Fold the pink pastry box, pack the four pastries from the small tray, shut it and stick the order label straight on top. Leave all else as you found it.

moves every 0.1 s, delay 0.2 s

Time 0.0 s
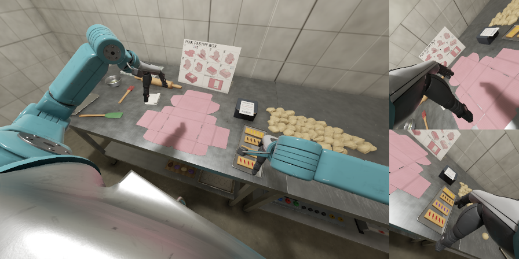C551 R553604304500600500550500587096t515488623i521606624m504606625e606557248 L457579366500600500450500413096t515512623i521394624m504394625e393567310 E530551

hold
B501503501
B503513505
B506525511
B509537516
B512547520
B514554523
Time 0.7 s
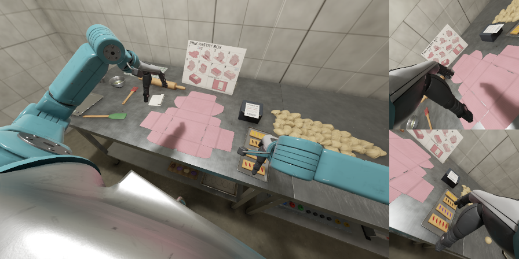C551 R553604304500600500550500587096t515488623i521606624m504606625e607557247 L457579366500600500450500413096t515512623i521394624m504394625e395567309 E530551

B514559525
B514561526
B514560525
B514556524
B513550521
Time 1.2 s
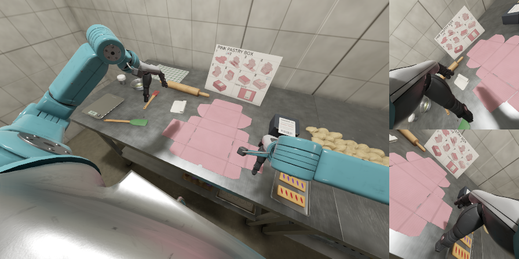C551 R553604304500600500550500587096t515488623i521606624m504606625e609557245 L458579366500600500450500413096t515512623i521394624m504394625e397567308 E530551

B511542518
B508531514
B504519509
B501508503
hold
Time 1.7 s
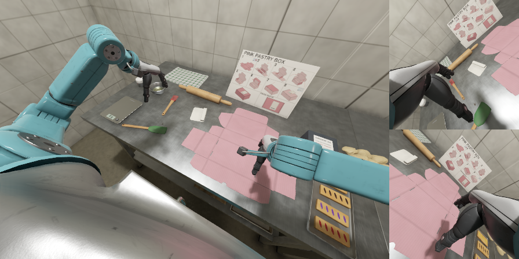C551 R554604304500600500550500587096t515488623i521606624m504606625e608557247 L458579365500600500450500413096t515512623i521394624m504394625e395567309 E530551

hold
hold
hold
hold
hold
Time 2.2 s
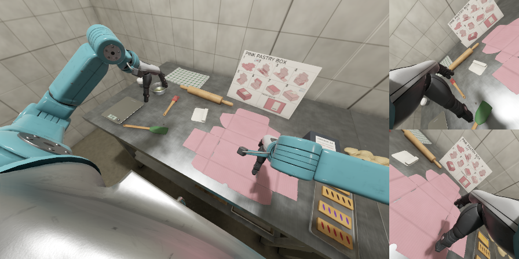C551 R553604304500600500550500587096t515488623i521606624m504606625e606557248 L457579366500600500450500413096t515512623i521394624m504394625e393567310 E530551

hold
R499502500e497521496 L500502500
R499506501e487557489 L500507500e493496499
R500510500e476579484 L500510500e490493499
R501508500e468575483 L500507500e491492499
R501503499e471550487 Le494493499
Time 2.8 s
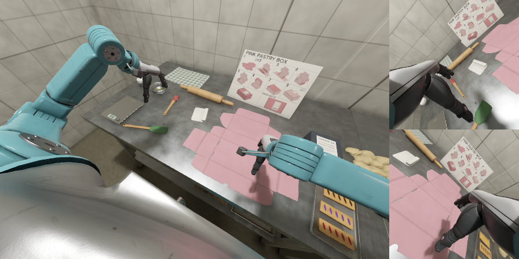C551 R553604304499600500550500587096t515488623i521606624m504606625e604566246 L457580365500600500450500413096t515512623i521394624m504394625e392565309 E530551

Re484522493
hold
hold
hold
E491503
E468510
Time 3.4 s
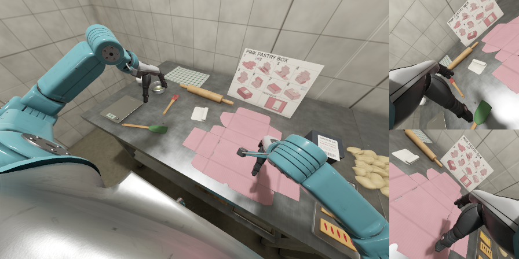C551 R553604303500600500550500587096t515488623i521606624m504606625e593586240 L457579365500600500450500413096t515512623i521394624m504394625e389561308 E530551

E437519
E411527
E403529
E416526
E446517
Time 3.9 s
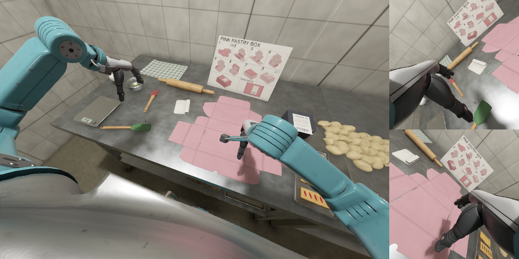C555 R536603315500600500530500595096t515488623i521606624m504606625e589585262 L429578354500600500470500405096t515512623i521394624m504394625e375560284 E517555

hold
hold
hold
hold
hold
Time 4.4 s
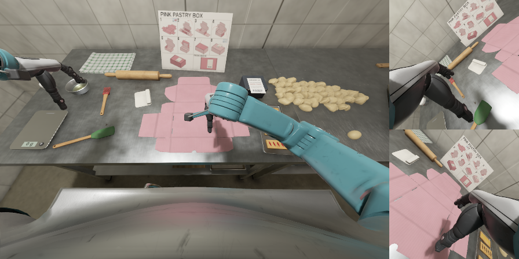C560 R510602324500600500501500600096t515488623i521606624m504606625e576584289 L397576330500600500499500400096t515512623i521394624m504394625e365558248 E500560

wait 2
Li499500500m500507500
Li497500500m500533494
Li495500500m501556473
Li495500500m502551457
Lm503529460
hold
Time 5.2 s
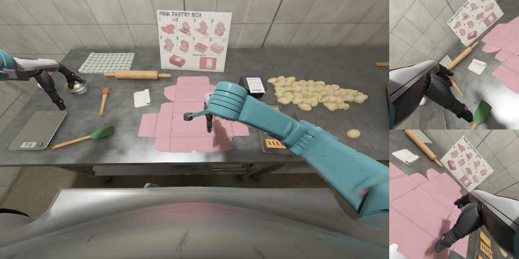C560 R510602324500600500501500600096t515488623i521606624m504606625e576584289 L396576330500600500500500400080t515512623i517395624m504440610e365558247 E500560

Lm500503491
Lm500500494
hold
Ri499500500m500496500
Ri497500500m500476497
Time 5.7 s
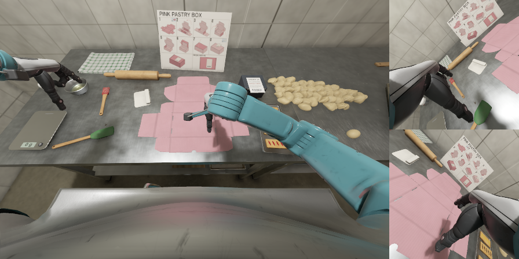C560 R510602324500600500501500600096t515488623i521606624m504606625e576584289 L396576330500600500500500400072t515512623i515395624m506457575e365558247 E500560

Ri496500500m501449480
Ri495500500m502445456
Rm502465456
Rm501487473
hold
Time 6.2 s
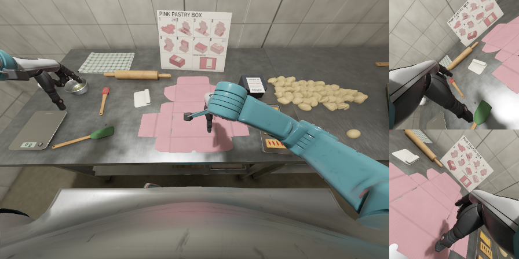C560 R510602324500600500501500600074t515488623i516605624m505549595e576584289 L396576330500600500500500400072t515512623i515395624m506456574e365558247 E500560

Rm500499495
hold
hold
hold
hold
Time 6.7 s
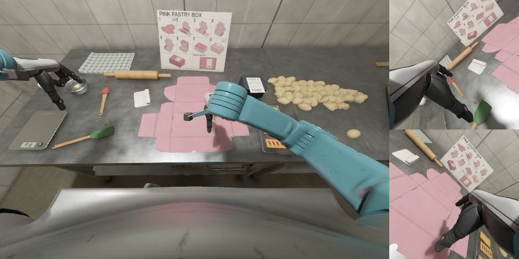C560 R510602324500600500501500600072t515488623i515605624m506544575e576584289 L396576330500600500500500400072t515512623i515395624m506456574e365558247 E500560

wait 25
R505517488502492500500t500505502i500489502 L524511505501512501500t500495502i500510502
R509534476503483501500t500511501i500484500 L549522509502523502500t500489502
R513541470504480501500t500512501i500484497 L560526511502528503500t500489501i500509501
R512540469504480501500t500512501i500488490 L560525512502529503500t500492502i500512501m500500499
R511540469503480501500t500508500i500489483 L559526512503529502500t500501500i500501500m500501500
R510539472503481501500i500496492e537494469 L559526511503529502500t500497500i500503500
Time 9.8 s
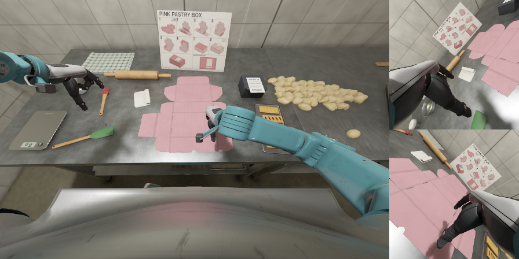C560 R513613316499600504481496598056t515495624i515589624m506544575e588587280 L412584333497600502473501404057t515503625i515404626m506456574e369564254 E500560

R507537482502488501500i501497492e523497478 L559526511503528502500t500484500i500513500m500500498
R503535494t500503494e508503486 L558526511502528502500t500500499i500497499m500499500
R500528500t501510487 L558526512502528502500t500504499
R500518501t501513488i500498500 L558526512503528503500i500490499m500500502
R500509500t501515498i501491498m500500497 L558526511503529503500
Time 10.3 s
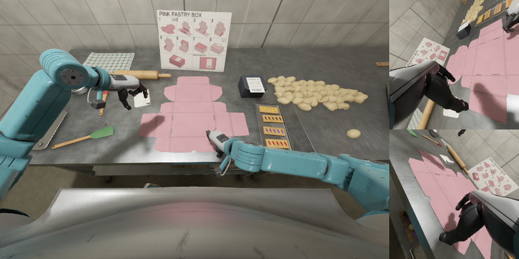C560 R517633305497600508457491590042t515505623i516579608m506544575e602587266 L444598340495600508428502431041t515493626i515416626m506456573e384577271 E500560

Rt499497500i499500500m500500499 L558526510503528502500
Rt499499496i499501500 L555527510503527502500
Rt499497492i499505501m500500501 L550530510502525502500
Rt500500493m500500501 L538539508502519501500
L523547504502511501500
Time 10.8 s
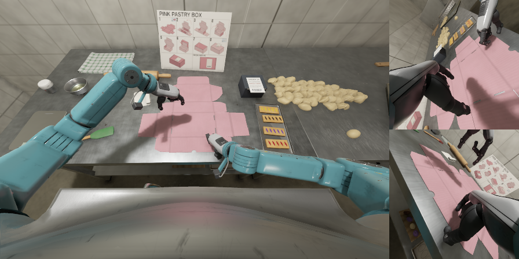C560 R517638305497600508457491590029t516515614i516576607m506544573e602588264 L475612346496599515403500476054t515501625i515406625m506456575e405582286 E500560

R500500500 L509544501501505500500
L502534500
L500524500
L499517500
L499512500
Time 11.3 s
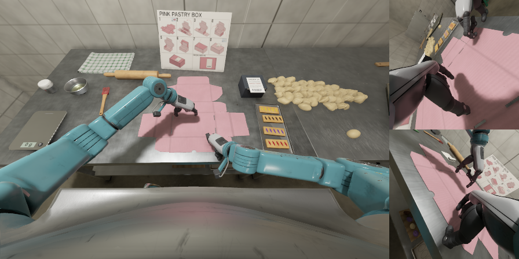C560 R517638305496600508458491590030t516516607i516578608m506544574e602588264 L487633348498599517400499496054t515501625i515406625m506456575e418587288 E500560

L500509500
hold
L499508500
Lt500499500i500498500
hold
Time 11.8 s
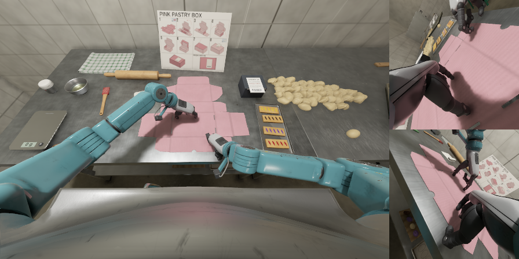C560 R517638305496600508458491590030t516516607i516578608m506544574e602588265 L487637348500598518400500496055t515502624i515407625m506456575e419588287 E500560

Lt500498500i500497500
hold
Li501496500
R501500502
hold
Lt500498500
Li500496500
hold
Li500495500
L500510499t499498501i500496499
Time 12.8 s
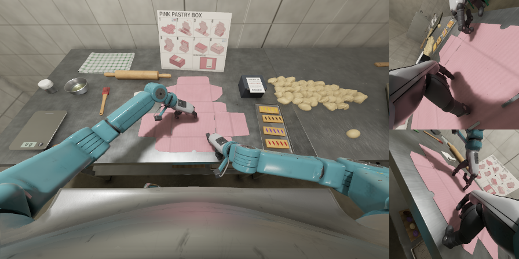C560 R517638306497600508458491590030t516516607i516578608m506544574e602588265 L487637349500598518400501496054t515501624i515407626m506456575e419588287 E500560

L499510499
Lt500497501i501496499
L498510500t500493501i501503501m500500499
Lt501488501i501509502m500500497
Lt501482501i501515502
R500504502 Lt501479500i501518502m500500497
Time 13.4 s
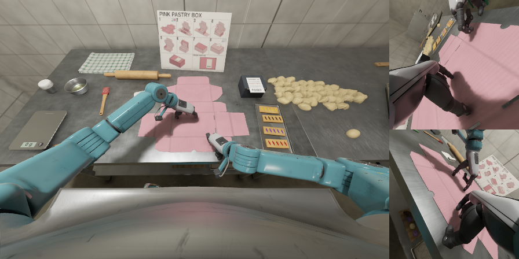C560 R517638306496600508458491590030t516516607i516578608m506544574e602588265 L487637349499598518400500496056t515501624i515403625m506456574e419588287 E500560

R501509504 Lt501478500i501519502m500500497
R501511505 Lt502483500m500500497
R500508506 Lt502492500i501511500m500500497
R499504508 Lt502500500i501505500m500500497
R500503510 Lt502503500i501501500m500500497
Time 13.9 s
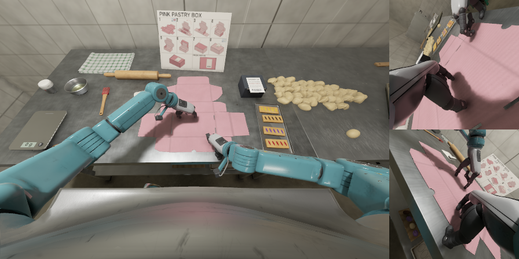C560 R518641307497600508458491590030t516516607i516578608m506544574e602589265 L487637349500598518400500496041t513489625i514410627m506456570e419588287 E500560

R501500510 Lt502505500i501499500m500500497
R503496507 Lt502507500i501498499m500499498
R503490507 Lt502508500i501497499m500499500
R501485507 Li501497500m500500502
R500483509t498502499 Lt502509500m500501504
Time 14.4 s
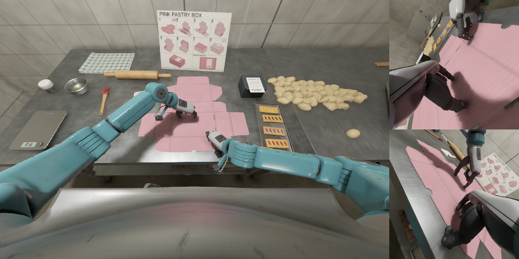C560 R518641310497600507457492590032t517514608i516578608m506544574e601588266 L487637349499598519400500496041t513489625i514411626m506456565e419588287 E500560

R500481511 Li502497500m500501504
R500481514e501490513 Lm500500503
R500483515 Lt502507500m500500502
R500485517t501499500 Li502497500m500500502
R499486519 Lm500500502
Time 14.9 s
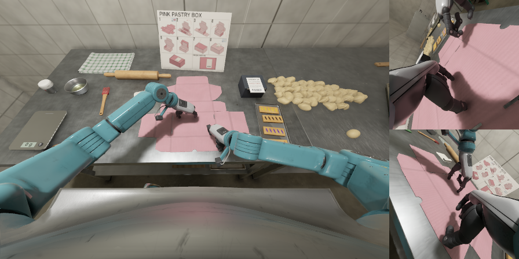C560 R518632314496600508458491590030t515516607i516578608m506544574e602585270 L487637349499598519400500496044t513492625i513410626m506456569e419588287 E500560

R499488522
R499492524 Lm500500501
R500496524
R500500525 Lm500500501
R498506524501495501500
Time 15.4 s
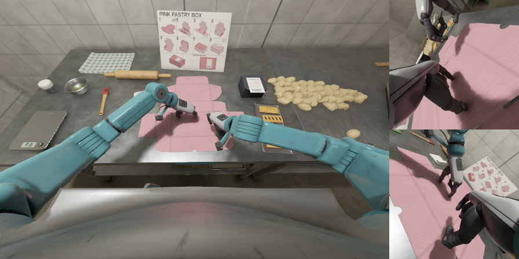C560 R518625324496600508457491590030t516515607i516578608m506544574e601581276 L487637349499598519400500496046t513494625i514410626m506456572e419588287 E500560

R495510523503488502500
R494515522503483502500
R495517522503481502500e499489511
R496514517502484502500
R498507508501489501500
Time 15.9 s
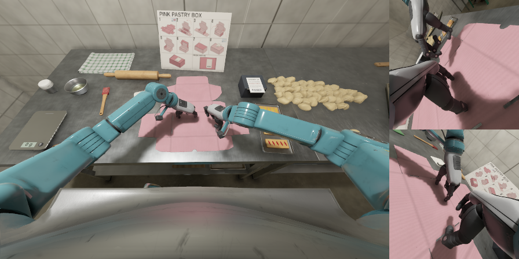C560 R516628336494599510445488582030t516515607i516578608m506544574e599579280 L487637349499598519400500496046t513494625i514410626m506456573e419588287 E500560

R500493498501491499500
R503475491502491497500
R509468495503489496500
R517474509505487495500
R523486524506486495500
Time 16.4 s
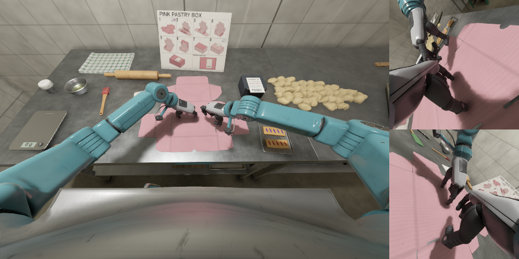C560 R516627339492599512427486567030t516515607i516578608m506544574e601572284 L487637349499598519400500496046t513494625i514410626m506456573e419588287 E500560

R525497534505487495500
R525507539505488496500
R524515542505489496500
R523520544505489495500
R523521545504489495500
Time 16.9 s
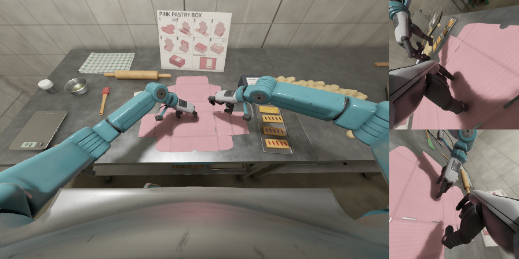C560 R527621351497598520413487547030t516515607i516578608m506544574e605560288 L487637349499598519400500496046t513494625i514410626m506456573e419588287 E500560

R519527539503492496500
R511536531502496498500
R504534519
R501518508
hold
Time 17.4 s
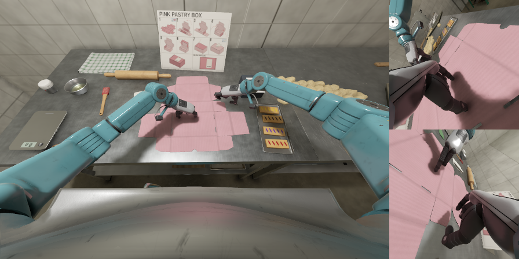C560 R538634372499597525406491532030t516515607i516578608m506544574e591567295 L487637349499598519400500496046t513494625i514409626m506456573e419588287 E500560

R500501501
hold
hold
hold
hold
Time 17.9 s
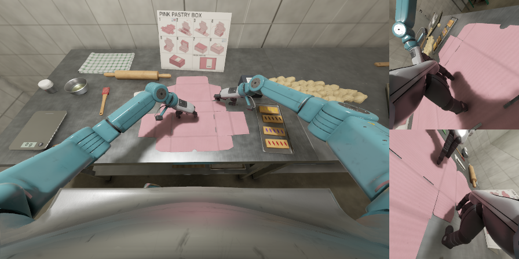C560 R538639374500597526406491532030t516515607i516578608m506544574e587569295 L487637349499598519400500496046t513494625i514409626m506456573e419588287 E500560

R500501501
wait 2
R494488484499503501500 L497512498498500502500
R489474467497507503500 L497513498
R487467456496508505500e543471486 L497514497
R486466453495508505500e536473485 L497515498499500503500
R484471451494510505500e528485483 L497515498t502503500
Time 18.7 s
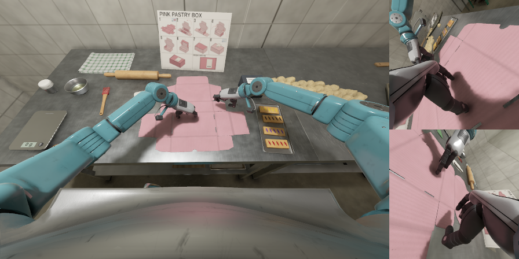C560 R535631365499597524408490538030t516515607i516578608m506544574e596565293 L487637349499598519400500496049t513497625i514409626m506456573e419588287 E500560

R482479450494513504500 L497515498498500503500
R479493448494517503500
R477504448495520503500
R475511447495522504500
R475514447495523504500
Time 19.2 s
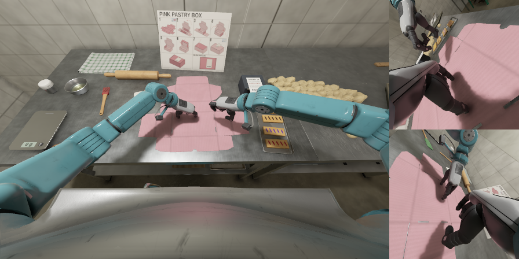C560 R525621337497599516421488560030t516515607i516578608m506544574e609561284 L488637349499598519400500496049t513498625i513410626m506456573e419588287 E500560

R475515447495524503500
R475515448495523502500
R483525464496517502500e477534486
R493539485e488520486
R499538499e495510490
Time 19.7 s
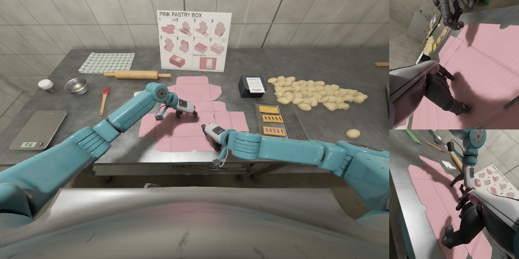C560 R512628309496600508452491587030t516515607i516578608m506544574e600583275 L488637349499598519400500496049t513498625i513410626m506456573e419588287 E500560

R500524504
R500512505
R500506507
R501504509
R501504511
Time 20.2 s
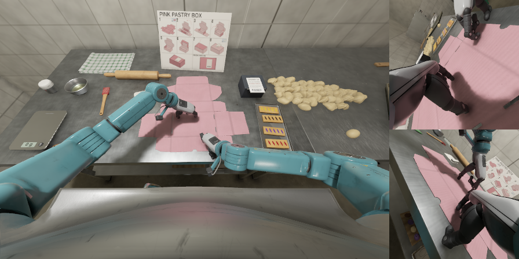C560 R511641308496600508455491589030t516515607i516578608m506544574e597589270 L488637349499598519400500496049t513498625i513410626m506456573e419588288 E500560

R502500509t499500500
R503496507
R503490508
R503485509
R502482511
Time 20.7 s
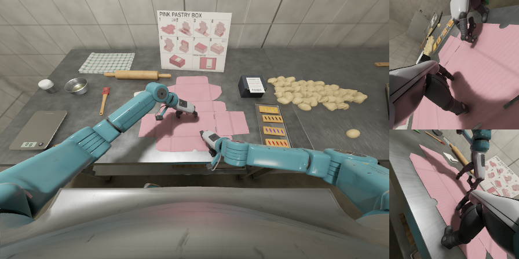C560 R511640310496600507456492589032t517514608i516578608m506544574e597588272 L488637349499598519400500496049t513498625i513410626m506456573e419588288 E500560

R501481514t497503499
R500481517
R500482520t496504498
R500488517t496505498e499491512
R499496510t497505498
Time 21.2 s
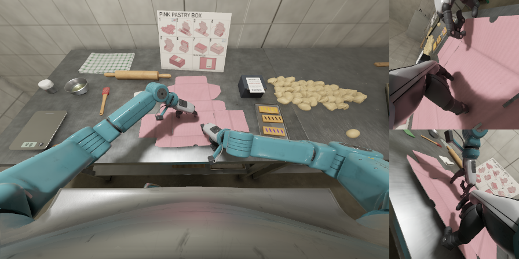C560 R512631315496600507455492589033t517513608i516578608m506544574e597585275 L487637350499598519400499495049t513497625i512410626m506456573e419588288 E500560

R500500506t497504498
Rt498504498
hold
R500501506
R500497513
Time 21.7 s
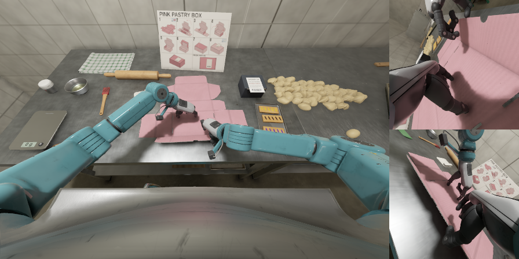C560 R511628317496600507455492589030t515516607i516578608m506544574e597583278 L487637350499598519400499495049t513497625i512409625m506456573e419588288 E500560

R500493521t499502499
R500493527
R500497529t499501500
R500502528
R500502526t500499500
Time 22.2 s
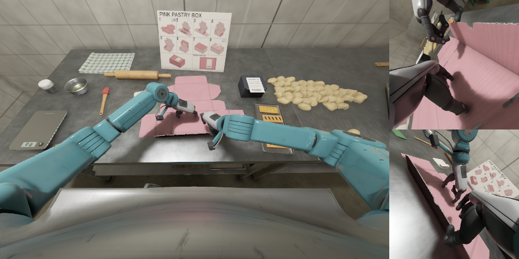C560 R511625324496600507456492589028t515518606i516578608m506544574e596581281 L488637350499598519400500495049t513497625i512409625m506456573e419588288 E500560

R505503521501497500500t500499500
R511505516502494501500t500498500
R514507514503492501500
R511509513502489502500
R505513516502485502500
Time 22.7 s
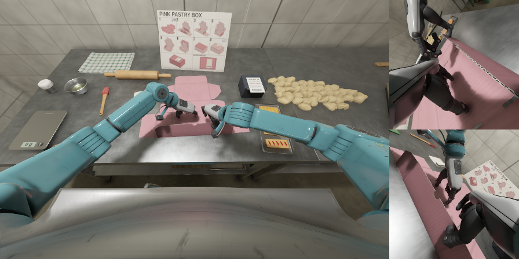C560 R514626335495599509451490586030t516516607i516578608m506544574e596578283 L488637349499598519400499495050t513497625i512409626m506456573e419588288 E500560

R500517519502483501500t500499500
R497512514501486501500e498489510
R498503505500490501500e500488508
R501487497501491499500
R505472493503490496500t498501499
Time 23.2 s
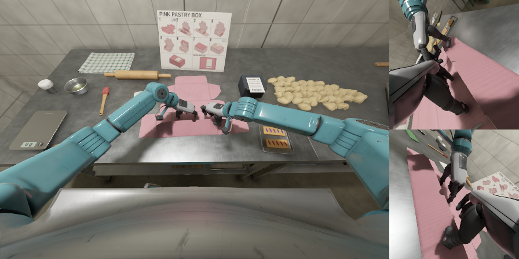C560 R515631341491599510431486571032t517514607i516578608m506544574e599573285 L487637350499598519400499495049t513497625i512409625m506456573e419588288 E500560

R512470501504488495500
R519478514505486495500
R523491528505486496500
R524501536506487496500
R524510541506488496500t501500500
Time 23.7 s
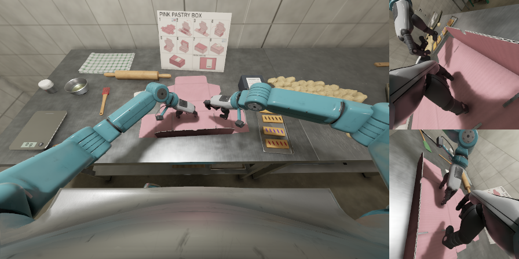C560 R522620344495599516417487554030t515516607i516578608m506544574e605562287 L488637349499598519400500495050t513497625i512409626m506456573e419588288 E500560

R523517544505489495500
R522521546504489495500
R521523544504490495500
R515530536503493497500
R508538527
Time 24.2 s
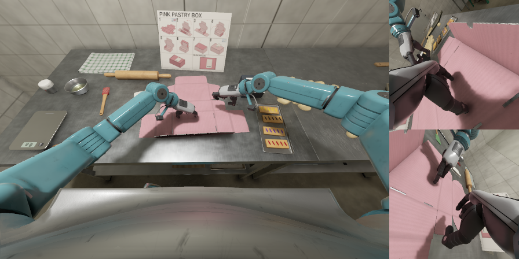C560 R534627366499597524407490534030t516516607i516578608m506544574e599559293 L488637349499598519400499495050t513497625i512409626m506456573e419588287 E500560

R502529515
hold
R501502502
hold
hold
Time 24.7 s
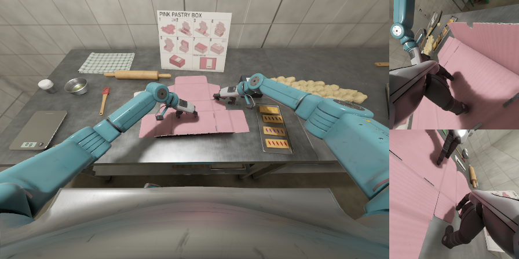C560 R537639376499597526405491530030t516516607i516578608m506544574e585569297 L488637349499598519400499495050t513497625i512409626m506456573e419588287 E500560

R497506505500499500500
R495509508500497500500
R494509506
R495505503
R494503501
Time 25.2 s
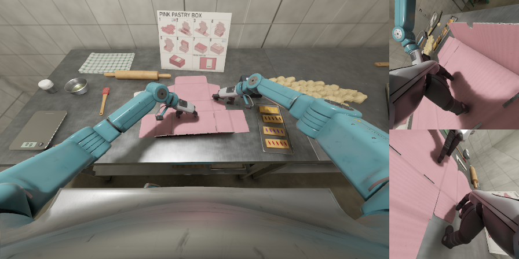C560 R536641377498597526404491528030t516516607i516578608m506544574e581570298 L488637349499598519400500495050t513497625i512409626m506456573e419588287 E500560

R491502500
R492498499
R495493499
R494487499
R492484499
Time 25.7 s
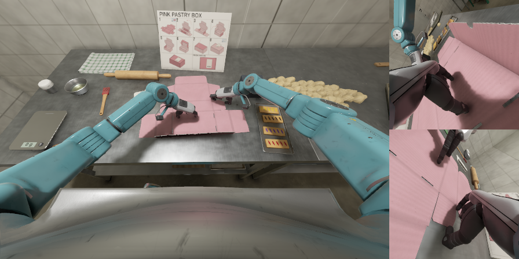C560 R533640377499597526404492528031t515515607i516578608m506544574e578570299 L488637349499598519400500495050t513498625i512409626m506456573e419588287 E500560

R488483499
R485483499e505487505
R482484499t503502499
R479486499t503503499
R477489499t503503499
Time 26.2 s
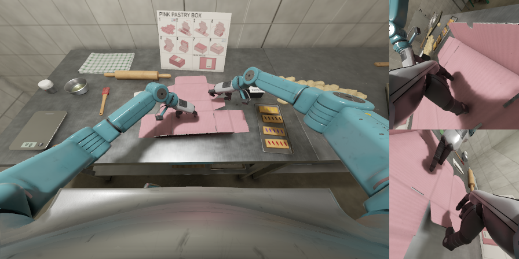C560 R530632377499596526404492528032t514514608i516578608m506544574e582565300 L487637349499598519400500495050t513498625i512410626m506456573e419588287 E500560

R476492499
R476497499
R477501499
R479501500
R482504500
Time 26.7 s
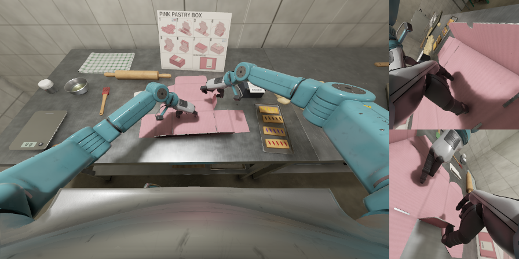C560 R519626376499597526404492528029t517517607i516578608m506544574e580561302 L488637349499598519400500495050t513498625i512409626m506456573e419588287 E500560

R489505500t500499500
hold
Rt499499500
Rt499499500
Rt499499500
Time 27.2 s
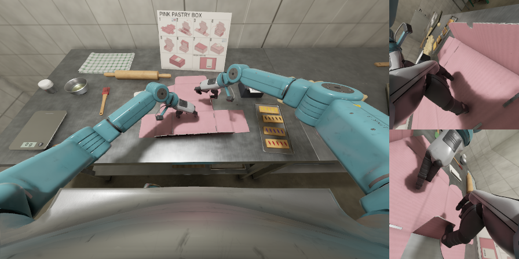C560 R512627376499597526404491528030t517516607i516578608m506544574e576562303 L488637349499598519400500495050t513498625i512409626m506456573e419588287 E500560

Rt499499500
hold
hold
hold
R504502502500497499500t501505499i501495500
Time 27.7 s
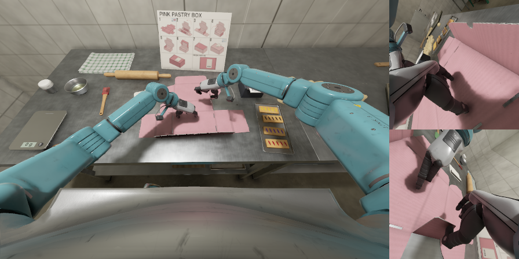C560 R512627376499597526404491528030t516515607i516578608m506544574e576562303 L488637349499598519400500495050t513498625i512409626m506456573e419588287 E500560

R507503503500493498500
R509504503500492498500i501495500
R509504503500492498500t500504500i500495500
R509504502500492498500i500495500
R509504502500491498500t500503500i500495500
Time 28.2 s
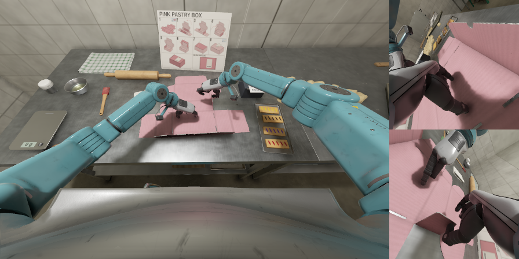C560 R515628376499596526402493519024t517520606i517573608m506544574e575563303 L488637349499598519400499495050t513498625i512409626m506456573e419588287 E500560

R509504503500491497500i500495500
R508503503500492497500t501503500i501495500
R509503503500492497500t501503500i501495500
R508503503500493498500t501504500i501495500
R505502502499496499500t500504500i500495500
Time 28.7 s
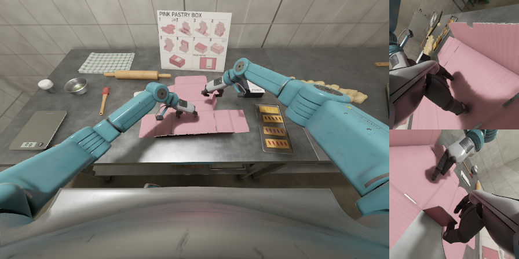C560 R520629377499596527400498503015t517524606i518565608m506544574e571563304 L488637349499598519400499495050t513498625i512409626m506456573e419588287 E500560

Rt500504500i500495500
R500501501500500500500t500504500i500495500
Rt500504500i501495500
Rt500504500i501495500
Rt500504500i501495500
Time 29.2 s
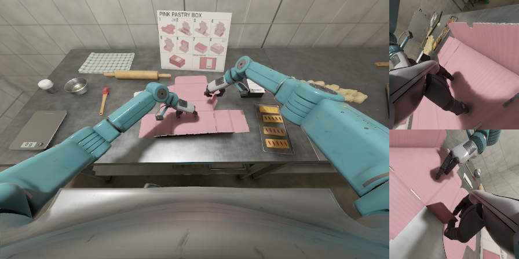C560 R522630377498596526400499498006t517530607i518558608m506544574e568563305 L488637349499598519400500495050t513498625i512409626m506456573e419588287 E500560

Rt500504500i500495500
Rt500504500
Rt500504500
Rt500504499i500499499
Rt500500499i500499499
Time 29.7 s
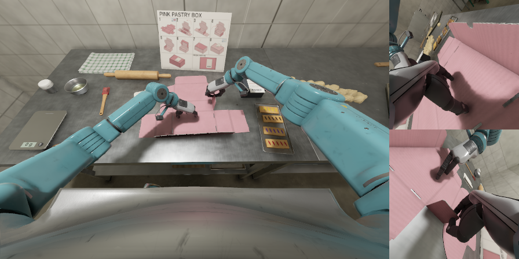C560 R522630377499596526400499498000t517535607i519552608m506544574e568563305 L488637349499598519400500495050t513498625i512409626m506456573e419588287 E500560

R501498498503500500500t501501498i501496498m500500499
R501493494508500500500t501503498i501494497m500500497e536497493
R502491488512500500500t501505497
R501491484515500501500i501495497m500500497
R501493482517500502500t500506497i501494496m500500497
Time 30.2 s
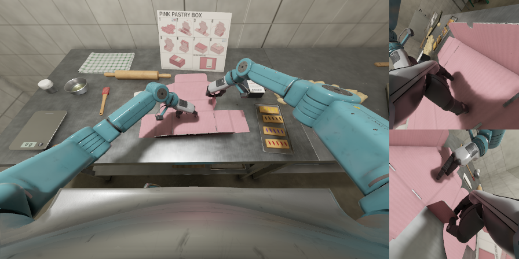C560 R522628376499594534400500498000t518536606i519550608m506544572e575563303 L488637349499598519400500495050t513498625i512409626m506456573e419588287 E500560

R501496481517499502500m500500497
R501499480517499501500m500500497
R501502479516500501500 L496515497498500502500
R501503478508500501500t502506497m500500497
R501505478496499500500e510498493
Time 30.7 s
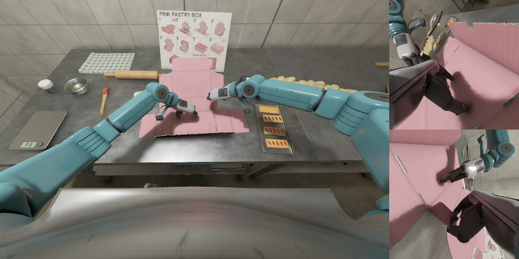C560 R523623367497579562400498497000t517536606i519550608m506544568e595561295 L488637349499598519400500496050t513498625i512409626m506456573e419588287 E500560

R502508481487500499500e503489502
R502510483483500498500m500500497
R501511483481502499500
R499512485482504501500
R499512488486504501500
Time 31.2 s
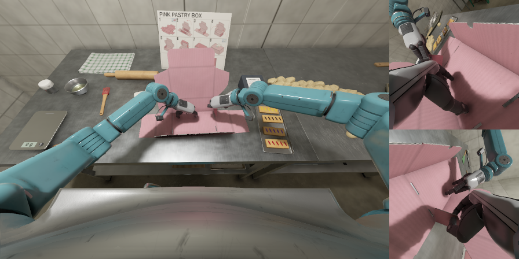C560 R523626356497586551400498498000t517536606i519550607m506544564e600559292 L488637350499598519400500495050t513498625i512409626m506456573e419588288 E500560

R500511492491502500500
R500508497495501499500
hold
hold
R501504502 L497499499498498501500
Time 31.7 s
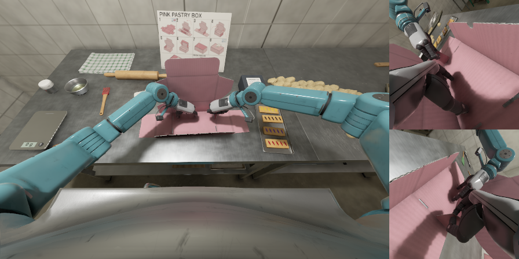C560 R522630350498594534400497503000t518536606i519550607m506544563e599560293 L488637350499598519400500495050t513498625i512409626m506456573e419588288 E500560

R501506502 L494482500498496501500
R501506502 L484461495500497500500t501499500i502501500
L473451487502498499500t500501500i500499500m500500502
L469458485500496497500
L480477491499496497500m500500501
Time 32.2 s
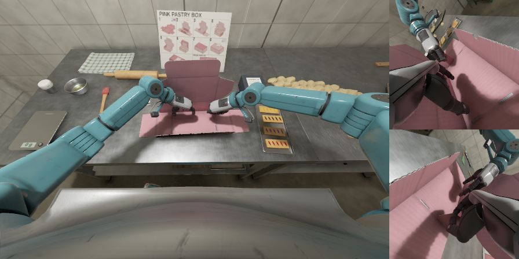C560 R522631350498594534400497503000t518537605i519550607m506544563e599560293 L483626347498598519400499491052t515499625i515408626m506456573e415586287 E500560

L493493497
hold
R500500500500500500500 L500500501500500500500
hold
R500501501
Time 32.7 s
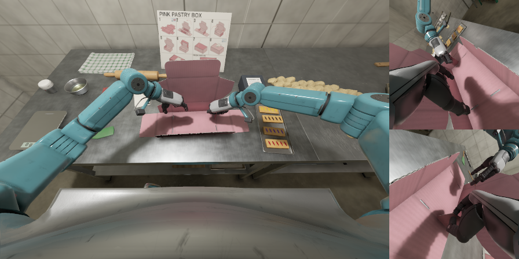C560 R522631350498594534400497503000t518537605i519550607m506544563e599560293 L476618344500598519401503487054t515500625i515406626m506456574e405584283 E500560

hold
hold
R501503501 L494495497499498499500
R501504501 L489490495498496498500
R501504500 L487492495496493496500
L489497498495489494500
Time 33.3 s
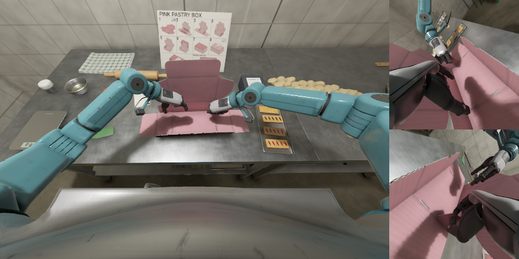C560 R522631350498594534400497503000t518537605i519550607m506544563e599560293 L475617344501598518401503486054t515500625i515406626m506456574e404584283 E500560

L489501499494488493500
L489501499494488493500
L490501500494487493500
L490501499493487493500
L490501499493487492500
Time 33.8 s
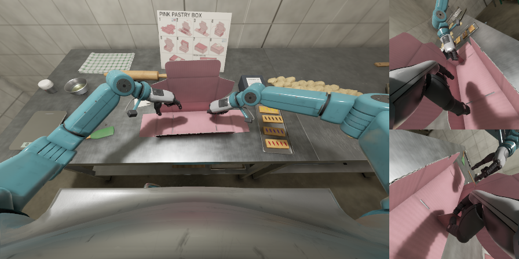C560 R523631350498594535400497503000t518537605i519550607m506544563e599560293 L469615342508599510406511468054t515500625i515406626m506456574e398585278 E500560

L490502499494487493500
L490503500494487493500
L490502500494487493500
L489502499494487493500
L489502499494487493500
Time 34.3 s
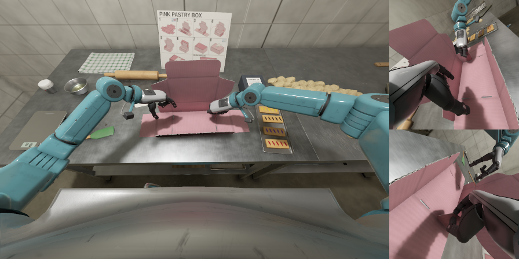C560 R523631350498594535400497503000t518537605i519550607m506544563e599560293 L464615341520598502419518444054t515500625i515406626m506456574e395587271 E500560

L490502499493487493500
L490502499493487493500
L490502499494487493500
L490502499494487493500
L490502499494487492500
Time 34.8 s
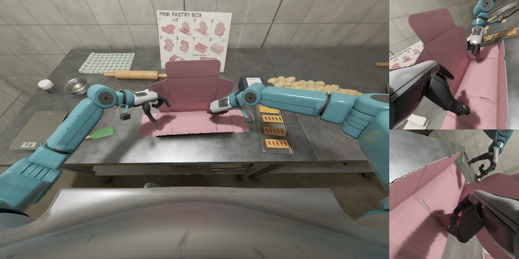C560 R523631350498594535400497503000t518537605i519550607m506544563e599560293 L459616340533594497438519424054t515500625i515406626m506456574e391589264 E500560

L490502498494487493500
L490502498494487493500
L489502499493487493500
L490503499493487493500
L490503499494487493500
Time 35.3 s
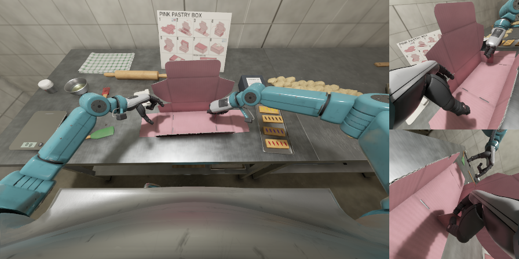C560 R523631350498594535400497503000t518537605i519550607m506544563e599560293 L454616339547588496461517410054t515500625i515406626m506456574e389591256 E500560

L490502498494487493500
L490502498494487493500
L491504501494488493500
L492506504495489493500
L492507505495490493500
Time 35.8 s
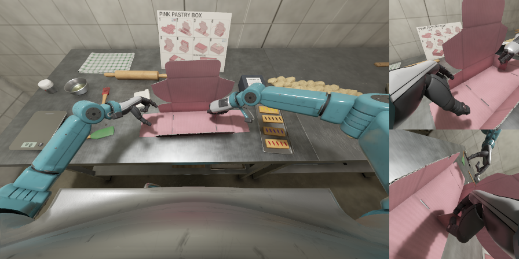C560 R523631350498594535400497503000t518537605i519550607m506544563e599560293 L449617338559581499485509401054t515500625i515406626m506456574e389592249 E500560

L493509507495491493500
L495519522497493491500
L499528534498495489500
L513525524
L525515503500499498500
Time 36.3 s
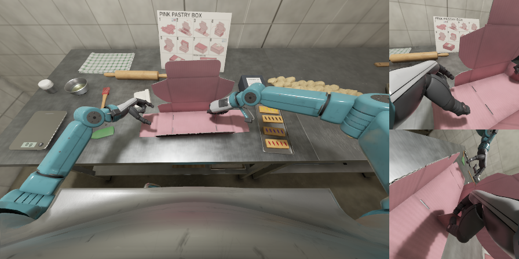C560 R523631350498594535400497503000t518537605i519550607m506544563e599560293 L445622344570572503503501400054t515500625i515406626m506456574e392595249 E500560

L523506482
L515502470
L514501471
R500503500t500505499m500501500 L519501478
R500499501 L521500486
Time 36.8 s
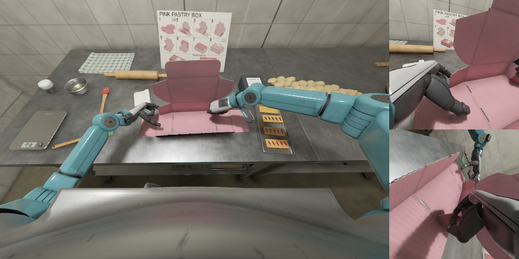C560 R523631350498594535400497503000t518537605i519550607m506544563e599560293 L454629343574567504506500400054t515500625i515405626m506456574e398600247 E500560

R501495500 L520500493
R500494501 L520501497
L521501500
L521500502i500500499
R500501500 L520500505i501500499
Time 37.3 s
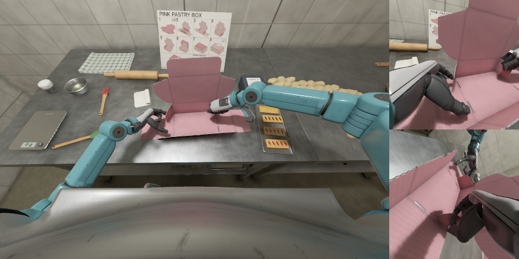C560 R523630350498594534400497503000t517537606i519550607m506545563e599559292 L464630335574567504506500400054t515500625i515406626m506456574e403603241 E500560

R500505500 L518500508
R500509500 L517500511
R500508500 L517500513
L517499513
L511500509
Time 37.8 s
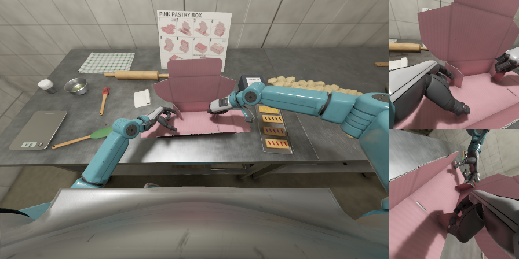C560 R523631350498594534400497503000t517537606i519550607m506545563e599560293 L474630339574567504506500400054t515500625i515406625m506456574e411606246 E500560

L502501502i500499501
L486500490
L473500482
L468501486
L469501496
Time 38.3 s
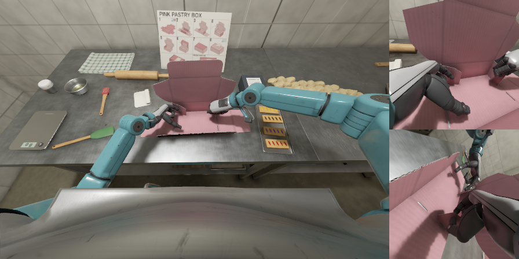C560 R522631350498594535400497503000t517536606i519550607m506545563e599560292 L477629340574567504506500400054t515500625i516405626m506456574e413606248 E500560

L471500502
L473500505e485493499
L483502513502496499500
L495503521503492498500
L502503526503490497500
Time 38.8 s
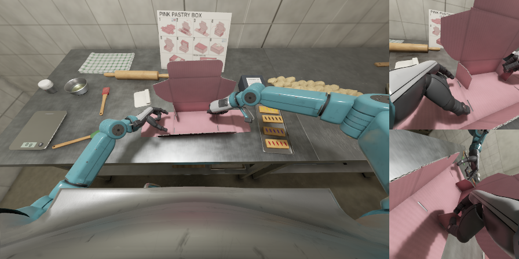C560 R523631350498594535400497503000t517536606i519550607m506545563e599560293 L461629338574567504506500400055t515500625i515405626m506456574e402602243 E500560

L502503524503490498500
L501502515503493499500
L500501506
hold
hold
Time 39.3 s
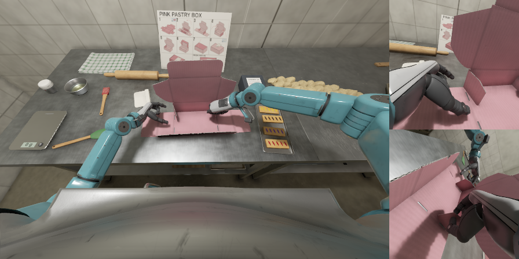C560 R522631350498594535400497503000t517536606i519550607m506545563e599560292 L460631349575564519521505402055t515500625i515405626m506456574e410605246 E500560

L519505505
L536509509
L537509509506500501500
L527507505512500501500
L514508501515500501500
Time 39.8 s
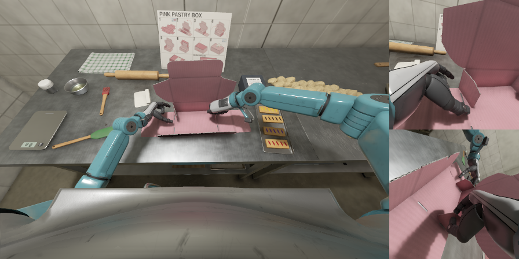C560 R523631350498594535400497503000t517536606i519550607m506545563e599560293 L467633351575563519521505402055t515500625i515405626m506456574e416607248 E500560

L505508499514500500500
Rt501506497 L500506499509500500500
hold
Lt495500499
L501504500t494500499
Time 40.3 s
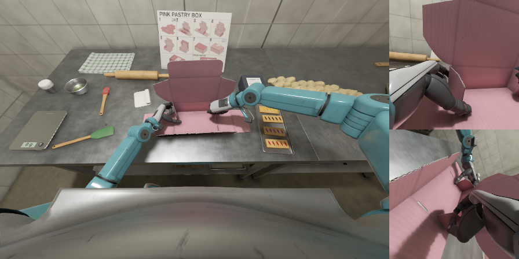C560 R523631350498594535400497503000t517536606i519550607m506545563e599560293 L474635353574558533521526406055t519501625i515405626m506456574e418608247 E500560

R500500501 Lt493500499
Lt492500499
Lt491500500
R500501500 Lt490500500
Rt501505498i501496498 Lt489500500
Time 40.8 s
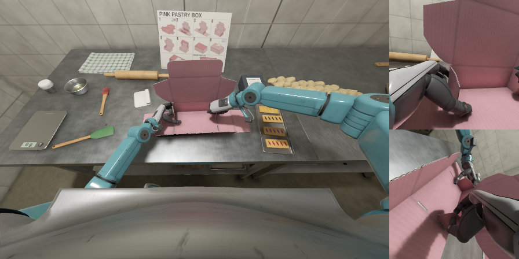C560 R523631350498594534400497503000t518536606i519550607m506545563e599560293 L474635353575558532521526406055t520501624i515405626m506456574e418608247 E500560

Rt500502499i500498499 L501505500t489500499
Rt500499500i500501500 L501506500t488500499
hold
R500501501t500498500i500502500 Lt487499499
R500500503501494501500t500497500i499502500 Lt486499499
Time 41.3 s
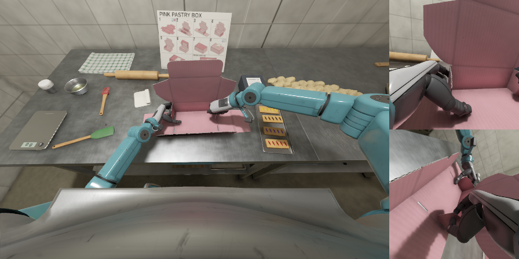C560 R523631350498594534400497503000t517536606i519550607m506545563e599560293 L474635353575558532521526406055t519501624i515405626m506456574e418608248 E500560

R498498504503487502500t500495501i499505500m500500501
R491498504503489502500t499490500i498513500m500501504 Lt485499499
R482499504t499488500i498518500m500500505 Li500501500
R477500505t496482502i497520500m500499508 L500507499t484499499
R477501508t497482505i498515500m500498507 Lt484498498
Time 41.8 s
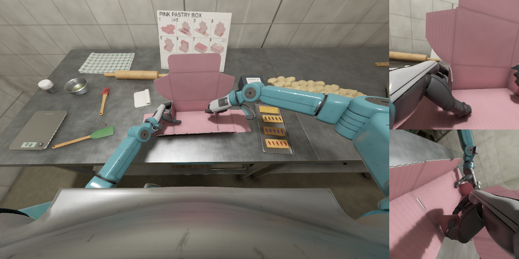C560 R520630351491593537401495490010t517527607i518560607m506545565e597562293 L474635353575558532521525406056t518501624i515405626m506456574e418608248 E500560

R480502510t497484505i499509500m500499505 Lt483498498i500502500
R482502512t498489503m500500503
R484502513e481500509 Lt483498498
R486502514t498498501 Lt482498498
R490501511t499502501
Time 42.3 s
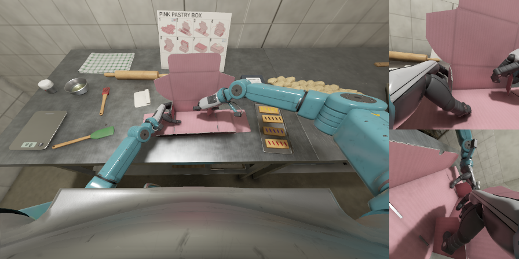C560 R510631355491593537401495490041t514505612i516578607m506544573e588564298 L474635353575558532521525406055t518501624i515405625m506456574e418608248 E500560

R495501504t500504501 L500507499t481498498
R506499491t501506500
R519496478t501506500 Lt481497498i500502500
R528483477t501505500 Lt480497498
R531469483t501503500
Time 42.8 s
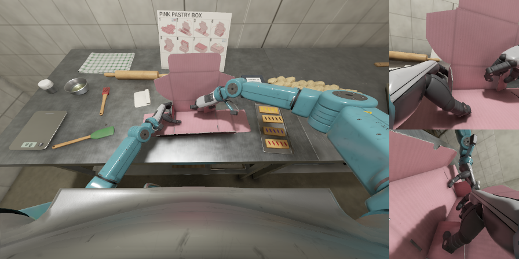C560 R508631356492593537401495490039t514507613i516578607m506544574e584564299 L475635353575557532521525406055t517501624i515405625m506456574e418608247 E500560

R527467487496504501500t501502499
R522473486491509503500t501503497e525481489
R519478486488512503500t501504495 Lt480497497i501501501
R519480486487514503500t501504495
R518491481488517503500
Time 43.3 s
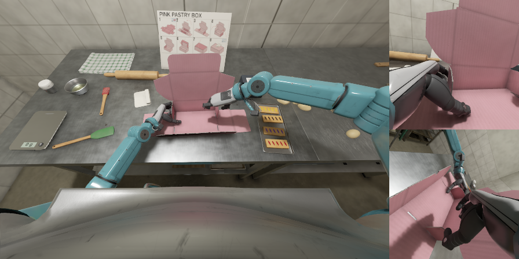C560 R522617346492595531400492499034t515512611i516578607m506544574e602555292 L475635353575557532522525406054t516501625i514406625m506456574e418608248 E500560

R517503475490520503500
R516510470490523503500 Lt479497497
R516511469490524503500 Li501502500
R516511470491523503500
R515512471491522503500
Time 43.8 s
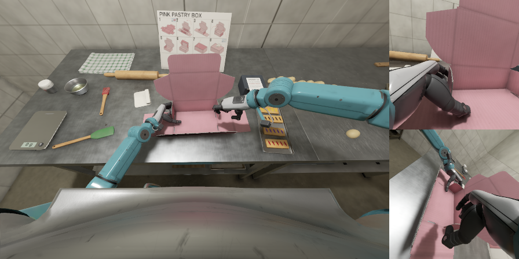C560 R531616333494599514407489536030t516516607i516578607m506544574e613550283 L475635353575557532522525406055t516501624i515405625m506456574e418608247 E500560

R506521481494516502500
R494533495497507501500
R491536504
R497530507
R502515514500496500500e493497512
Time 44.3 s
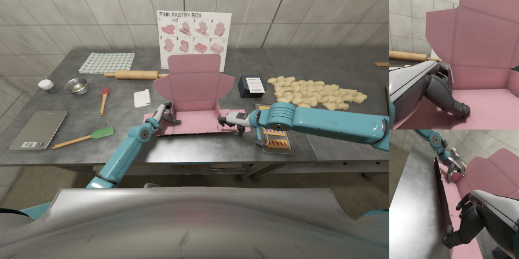C560 R534628323493600505421491560030t516516607i516578607m506544574e618557274 L475635353575557532522525406054t516501624i515406625m506456574e418608248 E500560

R502501522500491500500 Lt480497498
R493491528500486500500 Li501501501
R484489529500483500500
R474490524500482500500
R466492516500482500500t499500500 Lt481497497
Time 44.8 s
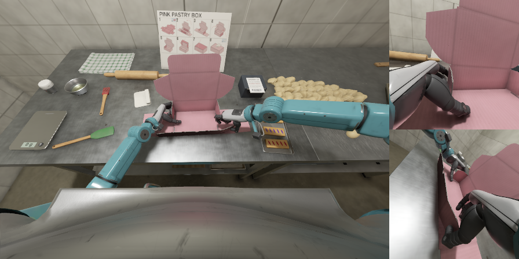C560 R532631332492600504412491547030t516516607i516578607m506544574e612555282 L475635353575557532522525406055t516501625i515405625m506456574e418608247 E500560

R463496505500481500500
R464499495500481500500
R468503487500481500500 Li501502500
R473505481500481500500 Lt482497498
R479506479500484500500
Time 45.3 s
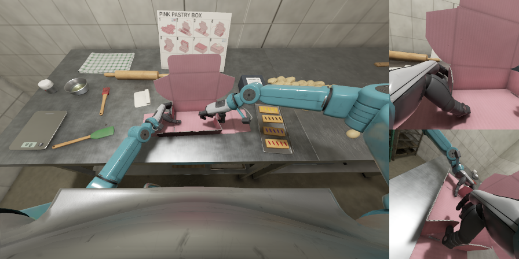C560 R515628335491600501402491515031t515516607i516578607m506544574e598556295 L475635353575557533522525406055t516501624i515405626m506456574e418608247 E500560

R485507479500487500500
R492505485500492500500 Li500501500
R498502495
R507492510499503500500
R515481523499507500500t501499500e509486500 Lt482498498
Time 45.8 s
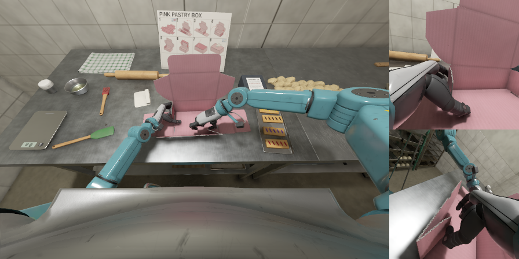C560 R506631326491600500401491492030t515516607i516578607m506544574e591560297 L475635353575557532522525406054t516501624i515406625m506456574e418608247 E500560

R521477524500508500500t501500500 Lt483498498
R523479516500508500500
R524481510500507500500
R525482509500507500500
R532489514500507500500
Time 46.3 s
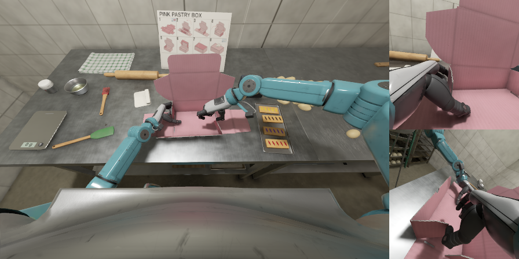C560 R516621334491600500400491504031t516515607i516578607m506544574e597554296 L475635353575557532522525406054t516501624i515406625m506456574e418608247 E500560

R542498519500507500500e518496486 Lt484498498
R548505520499507500500e517499485
R548509519499507500500e514502486 Lt484498499
R547513517500506500500
R546517513500505499500
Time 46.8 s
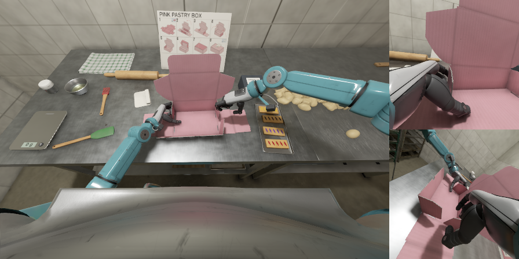C560 R534618341491600501402491515031t516516607i516578607m506544574e607551289 L475635353575557532522525406054t516501624i515406625m506456574e418608248 E500560

R532513508500504499500
R513506504 Li500500501
Lt484499498
hold
Li500502500
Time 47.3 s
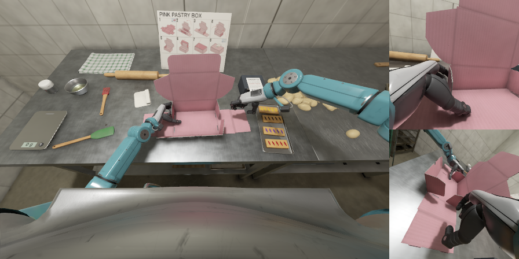C560 R552624347492600502403491523031t516516607i516578607m506544574e611555284 L474635353575557532521525406055t517500625i515405626m506456574e418608248 E500560

Lt485499498i500503500
hold
R499500501
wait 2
R519510505500502500500
R535521508500503500500 Lt485499498
R530535506
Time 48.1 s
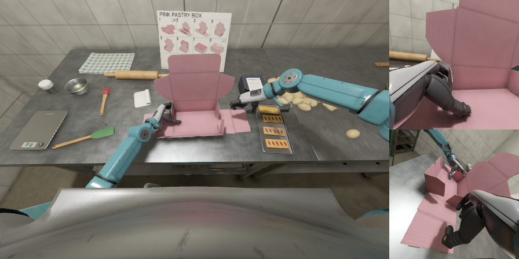C560 R552624347492600502403492523031t516516607i516578607m506544574e611554284 L475635353575557532521525406055t517501625i515406625m506456574e418608248 E500560

R514542503500501500500e489520503
R503530501 Li501502500
hold
Lt485498498
hold
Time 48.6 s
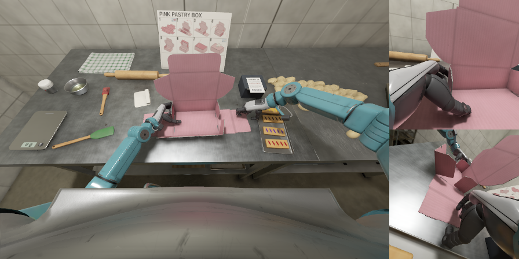C560 R563639349492600502404491526031t516516607i516578607m506544574e608562283 L475635353575557532521525406055t517501624i515406625m506456574e418608247 E500560

hold
R499505500 Li500501500
R498509500 Lt485498499
R496508501
R494505501
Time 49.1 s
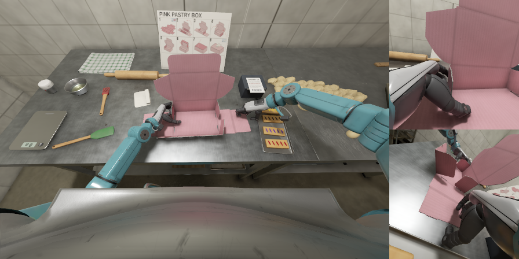C560 R563640348492600502404492526031t516516607i516578607m506544574e608562284 L475635353575557532521525406055t517501624i515406625m506456574e418608248 E500560

R491503500
R490502500 Li500500501
R493498500 Lt484498499
R495493500
R494488500t500501500 Lt484498499
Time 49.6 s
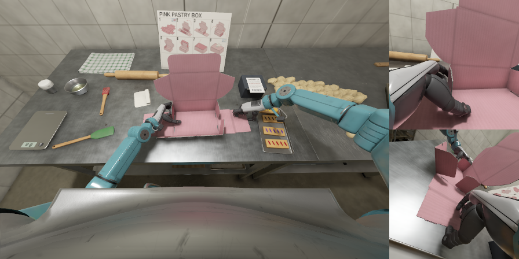C560 R560641349492600502404492526031t516515607i516578607m506544574e606564285 L474635353575557532521525406055t517501624i515406625m506456574e418608248 E500560

R492484500 Li500502500
R489482500 Li500503500
R487482500500500502500
R485483499501500508500t501503498
R484484498503500515500e506504492
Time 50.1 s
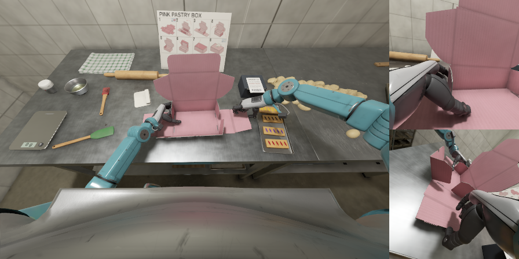C560 R557634349492600503404492526033t515513608i516578607m506544574e609560284 L474635353575558532521525406055t517501625i515406625m506456574e418608248 E500560

R483487498504500519500t502504498
R482490498505500519500 Lt485499498
R483495498505499519500 Li501501500
R485501498505499519500
R490511499503500514500e490527491
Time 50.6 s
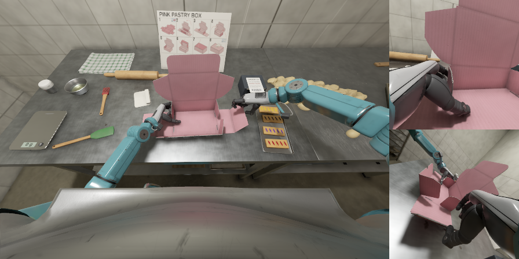C560 R550624349467594510410465525029t516517606i516578607m506544574e612562280 L474635353575558532521525406054t516500625i514406625m506456574e417608248 E500560

R493522500501500508500t501497501e486527495 Lt486500498i502501501
R488537500499500499500t500495501e483524501
R480547499497499491500t498489503 Lt486501498
R476520502498498489500 Lt486502498
R480488499498497488500t498496501 Lt485500499i500502500
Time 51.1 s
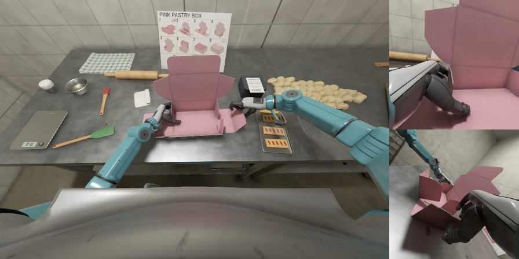C560 R545631348456589511414454524027t518519606i516578607m506544574e608572277 L474635353575557533522525406054t516500624i516405626m506456574e418608248 E500560

R479476498498498488500
R476477499497499487500 Li500502500
R472481500496500487500t501502499
R467485499496500487500t502504499
R464492499496500489500t502505498
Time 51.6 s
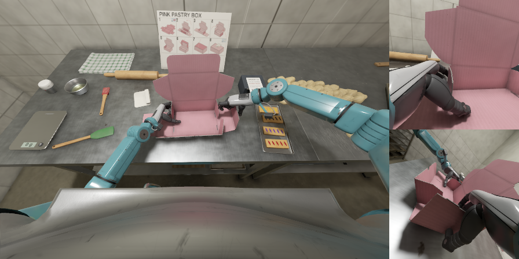C560 R535626347478597506405477522036t514510608i516578607m506544575e606565284 L474635353575558532521525406054t516501625i515406625m506456574e417608248 E500560

R467496499497500490500t502505498m499499500e479484522
R485487500499501495500t501503499e492483512 Lt486501498
R500478501500502500500t501502499 Lt487500498
R508472502500503502500m500499500 Lt487500498
R511471501501504504500
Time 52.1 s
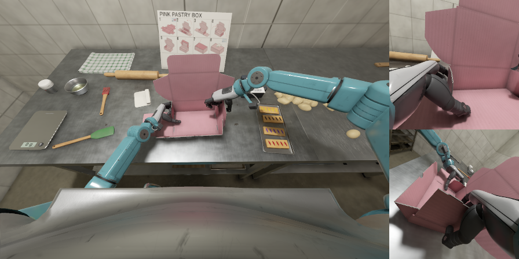C560 R524619347494600502403494524030t516516607i516578607m506544574e599554295 L474634353575557532521525406055t516501625i515406625m506456574e418608248 E500560

R525471499503512508500
R541473495505521513500t500499500 Li500501501
R549481490507524515500m500501500e548490446 Lt487500499
R549491486508524515500t499498500
R544500484506524516500t499499500 Li500502500
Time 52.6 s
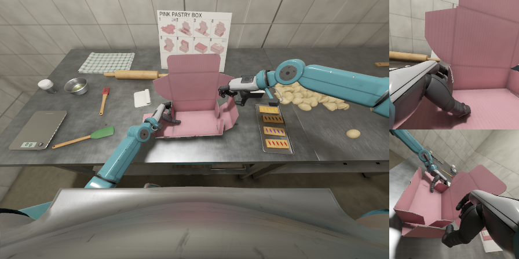C560 R537603345481598511413479544029t517517607i516578607m506543574e613548284 L474635353575558532521525406055t516501624i515405626m506456574e418608248 E500560

R538506483502522516500
R527509486495519517500t500499500
R517509489487515519500
R512510491483514520500
R511511491482513520500 Lt488501499
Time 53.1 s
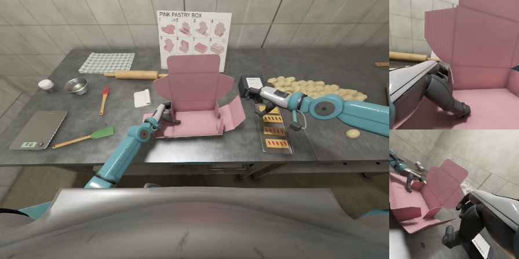C560 R555604338461589524447457573030t516516607i516578607m506544574e628546258 L474635353575558532521525406054t516501624i515406625m506456574e417608248 E500560

R509510491481513520500
R508509492482512519500
R505506495489507512500
R502503499496502505500
R500501501 Lt488501498
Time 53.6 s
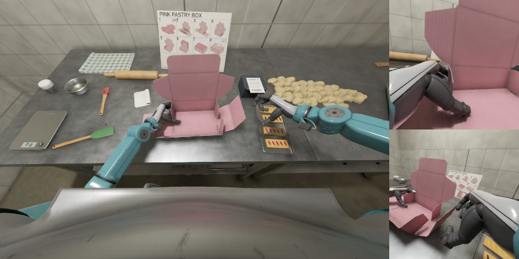C560 R559608332435576509479471593031t516516607i516578607m506544574e629551250 L474635353575558532521525406055t516501625i515406625m506456574e417608248 E500560

hold
L502508499501500502500
Re500504497
Re499508495
Re498511494
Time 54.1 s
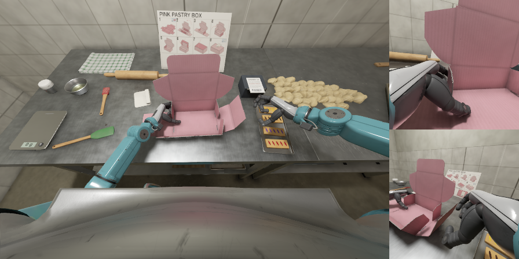C560 R559608332434574508480472594031t516516607i516578607m506544574e629552249 L474635353575558532521525406055t516501624i515406625m506456574e418608248 E500560

Re498511494
Re498512493
Re497514492
Re496516491 Lt488500499
Re494520490
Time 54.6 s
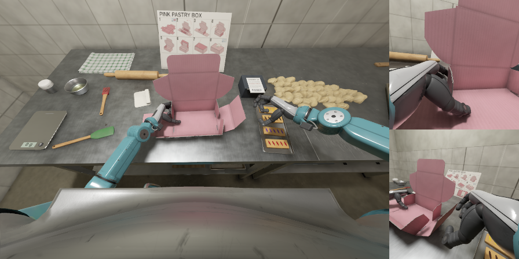C560 R559608332434574508480472594031t516516607i516578607m506544574e628557246 L474635353575558532521525406055t516501624i515406625m506456574e418608248 E500560

Re491525489
Re489528488
R499500501e485531488
Re480535489 Lt489500499i501502500
Re475538490
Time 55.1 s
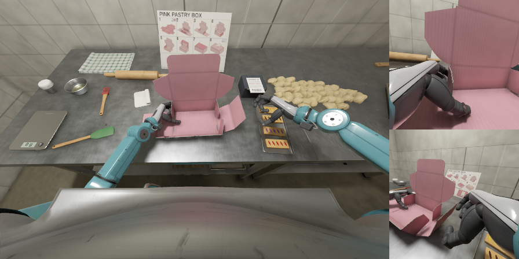C560 R559608332434574508480472594031t516516607i516578607m506544574e624569241 L474635353575558532521525406055t516501624i515406625m506456574e418608248 E500560

Re471539492
Re467538495 Li500501500
R500501501e463536498
Re471526500
hold
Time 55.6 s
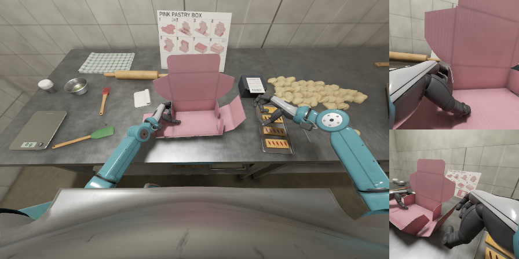C560 R559608332434574508480472594031t516516607i516578607m506544574e610589236 L474635353575558532521525406054t517501624i515407625m506456574e418608248 E500560

hold
R501500501
Lt488499499i500500501
R500503498500500501500t499497503i499503504
R497516486502499507500t499492511i499508513
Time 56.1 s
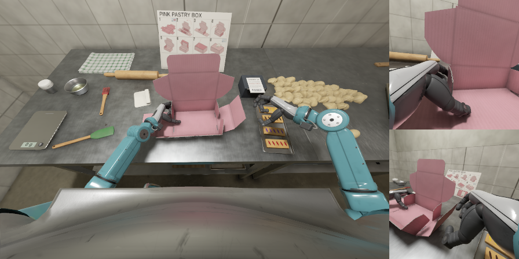C560 R559608332434574508480472594031t516516607i516578607m506544574e603595236 L474635353575558532521525406055t517501624i515406625m506456574e418608248 E500560

R493530475504498513500t499489515i499513517 Li500502500
R486531480505497515500t499489513i500509512 L502507498502500502500
R479524491506497515500t501493507i501505505 L502507498504500502500
R469515498505497515500t502496503i501502501 L502506498505500502500
R463508498504498514500t501498501 L502507498505500502500
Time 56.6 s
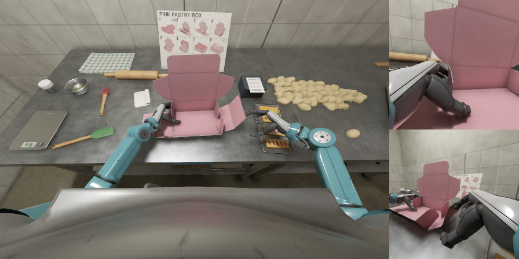C560 R555618324421561510483463591050t515503623i515592625m506544574e595600228 L474635353575558533521526406054t517501624i515405625m506456574e418608248 E500560

R461503498502499512500t500498500i500501500 L502507499
R462502498501500510500t499498500
R464501501501500507500t499499500
R467501504500500505500
R471503512500500503500e490503511 Lt488500499
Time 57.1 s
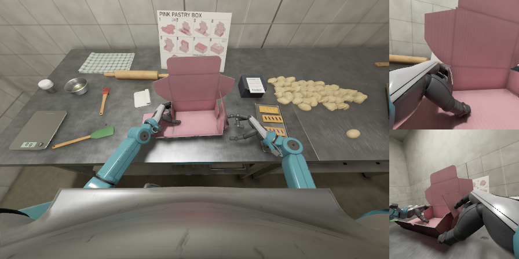C560 R535621323409541512491454588055t515499625i515594625m506544574e579607227 L474634353575557535521530407054t517500624i515406625m506456574e416607247 E500560

R475506519e496502519 Li501501500
R481507523e495502523
R486508523499500499500e497501523
R493509515498501495500e505499515 Lt487501499
R499510507497501490500
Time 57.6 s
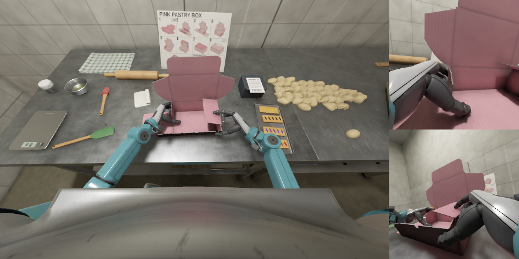C560 R521622331408537512493453588056t515498624i516595625m506544574e573609234 L474634353575557535521530407054t517500624i515406625m506456574e416607247 E500560

R500510503495501486500i499500501
R500508502493502484500t499502500m501500502 Li501502501
R499505502492503483500i497499500
R499504502491503482500t499504500i497495500m501500500
R499503503490504481500t500510501i497488501m500500497
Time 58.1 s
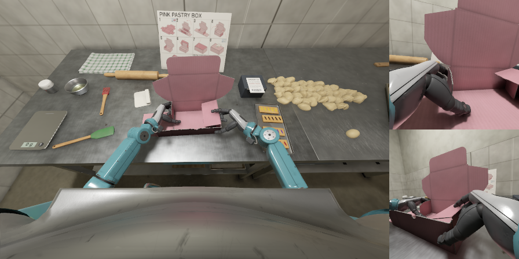C560 R521626334418556511487462591057t515499624i518597626m506544574e580608238 L474634353575557535521530407054t517500625i515405625m506456574e416607248 E500560

R499503503490505480500t500516501i496481501
R499503503489507481500t501513501i496484501m499500497 Lt487502499
R498503503489508482500t500509501i495487501m500500497
R497505503489507482500t501505500i495491500m500500497 Lt487502498
R495507503490506482500t501503500i494494500m500500497 Lt487503498i501503501
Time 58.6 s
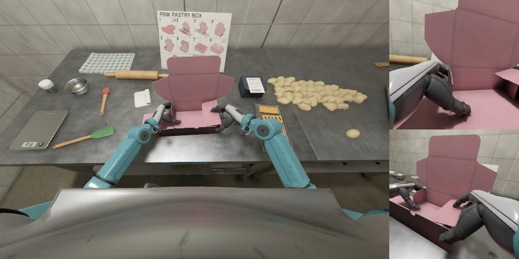C560 R521623335440579510486477596052t514502625i521594626m506544571e581607241 L474634353575556535521530407054t517500625i515405625m506456574e417607248 E500560

R494511502490504483500t502502500i495496500m500500497
R493514501491503484500i495498500 Lt487503498
R496516501492502489500t502502500i496498500m500501500 Li501504500
Ri495498500m500500502
Rt501502500m500500503 Li501504500
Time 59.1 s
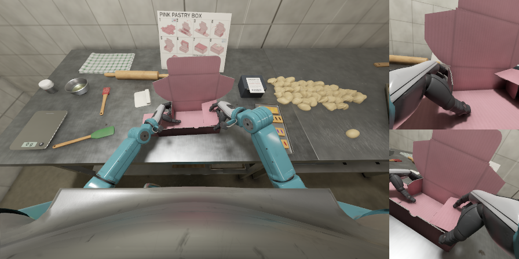C560 R518622336463593508489487598055t514500624i519595625m506544567e573608249 L474634353575556536521530407055t517500625i515405626m506456574e417607248 E500560

R502517500493501498500 Lt487504497
Rt501501501i496498501m500500502
R502516500493501498500m500500502 Li501502501
R502514500496500498500m500500502 Lt487503498
R502510500500499499500t500503500i496496500 Li501502501
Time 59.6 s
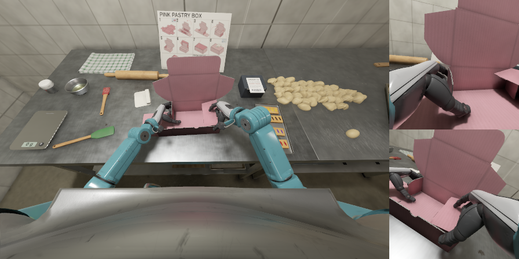C560 R518622336464593509489486598056t515499624i519595626m506544570e572608249 L474634353575556536521530407054t516501624i515407625m506456574e417608248 E500560

R502507500502499500500t500507500i497491500
R501503500504499500500t500513501i498484501m500500497 Lt487501499
R501499500505498500500t500516501i499481501
R501497499506498501500t500508501i499489501m500500497 Lt486501498
Rt500506500i499496500m500500497 Lt486501498
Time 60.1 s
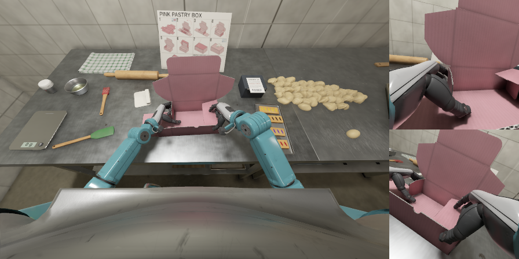C560 R518622335464592516486478597048t515504625i516590626m506544570e573609245 L474634353575556536521530407055t517501624i515406626m506456574e417608247 E500560

R501499502501500500500t501502499i500503499m500500497
Rt501500499i500504499m500500497 Lt486501499
Rt501499500i500505500m500500499 Lt486500499
Rt500499500i499504500m500500501 Li500501500
Rt500501500m500500503 Lt485500498
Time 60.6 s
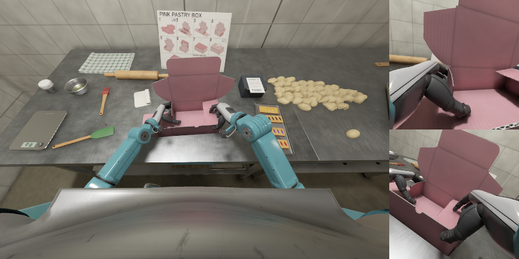C560 R518621335463591519485473595044t515506625i516585626m506544566e574609243 L474634353575556536521530407054t517501624i515407626m506456574e417608247 E500560

Rt500501500i500501499m500500504
hold
R501501500m500500503
R501502500t499500500
Rm500500502
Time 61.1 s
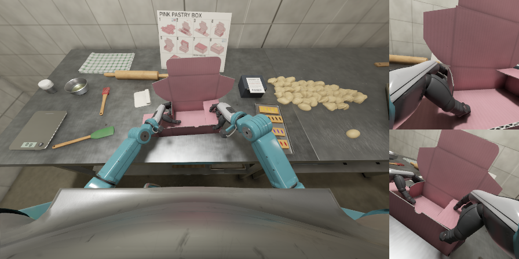C560 R518621335463591520485473595046t516505625i515588625m506544570e574609243 L474634353575556535521530407054t517500624i515406625m506456574e417608247 E500560

Li501500500
hold
Rm500500501 Lt485500499
Li500501500
R499502501498498499500
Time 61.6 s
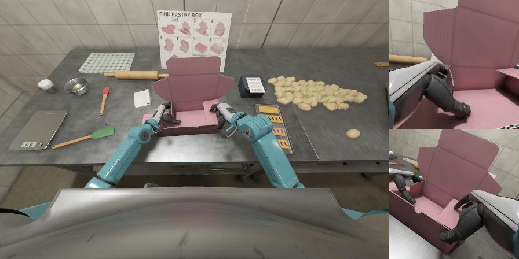C560 R518621335463591520485473595047t515505625i515589625m506544572e575608243 L474634353575556535521530407054t517500624i515406625m506456574e417608247 E500560

R498504501496495498500 Lt484500498
R498505502494495498500
R498506502492497498500 Lt484501498
R499506503492499498500
R501507503492500498500
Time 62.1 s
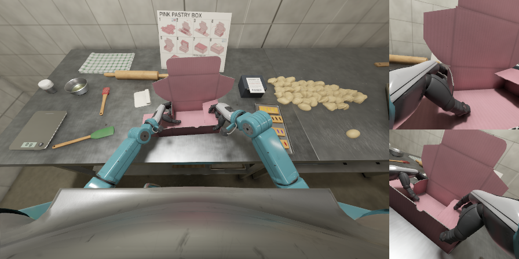C560 R517623334464593512479480596047t515505625i515589625m506544573e576608247 L474634353575556535521530407053t516500625i515406625m506456574e417608247 E500560

R504507503493504499500
R506506503494508500500 Lt485502498
R505504503496508500500 L501508499
Ri499500500
hold
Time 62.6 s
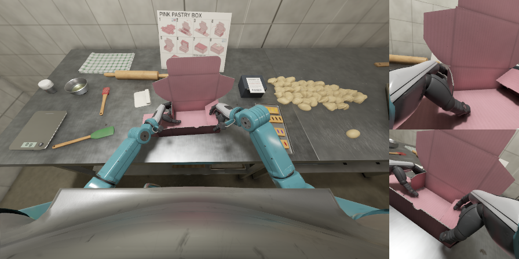C560 R519626335466594502485492599047t515504625i516589625m506544573e574607251 L474634353575556535521530407054t516500625i515406625m506456574e417608247 E500560

Li501501501
Lt485503498
Rt500499500i499502500m500500502
Rt500495500i500503501m499501516 Lt485503497
Rt501492500i502512500m498518539
Rt501489499i502512500m498549548 Li500502500
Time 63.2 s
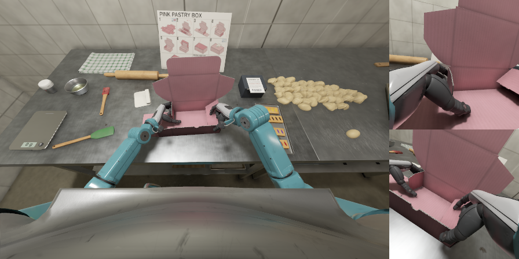C560 R519626335466594502487493599048t515504625i517589625m506544574e573608251 L474634353575556535521530407054t516500625i515405626m506456574e417608247 E500560

Rt500490499i504512498m498559536
Rt500492499i503507499m499548515 L501508499501501502500t485502498
Rt500495499m500526501
Rm500514498 Lt485501498
Rm500510499
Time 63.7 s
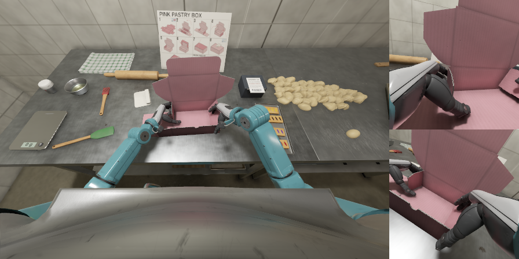C560 R519626335466594502487493599096t515489623i521605624m504601626e573608251 L474634353575556535521530407054t516501624i515406625m506456574e416608247 E500560

R501501500501498500500t500504501i500491501m499497500 Lt485500498
R503502498504493497500m499492500 Lt484500498
R505504497507489495500t500504501i500492501m499491501 Lt484499498
R506505498508487495500t500507500i500494500m499494500
R506505501508487495500i500494500m499493500
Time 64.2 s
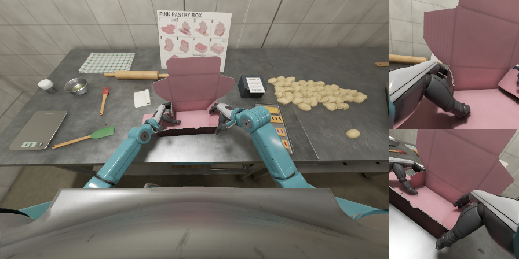C560 R520626335469595504480489597095t516491624i521597625m505605625e575607250 L474634353575556535521530407054t516500624i515406625m506456574e416607247 E500560

R505504503507487494500t499505500i500495500m500494500
R505503503507487494500t499505500i500495500m500494501
R504503504508487495500t500506500i500494500m500494501 Lt484499499
R504503505508487495500t500506500m499494500
R503503505508487495500t500499500i500495500 Lt483498499
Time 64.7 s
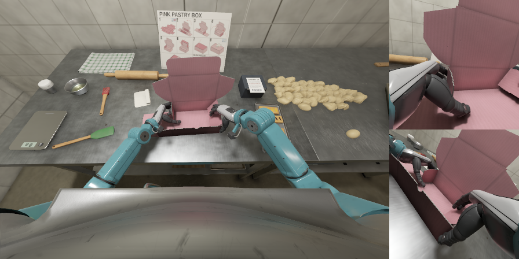C560 R523628335477597512456479587080t515499624i521589625m505599625e585604251 L474634353575556535521530407054t516500624i515405625m506456574e416607247 E500560

R503502506508487495500t500499500i500495500m499500500 Li501502501
R503502507507487494500i500495500 Lt483499498
R502502508508487494500i500495500
R501502508508487495500i500495500
R501502507507487495500t500506501i500498500m500498500 Lt483500497
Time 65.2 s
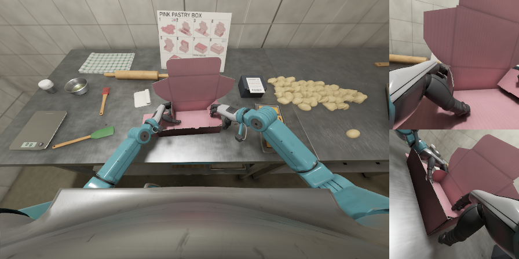C560 R525629338483596521433473570073t515500624i521581625m504596625e592599255 L474634353575556535521530407053t516499625i515405626m506456574e416607247 E500560

R501501509507487495500t500509501i500497500m500497500
R500501510508487495500i500497500 Lt484500498
R500501511508487494500t500506500m500497500 Lt484500498i500503500
R500501511508487494500t500504500i500496500m500497500 Lt484500498
R499501508508487495500t500504500m500497500
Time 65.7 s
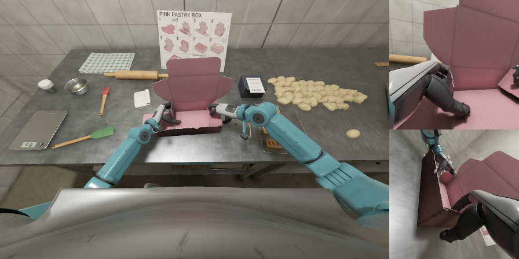C560 R525629343486594532416472547062t515508625i521577625m504594625e597594262 L474634353575556535521530407054t516500624i515406626m506456574e416607247 E500560

R499501505508487495500t500504499i500496499m500497500 Lt484501498i500501500
R499501504507487494500t500504499i500496499m500496500
R499500505508487494500t500504500i500495500m500496500
R498500504508487495500t500504500i500495500m500496500 Li501500500
R498501503508487495500t500504500i500495500m500496500
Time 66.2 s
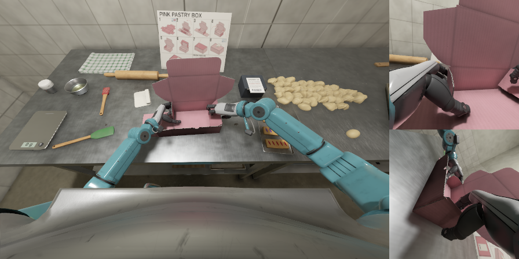C560 R525629347487590542405476521052t515514624i521573625m504589625e599589268 L474634353575556535521530407053t516500624i515407625m506456574e416607247 E500560

R498501503508487494500t500504500i500495500m500496500
R498501503507487494500t500505499i500494499m500496499
R498501503507487495500t500506499i499494499m500495500
R499502502507489495500t500507499i499493499m500495500 Lt485502498i500500499
R499503502507496494500t500507499i500493499m500495500 Li500499500
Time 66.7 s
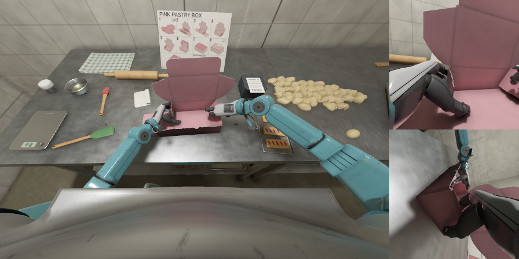C560 R524629348484584551401485494039t515520624i521567625m504583625e599586272 L474634353575556535521530407053t516500624i516406625m506456574e416607247 E500560

R500504503507502494500t500507499i500493499m500496500
R501505503507505494500t500507499i500492499m500495500
R502506503506505494500t501507498i500492498m500495499 L501508499500500502500t485503498i500501500
R502505503506504496500t501508499i500491498m500495499 L501509500498499502500i500502500
R502505503506503497500t501508498i499490497m500496499 L500509500496499502500
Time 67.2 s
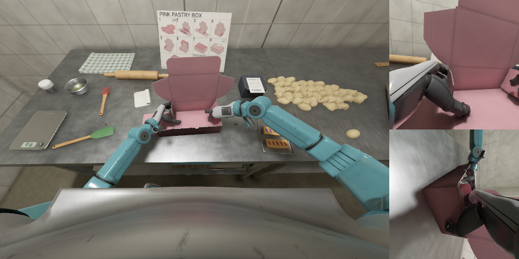C560 R524630349492578562400497491023t515530623i521560625m504575625e599586272 L474634353575556535521530407054t516500624i515404625m506456574e416607248 E500560

R502505503506503497500t500508499m500496500 L500510500495499502500
R502505503507503497500t501509498i499491498m500496500 L500510500496499502500
R502505504507503498500t501509498i500491498m500496500 Lt486504498
R502505503505502498500t501510497i500490497m500496499
R501503502503501499500t501511496i500489496m500495499 L500509499500500501500
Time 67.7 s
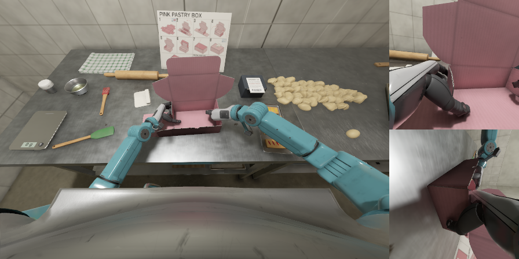C560 R525632350500571571400504496010t516536622i520554624m504568624e598590269 L474635353574559532523523405053t516500625i515406625m506456574e421609247 E500560

R501503502t501512496i499487495
Rt501513495m500496499 Lt487505497
Rt501515495i498486495
Rt502517494i498484494m500497500
Rt502518493i499483493m500497500
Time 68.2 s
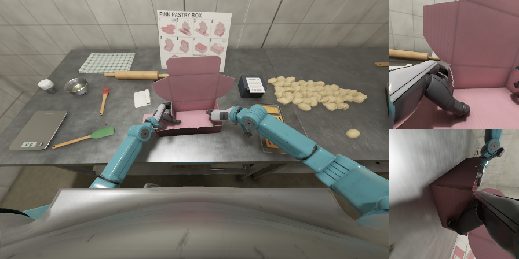C560 R525632351502568574400504498005t516537622i521553624m504562623e597591267 L474635353575558532523522405053t516500624i515406625m506456574e421609247 E500560

Rt503520493i500481492m500497500 L500508499t487504498
Rt505521491i503479491m500497499 Lt487503498
Rt505523491i502478491m500497499
Rt503524490i498477490m500497499
Lt487502498
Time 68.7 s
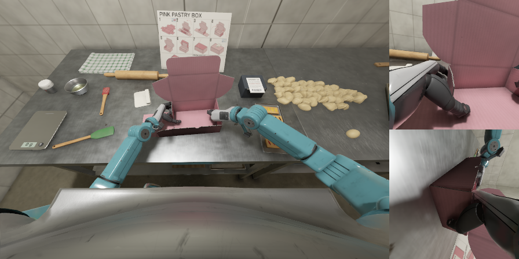C560 R525632351501568574400504498003t515538623i521553626m504558622e597591267 L474635353575558532523522405053t516500624i515406625m506456574e421609247 E500560

R501506502t503526488i498476488
R501511502t503522490i498479489 Lt487502499
R502515502t502518493i498482492m500502501 Lt487501499
R502519502t502514495i499485494m500503502
R502521502t503512496i499487495m500504502 Lt487503498
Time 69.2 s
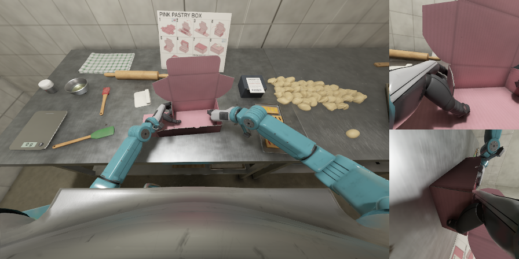C560 R525632351501567574400504498002t514537623i521552626m504556622e597591267 L474635353574558532523522405052t516499624i515406625m506456574e421609247 E500560

R502521501t504511497i498488495
R503522500t503511497i496490496m500502501
Rt504511497i498491496 Lt487504498
R504519501t504511497m500501500
Rt504510497m500501500 Lt487504498
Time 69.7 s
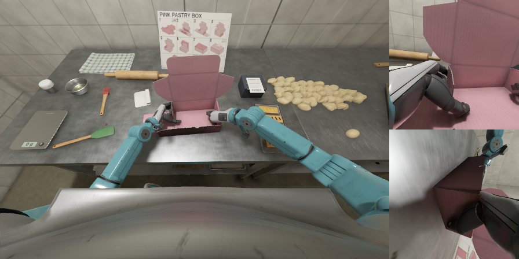C560 R524635352502569573400504499006t512534624i522551626m504560624e596592268 L475635353575558532523522405052t516498624i515406625m506456574e421609247 E500560

Ri499492497
L500502502500500500500
Li500500501
hold
hold
L500504501t491502499i500501500
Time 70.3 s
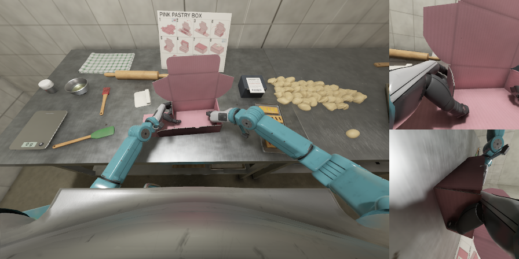C560 R524635351502569572400504499007t512534624i521551626m504561624e595592268 L475635354575558532524522405053t513500624i515406625m506456574e422609247 E500560

L500501502500500500500t492502499
hold
Lt494501499
L500503501t496501500
L500501502500500500500t497501500
Lt498501500
Lt499501500
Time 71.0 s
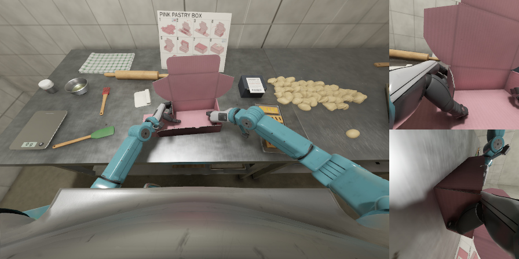C560 R524635351502569572400504499007t512534624i521551626m504561624e596592268 L475634354575557533525522406054t510501624i515406626m506456574e422609247 E500560

Lt501500500
Lt501502500i500498500
R504515501 Lt502508499i500492500
R504513501 Lt502511498i500490499
R503510501i499492497 L500503499500500502500t503510498
R503508501t504509498m500501500 L498505494500501503500t503506498
R503507501 L494504492500501503500
L488502493t500501499
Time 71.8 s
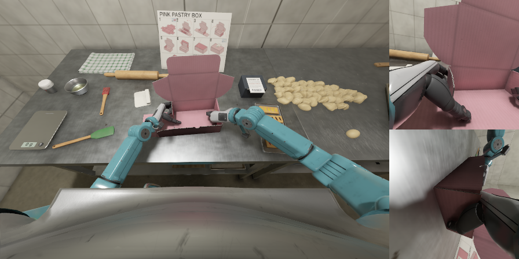C560 R524635351502569572400505499007t512534624i521551626m504561624e596592267 L474634353575558533524523406069t514510623i515396624m506456574e422609246 E500560

L477499496t498498501
L466497497t498496501
L465491491t499495502
L471485481t499499501
L483487482t499502500
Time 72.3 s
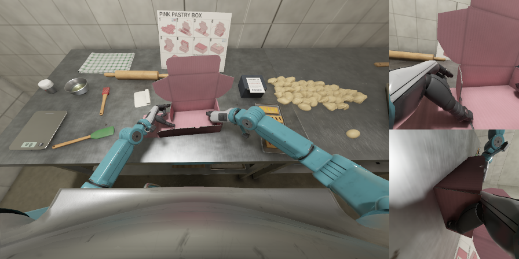C560 R525635351502569572400505498007t513535624i521551626m504562624e596592267 L464634350573560533523523406068t516510623i515398625m506456574e412607243 E500560

L494494492
hold
hold
hold
hold
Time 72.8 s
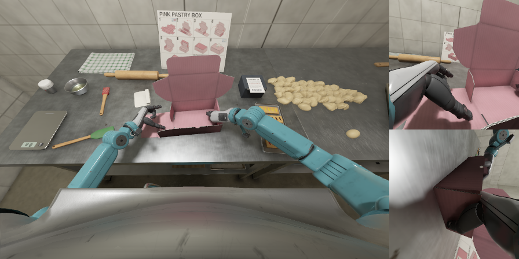C560 R525635351502569572400505498007t513534624i521551626m504562624e596592267 L456629344573560533523523406068t515510623i515398625m506456574e404604237 E500560

L500501501
hold
L500501502
hold
L500501501
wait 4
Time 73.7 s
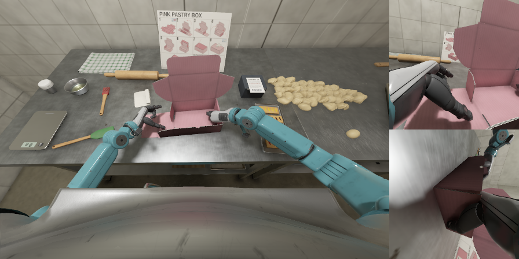C560 R525635351502569572400505498007t513534624i521551626m504562624e596592267 L456630344573560533523523406068t515510623i515398625m506456574e404604237 E500560

hold
hold
Rt502509497i499492497
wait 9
L495483498t500491501i500506501
L491469495500502502500t500486501i500511501
L497474489501509510500t500485497i500510500
L506488484502517519500t500488491
L511494483502521524500t501488484i500506491
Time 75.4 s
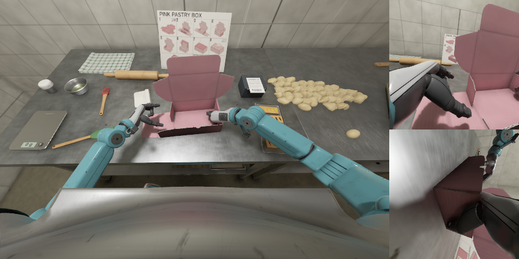C560 R525635351502569572400505498007t512534624i521551626m504562624e596591267 L454623343573560532522524405057t515503624i515404627m506456574e402603236 E500560

L513495482502521525500t500491486i500511484
L513495482503521525500t500495491i501510483
L513495481503522525500t499496497i500502501
L513496481502522525500t501490497i501507503m500500497
L514496481502522525500t500500501i500500499m499500500
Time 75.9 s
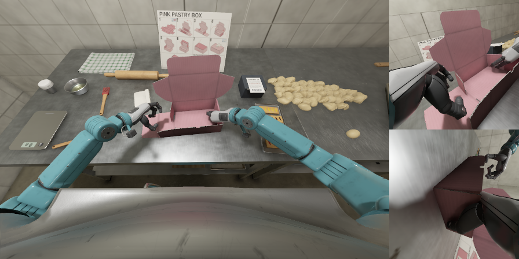C560 R525635351502569572400505498007t512534624i521551626m504562624e596591267 L458619333550585514477528407031t516485608i516421611m506456574e389594243 E500560

L514496481502522525500t501497500i501507493m500500499
L514499483502520523500t500494499i501509492m500500497
L514515491501512514500t500504499i500498496m500500501
L513531500500505505500t500506500m500500502
L507536505i499492500
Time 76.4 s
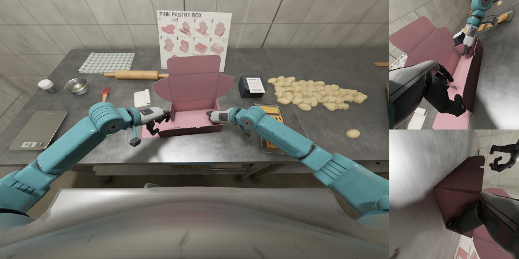C560 R525635351502569572400505498007t512534624i521551626m504562624e596591267 L464618322510599506434511426022t516479607i516428609m506456572e388589257 E500560

L500529508
L496516516500504499500
L496505525500510500500
L503499531500514500500
L514497532500517500500
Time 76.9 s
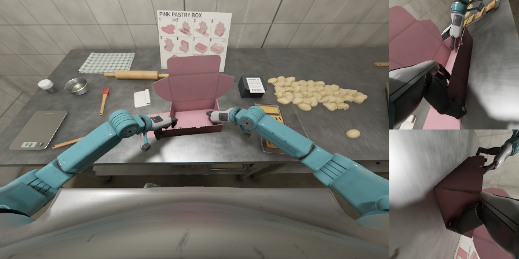C560 R525635351502569572400505498007t512534624i521551626m504562624e596591267 L466632325506600506428508431030t516485607i516422607m506456574e392592259 E500560

L525497527500519500500
L533498519500519499500t499499500
L536499508500518499500
L535500500501518500500
L532501491501519500500
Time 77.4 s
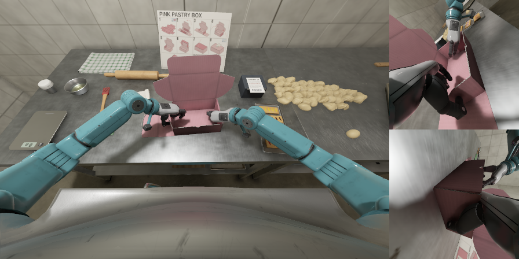C560 R525635351502569572400505498007t512534624i521551626m504562624e596591267 L475631339508600503411508456031t516485607i516422607m506456574e401588276 E500560

L529501484500518500500
L523501480500516500500
L517501481500512500500
L509502487499507500500t500500499
L501500497499502500500
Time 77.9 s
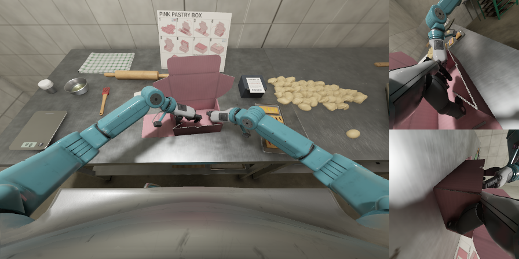C560 R525635351502569572400505498007t512534624i521551626m504562624e596591267 L491631333509600502401509487030t515484607i516422607m506456574e411588283 E500560

L489492512500496500500
L479485523500492500500
L475482519500492500500t500501500
L475482511500492500500
L475482506500493500500
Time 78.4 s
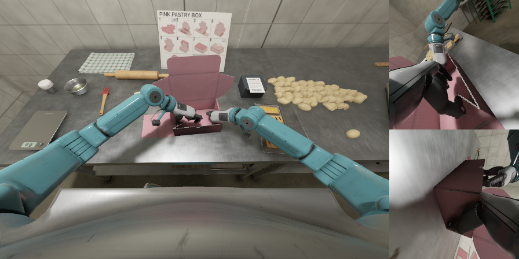C560 R525635351502569572400505498007t512534624i521551626m504562624e596591267 L489628334509600501401509488030t515484607i516422607m506456574e410587284 E500560

L473484506500493500500
L464489506500493500500
L455495505499493500500
L450500504499493500500
L450504504500493500500
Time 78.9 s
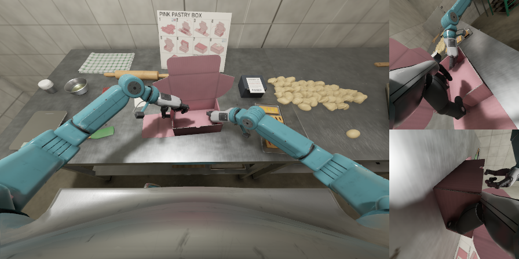C560 R525635351502569572400505498007t512534624i521551626m504562624e596591267 L474620339509600503404509475030t515484607i516422607m506456574e399583281 E500560

L451510504500494500500
L452517503499495500500
L453520502500495500500
L456524502500496501500
L471534501
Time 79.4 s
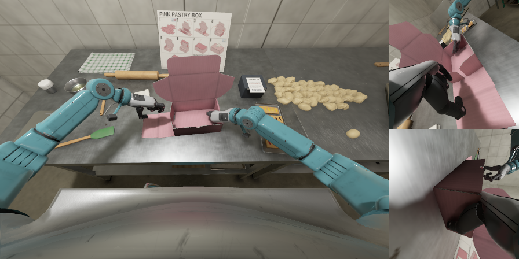C560 R525635351502569572400505498007t512534624i521551626m504562624e596591267 L447623340509600503407509464030t515484607i516422607m506456574e386579271 E500560

L487541501500499500500
L498529500
L500511500
L500502501500500501500
hold
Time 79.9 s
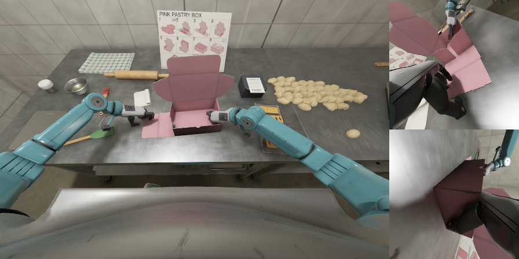C560 R525635351502569572400505498007t512534624i521551626m504562624e596591267 L434639341509600503409509460030t515484607i516422607m506456574e385582266 E500560

hold
L502504500
L503508499
L504508499
L506505501
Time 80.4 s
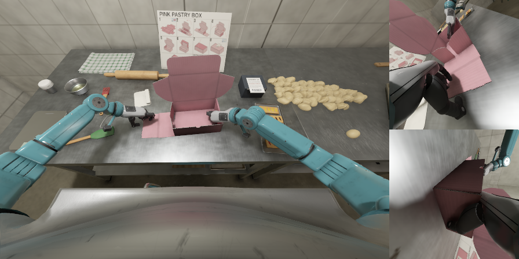C560 R525635351502569572400505498007t512534624i521551626m504562624e596591267 L435640341508600503409509460030t515484607i516422607m506456574e386582266 E500560

L509504501
L510503501t501500500
L508499501
L505494501
L506488501
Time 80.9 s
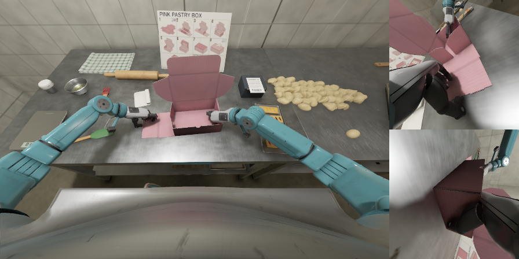C560 R525635351502569572400505498007t512534624i521551626m504562624e596591267 L437641341507600504409508460030t515484607i516422607m506456574e387584267 E500560

L508483501
L511482501t502498499
L514482501500499498500
Rt501510497i500494497 L516482501503499492500t503497499
L517483501506500486500
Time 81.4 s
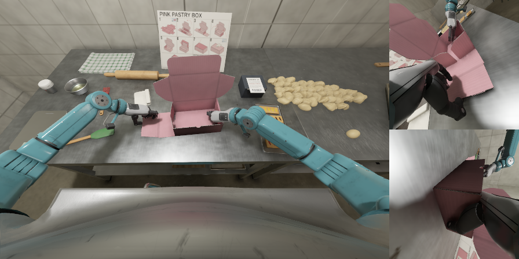C560 R525635351502569572400505498007t512534624i521551626m504562624e596591267 L439635341507600504409508460032t515486608i516422607m506456574e386582267 E500560

L517487500507500482500t503496498
L517491500507500481500
L517495500507500481500
L515501500507500482500
L509511500506500487500
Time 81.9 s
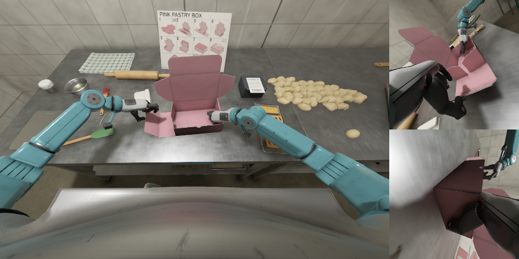C560 R526635352501569572400505498008t512533624i521550625m504562624e597591268 L446625342529595513413532462029t516483607i516422607m506456574e385583263 E500560

L506522500503500493500t501503501
L512537501499500501500t500506502
L520547502495500509500t499512503
Rt504510497i499493497 L523518505496501510500t498508502
R500507499 L520487503496503511500
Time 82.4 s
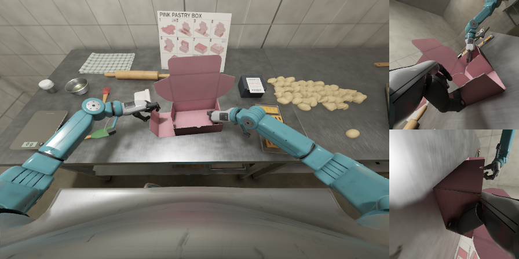C560 R525635352501569572400504498007t512534624i522551625m504562624e596591268 L450629342543588519419547464024t518479605i516422607m506456574e390590260 E500560

L520476502495503511500
L524477503495501512500t499500500
L529480504495500513500t500498499
L533484504494500512500t501496499
L536492504494500511500
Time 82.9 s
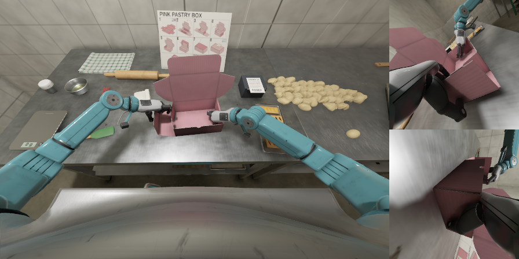C560 R526635351501569572400505498007t513534624i521551625m504562624e597591267 L460627343524597510410526464035t515489608i516422607m506456575e392586270 E500560

L531495504496499509500t502496498m500501500
L515488502498499505500t501497499
L500479501500498500500t501498499
L492472500501497498500
L489471499501499497500
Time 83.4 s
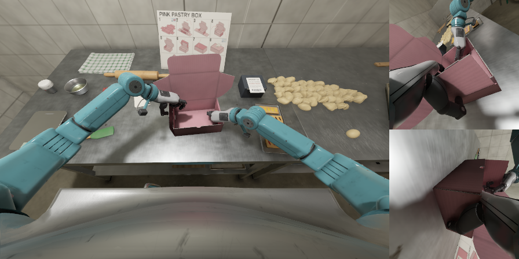C560 R525635351501569572400504498007t513534624i521551625m504562624e596591267 L474620344505600502408506462030t516484607i516422607m506456574e401582283 E500560

L478471497503505496500
L464473494506511495500t500501500
L453481491507513494500
Rt502509498i499493498 L448489491506512494500
L445498492505510494500t499501500
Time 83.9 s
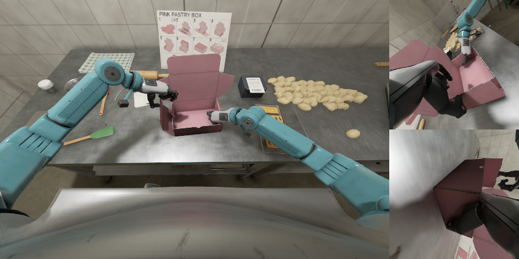C560 R525635351501569572400504498007t513534624i521551625m504562624e596591267 L464605343511599507406513468029t517483607i516422607m506457574e392577280 E500560

L444505494505510493500
L445510494504510493500
L449512495503509494500
L468508497502505496500
L488504499
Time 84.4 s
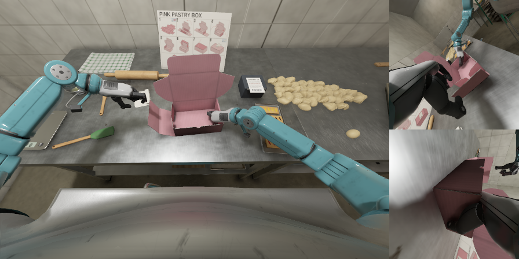C560 R525635351501569572400504498007t512534624i521550626m504562624e597591267 L436604339526596514404527489030t516484607i516422607m506457574e378573266 E500560

hold
hold
hold
Lt501502504i500497506m500500504
Lt504509512i501488514m499498520
Lt500518516i502479516m498478542
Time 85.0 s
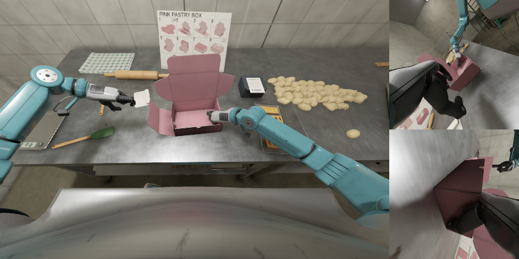C560 R525635351501569572400504498007t512534624i521550626m504562624e597591267 L428606338530594515405531494030t516484607i516422607m506457574e377573264 E500560

Lt497524512i504478510m498445545
Lt499518505i505487503m499446529
Lt499510500i504495500m500460509
Lt500504499m500481500
hold
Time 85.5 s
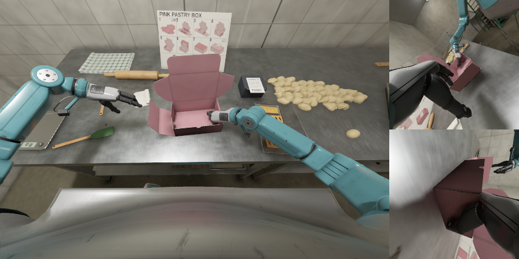C560 R525635351501569572400504498007t512534624i521550626m504562624e596591267 L428606338530594515405531494089t515508624i519395624m504413625e377573264 E500560

Lt499496501i500501500m500500499
L495506500t500489501i500507501m500509500
L487514498t500484501i500513501m500512500e497499495
L483518497501500499500t500487500i500513500m500512500
L482520497t500489500i500511500m500512500
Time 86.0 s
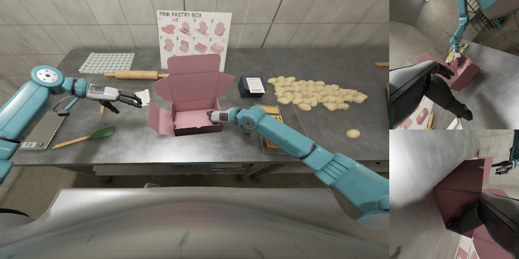C560 R525635351501569572400504498007t512534624i521550626m504562624e596591267 L427606338530594515405531494094t515507624i521398625m504398625e377573264 E500560

Rt501509497 L487520498501500499500t500494500i500504500m500510500
L493521499501501498500t500495500i500505500m500505500
L501522501501501497500i500501500m500499500
L508523502500500496500t500491500i500506500m500501500
L521520503501501493500t500499500i500503500m500502500
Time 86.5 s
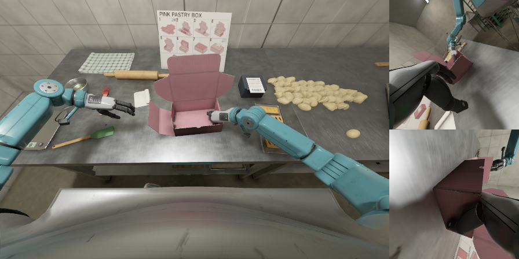C560 R525635351501569572400504498007t512534624i521550626m504562624e597591267 L420617336532593516406533495062t515491624i521413625m504415625e377575261 E500560

L536516505503502490500t500495500i500504500m500504500
L544507506504502488500t500504500i500500499m500501500
L544497507504502487500i500499500
L542489506505502487500i500499500e516512506
L541485506505502488500
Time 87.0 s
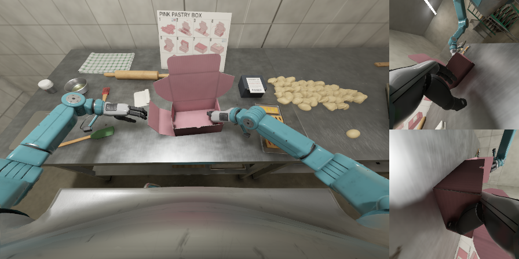C560 R525635351501569572400504498007t512534624i521550626m504562624e596591267 L434625338546587519412547498054t515486624i521418625m504417625e386584263 E500560

L540486506505502489500
L539489506506502490500
L537495506506502492500
L535502505505501495500
L531506502504501497500
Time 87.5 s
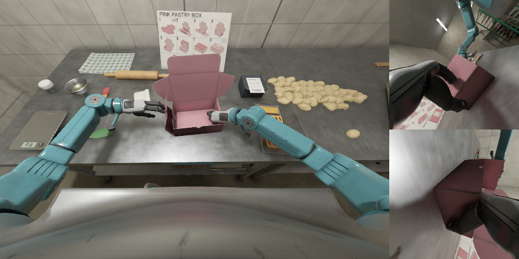C560 R525635351501569572400504498007t512534624i521550625m504562624e596591267 L457618341564573524424565507058t515490624i521417625m504416625e395591266 E500560

L525507499503500499500
L520505498503500501500
L517503500502499502500
L513502501502498507500
L509502501503496512500i500499500e489495500
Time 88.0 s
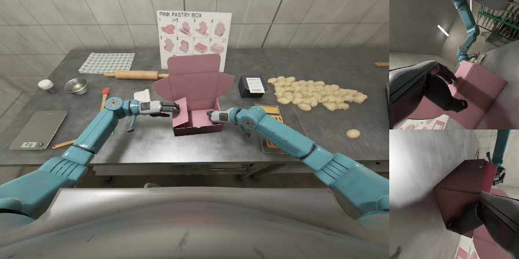C560 R525635351501569572400504498008t512534624i521550625m504562624e596591267 L472620342568568528427567513058t515490624i521417625m504416625e404596268 E500560

L507502501503495516500
L506503500503494517500
L506503501503493517500t500499500
L505503501503493516500
L503502501502496511500t499498500i500501501
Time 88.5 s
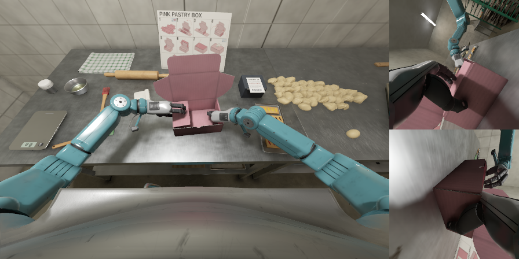C560 R525635351501569572400504498008t512534624i521550625m504562624e597591267 L477621342549579536413549510060t515491624i521416625m504416625e399593268 E500560

L502501501
hold
L500501501i500501500
Lt500497500i500500499m500501500
L500502501501499501500t500492500i500503500m500503500
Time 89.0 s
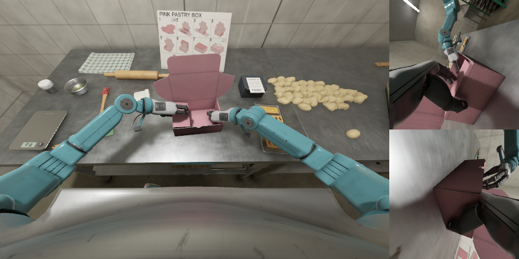C560 R525635351501569572400504498008t512534624i521550625m504562624e597591267 L477622342533585541406534506059t515491624i521416626m504416625e397590270 E500560

L499504501502498503500t501486499i500507499m500505499
L499506501502498504500t501483498i500509499m500505499
L499506501502498504500
L500506501502498504500t501484497i500509499m500506499
L501507501502499504500t501486498i500508499m500506499
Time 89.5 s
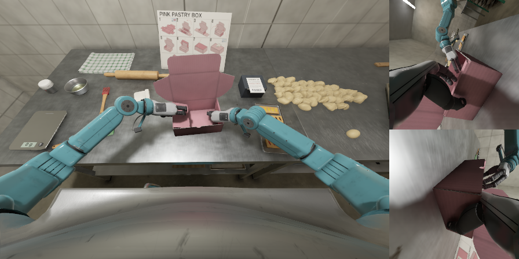C560 R525635351501569572400504498008t512533624i521550625m504562624e597591267 L476623343528585544405530504046t515483624i521422625m504421625e397590269 E500560

L501507500503499504500t501486498i500508499m500506499
L501507500503498504500m500504500
L501507501502498504500t502487498i500505499m500504500
L501507501502498504500t503488498i500505499m500503500
L502506501t503488498i500505500m500503500
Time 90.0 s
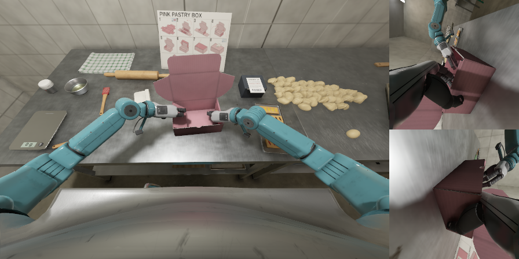C560 R525635351501569572400504498008t512533624i521550625m504562624e597591268 L475626343520584550402522501031t514476623i521430624m504429624e396591268 E500560

Lm500503500
L503503500500500500500t503492499i500501500m500501500
Lt502495500i500499501m500500501
Lt502498500i500497501m500498501
Lt502500500i500496501m500498501
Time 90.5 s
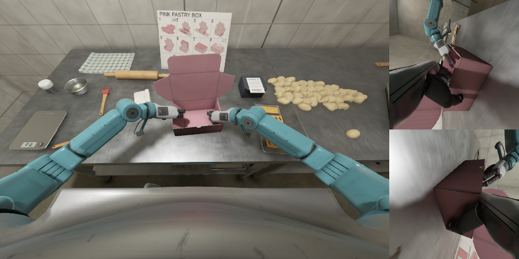C560 R525635351501569572400504498008t512533624i521550625m504562624e597591267 L474627344516584552402518500025t514473623i521434624m504433624e397591267 E500560

L502503501500500500500t502495499i500499500m500499500
L501505501501499502500t503489498i500504499m500502500
Rt500509498i499493497 L500506501502498505500t502487497i500507498m500503499
L501507501504497507500t502486497i500508498m500504499
L501508502505496508500m500504499
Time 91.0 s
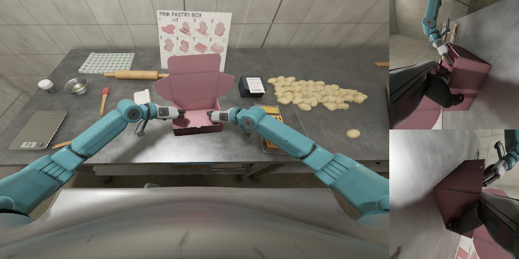C560 R525635351501569572400504498008t512533624i521550625m504562624e597591267 L474628344513584553401516499026t515473623i521432625m504432624e397592267 E500560

L501507502506495508500
L501507502506495507500t502490498i500503500m500502500
L501507503506495506500t502490498i500504500
L500507503507496506500m500502500
L499508503507496505500t501490498i499506499m500502500
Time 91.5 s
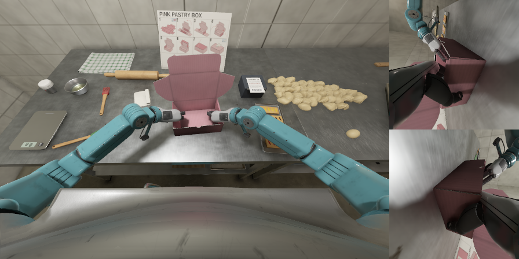C560 R525635351501569572400504498008t511533624i521550625m504562624e597591268 L473630345497578562400503492016t516468623i521436624m504437624e400595265 E500560

L499508503506497505500m500503500
L499507503506497504500t501490498i500506499
L498506502506497504500i500506499m500502500
Lt501490497m500502499
Li500506498m500503499
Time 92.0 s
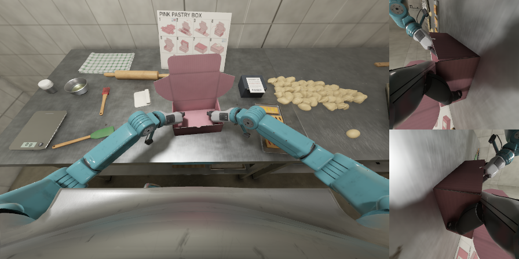C560 R525635351501569572400504498008t511533624i521550625m504562624e596591268 L472632346487569571401496485009t515464623i521439624m504440624e404599261 E500560

Lm500504499
hold
Lt502492498
hold
hold
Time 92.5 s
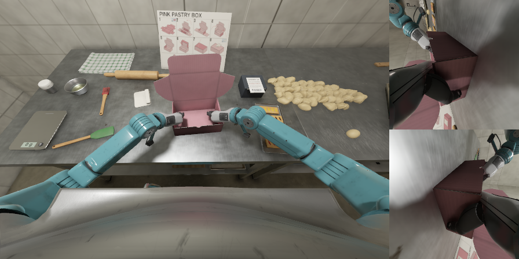C560 R525635351501569572400504498008t511533624i521550625m504562624e596591267 L472632346485568572401495484005t515462622i521442623m504442623e405600259 E500560

Lt502491497
Li500505499m500503499
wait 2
Lt502491497m500503499
hold
Lt502490497m500503499
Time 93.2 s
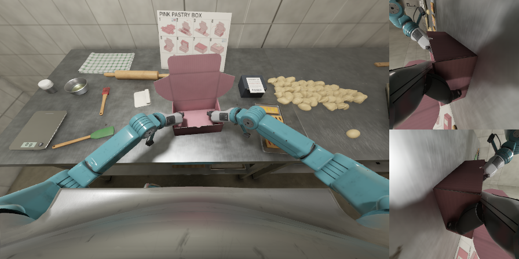C560 R525635351501569572400504498008t511533624i521550625m504562624e596591267 L472632346485568572401495484004t515462623i521443624m504443623e405600259 E500560

hold
hold
Lt502483493i499508497m501506497
Lt503479491i499511496m501508497
Lt503479491i499511496
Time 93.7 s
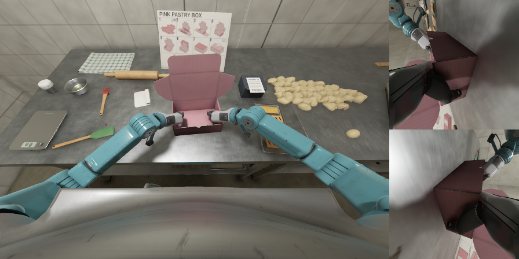C560 R525635351501569572400504498008t511533624i521550625m504562624e596591268 L472632346485568572401495484003t515462623i521443624m504443623e405600259 E500560

Lm500507497
Lt504479491m500508496
hold
Lt503481493i500508497m500507497
L501507501t503485494i500506498m500506497
L501512501t502488496i500504499m500505498
L501516501t502490496i500502499m500504498
L501518501t503491497i500501500m500503499
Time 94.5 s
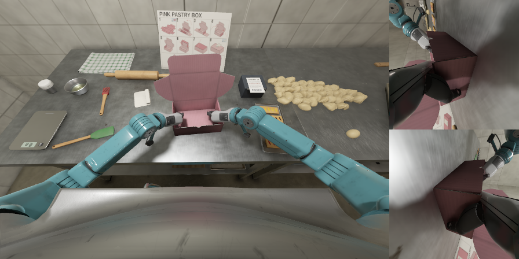C560 R525635351502569572400504498008t511533624i521550625m504562624e597591268 L472632346485568572401495484001t515461623i521445623m505445623e405600259 E500560

L500520501t503490497i500502499m500500501
L499521500t503490497i500501500m500499501
L498520500t503490497
Lm500499500
Lt504490497i500499500
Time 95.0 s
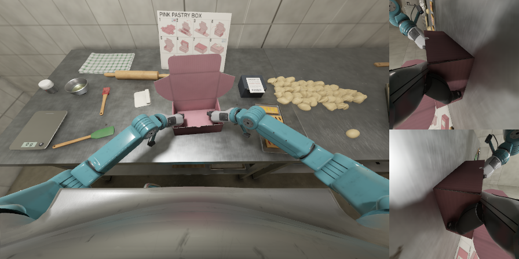C560 R525635352502569572400505498008t511533624i521550625m504562624e596591268 L472635347485569571401496484003t513464624i521446623m504445623e406601260 E500560

hold
Rt500507498i500496498 L498516501t503493498
R499505501t500502499i500498499 L498512501t501498499i500501500
R499503501t500499500i500501500 L498507501t500501500i500501500
R499501501t500499500i500501500m500502500 L498503501t500501500i500499500m500499500
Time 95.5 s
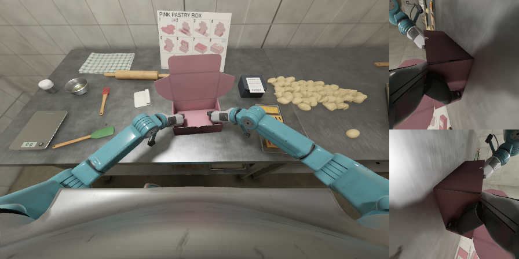C560 R525635352502569572400505498008t511533624i521550625m504562624e596591268 L472636346485571569402495483005t512465624i521445623m504445623e406600260 E500560

R499497500501500500500t500498500i500502500m500503500 L497497501503501499500t500501500i500497500m500497500
R502485499496497502500t500498500i500502500m500504500 L497485500499504497500t500502500i500496500m500497500
R505472497491495505500t501494500i500507500m500506501 L498472498494506494500t501506500i500493501m500493501
R507464495488494505500t502490500i500518500m500512501 L499464494490507492500t502511500i500487501m500487501
R506463491487494505500t503486500i500524500m500516501 L499463491488507492500t502512501i500485502m500486502
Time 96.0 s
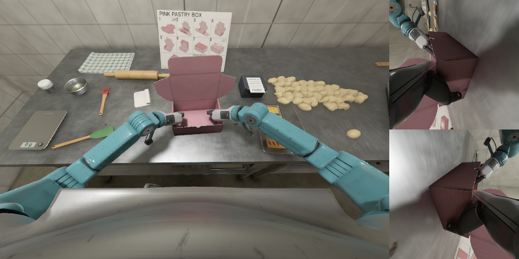C560 R526631350499572569400503495014t511530624i521553625m504565624e598589268 L472631345489572568401497487010t512467624i521443623m504442623e404599260 E500560

R504461488486495505500t503487500i500521500m500515500 L499461488487506493500m500489501
R507461485485496505500t502492500m500508500 L495461486486503493500i500494501
R522467485486498502500i500505500m500502500 L473467490484496494500t501502500
R538476486487499498500m500498500 L450474495483489496500
R545480486488500497500m500497500 L438478498482486498500
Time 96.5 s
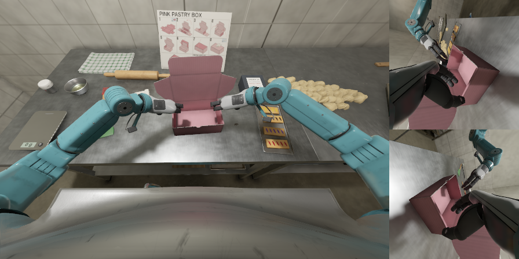C560 R530612344487586549401492488052t515514624i521579625m504583625e606577274 L470612339505587550401509494038t514480625i521427625m504426625e394588269 E500560

R546482486488501496500 L436478498481485498500
R547482487488502496500 L436478499481485498500
R546482488488503497500 L435478499481485498500e479474490
R535488495490513500500 L435479499481485498500
R524495503493524503500 L440481498483485499500
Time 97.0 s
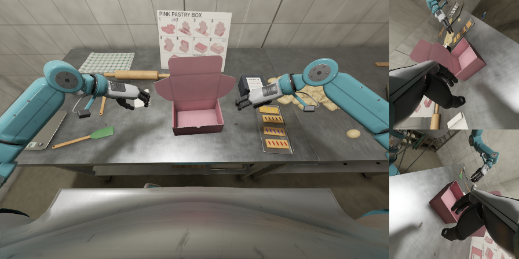C560 R554602336493595530401496491052t515513624i521580625m504580625e618565268 L437600337500598520406507466039t515480624i521426625m504426625e378573265 E500560

R518499507495530504500 L462488499489490499500
R517498507495531505500 L486495500
R517498507495530505500
R517498508496530505500
R517498508496531504500
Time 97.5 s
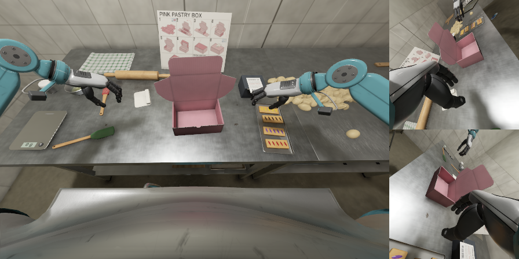C560 R566599337498598520408491537052t515513624i521580625m504580625e624559260 L417593336501600500413501450039t515480624i521426625m504426625e372565262 E500560

R517499507496531504500
R517499507496530505500
R518498507496530505500
R517498507495531505500
R516499507495529504500
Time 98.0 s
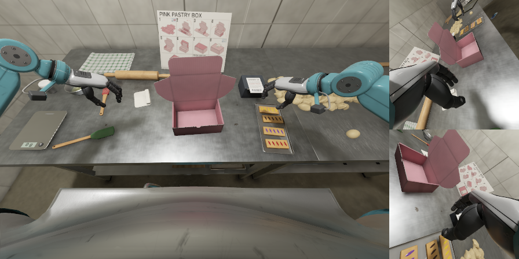C560 R574599340499599514438489578052t515513624i521580625m504580625e627554254 L417593336501600500413500450039t515480624i521426625m504426625e372565262 E500560

R510499505498518503500
R504499502500507501500
hold
hold
hold
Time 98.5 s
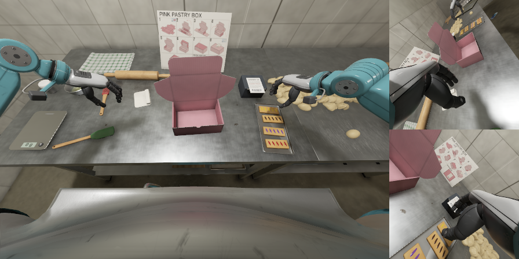C560 R581598343498600509473491596052t515513624i521580625m504580625e627555254 L417593336500600500413500450039t515480624i521426625m504426625e372565262 E500560

hold
R499500499
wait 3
B499502496
B498509483
L499500499 B497518466
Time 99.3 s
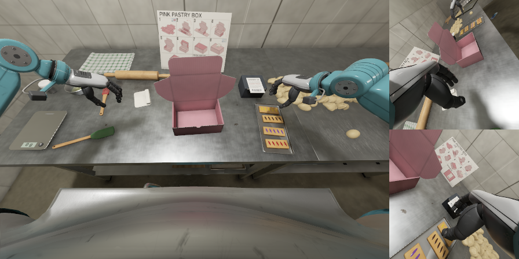C560 R581598343498600509473491596052t515513624i521580625m504580625e627554254 L417594336500600500413500450039t515480624i521426625m504426625e372565262 E500560

B495527451
B494533441
B494535436
B494534437
B495531443
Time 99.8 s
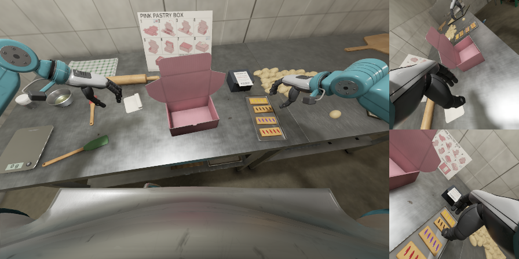C560 R581598343498600509473491596052t515513624i521580625m504580625e629554258 L417593335500600500413500450039t515480624i521426625m504426625e373565259 E500560

B496525454
B497516470
B499507487
hold
hold
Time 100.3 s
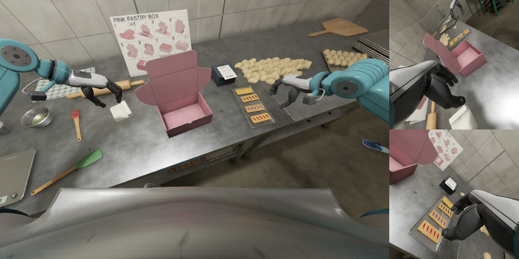C560 R581598343498600509473491596052t515513624i521580625m504580625e628554255 L417594335501600500413500450039t515480624i521426625m504426625e373565261 E500560

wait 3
R500500500
hold
hold
R500502500 L500502500
R500509500e499511500 L500509500e500509501
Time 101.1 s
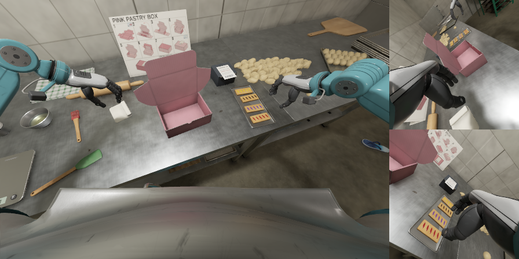C560 R581598343498600509473491596052t515513624i521580625m504580625e627554254 L417594335500600500413500450039t515480624i521426625m504426625e372565262 E500560

R500518500e499522501 L500518501e500519501
R500525501e500527501 L500524501e500524501
R500527501e500526501 L500526501e499524500
R500524500e500524501 L500524500e498522501
R500520499e501523501 L500521499e498521501
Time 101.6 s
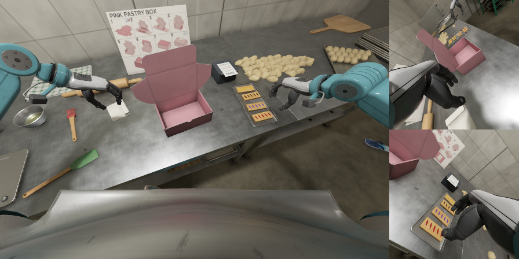C560 R581600341498600508473491596052t515513624i521580625m504580625e627555252 L417595334501600500413500450039t515480624i521426625m504426625e372565260 E500560

R500515500e502520501 L500515500e497519502
R500508500e501513501 L500507500e498512502
R500501500e500505501
L500499499
hold
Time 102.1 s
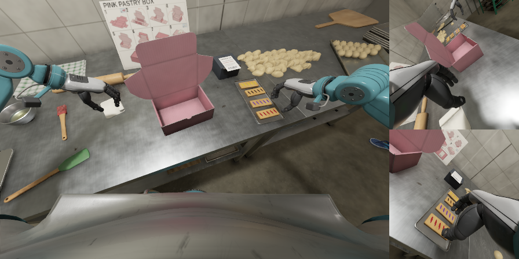C560 R580597337498600509473491596052t515513624i521580625m504580625e628556249 L417593330501600500413501450039t515480624i521426625m504426625e371565257 E500560

hold
R500511501
R499518501499499500500
R499514501
hold
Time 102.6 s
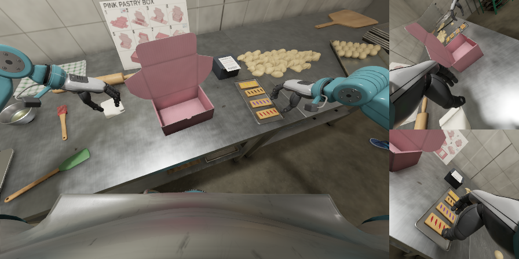C560 R581600338498600508473491596052t515513624i521580625m504580625e628557249 L417593330500600500413500450039t515480624i521426625m504426625e371565257 E500560

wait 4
R501500500
hold
hold
hold
R502519509498500499500
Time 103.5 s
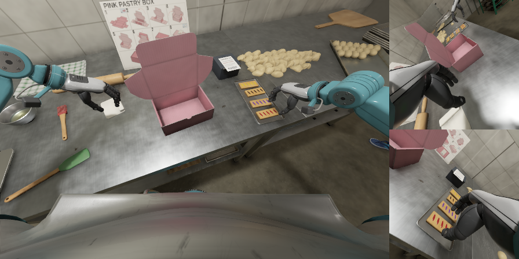C560 R581603338498600508472492596052t515513624i521580625m504580625e627559249 L417593330500600500413500450039t515480624i521426625m504426625e371565257 E500560

R505538517496500499500
R503540514
R501529505
R500519499
R500512499
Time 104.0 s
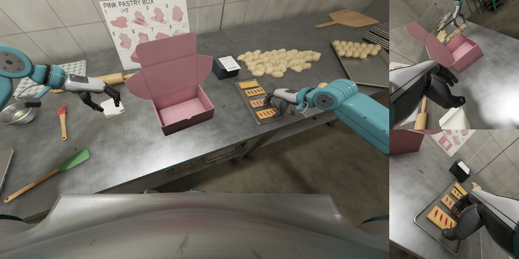C560 R582616343498600504472496596052t515513624i521580625m504580625e623566253 L417593330500600500413500450039t515480624i521426625m504426625e371565257 E500560

R500507500
hold
hold
Rt500505500i500495500m500495500
hold
Ri500495500m500495500
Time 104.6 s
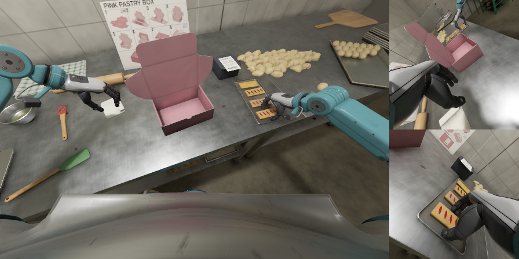C560 R582620343498600504472496596052t515513624i521580625m504580625e622568253 L417593330500600500413500450039t515480624i521426625m504426625e371565257 E500560

Rt500505500i500495500m500495500
Ri500495500m500496500
Rt500505500i500495500m500495500
Rt501500500i500499500m500495500
Rt500502500i500499500m500501500
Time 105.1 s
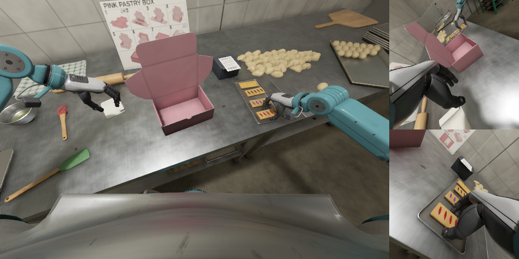C560 R582620343498600504472496596043t515515624i521573626m504573625e622568253 L417593330500600500413500450039t515480624i521426625m504426625e371565257 E500560

Rt500506499i500497499m500500499
Ri500496499
Rt500507500m500498500
hold
hold
hold
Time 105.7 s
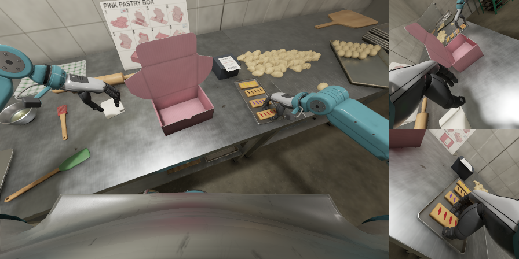C560 R582620343498600504472496596040t515516624i521570625m504571625e622568253 L417593330500600500413500450039t515480624i521426625m504426625e371565257 E500560

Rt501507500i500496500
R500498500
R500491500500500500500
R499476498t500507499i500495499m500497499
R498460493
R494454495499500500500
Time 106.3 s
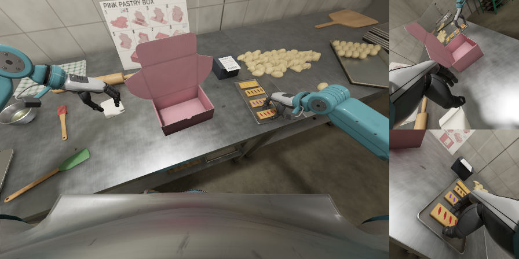C560 R582618342499600504472496596038t515518625i521570626m504571625e622568253 L417593330500600500413500450039t515480624i521426625m504426625e371565257 E500560

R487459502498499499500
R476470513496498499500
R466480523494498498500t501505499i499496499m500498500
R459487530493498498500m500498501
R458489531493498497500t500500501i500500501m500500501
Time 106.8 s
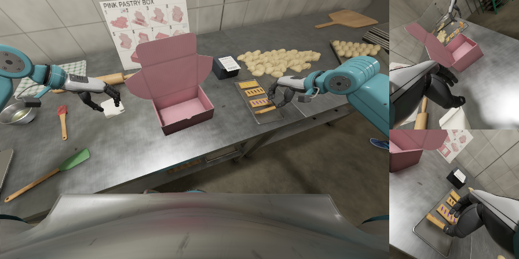C560 R576598343499600501471499596029t515523624i521566625m504568624e622564259 L417593330500600500413500450039t515480624i521426625m504426625e371565257 E500560

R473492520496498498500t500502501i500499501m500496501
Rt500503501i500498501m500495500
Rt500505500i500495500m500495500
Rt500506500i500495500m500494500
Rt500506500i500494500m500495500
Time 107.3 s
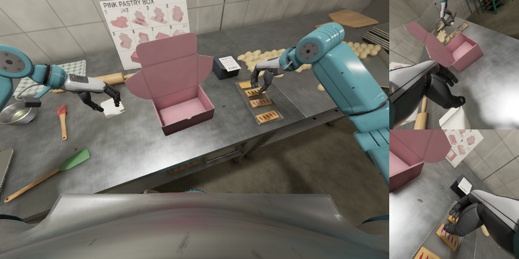C560 R561593354503600492468509594023t516526625i521564625m504564626e608567280 L417593330500600500413500450039t515480624i521426625m504426625e371565257 E500560

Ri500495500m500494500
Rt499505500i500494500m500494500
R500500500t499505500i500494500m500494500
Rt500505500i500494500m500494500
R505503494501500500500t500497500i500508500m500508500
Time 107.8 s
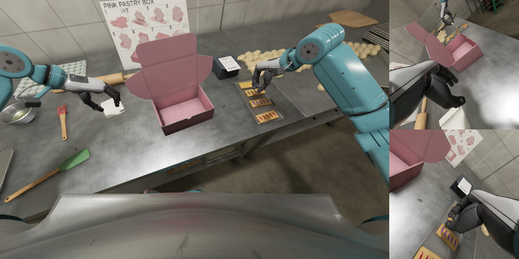C560 R561593354503600492468508594008t516533625i521556626m504556626e608567279 L417593330500600500413500450039t515480624i521426625m504426625e371565257 E500560

R516508481504499501500t500489500i500517501m500514500
R526512470506499503500t500484500i500520500m500516500
R529514467507499503500t500482499i500520499m500516499
R528514467507500503500t500486500i500514499m500516500
R528514467507500503500
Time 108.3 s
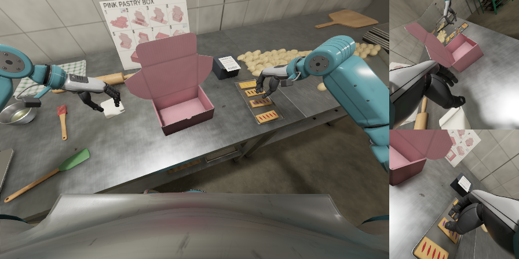C560 R567596347501600497467503594023t515528625i521567627m504565626e615568269 L417593330501600500413501450039t515480624i521426625m504426625e371565257 E500560

R523511473506499502500m500506500
R511506486
R502502497
hold
hold
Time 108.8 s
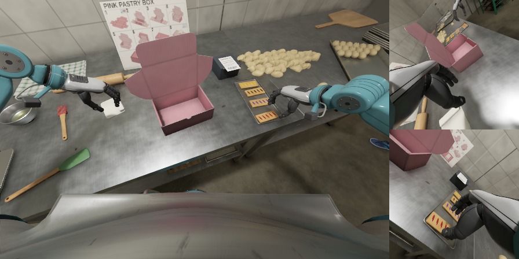C560 R579602333497600509466491594051t515514625i521580626m504580625e628556246 L417593330501600500413501450039t515480624i521426625m504426625e371565257 E500560

R502520509497499499500
R502538516495499499500
R501538513
R501527505
R499514502
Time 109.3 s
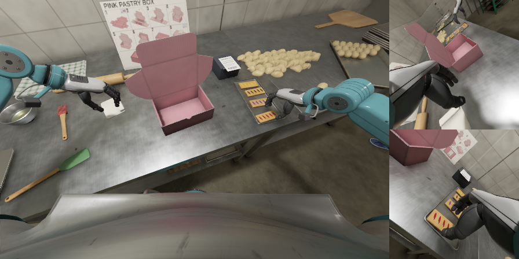C560 R579610337498600505465495594052t515513625i521580626m504580625e626563249 L417593330500600500413500450039t515480624i521426625m504426625e371565257 E500560

R499505505
R499502507
R498502507
R499503506
R499505505
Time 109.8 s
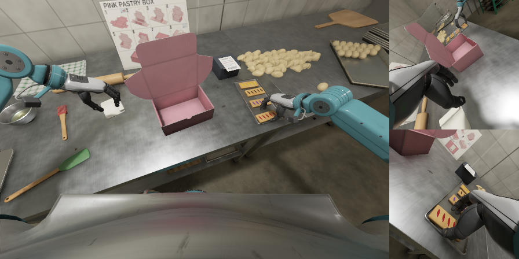C560 R579618340498600504465495594052t515513625i521580626m504580625e623568251 L417593330500600500413500450039t515480624i521426625m504426625e371565257 E500560

R499507504t500503499
R500509502
Rt500507500
Rt500509500
R500508500501500500500t500510500
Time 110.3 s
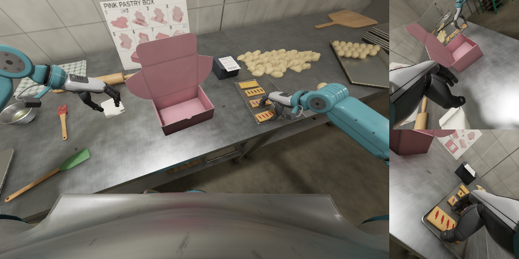C560 R579618342498600504465496594058t515507624i521580626m504580625e621569254 L417593330500600500413500450039t515480624i521426625m504426625e371565257 E500560

Rt500511500
Rt500512500
R500508501t500509500i500497500m500497500
Rt500508500i500495500m500495500
Rt500507500i500495500m500495500
Ri500494500m500495500
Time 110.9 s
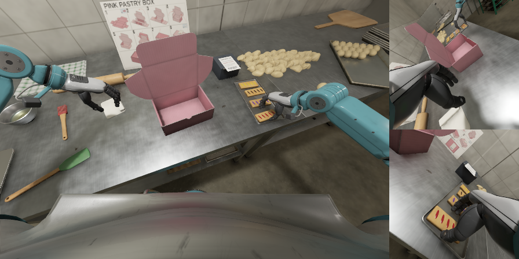C560 R579618342499600503465497594055t515508624i521579626m504579625e621569254 L417593330501600500413501450039t515480624i521426625m504426625e371565258 E500560

Ri500494500m500495500
Ri500494500m500495500
Rt500503501i500494500m500495500
Rt500503500i500494500m500495500
Ri500494500m500495500
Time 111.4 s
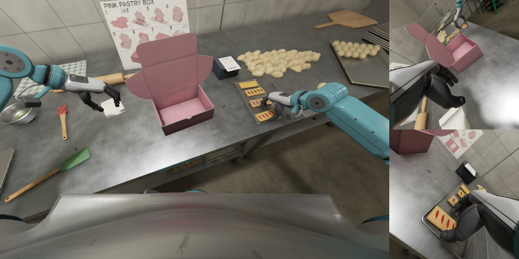C560 R579618342499600503465497594047t515508624i521570626m504571625e621570254 L417593330501600500413501450039t515480624i521426625m504426625e371565257 E500560

Rt500503500i500494500m500495500
Ri500494500m500495500
Ri500494500m500495500
Ri500494500m500495500
Ri500499499m500495500
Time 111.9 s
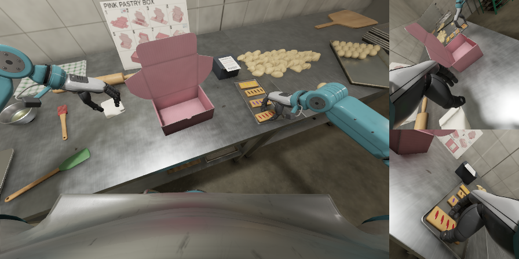C560 R579618342499600503465497594040t515507624i521561626m504563625e621570254 L417593330501600500413501450039t515480624i521426625m504426625e371565257 E500560

Rm500495500
Rm500497500
Rt500509500i500495499m500499499
Rt500512500i500493499m500499498
hold
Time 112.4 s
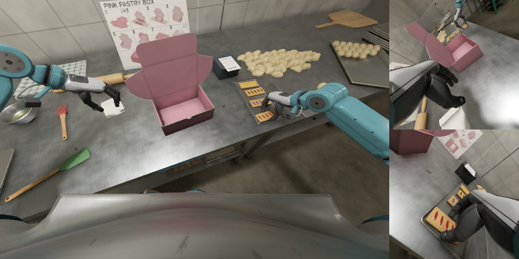C560 R579618342499600503465496594038t515506624i521559625m504558626e621570254 L417593330501600500413501450039t515480624i521426625m504426625e371565257 E500560

Rt500512500m500498499
Ri500497499
Rt500512500
hold
hold
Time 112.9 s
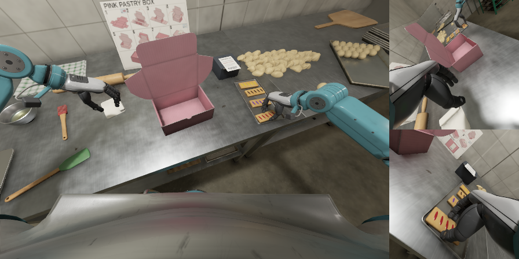C560 R579618342499600503465497594033t515508624i521554625m504557625e621570254 L417593330501600500413501450039t515480624i521426625m504426625e371565257 E500560

R500506500t500510500i500504501m500505501
R500504501t500507500i500517501m500515501
R500503501t500505500i501524501m500521501
R500501500i500524500m500518500
R501500499i500519499
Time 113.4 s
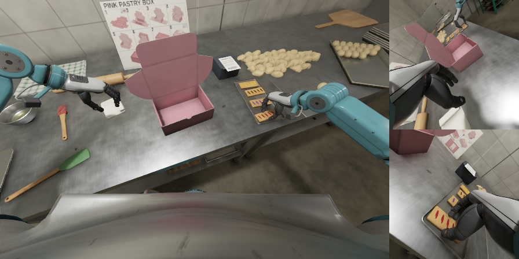C560 R579618342499600503465496594036t515514624i521562625m504566625e621569254 L417593330500600500413500450039t515480624i521426625m504426625e371565257 E500560

Ri499508499
Ri500501500
R500500501i500497501
R499500502
R499500503
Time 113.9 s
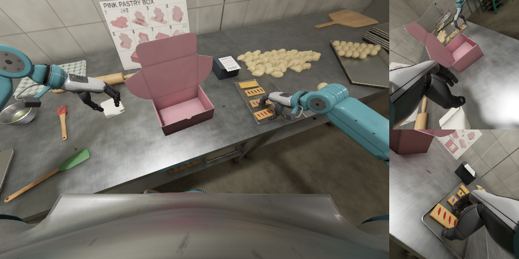C560 R579618342499600504465496594053t515513624i521583625m504580625e621569253 L417593330500600500413500450039t515480624i521426625m504426625e371565257 E500560

R499501504
R499501504
hold
hold
R501501498
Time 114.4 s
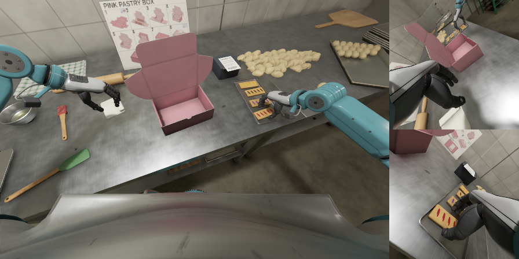C560 R578618344498600504465496594052t515513624i521581626m504580625e620570255 L417593330500600500413500450039t515480624i521426625m504426625e371565257 E500560

R501501496
R501503497
R500505499
hold
R500502500
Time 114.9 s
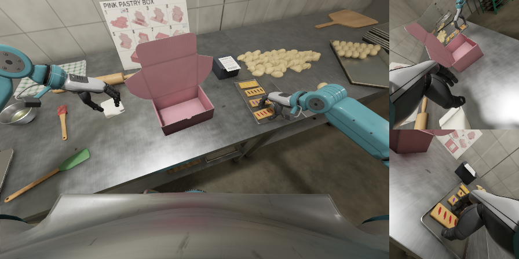C560 R579619343499600504465496594052t515513624i521580626m504580625e621570254 L417593330500600500413500450039t515480624i521426625m504426625e371565257 E500560

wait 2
R500501500499500500500t500505500i500495500m500495500
R500501500498500499500
Ri500495500m500495500
Rt500504500i500494500m500495500
Rt500504500i500494500m500495500
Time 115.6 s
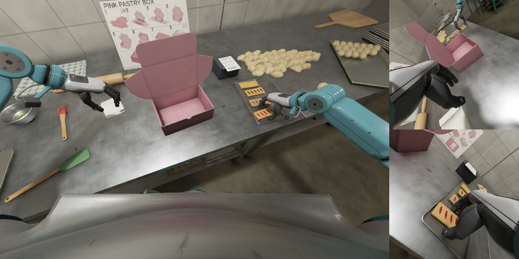C560 R579620342499600503465497594046t515516624i521577626m504577625e620570254 L417593330500600500413500450039t515480624i521426625m504426625e371565257 E500560

Rt500499500i500494500m501500500
Rt500503500i500498500m500500499
R500501500t500507499i500497499m500499499
Rt500508499
Rt500509499i500496499m500497500
Rt501510499i500494499
Rm500496500
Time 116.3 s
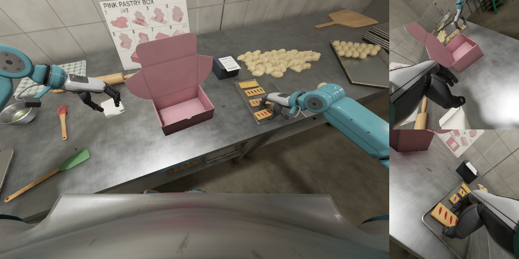C560 R579620342499600502465498594040t515518624i521572626m504573625e620571254 L417593330500600500413500450039t515480624i521426625m504426625e371565257 E500560

Rt501510499i499493499
Rt501510498m500496499
R500499500t501510498i500493498m500496499
R500496500t501511498
R500492500
R500487501
R500488500
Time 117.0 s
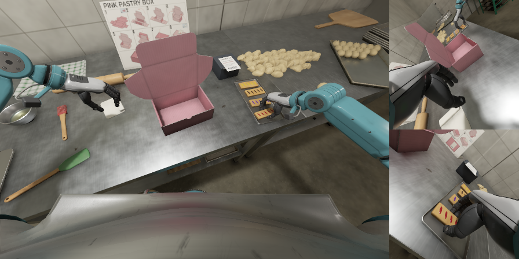C560 R579619342499600502465498594034t515521624i521570625m504571625e621570254 L417593330500600500413500450039t515480624i521426625m504426625e371565257 E500560

R500493500
hold
hold
hold
R485486511498499499500t500508499i499495499
R470472521495499498500
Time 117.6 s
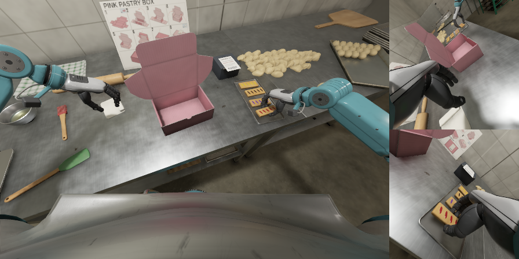C560 R579615342499600502465498594033t516522624i522569625m504570625e621569255 L417593330500600500413500450039t515480624i521426625m504426625e371565257 E500560

R464466526494499498500
R464467525494499498500t500507499i500495500
R464467524494499498500
R464466525495499497500
R464466526495499497500t500506499
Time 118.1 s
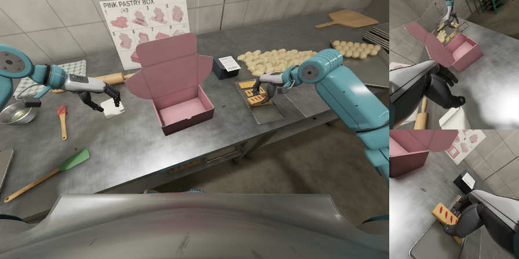C560 R565602352502600494464506593033t515522624i521570625m504570625e611571273 L417593330500600500413500450039t515480624i521426625m504426625e371565257 E500560

R464467525495499498500
R464469522495499498500
R463474517496499498500
R460487504500499500500
R457501490504499502500
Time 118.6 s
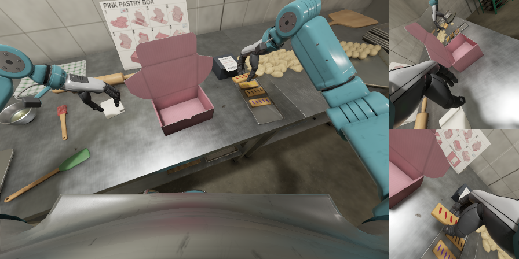C560 R546585365506599484463517591033t515522624i521569626m504570625e590561296 L417593330500600500413500450039t515480624i521426625m504426625e371565257 E500560

R456511481507499503500
R455514477508499503500e493519495
R454515476508500503500
R454515476507500504500
R453514476506499504500
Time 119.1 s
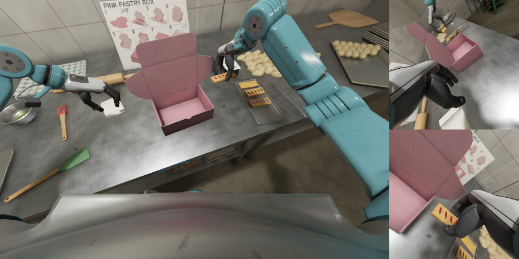C560 R523585360504599491461510591033t515522624i521569626m504570625e581564299 L417593330500600500413500450039t515480624i521426625m504426625e371565257 E500560

R453512477505499502500
R452510477504499502500
R451510477503499502500
R452509477503500502500
R453510478504500502500
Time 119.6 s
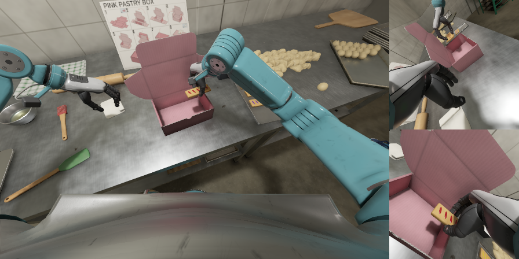C560 R498592348499600502460498592033t515522624i521569626m504570625e569573298 L417593330500600500413500450039t515480624i521426625m504426625e371565257 E500560

R458515482505499502500e473508495
R466522487506499503500e481511492
R479531495508500504500e495517488
R490537503511500506500e505521485
R495534509515500507500e511521483
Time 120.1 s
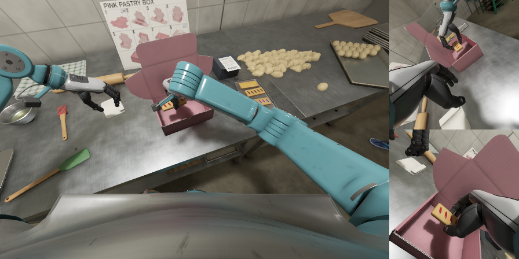C560 R475600338496599510459489591033t515522624i521569626m504570625e554578296 L417593330500600500413500450039t515480624i521426625m504426625e371565257 E500560

R495527511516500507500e509519484
R496521510513500506500e506514487
R497517508509500505500
R499511505505500503500
R500506502
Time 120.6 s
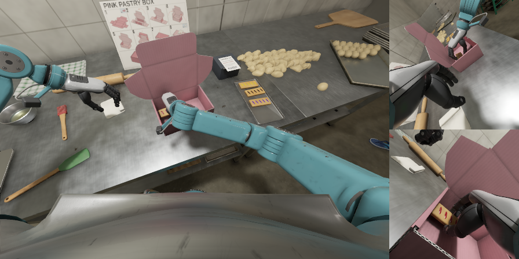C560 R470614342486594531462466586033t515522624i521569626m504570625e557588288 L417593330500600500413500450039t515480624i521426625m504426625e371565257 E500560

hold
hold
Rt500505499i500497499
Rt500502500i500499500m500499500
Rt500499500i500501500m500501500
Rt500498500i500501500m500502500
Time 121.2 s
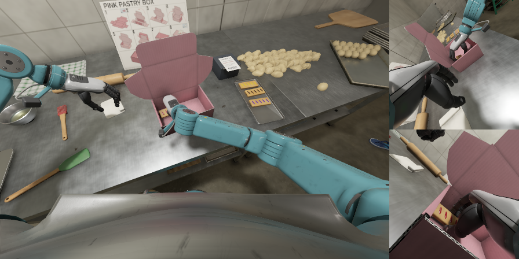C560 R469618344483591537463459584033t515522624i521569626m504570625e557590286 L417593330500600500413500450039t515480624i521426625m504426625e371565257 E500560

Rt500498500i500502500m500502500
Rt500497500i500502500m500502500
Rt500493500i500507500m500505500
Rt500489500i500510499m500507500
Rt500488500i500507499m500508500
Rt500488500m500508500
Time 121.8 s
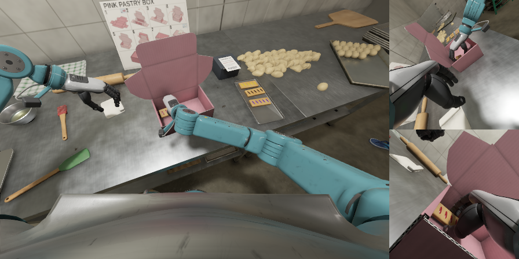C560 R469618345483591537463459584039t515520624i521574626m504574625e557590286 L417593330500600500413500450039t515480624i521426625m504426625e371565257 E500560

Rt500488500m500508500
hold
R500501500500500499500t500488501i500499501m501507501
R501494498497500498500m501507501
R503485495494500497500i500499500
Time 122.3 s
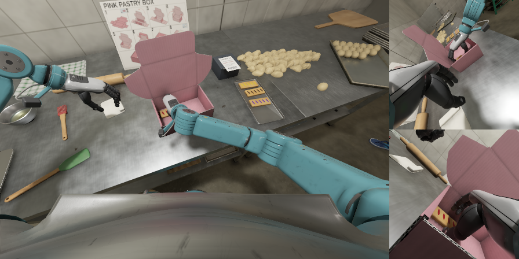C560 R469618344483591537463459584050t515515624i521581625m504579624e557590286 L417593330500600500413500450039t515480624i521426625m504426625e371565257 E500560

R504478491489500495500t500499500m500502501
R506474488485500493500t500506500i500498500m499498500
R509470491485500493500t500512500i500496500m499495500e495478518
R514467496487500494500t500503500i500501500
R525472504490500495500i500501500m500499500
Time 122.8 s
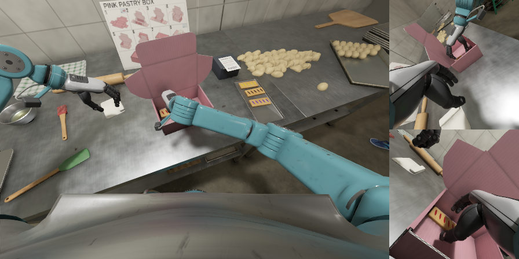C560 R471609340490597523461475589060t515507625i521580625m504584626e556585291 L417593330500600500413500450039t515480624i521426625m504426625e371565257 E500560

R536481512494500497500t500500499i500503500m500499500
R544489519498501499500t500502500
R547494522
R548497522500501500500
R548498522500501500500
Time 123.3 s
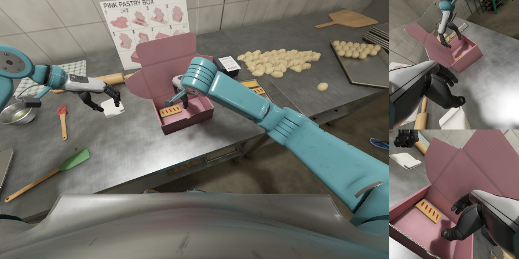C560 R487597343496600508460491591053t515512624i521580625m504581626e564577296 L417593330501600500413500450039t515480624i521426625m504426625e371565257 E500560

R548498522500502500500
R548499523e533491494
R548501523500502500500
R548501524500503500500
R548501524500503500500
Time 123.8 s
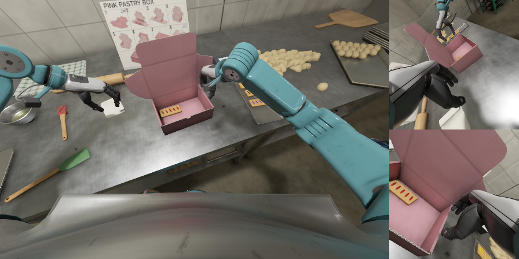C560 R512596355496600508462491592052t515513625i521580625m504580626e583574293 L417593330501600500413501450039t515480624i521426625m504426625e371565257 E500560

R547501522500503500500
R548503515500503499500
R548504507500503499500
R548506496500504500500
R549507487500505500500
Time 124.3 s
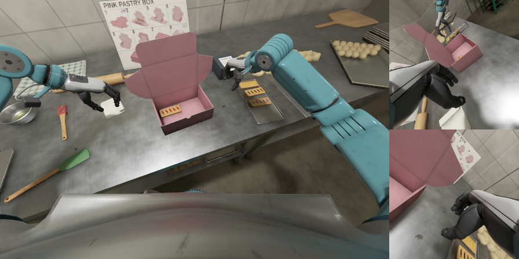C560 R538597366497600508467491594052t515513625i521580625m504580626e596571288 L417593330501600500413500450039t515480624i521426625m504426625e371565257 E500560

R549507482500505500500
R549508481500505500500e533491467
R549509481500505500500
R545507483500504500500
R528505489
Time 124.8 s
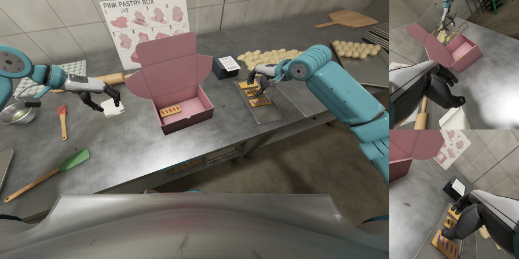C560 R564600360498600509475491596052t515513625i521580625m504580626e612569273 L417593330501600500413501450039t515480624i521426625m504426625e371565257 E500560

R510501496499501500500
hold
R499500501
hold
hold
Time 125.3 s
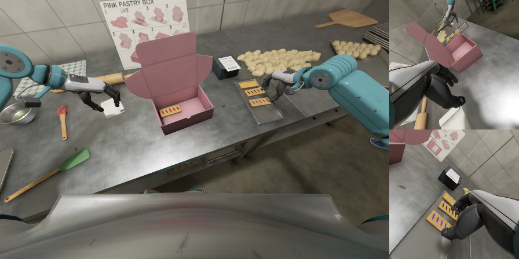C560 R577602355498600508479491597052t515513625i521580625m504580626e619565264 L417593330501600500413500450039t515480624i521426625m504426625e371565257 E500560

R501520510497500499500
R502538518494501499500
R501539514495501499500
R501529505
R501519500
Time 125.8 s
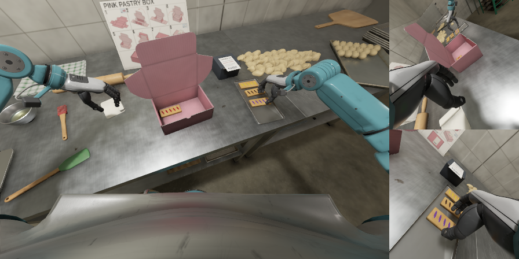C560 R577612359499600503480497598052t515513625i521580625m504580626e615568268 L417593330500600500413500450039t515480624i521426625m504426625e371565257 E500560

R500513500
hold
R500502500
hold
hold
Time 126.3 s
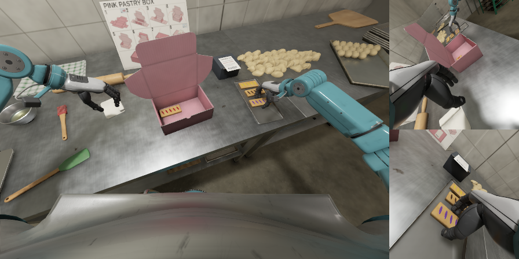C560 R578620360499600502480498598052t515513625i521580625m504580626e613572269 L417593330500600500413500450039t515480624i521426625m504426625e371565257 E500560

Rt500505500i500495500m500494500
hold
Ri500495500m500494500
Rt500505500i500495500m500494500
Rt500505500i500495500m500494500
Rt500500499i500495500m500499500
Rt500502499i500499500m500498499
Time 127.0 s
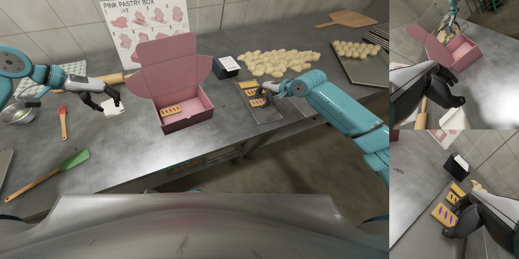C560 R578620360499600502480498598043t515516625i521574625m504574626e613572269 L417593330500600500413500450039t515480624i521426625m504426625e371565257 E500560

Rt500506499i500498499m500498499
Rt500509499i500497499m500497499
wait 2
Rm500497499
Ri500496499
hold
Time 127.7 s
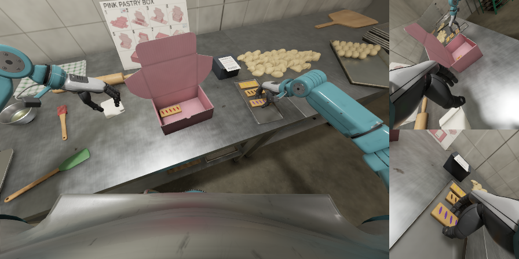C560 R578620360499600502480498598038t515518624i521572625m504571625e613572269 L417593330500600500413500450039t515480624i521426625m504426625e371565257 E500560

hold
R500493500
R500483500
R499467496
R497456492
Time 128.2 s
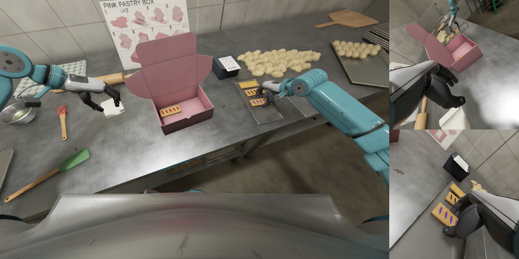C560 R578618359499600502480498598036t515519624i521571625m504570625e613572269 L417593330500600500413500450039t515480624i521426625m504426625e371565257 E500560

R490456494499499500500
R480463500496498499500
R468473509494497498500
R458481516492496498500m500497500
R453485518491495498500e463491544
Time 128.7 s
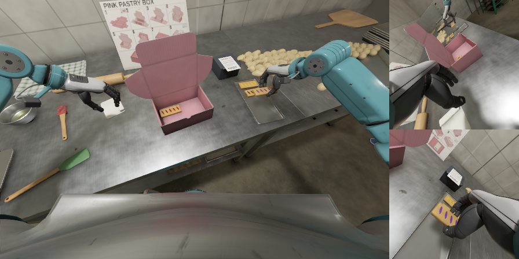C560 R572598358500600499478501598036t515520624i521570625m504570625e614566272 L417593330500600500413500450039t515480624i521426625m504426625e371565257 E500560

R452485518492495498500
R452486516493496498500
R452488513494496498500
R452493503498496499500
R453499491502497501500
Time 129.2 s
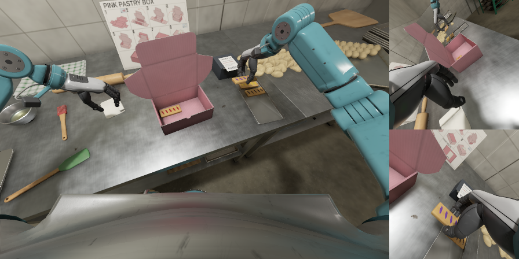C560 R547590366505599485470516594035t515520624i521570625m504570626e595561294 L417593330500600500413500450039t515480624i521426625m504426625e371565257 E500560

R454504482505497502500
R455506478507497503500
R454508476508498503500
R454508476508498504500
R454509477508497504500
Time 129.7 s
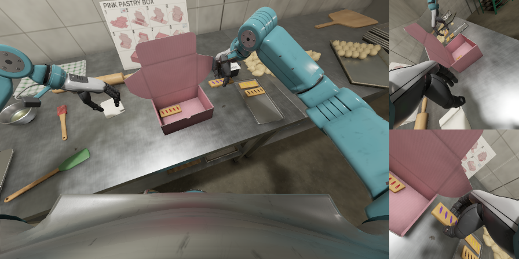C560 R522591360503600491465509593035t515520624i521570625m504570626e583564298 L417593330500600500413500450039t515480624i521426625m504426625e371565257 E500560

R456512478508497504500e485515497
R462519482509498504500e488517494
R470526488510498504500
R482533496511499505500
R491536503513499506500
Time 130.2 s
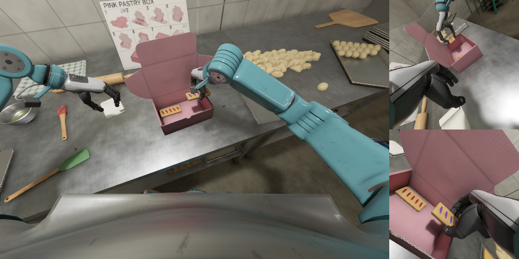C560 R499598350497600507461492592035t515520624i521570625m504570625e575573297 L417593330500600500413500450039t515480624i521426625m504426625e371565257 E500560

R495533509514500507500
R496527511515500507500
R496521511513500506500
R497517508510500504500
R497510504
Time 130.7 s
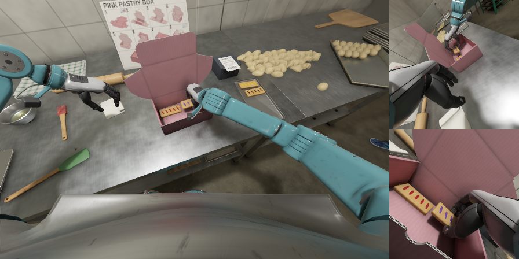C560 R494614354486594531462466586035t515520624i521570625m504570625e576585287 L417593330500600500413500450039t515480624i521426625m504426625e371565257 E500560

R497505501
hold
Rt500506500i499497500m501497499
hold
R500501500
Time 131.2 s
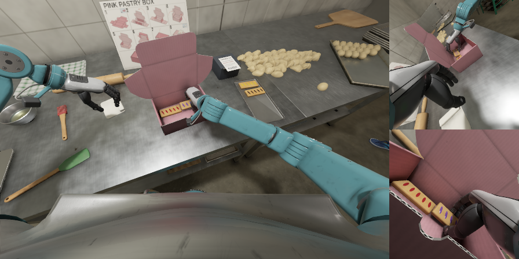C560 R492618356484591537463460584035t515520624i521570625m504570626e574589283 L417593330500600500413500450039t515480624i521426625m504426625e371565257 E500560

Rt500504499
Rt500501500i500499500m500499500
Rt500499500i500501500m500501500
Rt500498500i500502500m500502500
Rt500497500i500502500m500502500
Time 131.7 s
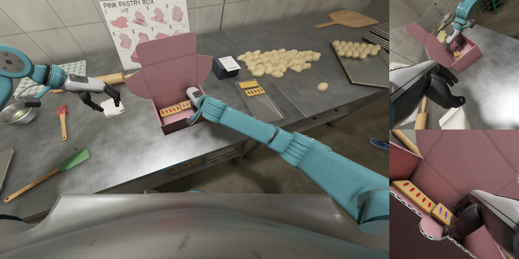C560 R492618355484591537463460584035t515520624i521570625m504570626e574589283 L417593330500600500413500450039t515480624i521426625m504426625e371565257 E500560

Rt500496500i500502500m500502500
Rt500492500i500506500m500507500
Rt500490500i500507500m500509499
Rt500489500
Rt500488500m500508500
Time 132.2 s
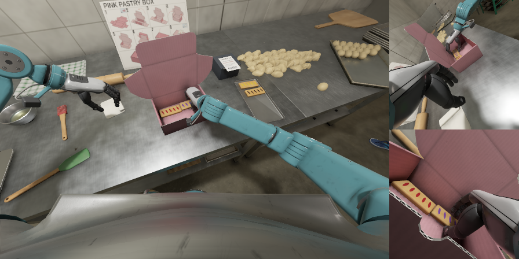C560 R492618356484591537463460584041t515519624i521576625m504574625e574589284 L417593330500600500413500450039t515480624i521426625m504426625e371565257 E500560

Rt500488500m500507500
Rt500488501m500507501
R501501500t500488501i500501500m499507501
R502494498497500498500m499507501
R503486495493500497500t500489500m499507501e503487512
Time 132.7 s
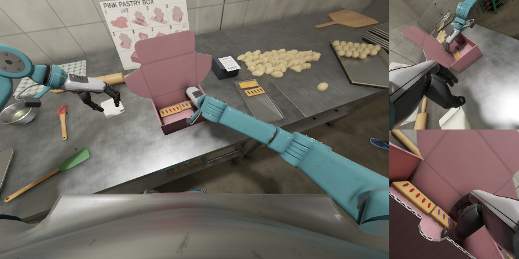C560 R492617355483591537463459584050t515514624i521580625m504578625e574589284 L417593330500600500413500450039t515480624i521426625m504426625e371565257 E500560

R504478491489500495500t500499500m500502500
R507473488485500493500t500505500i500498500m501498500
R511467491485500493500t500510500i500496500m501495499
R516465497486500494500t500504500i501500500m500496500
R527470506490500496500t500499500i500501500m500499500
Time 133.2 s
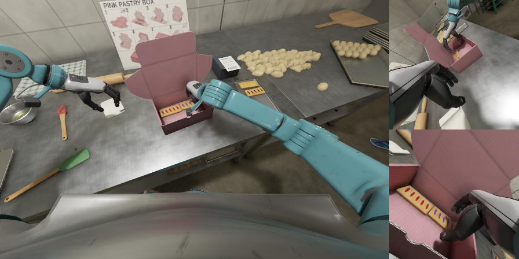C560 R495608351491598520461478590059t515508625i521579625m504583625e575582290 L417593330500600500413500450039t515480624i521426625m504426625e371565257 E500560

R538479514495501498500t500503500i500499500m500499500
R546489520498502499500t500502500i500501500
R549495523t500503500e530488494
R550499524500501500500e530489492
R550501524500502500500e526491491
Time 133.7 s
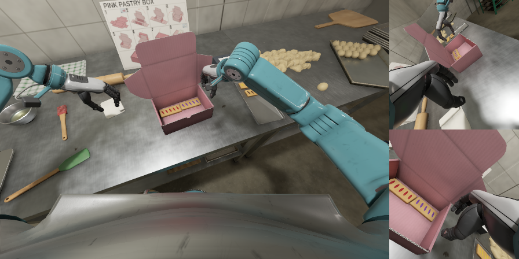C560 R514596356496600508462491592052t515513625i521579625m504580625e583573294 L417593330501600500413500450039t515480624i521426625m504426625e371565257 E500560

R550502523
R550503522500502500500
R552505517500503500500
R553507512500503500500
R554508509501503500500
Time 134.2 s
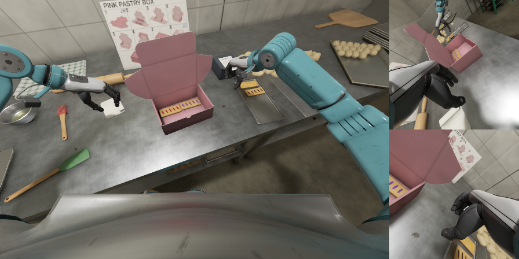C560 R540597368497600508465492593052t515513625i521580625m504580625e597568289 L417593330501600500413500450039t515480624i521426625m504426625e371565257 E500560

R554509507500503500500
R554510506500503499500
R551508506500504499500
R532506503
R511502501
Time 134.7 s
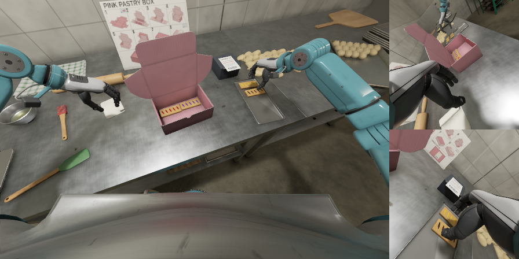C560 R569601372497600508470491595052t515513625i521580625m504580625e607566281 L417593330501600500413500450039t515480624i521426625m504426625e371565257 E500560

hold
hold
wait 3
R499500500
hold
hold
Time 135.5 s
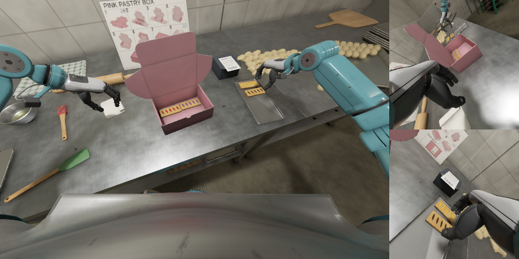C560 R575602373498600508471492595052t515513625i521580625m504580625e609565279 L417593330500600500413500450039t515480624i521426625m504426625e371565257 E500560

hold
R501520509497500499500
R502538516494500499500
R501538511
R501528501499500499500e495505501
R502517496
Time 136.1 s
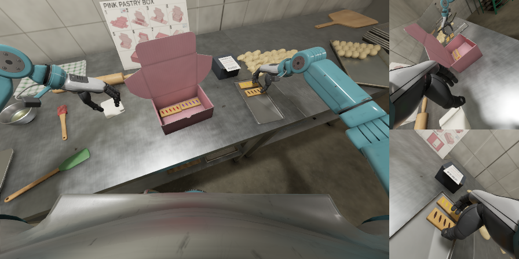C560 R575612376498600503471497596052t515513625i521580625m504580625e605567282 L417593330500600500413500450039t515480624i521426625m504426625e371565257 E500560

R502508497
R501504496
R501501495
R501500497
R500501501
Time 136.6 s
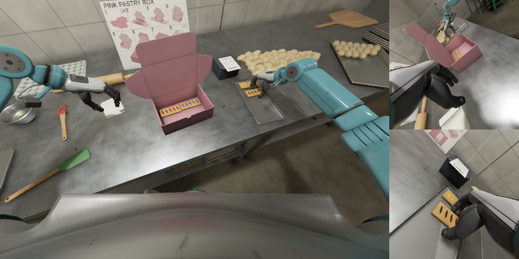C560 R576619375499600503471497596052t515513625i521580625m504580625e604569282 L417593330500600500413500450039t515480624i521426625m504426625e371565257 E500560

R499503503
R499504502
R500503500
hold
hold
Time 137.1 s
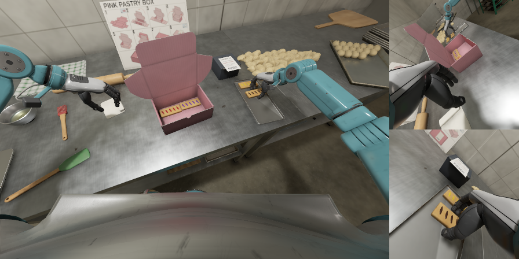C560 R576620375499600503471497596052t515513625i521580625m504580625e604570282 L417593330500600500413500450039t515480624i521426625m504426625e371565257 E500560

hold
Rt500505500i500495500m500495500
hold
Ri500495500
Rt500505500i500495500m500495500
Rt500505500i500495500
Ri500495500m500495500
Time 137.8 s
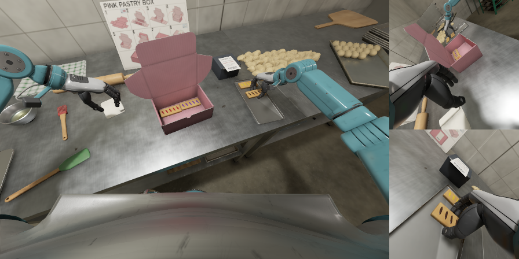C560 R576620375499600502471497596044t515516625i521575625m504575625e604570282 L417593330500600500413500450039t515480624i521426625m504426625e371565257 E500560

Rt500503499i500499500m500501500
Rt500507499i500498500m500500499
Rt500508498i500498499
Rt501508499i500496499m500497500
hold
Rm500497500
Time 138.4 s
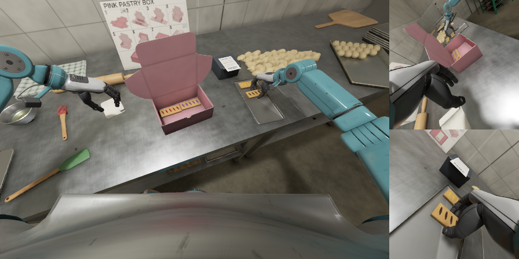C560 R576620375499600502471497596040t515518624i521572626m504573625e604570282 L417593330500600500413500450039t515480624i521426625m504426625e371565257 E500560

Ri500496499
R500497500i499496499
R500490500
R500475498
R499460494
R493455491
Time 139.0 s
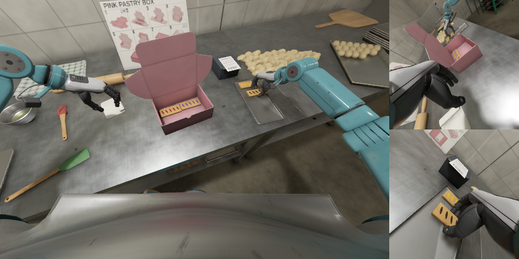C560 R576617375499600503471497596037t515520624i521571625m504572625e604569282 L417593330500600500413500450039t515480624i521426625m504426625e371565257 E500560

R484462491500499500500
R472474494501498501500
R459486497502497501500
R450494498502496501500
R447496498502496501500
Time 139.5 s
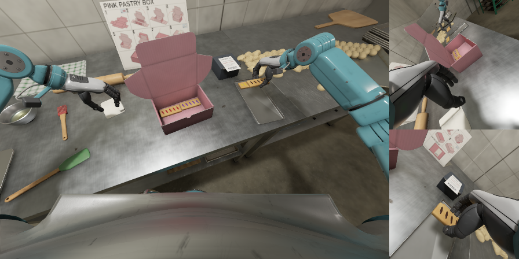C560 R567599371499600504470495595036t516520624i521571625m504571625e607564282 L417593330500600500413500450039t515480624i521426625m504426625e371565257 E500560

R448497496502497501500
R449497493502497501500t499505500i500496500m500498500e481504513
R450498488501497501500
R452498482
R453499478500498500500t500507499i500495499m500496499
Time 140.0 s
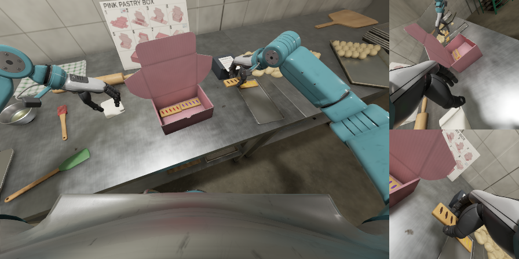C560 R539597369497600508464492593036t515520624i521571625m504571625e597567289 L417593330500600500413500450039t515480624i521426625m504426625e371565257 E500560

R453499476501498500500
R453499476500498500500
R453499477
R453500477500499500500
R453500477500498500500
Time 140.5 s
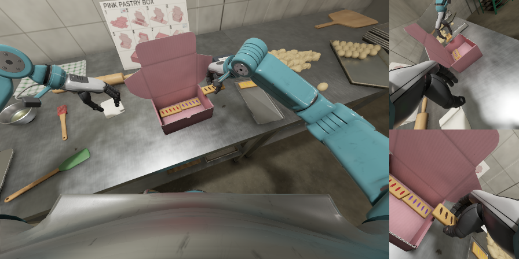C560 R514596357497600508461491592034t515521625i521570625m504570625e586571293 L417593330500600500413500450039t515480624i521426625m504426625e371565257 E500560

R452501477e467503508
R452501478e465501508
R453501479
R453501479500499500500
R459505481498499499500
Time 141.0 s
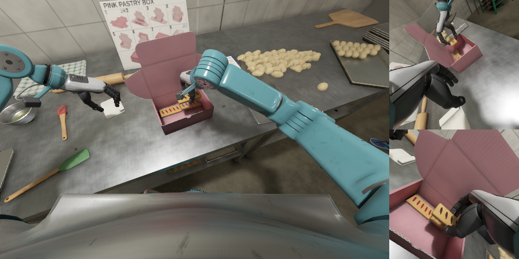C560 R488596345497600508459492591034t515521624i521570625m504570625e569573298 L417593330500600500413500450039t515480624i521426625m504426625e371565257 E500560

R470513486494499498500
R483521492490500496500
R494527496486500494500
R500530496484500493500e488495501
R502531494483499493500e492489505
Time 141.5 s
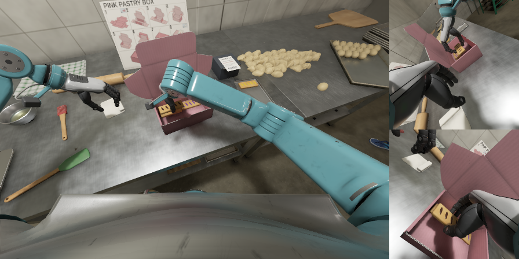C560 R472603337502600497459503591034t515521624i521569625m504570625e551574298 L417593330500600500413500450039t515480624i521426625m504426625e371565257 E500560

R504527493486500494500e495487506
R505521493491500495500e499491505
R503513494495500498500e501493504
R502507497e502495503
R501503499499500500500e501496502
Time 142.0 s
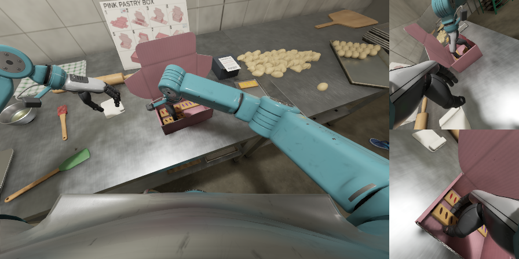C560 R474616333512596474460529587034t515521624i521569625m504570625e547570300 L417593330500600500413500450039t515480624i521426625m504426625e371565257 E500560

hold
hold
hold
hold
Rt501503500i500498500m500499500
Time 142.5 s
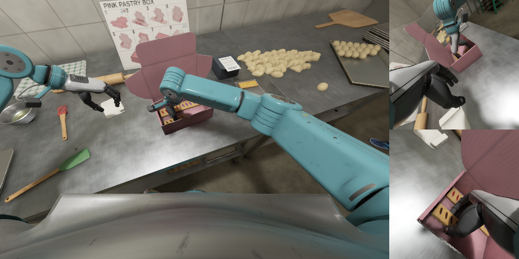C560 R475619332513595472460531586034t515521624i521569625m504569625e548568301 L417593330500600500413500450039t515480624i521426625m504426625e371565257 E500560

Rt500499500i500499500m500499500
Ri500501500m500501500
Rt500499500i500502500m500502500
Rt500499500i500503500m500503500
Rt500498500i500503500m500503500
Rt500495500i500505500m500507500
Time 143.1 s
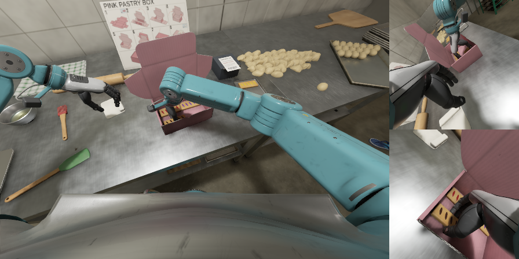C560 R475618332513595472460531586036t515519625i521570625m504570625e548568301 L417593330500600500413500450039t515480624i521426625m504426625e371565257 E500560

Rt500497500i500505500m500507500
hold
Rm500503500
R499495502502500500500t501501500
R498487505504500501500m501500500
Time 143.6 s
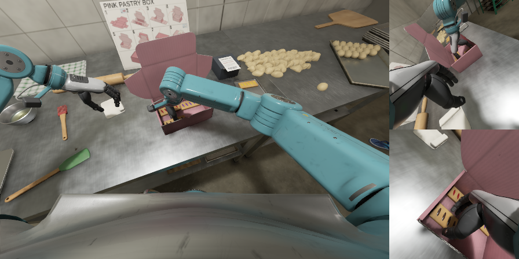C560 R475618332513595472460531586047t515515625i521577625m504578625e548568301 L417593330500600500413500450039t515480624i521426625m504426625e371565257 E500560

R497479507507500504500m500499500
R497473508512500506500
R499470508516500507500
R502471507517500507500
R509476507515500507500
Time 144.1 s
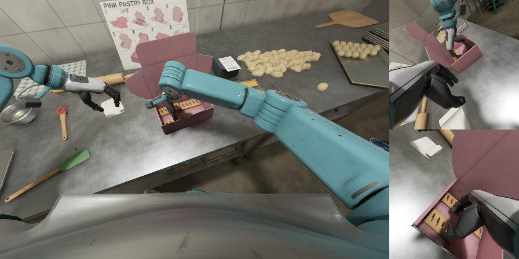C560 R473610336508598483459519589047t515516625i521577625m504579625e550566302 L417593330500600500413500450039t515480624i521426625m504426625e371565257 E500560

R517481508512500506500
R527486512508501504500e532497500
R538492517e537495499
R545496521500501500500e540495496
R548497523500501500500e539495494
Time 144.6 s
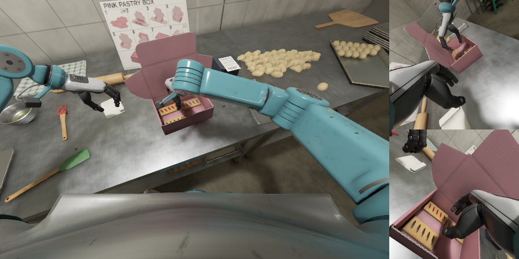C560 R480598341497600508459492591047t515516625i521577625m504578625e563565303 L417593330501600500413501450039t515480624i521426625m504426625e371565257 E500560

R548497523500501500500e538494492
R548498522500502500500e535494490
R547499523e532493489
R547500523500502500500
R547500524500502500500
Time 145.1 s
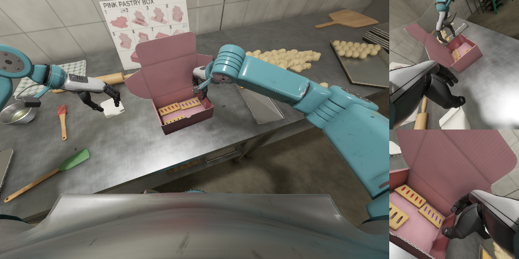C560 R502596352496600508460491591047t515516625i521577625m504578625e583562299 L417593330501600500413501450039t515480624i521426625m504426625e371565257 E500560

R547501524499503500500
R547502524500503500500
R547502523500503500500
R547504523500503500500
R546506524500504500500
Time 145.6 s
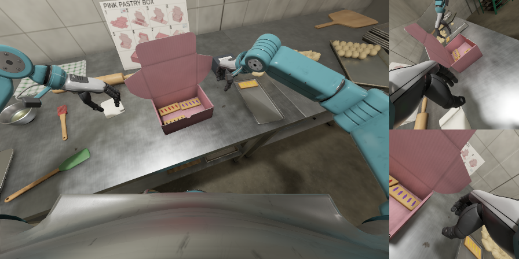C560 R530597365497600508465491593047t515516625i521577625m504578625e597559293 L417593330501600500413500450039t515480624i521426625m504426625e371565257 E500560

R545508525500505500500
R545508525500506500500e505495498
R546509524500506500500
R546509524501506499500
R535507519501505500500
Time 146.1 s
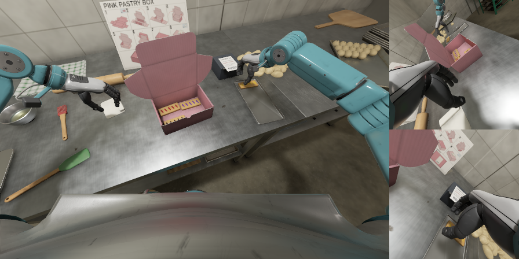C560 R555600378497600508472492596047t515516625i521577625m504578625e602558290 L417593330500600500413500450039t515480624i521426625m504426625e371565257 E500560

R516503509
R503500502
R500500500
hold
R501511506498500499500t500497500i500503500m500502500
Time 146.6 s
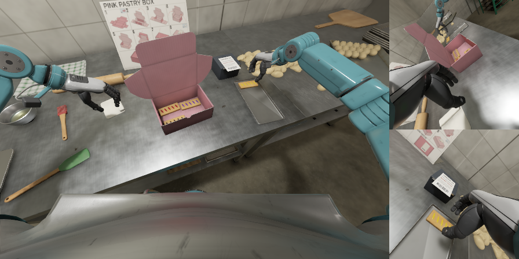C560 R569603386497600508479491597047t515516625i521577625m504578625e601557290 L417593330500600500413500450039t515480624i521426625m504426625e371565257 E500560

R502529517495498498500
R501537517495498498500
R500533507497499498500
R501524500
R501515499
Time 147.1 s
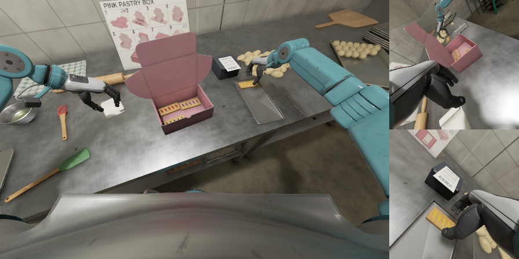C560 R570612390499600503477497597051t515514625i521580625m504580625e593559296 L417593330500600500413500450039t515480624i521426625m504426625e371565257 E500560

R500509500
hold
R500501500
hold
hold
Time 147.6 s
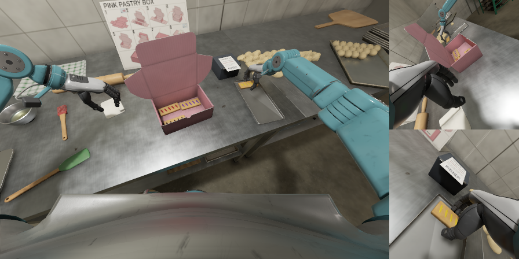C560 R570620390500600502477498597052t515513625i521580625m504580625e590562296 L417593330500600500413500450039t515480624i521426625m504426625e371565257 E500560

Rt500506500i500495500m500495500
hold
Ri500495500m500495500
Rt500505500i500495500m500495500
Rt500505500i500495500m500495500
Rt500500499i501500500m500498500
Rt500504499i500499500
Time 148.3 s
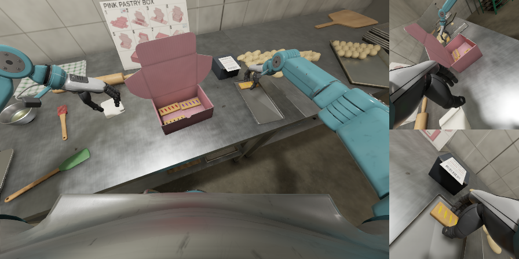C560 R570620390500600502477498597042t515517625i521575625m504575625e589562296 L417593330500600500413500450039t515480624i521426625m504426625e371565257 E500560

Rt500508498i500497499
Rt500508499
Ri500496499m500498499
Rm500497499
hold
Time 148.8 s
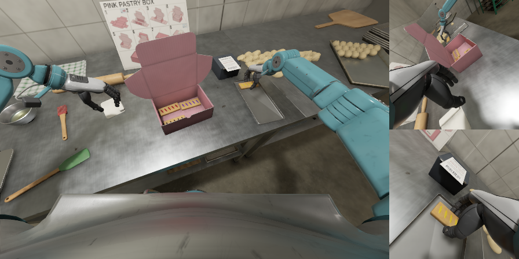C560 R570620390500600502477498597039t515519624i521573625m504574625e589562296 L417593330500600500413500450039t515480624i521426625m504426625e371565257 E500560

hold
R500493500
R500483499
R499466495
R497455490e523481494
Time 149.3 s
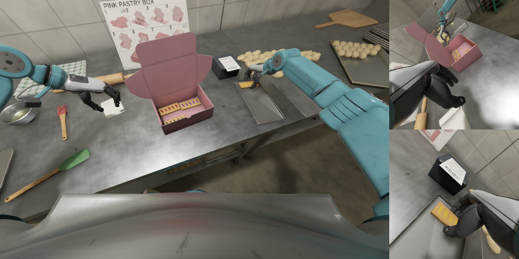C560 R570618390501600502477498597037t515520624i521572625m504572625e590562296 L417593330500600500413500450039t515480624i521426625m504426625e371565257 E500560

R490457486501499501500
R479468481501497501500
R466481477501496501500
R457491475502495501500
R453497473502495501500
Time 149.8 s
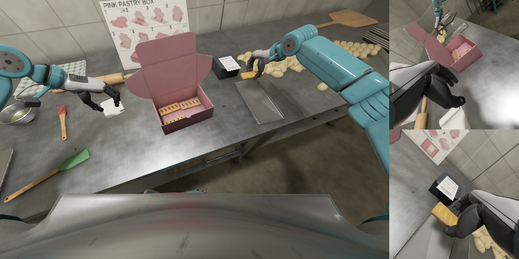C560 R564599383500600504474496596037t515521624i521572625m504572625e600555292 L417593330501600500413500450039t515480624i521426625m504426625e371565257 E500560

R452497473502495501500
R452497473501495501500
R451498474501496501500
R451499475500497500500e485503509
R451499475500497500500
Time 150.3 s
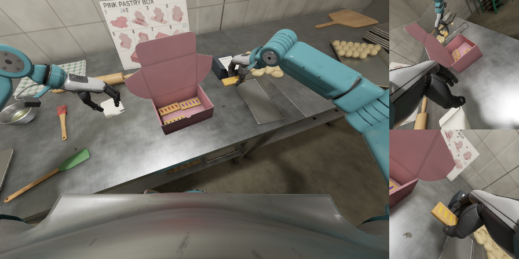C560 R538596369498600508466492594036t515521624i521572625m504572625e600557291 L417593330500600500413500450039t515480624i521426625m504426625e371565257 E500560

R451499476
R451500476499498500500
R451500476499497500500
R452502477499497500500
R460509481496498499500e470503510
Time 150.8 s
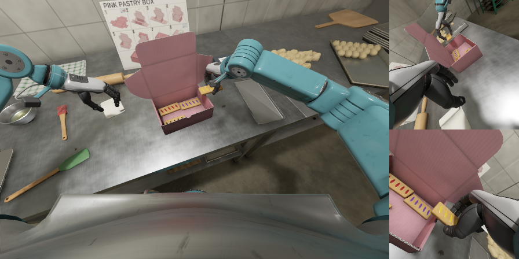C560 R512596356497600508462492592036t515521624i521572625m504572625e589561297 L417593330500600500413500450039t515480624i521426625m504426625e371565257 E500560

R471516487493498497500
R485524493488499495500
R496531496484500493500i500496500m500497500
R502533496483500492500
R504530494484500493500
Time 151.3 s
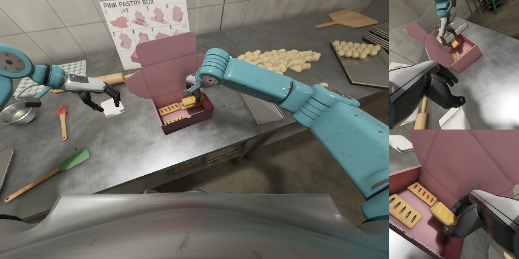C560 R497605348503600494459507591036t515521624i521572625m504572625e574563302 L417593330500600500413500450039t515480624i521426625m504426625e371565257 E500560

R504524492488500495500t500506499
R503518492492500497500
R501511494496500498500
R499505497
R499504498
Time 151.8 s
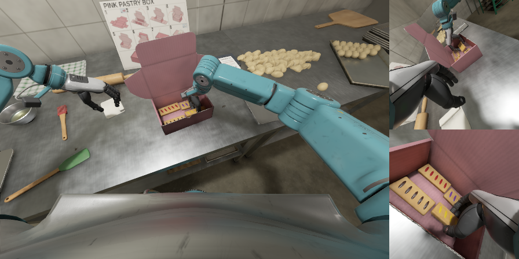C560 R498617344512595472461531587035t515521624i521571625m504571625e567566302 L417593330500600500413500450039t515480624i521426625m504426625e371565257 E500560

hold
hold
R500500500500500500500
hold
hold
hold
R500500500
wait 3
Rt500505500i500496499m500498499
Rt500502500i500498500m500499500
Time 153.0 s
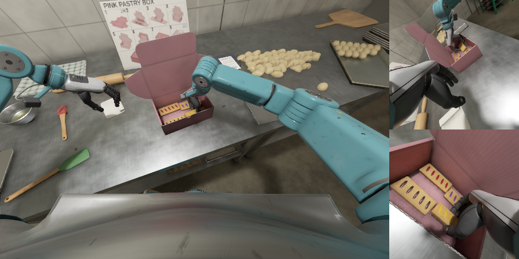C560 R498618344513595472461531587034t515521624i521571625m504571625e566566302 L417593330500600500413500450039t515480624i521426625m504426625e371565257 E500560

Rt500500499i500501500m500501500
Rt500499499
Rt500499500i500502500m500502500
Rt500498500i500503500m500503500
Rt500497500i500504500m500505500
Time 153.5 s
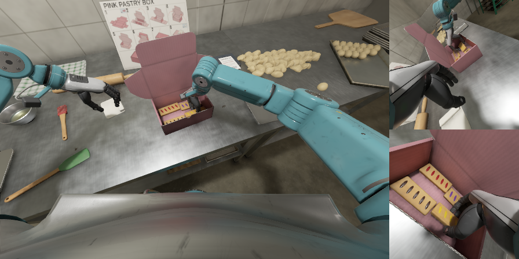C560 R498618344513595472461531587037t515519623i521572625m504571625e566566302 L417593330500600500413500450039t515480624i521426625m504426625e371565257 E500560

Rt500497500m500506500
Rt500499500
Rm500505501
hold
R499496502501500500500m500504501
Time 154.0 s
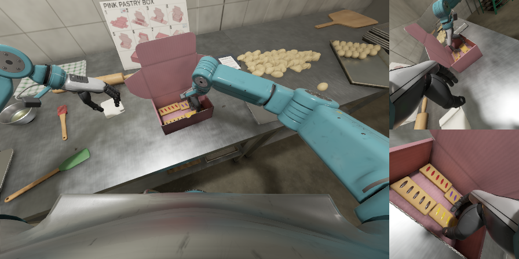C560 R498618344513595472461531587044t515517624i521576625m504575625e566566302 L417593330500600500413500450039t515480624i521426625m504426625e371565257 E500560

R498489504503500501500
R497479507508500504500i500501500
R497471509513500506500t500499501m500499500
R502465510515500507500i500501500
R509462510514500507500i500501500
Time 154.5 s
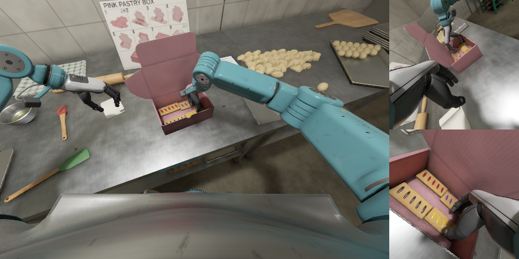C560 R497611346509598481460522589046t515517624i521576625m504579626e568565302 L417593330501600500413500450039t515480624i521426625m504426625e371565257 E500560

R520466513510500505500
R532475516
R540483519499500499500
R544487521497500499500e525485496
R534491516
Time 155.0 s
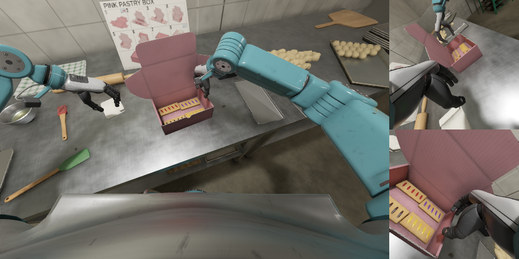C560 R507595354502600498459503591047t515516625i521577625m504578626e580560301 L417593330501600500413501450039t515480624i521426625m504426625e371565257 E500560

R517496508499500499500
hold
hold
hold
R500497499e497503498 L500496500e500497500
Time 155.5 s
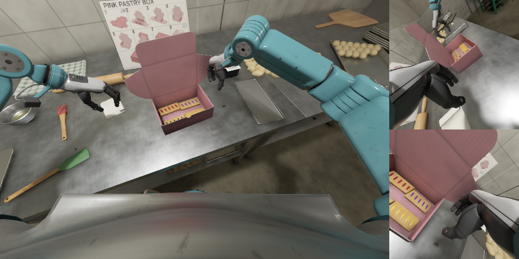C560 R518592359503600495459505591047t515516625i521577625m504578626e587556300 L417593330501600500413500450039t515480624i521426625m504426625e371565257 E500560

R499489499e493504495 L500489500e501490499
R499481499e490500493 L500481499e502483499
R500476500e488496493 L500476499e503480499
R500477500e488494493 L500476500e503480500
R500482500e488494493 L501481501e503482500
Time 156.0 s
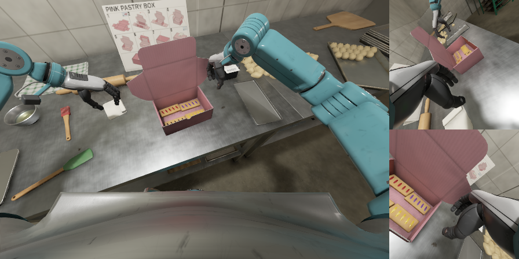C560 R518591360503600495459505591047t515516625i521577625m504578626e584561300 L417592332500600500413500450039t515480624i521426625m504426625e371566259 E500560

R500490501e489499493 L500489501e503487499
Re492504495 L500497500
R500501500
hold
hold
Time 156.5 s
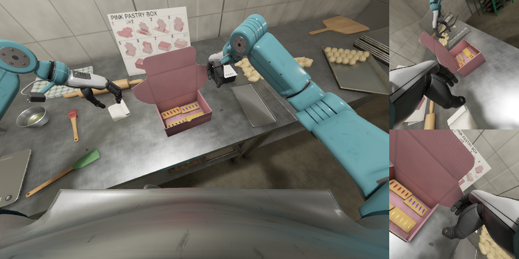C560 R518592363503600495459506591047t515516625i521577625m504578626e579568299 L417594334500600500413500450039t515480624i521426625m504426625e372566261 E500560

hold
R514499492503487498500t500501500m500499500 L503498500505510502500
R528498484505475496500t501508499i499495500m500497499 L506496501509521505500
R536497480507470495500t500503500i500498500m500497500 L509495500511526506500
R535498480507469495500t500507499i500496499m500497499 L509495500511526506500
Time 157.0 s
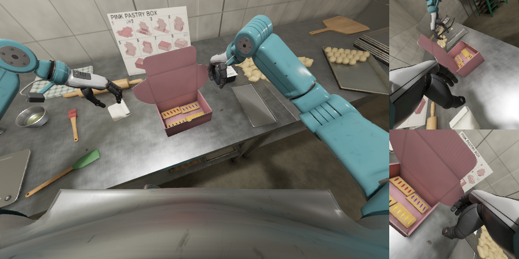C560 R522592361506600499448504586046t515516625i521577625m504577626e582568298 L418593335499600505409501459039t515480624i521426625m504426625e373566261 E500560

R534498481506469494500t500499500i500499500m500499500 L507496500511525506500
R535498481506470494500 L507496501510525506500
R536497480506470495500 L507496501510525506500
R536498480506469495500i500501500 L507496500511525506500
R535498481506469495500 L507496500511526505500
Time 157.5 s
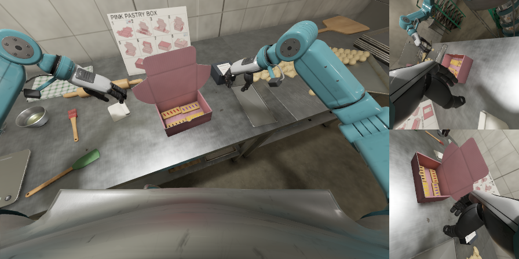C560 R539591352512598515414503551038t515521624i521574625m504574625e602567287 L422591335495597524400495500039t515480624i521426625m504426625e375567266 E500560

R535498481506470494500 L506496501510524505500
R536498481507470494500 L504498501506515504500
R536498480506469494500
R536498480506470495500
R534498482506472495500
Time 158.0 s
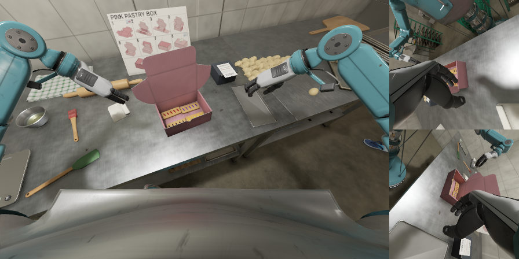C560 R559589341507593535401511492040t515520624i521575625m504575625e615562274 L425589337500590543410482539039t515480624i521426625m504426625e377567270 E500560

R522499489503482496500
hold
R500500500500499500500
hold
hold
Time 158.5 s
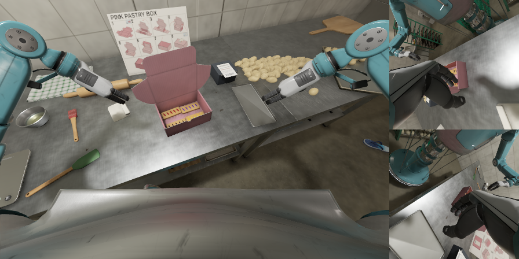C560 R570588336500591542409518462040t515520624i521575625m504575625e621558267 L425589336500591542410482539039t515480624i521426625m504426625e377566270 E500560

hold
hold
B500497504
B499490515
B498479530
B497468545
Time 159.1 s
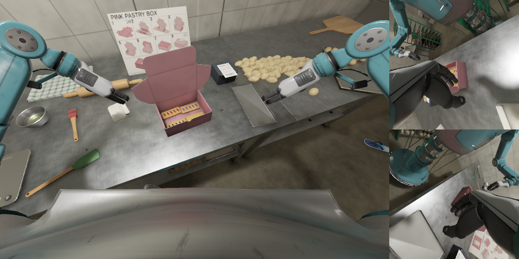C560 R570588336500591542409518462040t515520624i521575625m504575625e621558267 L425589336500591542410482539039t515480624i521426625m504426625e378566270 E500560

B497459556
B497454564
B497452569
B497452569
B497454564
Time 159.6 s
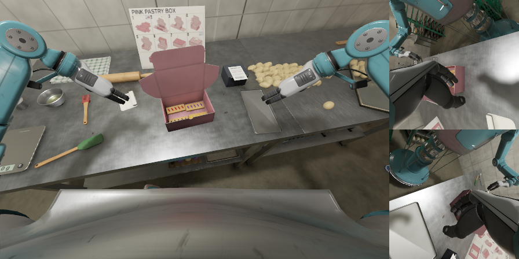C560 R570588336500591542409518462040t515520624i521575625m504575625e621558268 L425589337500591542410482539039t515480624i521426625m504426625e377567271 E500560

B498460556
B498468546
B498478532
B499489516
hold
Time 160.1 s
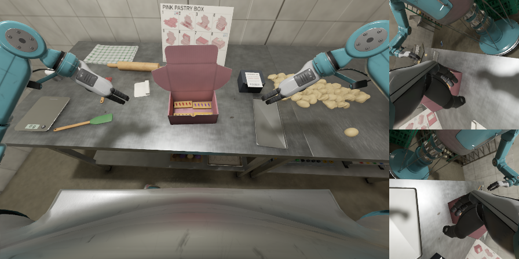C560 R570589336500591542409517462040t515520624i521575625m504575625e620558267 L425588336500591543410482539039t515480624i521426625m504426625e377567270 E500560

hold
hold
hold
hold
hold
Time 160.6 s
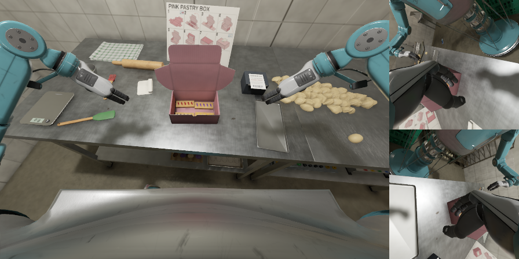C560 R570588336500591542409518462040t515520624i521575625m504575625e621558267 L425589336500591542410482539039t515480624i521426625m504426625e377566270 E500560

hold
R489500522500497499500 L510500523500503501500
R478500544501495497500 L520500546501506503500
R473501556501494496500 L525501558501508504500
R473500555501494496500 L525500556501508504500
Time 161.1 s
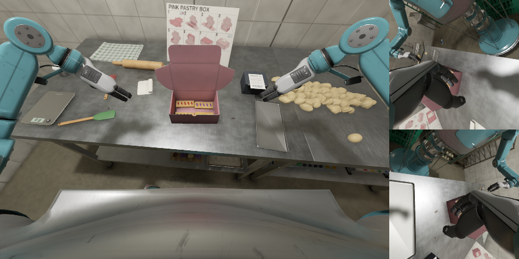C560 R567588342499590543410518460040t515520624i521575625m504575625e619559272 L428588343500590543411481541039t515480624i521426625m504426625e380567275 E500560

R472499551501493496500 L526498552501507503500
R470499549501493496500 L528499550502507503500
R463501540501494496500 L535501541502507504500
R457502528502495496500 L542502528501506504500
R457500514502497497500 L543501514
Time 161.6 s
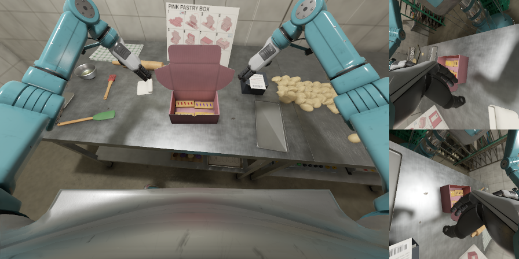C560 R552589369500591542417524449040t515520624i521575625m504575625e593556297 L442589371502590543419476553039t515480624i521426625m504426625e404559299 E500560

R460499505501499499500 L540500504
R465500501500501501500 L534500500500499500500
R471501501499504502500 L528500500499496498500
R482501499498510504500 L518501498498490495500
R491502496498515507500 L508502496498486493500
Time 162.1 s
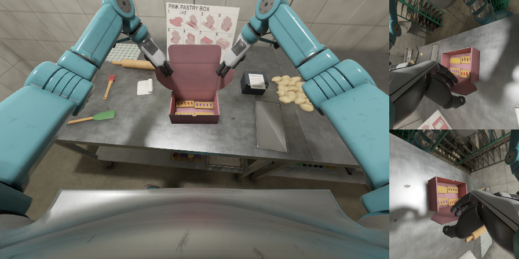C560 R531589375501590543419526447040t515520624i521575625m504575625e575552306 L463589376500590543421474556039t515480624i521426625m504426625e423553307 E500560

R497502495499517508500e520514491 L502502495499484492500
R500502495500517508500 L501502496500483492500
R501502495500517508500 L500502496500483492500
R500502496500517508500 L500502496500483492500m499500500
R499502496500517508500m500499500 L500503496500483492500
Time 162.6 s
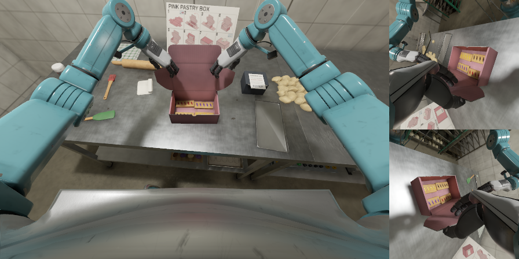C560 R528590372501591541405514471041t514519624i521575625m504575625e579557303 L467590374501591541406486532040t514481624i521426625m505425625e419561304 E500560

R499503496500517508500 L501503496500482492500t502499500m499501500
R499503496500517508500m500498500 L501503496500482492500e487515487
R499503496500517508500 L501503496500483492500
R498502497501517508500 L502503497500483492500t502499500
R498502497501517508500t502501501 L502502497500483492500t502499500
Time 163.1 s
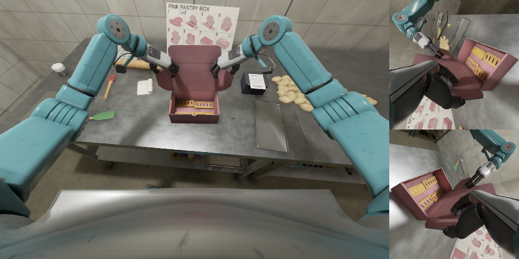C560 R527591370501592540400500502041t514519624i521575625m504574625e587565297 L467591371501591541400500501040t514481624i521426625m504425625e412570298 E500560

R497502497500517508500 L503502497500483492500m500501500
R497503497500517508500 L503502497500483493500
R497502497500516507500 L503502497500484493500
R497502497500516507500 L503501497500485493500
R497501498500515506500 L503501498500485493500
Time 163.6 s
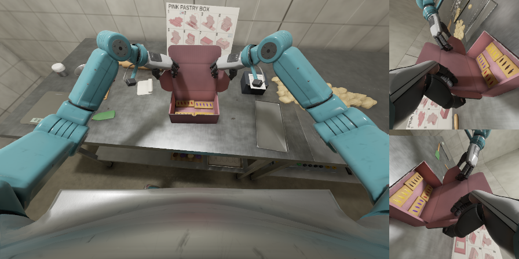C560 R526592368500591541407486533040t515519625i521575625m504574625e591572291 L468592369501591541406514470039t515481624i521426625m504426625e409578291 E500560

R497501498500512505500t501500499m499501500 L503501498500487494500
R498501499501507504500 L502501499500493497500
R499500500
R500500500500501500500
Lm500499500
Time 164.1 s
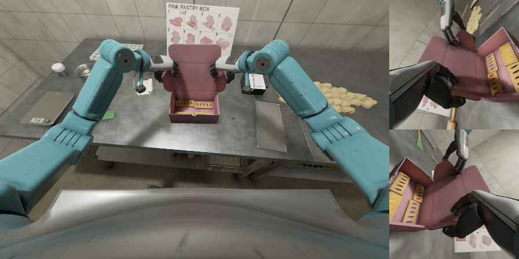C560 R525592367500591541417477551040t516520624i521575625m504574625e591577287 L469592368501591541415522452039t516481624i521426625m504426625e410583287 E500560

Rm500501500
R499500500500499500500i500498500m500498500 Lt500499500i500503500m500503500
R498500499500495499500t500499500i500496500m500495500 L501500498500505501500t499500500i500505500m500505500
R498500498500490497500i500496500 L502500497501510503500i500505500m500505500
R497500497501488497500i500496500m500495500 L503500496501512503500i500505500m500505500
R497500496501488497500i500496500m500495500 L503500496501512503500i500505500m500505500
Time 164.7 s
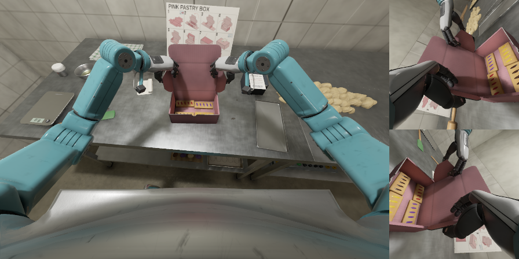C560 R524592367500591541415478549039t515519624i521573625m504572625e591577288 L470592368501591541414522454037t515481624i521429626m504428625e409583287 E500560

R497500496501487497500i500496500m500495500 L503500496501512503500i500506500m500505500
R497500496500487497500i500496500m500495500 L503500496500512503500t501499500i500506500m500505500
R497500496500488497500t500501500i500496500m500495500 L503500497500513503500i500506500m500505500
R497499496501488497500i500496500m500495500 L503500497501513503500i500506500m500505500
R497499497501487497500i500496500m500495500 L503499496501512503500i500506500m500505500
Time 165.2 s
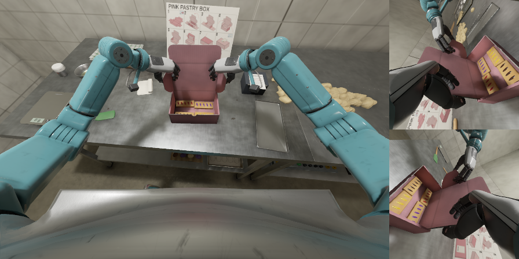C560 R523593365496591542405483527034t515517624i521567625m504564625e592574289 L471593366505591542405517475030t514482625i521437626m504436625e408580289 E500560

R497499497500488497500i500496500m500495500 L503499496500511503500i500506500m500505500
R498500498500493498500i500496500m500495500 L502500498500507502500i500506500m500505500
Ri500495500m500495500 Li500506500m500506500
Ri500495500m500495500 L500500500500501500500m500506500
Ri500495500m500495500 Lt501488499i499506498m500502499
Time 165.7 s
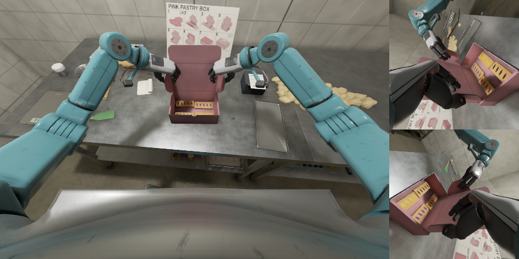C560 R521592364492591541401488508027t515516624i521561625m504557625e591571291 L473593364509591541401512495022t515482625i521446626m504444626e408577291 E500560

Ri500495500 Lt502473494i498514493m500505496
Ri500495500 Lt504460486i498521488m501508494
Rt501511499i500496499m501498499 Lt504465484i499519488m501509494
Rt502526494i499488494m501493496 Lt503473489i500517491m501508497
Rt504539487i498481488m501489493 Lt503473489i498521489
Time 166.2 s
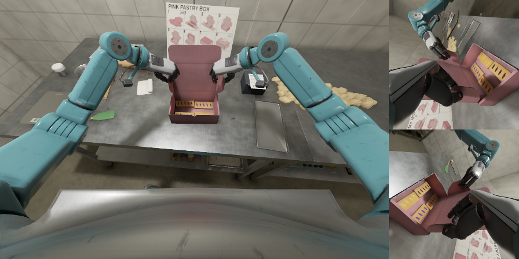C560 R521592364492591541401488508020t515517624i521553626m504550625e591571291 L473593365509591541401512496000t516467623i519456622m504452622e408577292 E500560

Rt504536485i498481488m501489493 L501499499t503473488i497521488m499508497
Rt503526489i499487493m501490495 Lt503469486i497522486m498510496
Rt502525490i498485493m501489495 Lt504466484m499511495
Rt503527489i498482492m502488495 Li497522486
Rt503530486i498480489m502487493 Lt504464483
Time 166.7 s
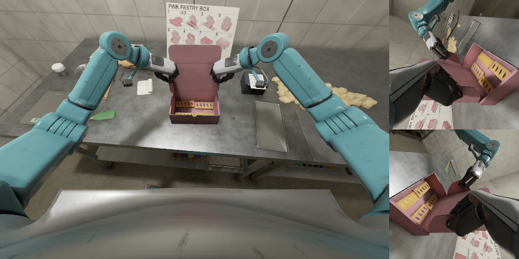C560 R521592364492591541401488508000t516534621i521545621m504546623e591572291 L473592364509591541401512496000t516467623i521457623m504454623e408577292 E500560

Rm501487492 Lm500511494
Rt504534484i497478487 Li497523485
hold
R500501500500501500500t503531486i497481489m501489493 L500501500499498499500t504468486i497520488m501510494
R498501500498505502500t502524491i498485492m501491495 L503501500498492496500t503475490i498515491m500508495
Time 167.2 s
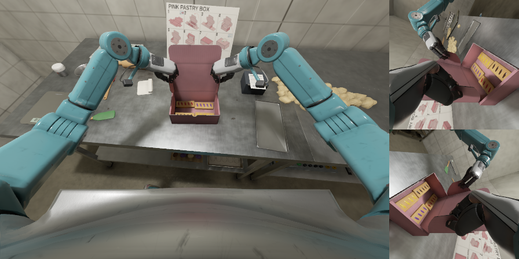C560 R521592364492591541401488508000t516533622i520543623m504545624e591571291 L473592364509591541401512496000t516467623i520457623m505455624e409577292 E500560

R496501499498508503500t502519494i498489494m501493496 L505501499498487495500t502481493i498512494m501506496
R495503496501508503500t501515496i499492496m500494497 L506503496501487495500t502484495i499509495m500505497
R497506491505506503500t501513496i499494497m501495497 L505506491505490495500t502487496i499507496m498504498
R499513482511503502500t501511497i500495498m502496498 L502512482511495497500t502489497i499506497
R500518477516501501500t501510497i501495498 L500518477515499499500t502489497i501504498m501503499
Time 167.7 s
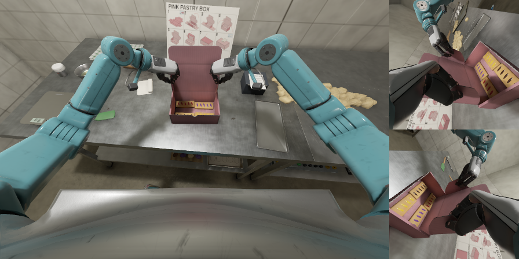C560 R520592363493591541403485517000t515532623i520543623m503545624e591573290 L475593364509590542403518482000t516468624i521457623m506454624e408580289 E500560

R500520477516500500500t501509498i500495498m501496498 L500520478515500499500t503490497
R499520482514500500500t501508498i499496498m500497498 L500520482514500499500t502491498
R499521485513499500500 L500521485513500500500
R500522487512499499500i499497499 L499521487513501501500t502492498
R501522488512497497500t502508498 L498521488513503503500
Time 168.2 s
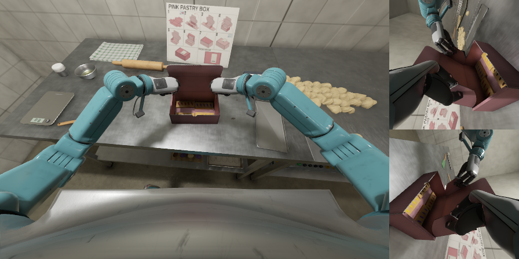C560 R519599354493579560403480515000t515531624i521544623m504545625e598583276 L475599355509579560405525482000t516468624i521456623m505454624e402591273 E500560

R502521490511496496500 L498521490512504504500
R502519492510497498500m501498499 L499520493510502502500
R501517495509499499500 L499517495509501500500t503492498
R500515497508500500500 L500515497508500500500
R499512498506500500500 L500512498506500500500
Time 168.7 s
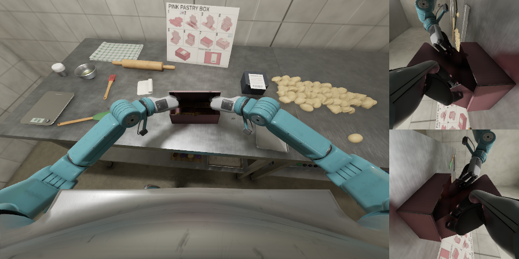C560 R520610348493563577402481506000t515531624i521544623m504545624e601589264 L474610349510562578404525492000t516468624i522456623m505454624e399596260 E500560

R500506499503500500500 L500507499
R500502500
hold
hold
Rt502506499i500497499m500499500 Lt502494499i499503499m500503498
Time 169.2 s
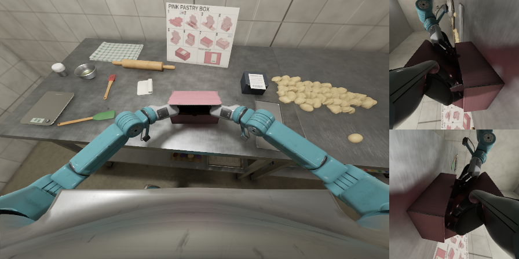C560 R520614347493556582402481504000t515531624i521544623m505545624e600592260 L474614348510555583404526494000t516469624i522456623m505454624e398598255 E500560

Rt501502500i500499500 Lt501498500i500501500m500501500
Rt500499500i500501500m500501500 Lt500501500i500499500m500499500
Rt500498500 Lt500502500i500499500m500499500
Rt500498500i500502501m500502500 Lt500502500i500498500m500498500
Rt500497500i500502501m500503500 Lt501503500i501494501m500497500
Rt500494500i500507501m500508500 Lt501506500i502489501m500492500
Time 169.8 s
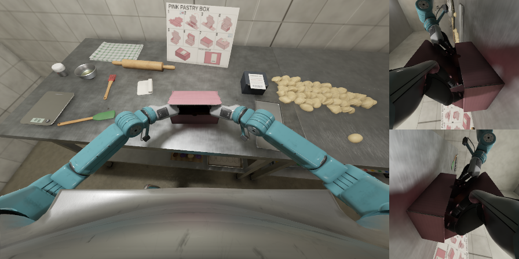C560 R520614347493556582402481504000t515530624i521545624m505546625e600592260 L474614348510556583404526494000t515470624i521456623m505453625e398598255 E500560

Rt500487500i500517501m500519500 Lt501513500i502475501m500483501
Rt501480500i500523501m500523501 Lt501521500i501472500m500480501
Rt501475500i500527500m500524501 Lt501523500m500484501
Rt501483500i500520500m499517501 Lt501519499i498490501m499488500
Rt500495500i500511499 Lt500504500
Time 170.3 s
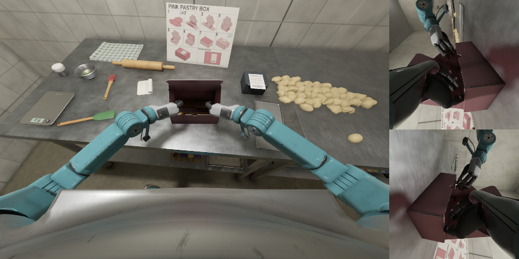C560 R520614347493556582402481505028t515519624i521560626m505563625e600592260 L474614348510556583404526494027t515479624i523436624m505437625e398598255 E500560

Rt500504500 Lt499494501
Rt500507501 Lt499489501m500499500
Rt500507500i500501500 Lt500490501
Rt500506500 Lt500492500
hold
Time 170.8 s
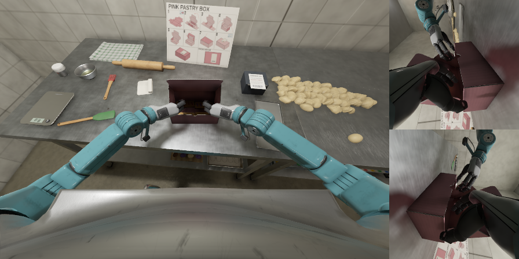C560 R520614347493556582402481504058t515507624i521580625m504580626e600592260 L474614348510556582404526494048t515488624i521426625m504426625e398598255 E500560

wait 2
Lt501498500
R501499500 L500500500500501501500
R506496501500495497500 L498498500500503503500t501498500
R511491500500491495500 L495496500500506506500
R512485491501490498500 L493495501499508508500
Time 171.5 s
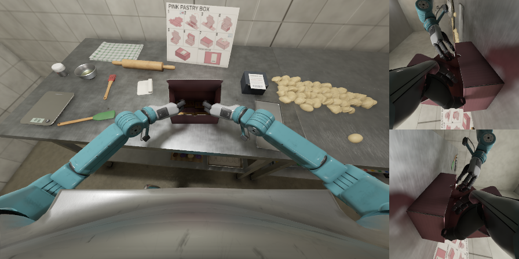C560 R520614347493556582402481504052t515513624i521580625m504580626e600592260 L474614348510556582403525495041t515481624i521426625m504426625e398597256 E500560

R508480479502490504500 L492494499499509507500t500501500
R505481473503489507500 L493487489501509502500
R506485473503489507500 L494481479503509496500e474478495
R520491478502493505500 L496482475503510493500e472475492
R535497485 L496486475503511493500
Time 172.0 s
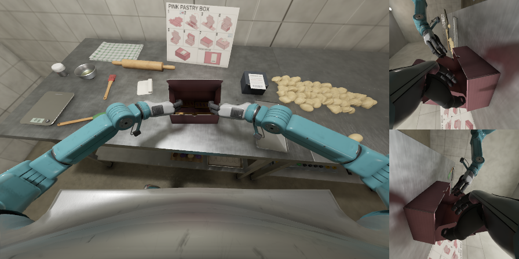C560 R524606340477553581403480486052t515513624i521580625m504580626e614576262 L471610346516556581402516508040t515481624i521426625m504426625e388587262 E500560

R539496492498501502500 L486491480502508495500
R535491499495503503500 L472497486e475468487
R529488503493505504500 L466500492498499498500e485487476
R517485509488509508500 L478500500489495492500e495501483
R506483515482513513500 L490501509480491486500
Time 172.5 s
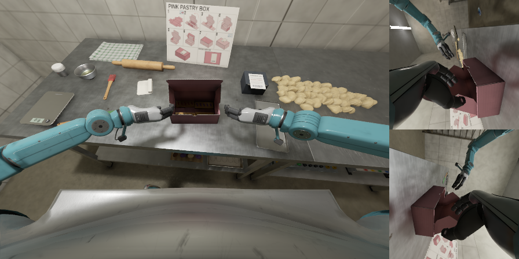C560 R539602333471553580405473483052t515513624i521580625m504580626e626550259 L464604335532551580406524522040t515481624i521426625m504426625e373570257 E500560

R500484517482513513500 L496502512479490486500
R498487514485510510500e497517497 L497501510482492488500
R498489511487509509500 L497500508484493489500
R498488512486511511500 L497501509483492488500
R498484518482515513500 L496502512478490485500
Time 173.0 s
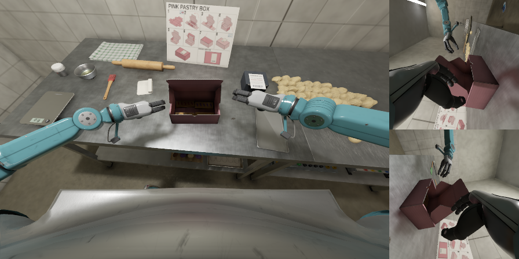C560 R543594339474568569412455511052t515513624i521580625m504580626e627550258 L458605337534566567411546500040t515481624i521426625m504426625e372570255 E500560

R498481521478517515500 L495503514475488483500
R498480522477518517500 L495503514474487482500
R498480522477518517500 L495503514473488481500
R497481522477517517500 L494503514473488481500
R497481522478517517500 L493504515473488482500
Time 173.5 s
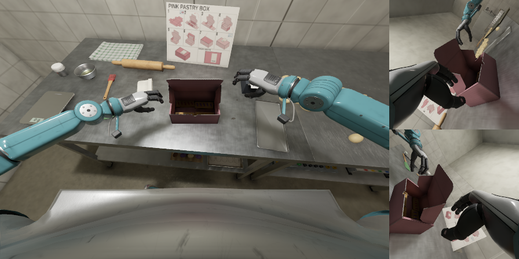C560 R542586347470582549433446550052t515513624i521580625m504580626e623562260 L456606343544578544430560462040t515481624i521426625m504426625e373569259 E500560

R497481521478517517500 L494505515473487482500e503493512
R498481521477517516500 L494505514473487482500e503493512
R498482521477517516500 L494505514473487482500e503495511
R497483521477518516500 L494506514473488482500e504497511
R498483521477518516500 L493505514474488481500e504496511
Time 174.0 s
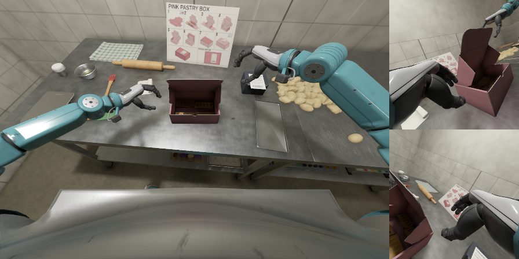C560 R540577358455586524470460587052t515513624i521580625m504580626e614566273 L454609350564575516464548420040t515481624i521426625m504426625e375568266 E500560

R498486516482514513500 L494505513474487481500e504497510
R499493508491507507500 L494506512473487482500e505500509
L496507513475489481500e509509506
R500499500500501500500 L500509513479490479500e515523502
R500500500 L507514514485492475500e528541498
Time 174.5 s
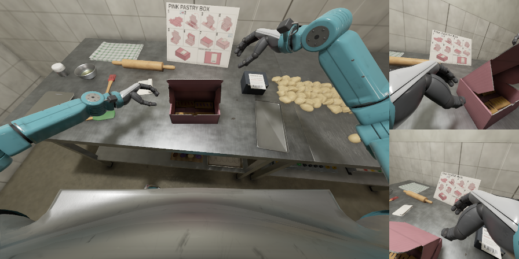C560 R538569366439579509501490599052t515513624i521580625m504580626e607564283 L451611356585553501495509401040t515481624i521426625m504426625e378567271 E500560

L514519515493494471500e548558496
L515520512498495474500e551552497
L508513505499497486500e531528498
L502503501e509508499
hold
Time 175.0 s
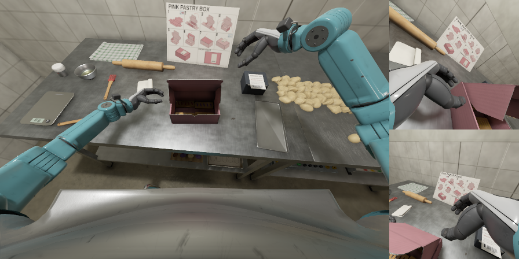C560 R538569366439579509502490599052t515513624i521580625m504580626e607564283 L456617363599510503505484401040t515481624i521426625m504426625e396588271 E500560

hold
Lt500501500i500497500
Lt500512501i500484499m500492500
Lt499531498i500468495m500477498
Lt500545489i500454485m500459491
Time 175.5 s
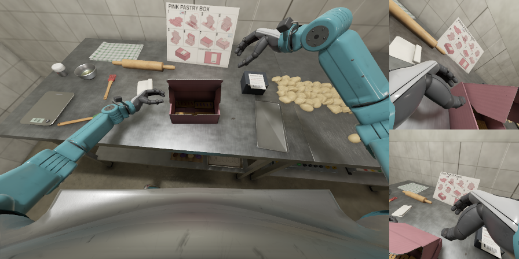C560 R538569366439579509501490599052t515513624i521580625m504580626e607564283 L457617364600506504505484401040t515481624i521426625m504426625e398590271 E500560

Lt500543482m500455484
Li500475486
Lt500512490m500483491
Lm500493496
Lt500502497m500497498
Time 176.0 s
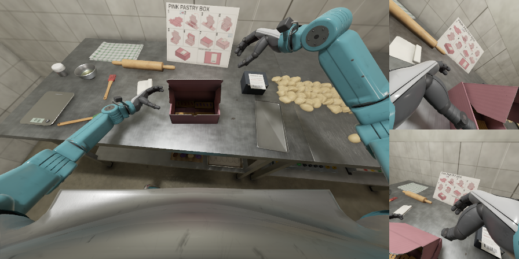C560 R538569366439579509501490599052t515513624i521580625m504580626e607564283 L457617364600506504505484401096t515530612i521376611m504376612e398590271 E500560

R491501500499500500500 L503500500t500494506i500505505m500506505
R474503499497500500500 L509500500t500488510i500511510m500512510
R460504498495500500500 L513500500i500513510m500512510
R454505497494500500500 L514500500t500494504i500503501m500501500
R454504497494500500500e472499521 L517500500t500490504i500508503m500504500e510507499
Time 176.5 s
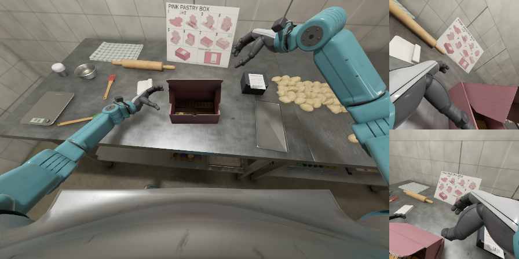C560 R533570366439579508501492600052t515513624i521580625m504580626e604565286 L458617364600507504505484401096t515531612i521375612m504375614e398590271 E500560

R454503497494500500500 L523500500t500504497i500502501m500502501e512508500
R455502497495500500500 L526501499t500503498e511505502
R455502497496500500500 L524501500t500503499e509503503
R455502497496500500500 L518501499t500498502m500501501e507503502
R454502497496500500500 L509500499t500492503i500505502m500504501e503502501
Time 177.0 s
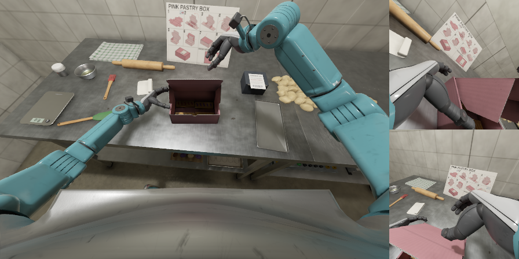C560 R509572364439579499501503600052t515513624i521580625m504580626e588565296 L469618363600506504505484401096t515525616i521384617m504382618e403593271 E500560

R463502497497500500500 L502500500t501481506i500514505m500508502e501500500
R481501498 Lt500499500i500498499m500499500
Lt500506498i500495498
R501500500
Lt500505498
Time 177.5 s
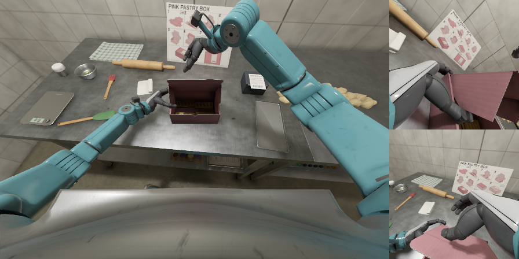C560 R490573363439579494501508600052t515513624i521580625m504580626e574564302 L474618363600506504505484401096t515513621i521392621m504388620e405594272 E500560

R498502496499500500500 Li500499500
R497506488498499500500 L500501499500499500500
R497513477499499500500 L500501498
R498521467503500500500
R499524465508500500500
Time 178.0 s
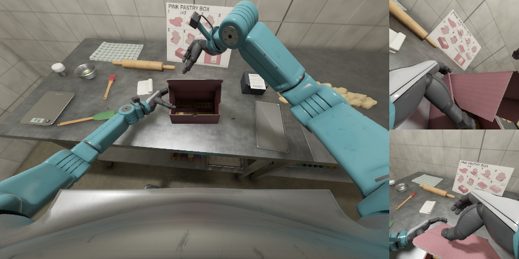C560 R489574360439579493501510600052t515513624i521580625m504580626e574565302 L474618363600506505506484401096t515523617i521383618m504383619e405594271 E500560

R500522472511499500500
R500519480513499500500
R500517487513500500500t499499500
R500516492514500500500t498499500 Lt503500500
R499516496515500500500
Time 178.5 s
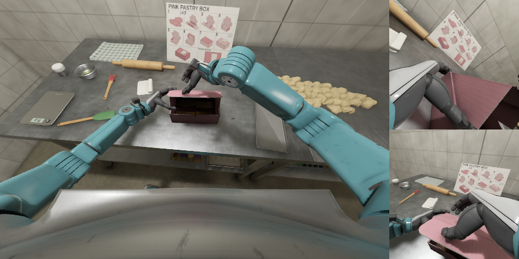C560 R488584346439579505500494600051t516514624i521580625m504580626e581577293 L474618363600507505506484401096t513523617i521383618m504383619e405594271 E500560

R500516499515500500500t497498500
R500516501513500500500t497497501e505512486 L500500500t504500500
R500516505509500500500e503509490
R500515509505500500500t498497500
R500514511
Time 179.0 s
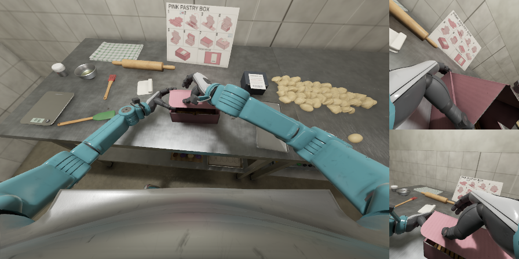C560 R488592344438575524500469595051t516514624i521580625m504580626e584585284 L474618363600506505506484401096t514523617i521383618m504383619e405594271 E500560

R500512512 Lt504501501i500501501
R500512514496500500500t498499500
R500513517488500500500 Li500502501
R500511515486500500500t498501500
R501506508492500499500t499502500 Lt502499500m500501500
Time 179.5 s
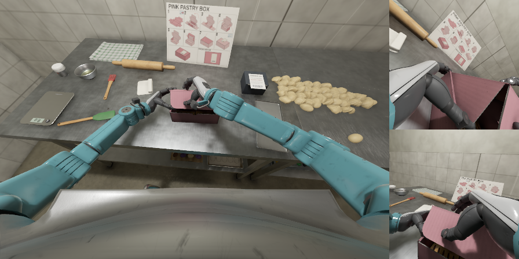C560 R488598350438574526500468595054t515511624i521580625m504580626e583587283 L474618363600506505506484401096t516524617i521383618m504383619e405594271 E500560

Rt500503500i500498500m500498500
Rt501507500i500496500m500496499 Lt501498500
hold
R501502502500502500500i500497500 Lt500499500i499502500
R501502503500505500500t500506499i500497499m500495499 L500500500500500500500
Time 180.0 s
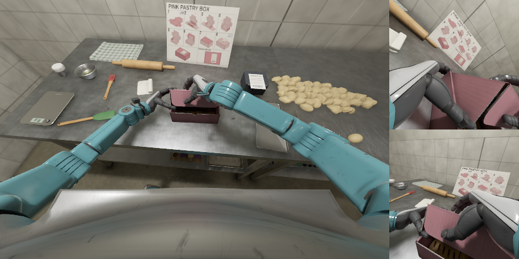C560 R488601353438577516500480598054t515511625i521579625m504581626e582583287 L474618363600506505506484401096t517523617i521383618m504383619e405594271 E500560

R502502503501506500500i500498500 L499500501500502501500
R501501502 L497500504500507504500
R501500501500501500500t500502500i500501500m499497500 L496499506500510507500
Rt500501500 L495499506500512507500t499500500i500500501
Ri500502500 L495498506501512507500i501499500
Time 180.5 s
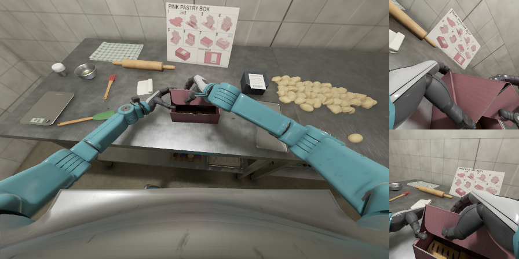C560 R489601354439577520505479598047t515515624i521575625m505580625e580585286 L473618363600509500502485401096t516522617i521385618m504383619e405593273 E500560

R500501500t500501500m500497500 L496499506501512508500
R500503499502500500500t500501500m500498500 L496499505500510506500
R500507496505500500500i500501500 L498499502500505503500i500499500
R499511493509500499500t500501500
R499514491513500499500e502516482
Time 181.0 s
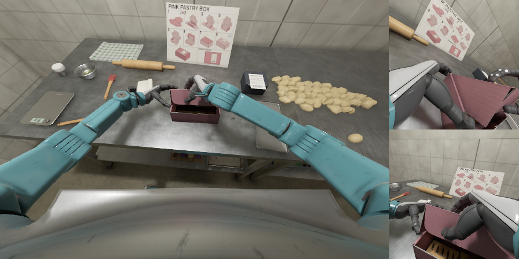C560 R489602354439577521505478597050t515513624i521576625m504579625e580585286 L471618366596521480483485403096t515522617i521384618m504383619e407585284 E500560

R499514490514500500500e501517480
R499513491511500500500
R499511492508500500500
R499509492507500500500
R499506493503500500500 L492497500500499503500
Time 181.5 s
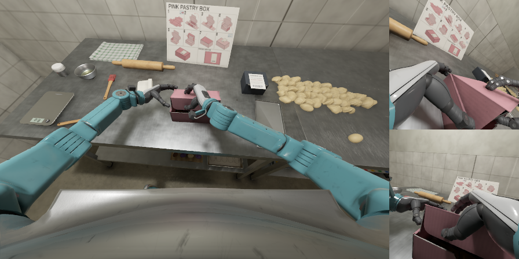C560 R489607350440572536505458591052t515512624i521577625m505581626e581593277 L471618365595522479482485403096t515522617i521383618m504383619e407585284 E500560

R499502496496500500500t500501500 L477490499501498509500
R499499499490500500500 L466483497502496513500e459478489
R499498500488500500500t500502500 L467480494502496514500e456472488
R500499499488500501500 L473481491501496514500
R500501499489500501500t500504500m500495499 L478481489500497515500
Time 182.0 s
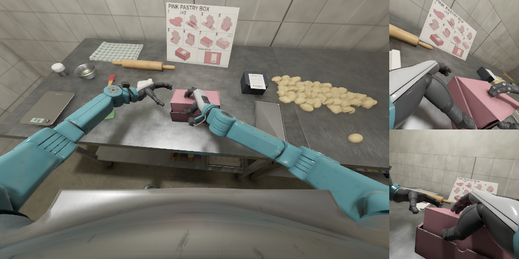C560 R489610348441572536505459591053t515511624i521577625m504582626e581594275 L462614365593533483487485402096t515522617i521383618m504383619e397580282 E500560

R500501500489500501500t500502500 L480480488500498515500
R500502499489500500500 L481480487501498515500
R500503500488500500500i500502500m499500500 L485485490501498512500
R500504501485500501500e499488513 L492492495
R500505501483500501500t500499500i500503500m500501500
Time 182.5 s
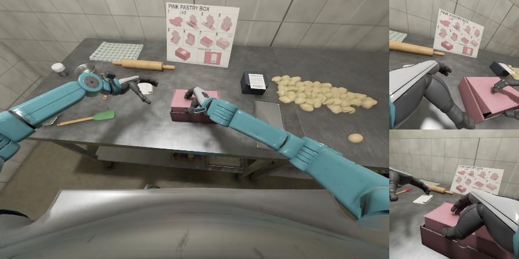C560 R488610347440577522506477597050t515514624i521577625m504580625e581590280 L451606360583555488497484401096t515522617i521383618m504383619e379563276 E500560

R500504502484500501500 L500500500500500500500
R500502501490500501500
R500501500496500500500
L501500500
hold
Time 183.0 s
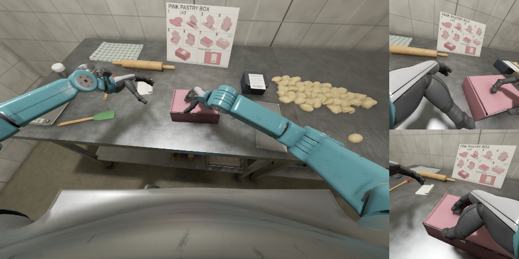C560 R488612347438579501506504600052t515513624i521580625m504581625e580586286 L447603358578561490500485401096t515522617i521383618m504383619e377560275 E500560

Rm499499500
R500500500
R500500500499500500500
R500501501498500500500
R500502502497500501500m500498500 L500500501
R500502502496500501500
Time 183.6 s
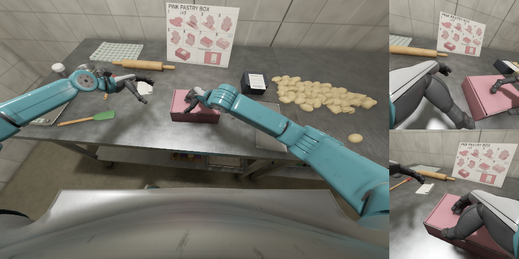C560 R488612347438579499506505600052t515513624i521580625m504581625e580585286 L448603358578561490500485401096t515522617i521383618m504383619e377560275 E500560

R500490501496500500500
R500471500
R500468500m500501500
R500484499
hold
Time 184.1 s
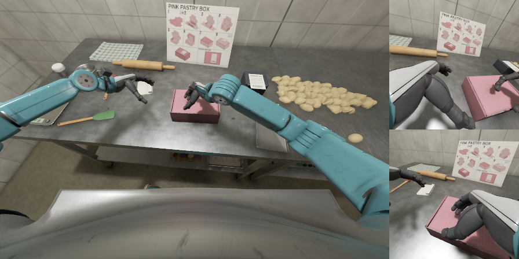C560 R488605347438578495506510599052t515513624i521580625m504579625e579583289 L448603358578561490500485401096t515522617i521383618m504383619e377560275 E500560

R500500500
hold
Li500501500
Lt500498502i500504503m500502502
Lt500494504i500507505m500505504
Lt500490505i500509505m500508505
Lt500491504i500508504m500509504
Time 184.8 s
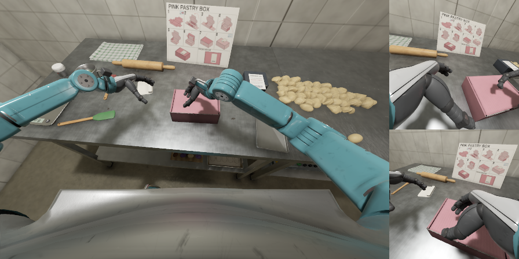C560 R488603347438578495506511599052t515513624i521580625m504580625e579581290 L448603358578561490500485401096t515522618i521385619m504384620e377560275 E500560

hold
Lt500498501
hold
hold
R520486493501500499500t500501500i500499500m500499500 L504497499507511505500t500495501i500501500m500502500
R541472487502501498500t500507500i500493500m500493500e539486492 L508493498514521510500t500489501i500506501m500508500
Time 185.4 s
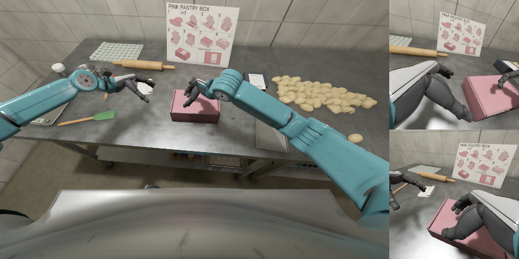C560 R488603347438578495506511599052t515513624i521580625m504580625e579581290 L448603358578561490500485401096t515512623i521394624m504394625e377560275 E500560

R554474492507502495500t500512500i500488500m500488500e545483488 L510491498516525512500t500484501i500511501m500513500
R557485502512504490500t500512500i500488500m500488500e541485484 L510492498516526512500t500486501i500514501m500513501
R558494511516506486500t500504500i500498500m500499500e537487481 L509493498517526512500t500488500i500512500m500513500
R559499516518506484500t501516496i500490498m500495499 L509492498517526512500t500487500i500511500m500512500
R560502518519506484500t500502500i500498500m500498500 L510492497517526512500t500488500i500511500m500512500
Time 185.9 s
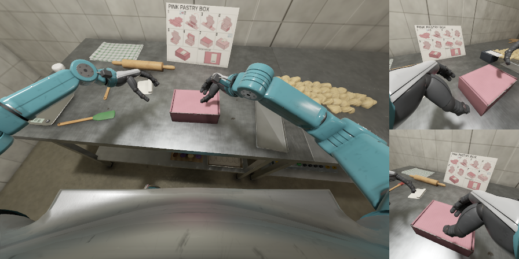C560 R509594345445583506510500600032t515523625i521570625m504570625e596576285 L450601357562576481467503406076t515497624i521406626m504406625e380561279 E500560

R560502519519507484500t500509498i500493499m500495499 L510492497516526512500t500489500i500512500m500512500
R559503518520507483500t499495501i500503501m500500501 L510493496516526512500t500490500i500512500m500512500
R559503518520507483500i500502501e522493475 L510492496517526511500t500491500i500512500m500512500
R560504519520507483500e519494476 L510493496517526511500t500499500i500503500m500501500
R560504519520508484500t500498501e514497478 L509493496516526512500t501485496i500511497m500505498
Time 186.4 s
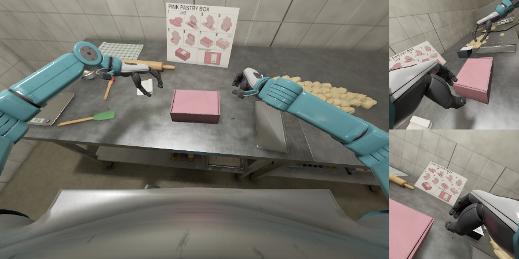C560 R542594355474587541516462591018t516532623i521564625m504566625e612572272 L455597356535592484425517436041t515480625i521424626m504425625e386560286 E500560

R559504519520508484500e510500480 L509493495516526512500t500498500i500504500m500503500
R555504518518507484500 L509494495517525512500t501491498i500507499m500504500
R535503511511504490500 L509494495517525512500t502482494i499513496m500508498
R512501504505501496500 L508494495515524511500t500501500i500499500m499500500
L505496497509515507500t499508502i500495502m500499501
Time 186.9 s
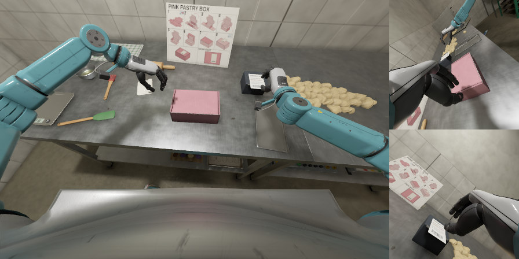C560 R575596366505570571509429570025t515527624i521567626m504567626e619570261 L459594354510599504402511483022t515471624i521435625m504432625e391556292 E500560

hold
L500500500500501500500
R500500500
hold
hold
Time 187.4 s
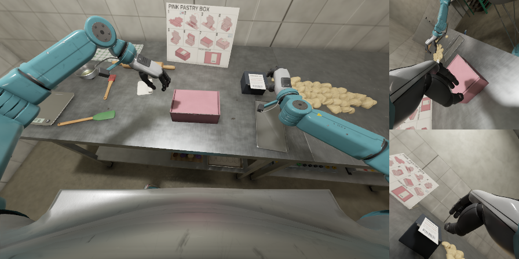C560 R578596368508567574507426566025t515527624i521567626m504567626e619571260 L461592353502598517400501507024t515472624i521434626m504433625e393554294 E500560

hold
R500522502507500500500
R500544504514500499500e479535495
R499554507516500498500e470540500
R499548513515500498500e466534508
R499531519509499499500
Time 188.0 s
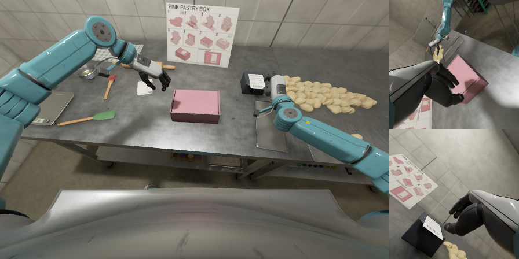C560 R578604369509559580507419559025t515527624i521567626m504567626e614578259 L461592353503598517400501507025t515473624i521434626m504433625e393555294 E500560

R501511524
R503501522501500500500
R502500515
R500500507
hold
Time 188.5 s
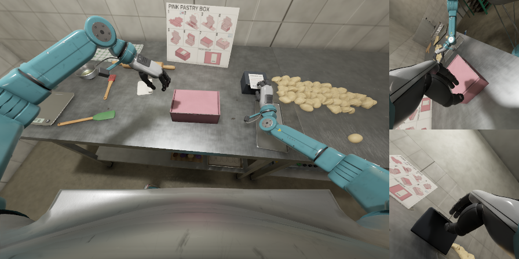C560 R579618379509547588505412547025t515527624i521567626m504567626e602587266 L461592353502598517400501507025t515473624i521434626m504433625e393554294 E500560

hold
hold
Rt500506500i500494500m500494500
hold
Ri500494500m500494500
Rt500505500i500494500m500494500
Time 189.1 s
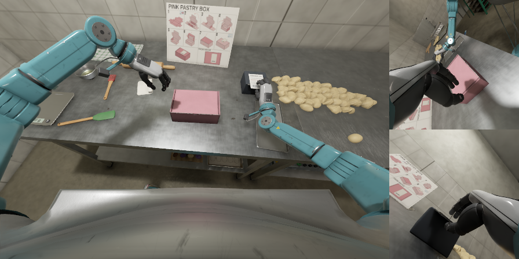C560 R579618381509547588505412547020t515530625i521564626m504564626e601587267 L461592353503598517400501507025t515473624i521434626m504433625e393554294 E500560

Rt500504500i500494500m500494500
R500500501t500505500i500493500m500494500
Rt500505500i500493499m500494499
Rt500505500m500494499
Rt500502499i500498499m500498499
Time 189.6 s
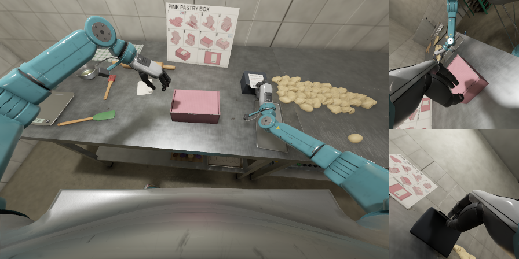C560 R579618381509547588505412546003t515537625i521555626m504555626e601587267 L461592353503598517400501507025t515473624i521434626m504433625e393554294 E500560

Rt501505498i500496499
Rt501509497i499494498m500498498
Rt501510497i499493498m500497499
Rt501509497i499493497
R500496500
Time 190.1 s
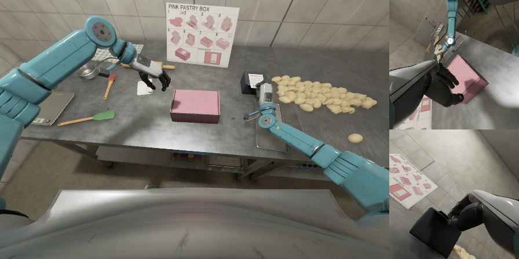C560 R579617381509547588505412546000t515539624i521553626m504553625e601587267 L461592353503598517400501507025t515473624i521434626m504433625e393554294 E500560

R500488502m500497498
R501482503
R501477504
R501473504m501497499
R500469503
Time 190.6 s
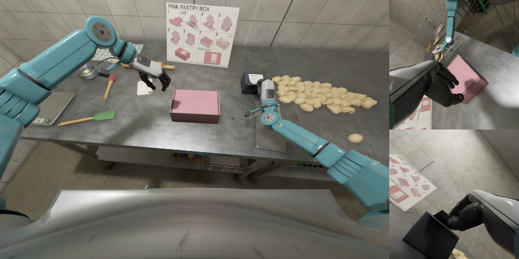C560 R579612382509547588505412547000t515540624i521551625m504552625e602586267 L461592353503598517400501507025t515473624i521434626m504433625e393554294 E500560

R501467503
R501469504
R501467503e511486503
R499464499e514483502
R490470490 Le498495500
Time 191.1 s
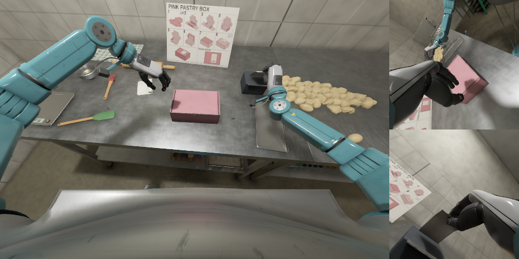C560 R579596384509547588506412547000t515540624i521551625m505552625e607582267 L461592353503598517400501507025t515473624i521434626m504433625e393554294 E500560

R475485479501499500500
R463496472503499499500
R458501469503499499500
R458501469503499500500 L500501500
R459501470503499500500
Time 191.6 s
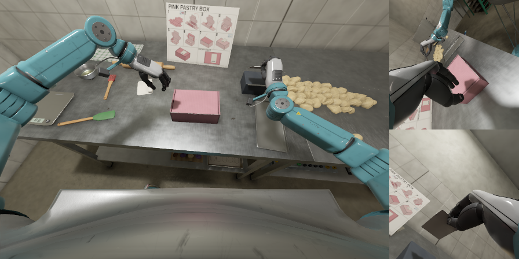C560 R570586376509545589504411545000t515540624i521551625m505552625e610579266 L461592353503598517400501507025t515473624i521434626m504433625e393553294 E500560

R459501470503499500500e486516498
R459501470503499500500e484516498
R459501470503499500500e481518498
R458501471503499500500e477519498
R457503477
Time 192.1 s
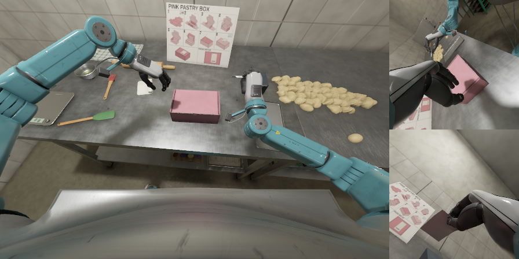C560 R545586358507540591504408540000t515540624i521551625m505552625e603588263 L461592353503598517400501507025t515473624i521434626m504433625e393553294 E500560

R455506486502499500500
R453508494
R450509499502500499500e457515511
R449510502502500499500e455511513
R450511504502499500500e454508511
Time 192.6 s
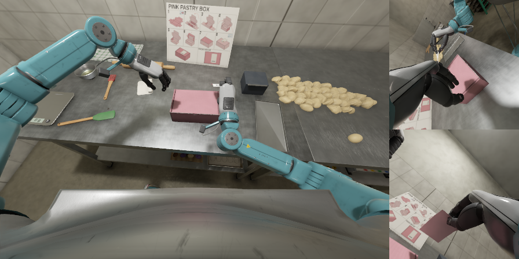C560 R521589350506537593503407537000t515540624i521551625m505552625e586598264 L461592353502598517400501507025t515473624i521434626m504433625e393553294 E500560

R461509503e465504507
R481503501
hold
hold
hold
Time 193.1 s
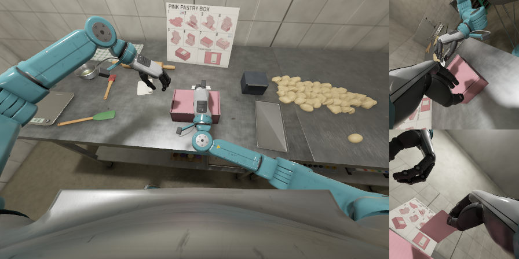C560 R503592351506534594502406534000t515540624i521551625m505552625e567602269 L461592353503598517400501507025t515473624i521434626m504433625e393553294 E500560

R500501500
R500502500
R499506499500501500500
R498511498500502500500
R498514498500503501500
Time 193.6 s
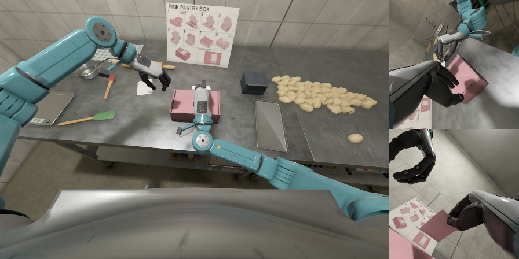C560 R503593351506534594503406534000t515540624i521551625m505552625e567602269 L461592353503598517400501507025t515473624i521434626m504433625e393553294 E500560

R499514498500503501500
R499514499
R500514500 L502501502
R500512500 L515508515
R500511499 L530516528
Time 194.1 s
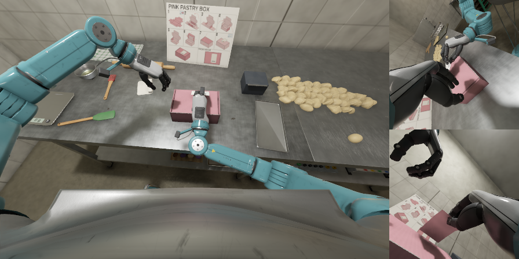C560 R502600350509534593505406534000t515540624i521551625m505552625e564603267 L461592353503598517400501507025t515473624i521434626m504433625e393553294 E500560

R500511496498500500500 L538520535
R500512493496500500500 L536520533
R499512492495500501500 L523512520
R500512493495500501500
R500512495495500500500 L500500502
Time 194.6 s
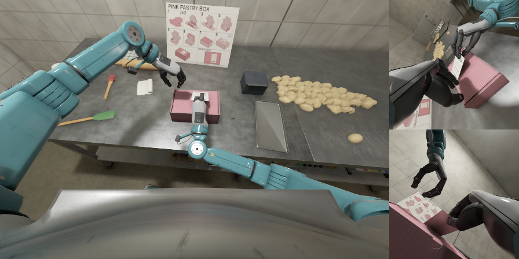C560 R502606348509538592505408538000t515540624i521551625m505552625e563604265 L476601367503599516400501507025t515473624i521434626m504433625e412555304 E500560

R500512497496500500500
R500508499497500500500
hold
hold
R500500500 L520504502
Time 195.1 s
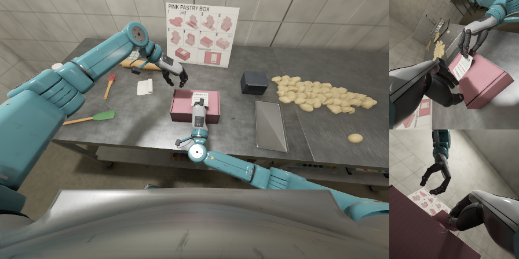C560 R502612346509544589505410544000t515540624i521551625m505552625e563605262 L477601368503599517400501507025t515473624i521434626m504433625e415556305 E500560

L539509504
L548511504
L546512503
L542518502
L536523500
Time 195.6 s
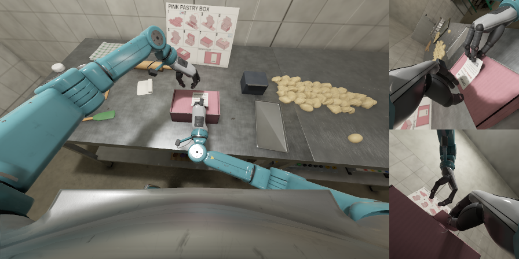C560 R502612346509545589505410544000t515540624i521551625m505552625e563605262 L492605370503599517400501507025t515473624i521434626m504433625e426556307 E500560

L522520500
L507514500
L500509500
L499506500
L500505500
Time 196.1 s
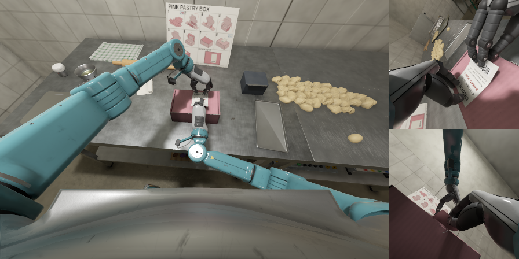C560 R502612346509545589505410544000t515540624i521551625m505552625e563605262 L505614370502599517400501507025t515473624i521434626m504433625e443558307 E500560

hold
Li501498500
hold
Li501497500
hold
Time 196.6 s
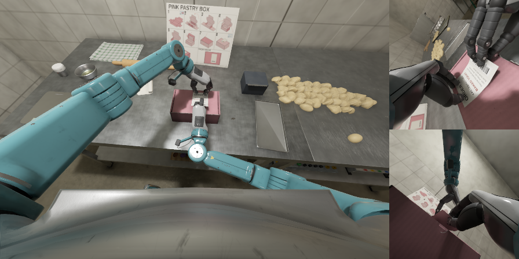C560 R502612346509544589505410544000t515540624i521551625m505552625e563605262 L505614370503598517400502507024t515473624i521435625m504433625e443559307 E500560

Rt500505499i500496499 L499504500t500500501
R500497502t500502500i500499500m500499500
R500495503499500500500t500499500i500501500m500501500 Lt500496499i500501500m500502499
R501496505492500501500i500501500m500502500 Lt500493498i499505499m500503499
R501499505485500501500t500498500i500502500m500502500e501499503 Lt500495499i499504500
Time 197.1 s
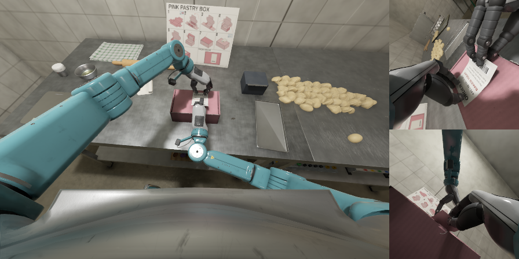C560 R502611347509545589505410544000t515540624i521552626m505552625e563605263 L505614370502598517400501507024t515472624i522433625m504433625e443559307 E500560

R500500505482500501500t500497500i500503500m500503500 Lt500498500i500502500m500501500
R500500505482500501500t500493500i500508500m500507500 Lt500506501i500498501m500498501
R500501504481500501500t500491500
R500502504481500501500t500491500 Lt500505501i500497501
R500501504481500501500t500492501 Lt500503501
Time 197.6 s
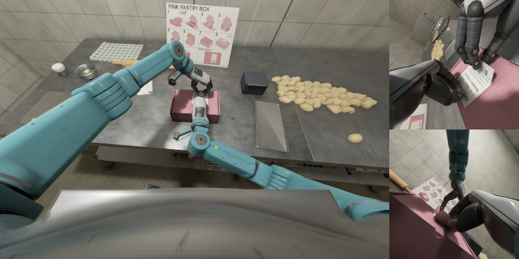C560 R502611348508568573507426567006t515536624i521557625m505558625e563605264 L505614370503598517400502507020t515470624i521435625m504435625e443559307 E500560

R500501504482500501500i500501500
R500500502483500501500e492495511 Lt500503501i501497501
R500501499486500501500t500499500
R499500495492500501500t499500500
R499499492t499500500 Lt499504501
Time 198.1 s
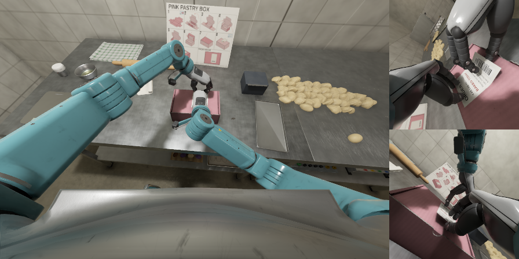C560 R502613349507588547508452587018t516528624i521561625m505561625e558603268 L505614370503598517400502507023t515472624i521434625m504434625e443559307 E500560

R499499493t499500500 Li500496501
Rt500504500
Lt499504500
hold
Li500496501
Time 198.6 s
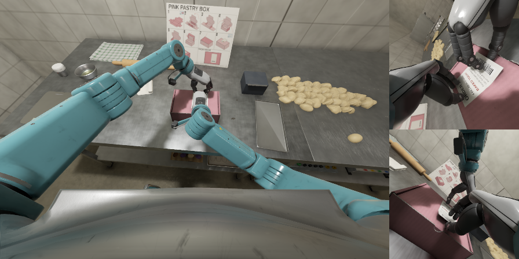C560 R502613346506590543509456589016t515530624i521561625m505561625e558603268 L505614370503598517400502507024t515473625i521434625m504434625e443559307 E500560

hold
Lt500501500
hold
Lt501500500
Lt501499500i499496501
hold
Lt501498500
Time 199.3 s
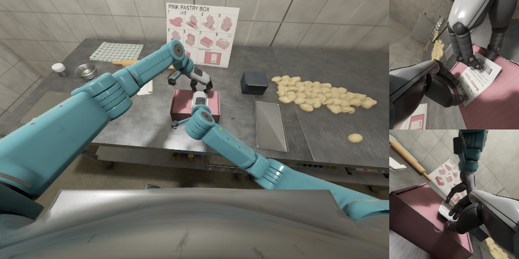C560 R502613346506590544509456589014t515532624i521561625m505561625e558603268 L505614370503598517400502507027t514476624i521434625m504434625e443559307 E500560

hold
Lt501498500
Li500496500
R500501497 Lt501498500i501496500
R500501493
hold
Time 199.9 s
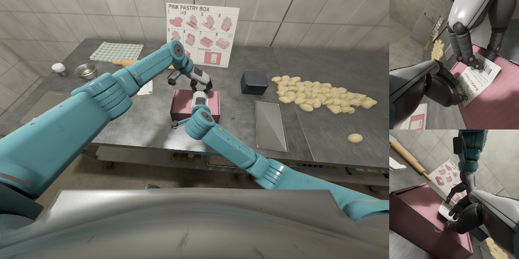C560 R502613346506590544509456589014t515532624i521561625m505561625e558603268 L505614370503598517400502507026t515474624i521433625m504434625e443559307 E500560

R500500498499500500500
R500500500 Li500498501
Li500499501
hold
R500500494
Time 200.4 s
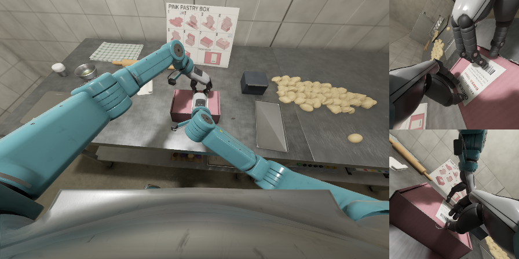C560 R502613344506590543509457590014t515532624i521561625m505561625e558604266 L505614370503598517400501507026t515473625i521432625m504434625e443559307 E500560

R499500486
R499502477503500500500
R499506472506499500500e511507481 Li501499501
R500513478511499500500e516506481
R501518488515499499500
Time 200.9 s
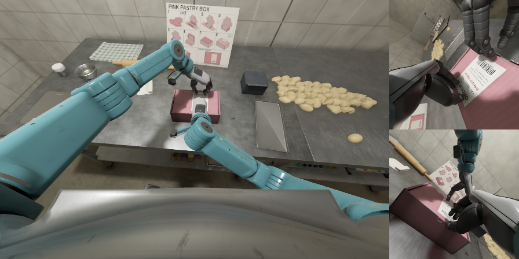C560 R502613337506589546509454588014t515532624i521561625m505561625e559606263 L505614370503598517400502507025t515473625i521433626m504434625e443559307 E500560

R500521493517498499500 Li500498500
R500521494518497499500 Lt500501500i500498500
R500519499516498500500
R500516504514499500500 L499505499t500501500
R500510505509500500500 L499505494
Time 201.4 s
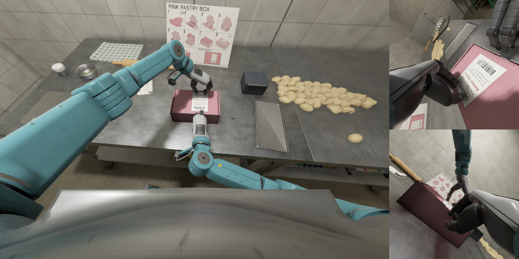C560 R502622331505572569505431572014t515532624i521561625m505561625e566608254 L505614370503598517400502507024t515472624i521433625m504434625e443559307 E500560

L498505486500500501500t500501500e478506499
L497505481
L497505480
L498505480i501498500
R500500501 L498505480
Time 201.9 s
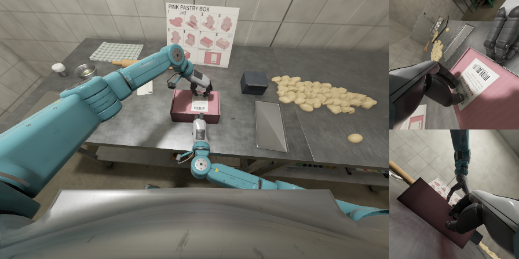C560 R502625333505564577505423564014t515532624i521561625m505561625e567608253 L504614365503598518400502507025t515473624i521433625m504434625e436560307 E500560

L498505479
L498505479t501500500
L498505480
L498505480
L497505480i500499501
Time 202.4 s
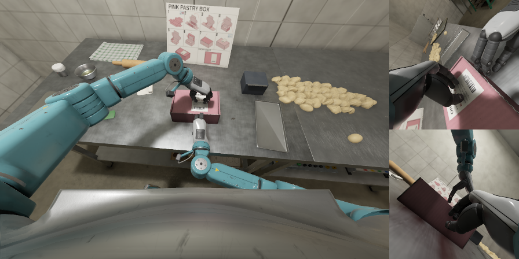C560 R502625333505564576505423564014t515532624i521561625m505561625e567608253 L504615355503598518400501507025t514473624i521433625m504434625e426563305 E500560

L497505480
L498505486
L498503493
R500500497 L497492498
R500500493m499501500 L495479500e494486504
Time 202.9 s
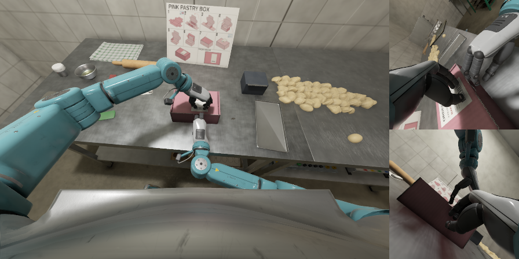C560 R502625333505564576505423564014t515532624i521561625m505561625e567608253 L503615347503598518400502507025t515473624i521433625m504434625e420565303 E500560

R500500494 L496479501i500501500
hold
L500499500
hold
hold
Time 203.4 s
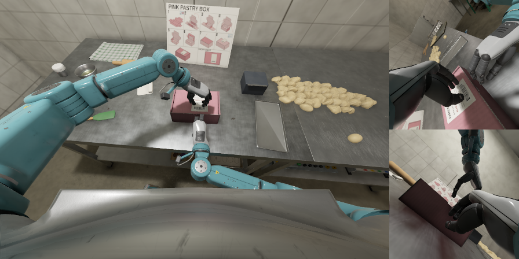C560 R502625331505564576505424564014t515532624i521561625m504562625e567608252 L502609347502598517400501507025t515473624i521433626m504434625e418561304 E500560

hold
hold
R499500499
hold
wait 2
R514489493t500495500i500505500m501505500 L480493501t500505500i500495500m500495500
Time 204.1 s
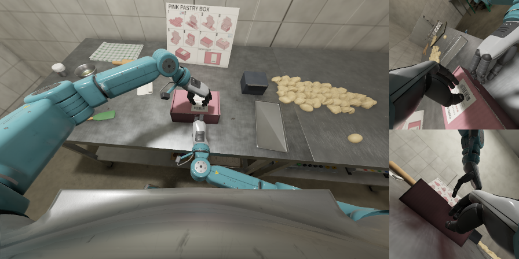C560 R501625331505564576505424564014t515532624i521561625m504562625e567608252 L502609347502598517400501507025t515473624i521433626m504434625e418561304 E500560

R529478486t500490500i500511500m501510500e532496492 L460486501t500510500i500490500m500489500
R537475485499500499500t500485500i500516500m500515500e540493492 L451482501t500514500i500486500m500486500
R538476490498500499500t500484500i500516500m500516500e539490493 L452482501m500489500
R540477495497500500500e539487494 L452483502
R541477496497500500500e539484495 L452483502
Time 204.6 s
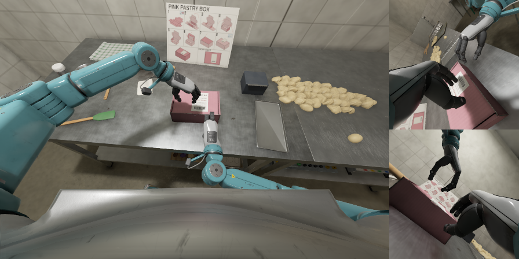C560 R513616326505565576504424565038t515521625i521574626m504574625e578607249 L486603347502598518400501507047t515484624i521422626m504422626e407559301 E500560

R541478496497500500500e539481495 L452483501
R541477497498501500500e539478495 L452483501
R541477497498501500500e539474495 L452483502
R538479496498501500500e537471495 L455484502
R524487498498500500500e523480497 L472490501
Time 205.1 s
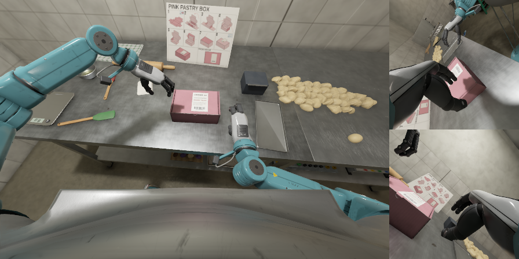C560 R535604323504569572505428569054t515512624i521581625m504582625e599597246 L460593348502598518400501507055t515488624i521418626m504418626e390554292 E500560

hold
R501500500
R500500500
hold
hold
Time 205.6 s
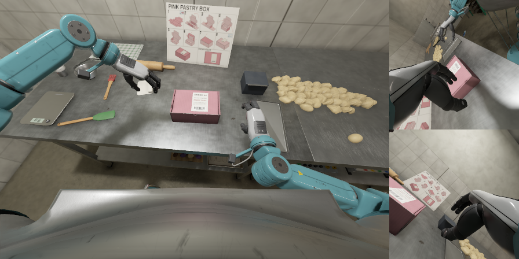C560 R544600322504571570505430571055t515512624i521581625m504582625e609589245 L450590348502598517400501507055t515488624i521418626m504418626e385551288 E500560

L500500500
hold
hold
hold
hold
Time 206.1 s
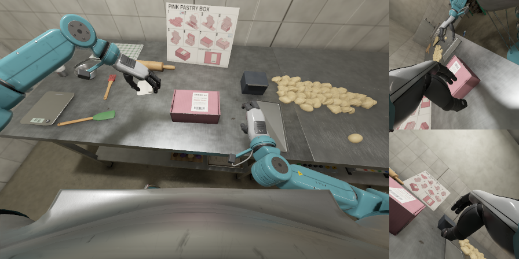C560 R543600322504571570505429571055t515512624i521581625m504582625e609589245 L450590348502598517400501507055t515488624i521418626m504418626e385551288 E500560

hold
hold
hold
hold
hold
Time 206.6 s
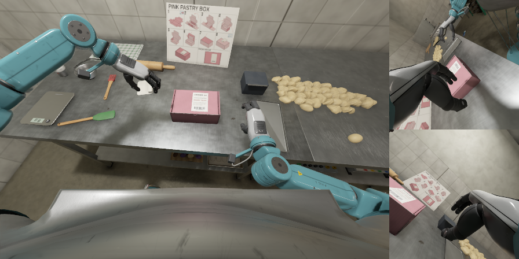C560 R543600322504571570505429571055t515512624i521581625m504582625e609589245 L450590348502598517400501507055t515488624i521418626m504418626e385551288 E500560

done
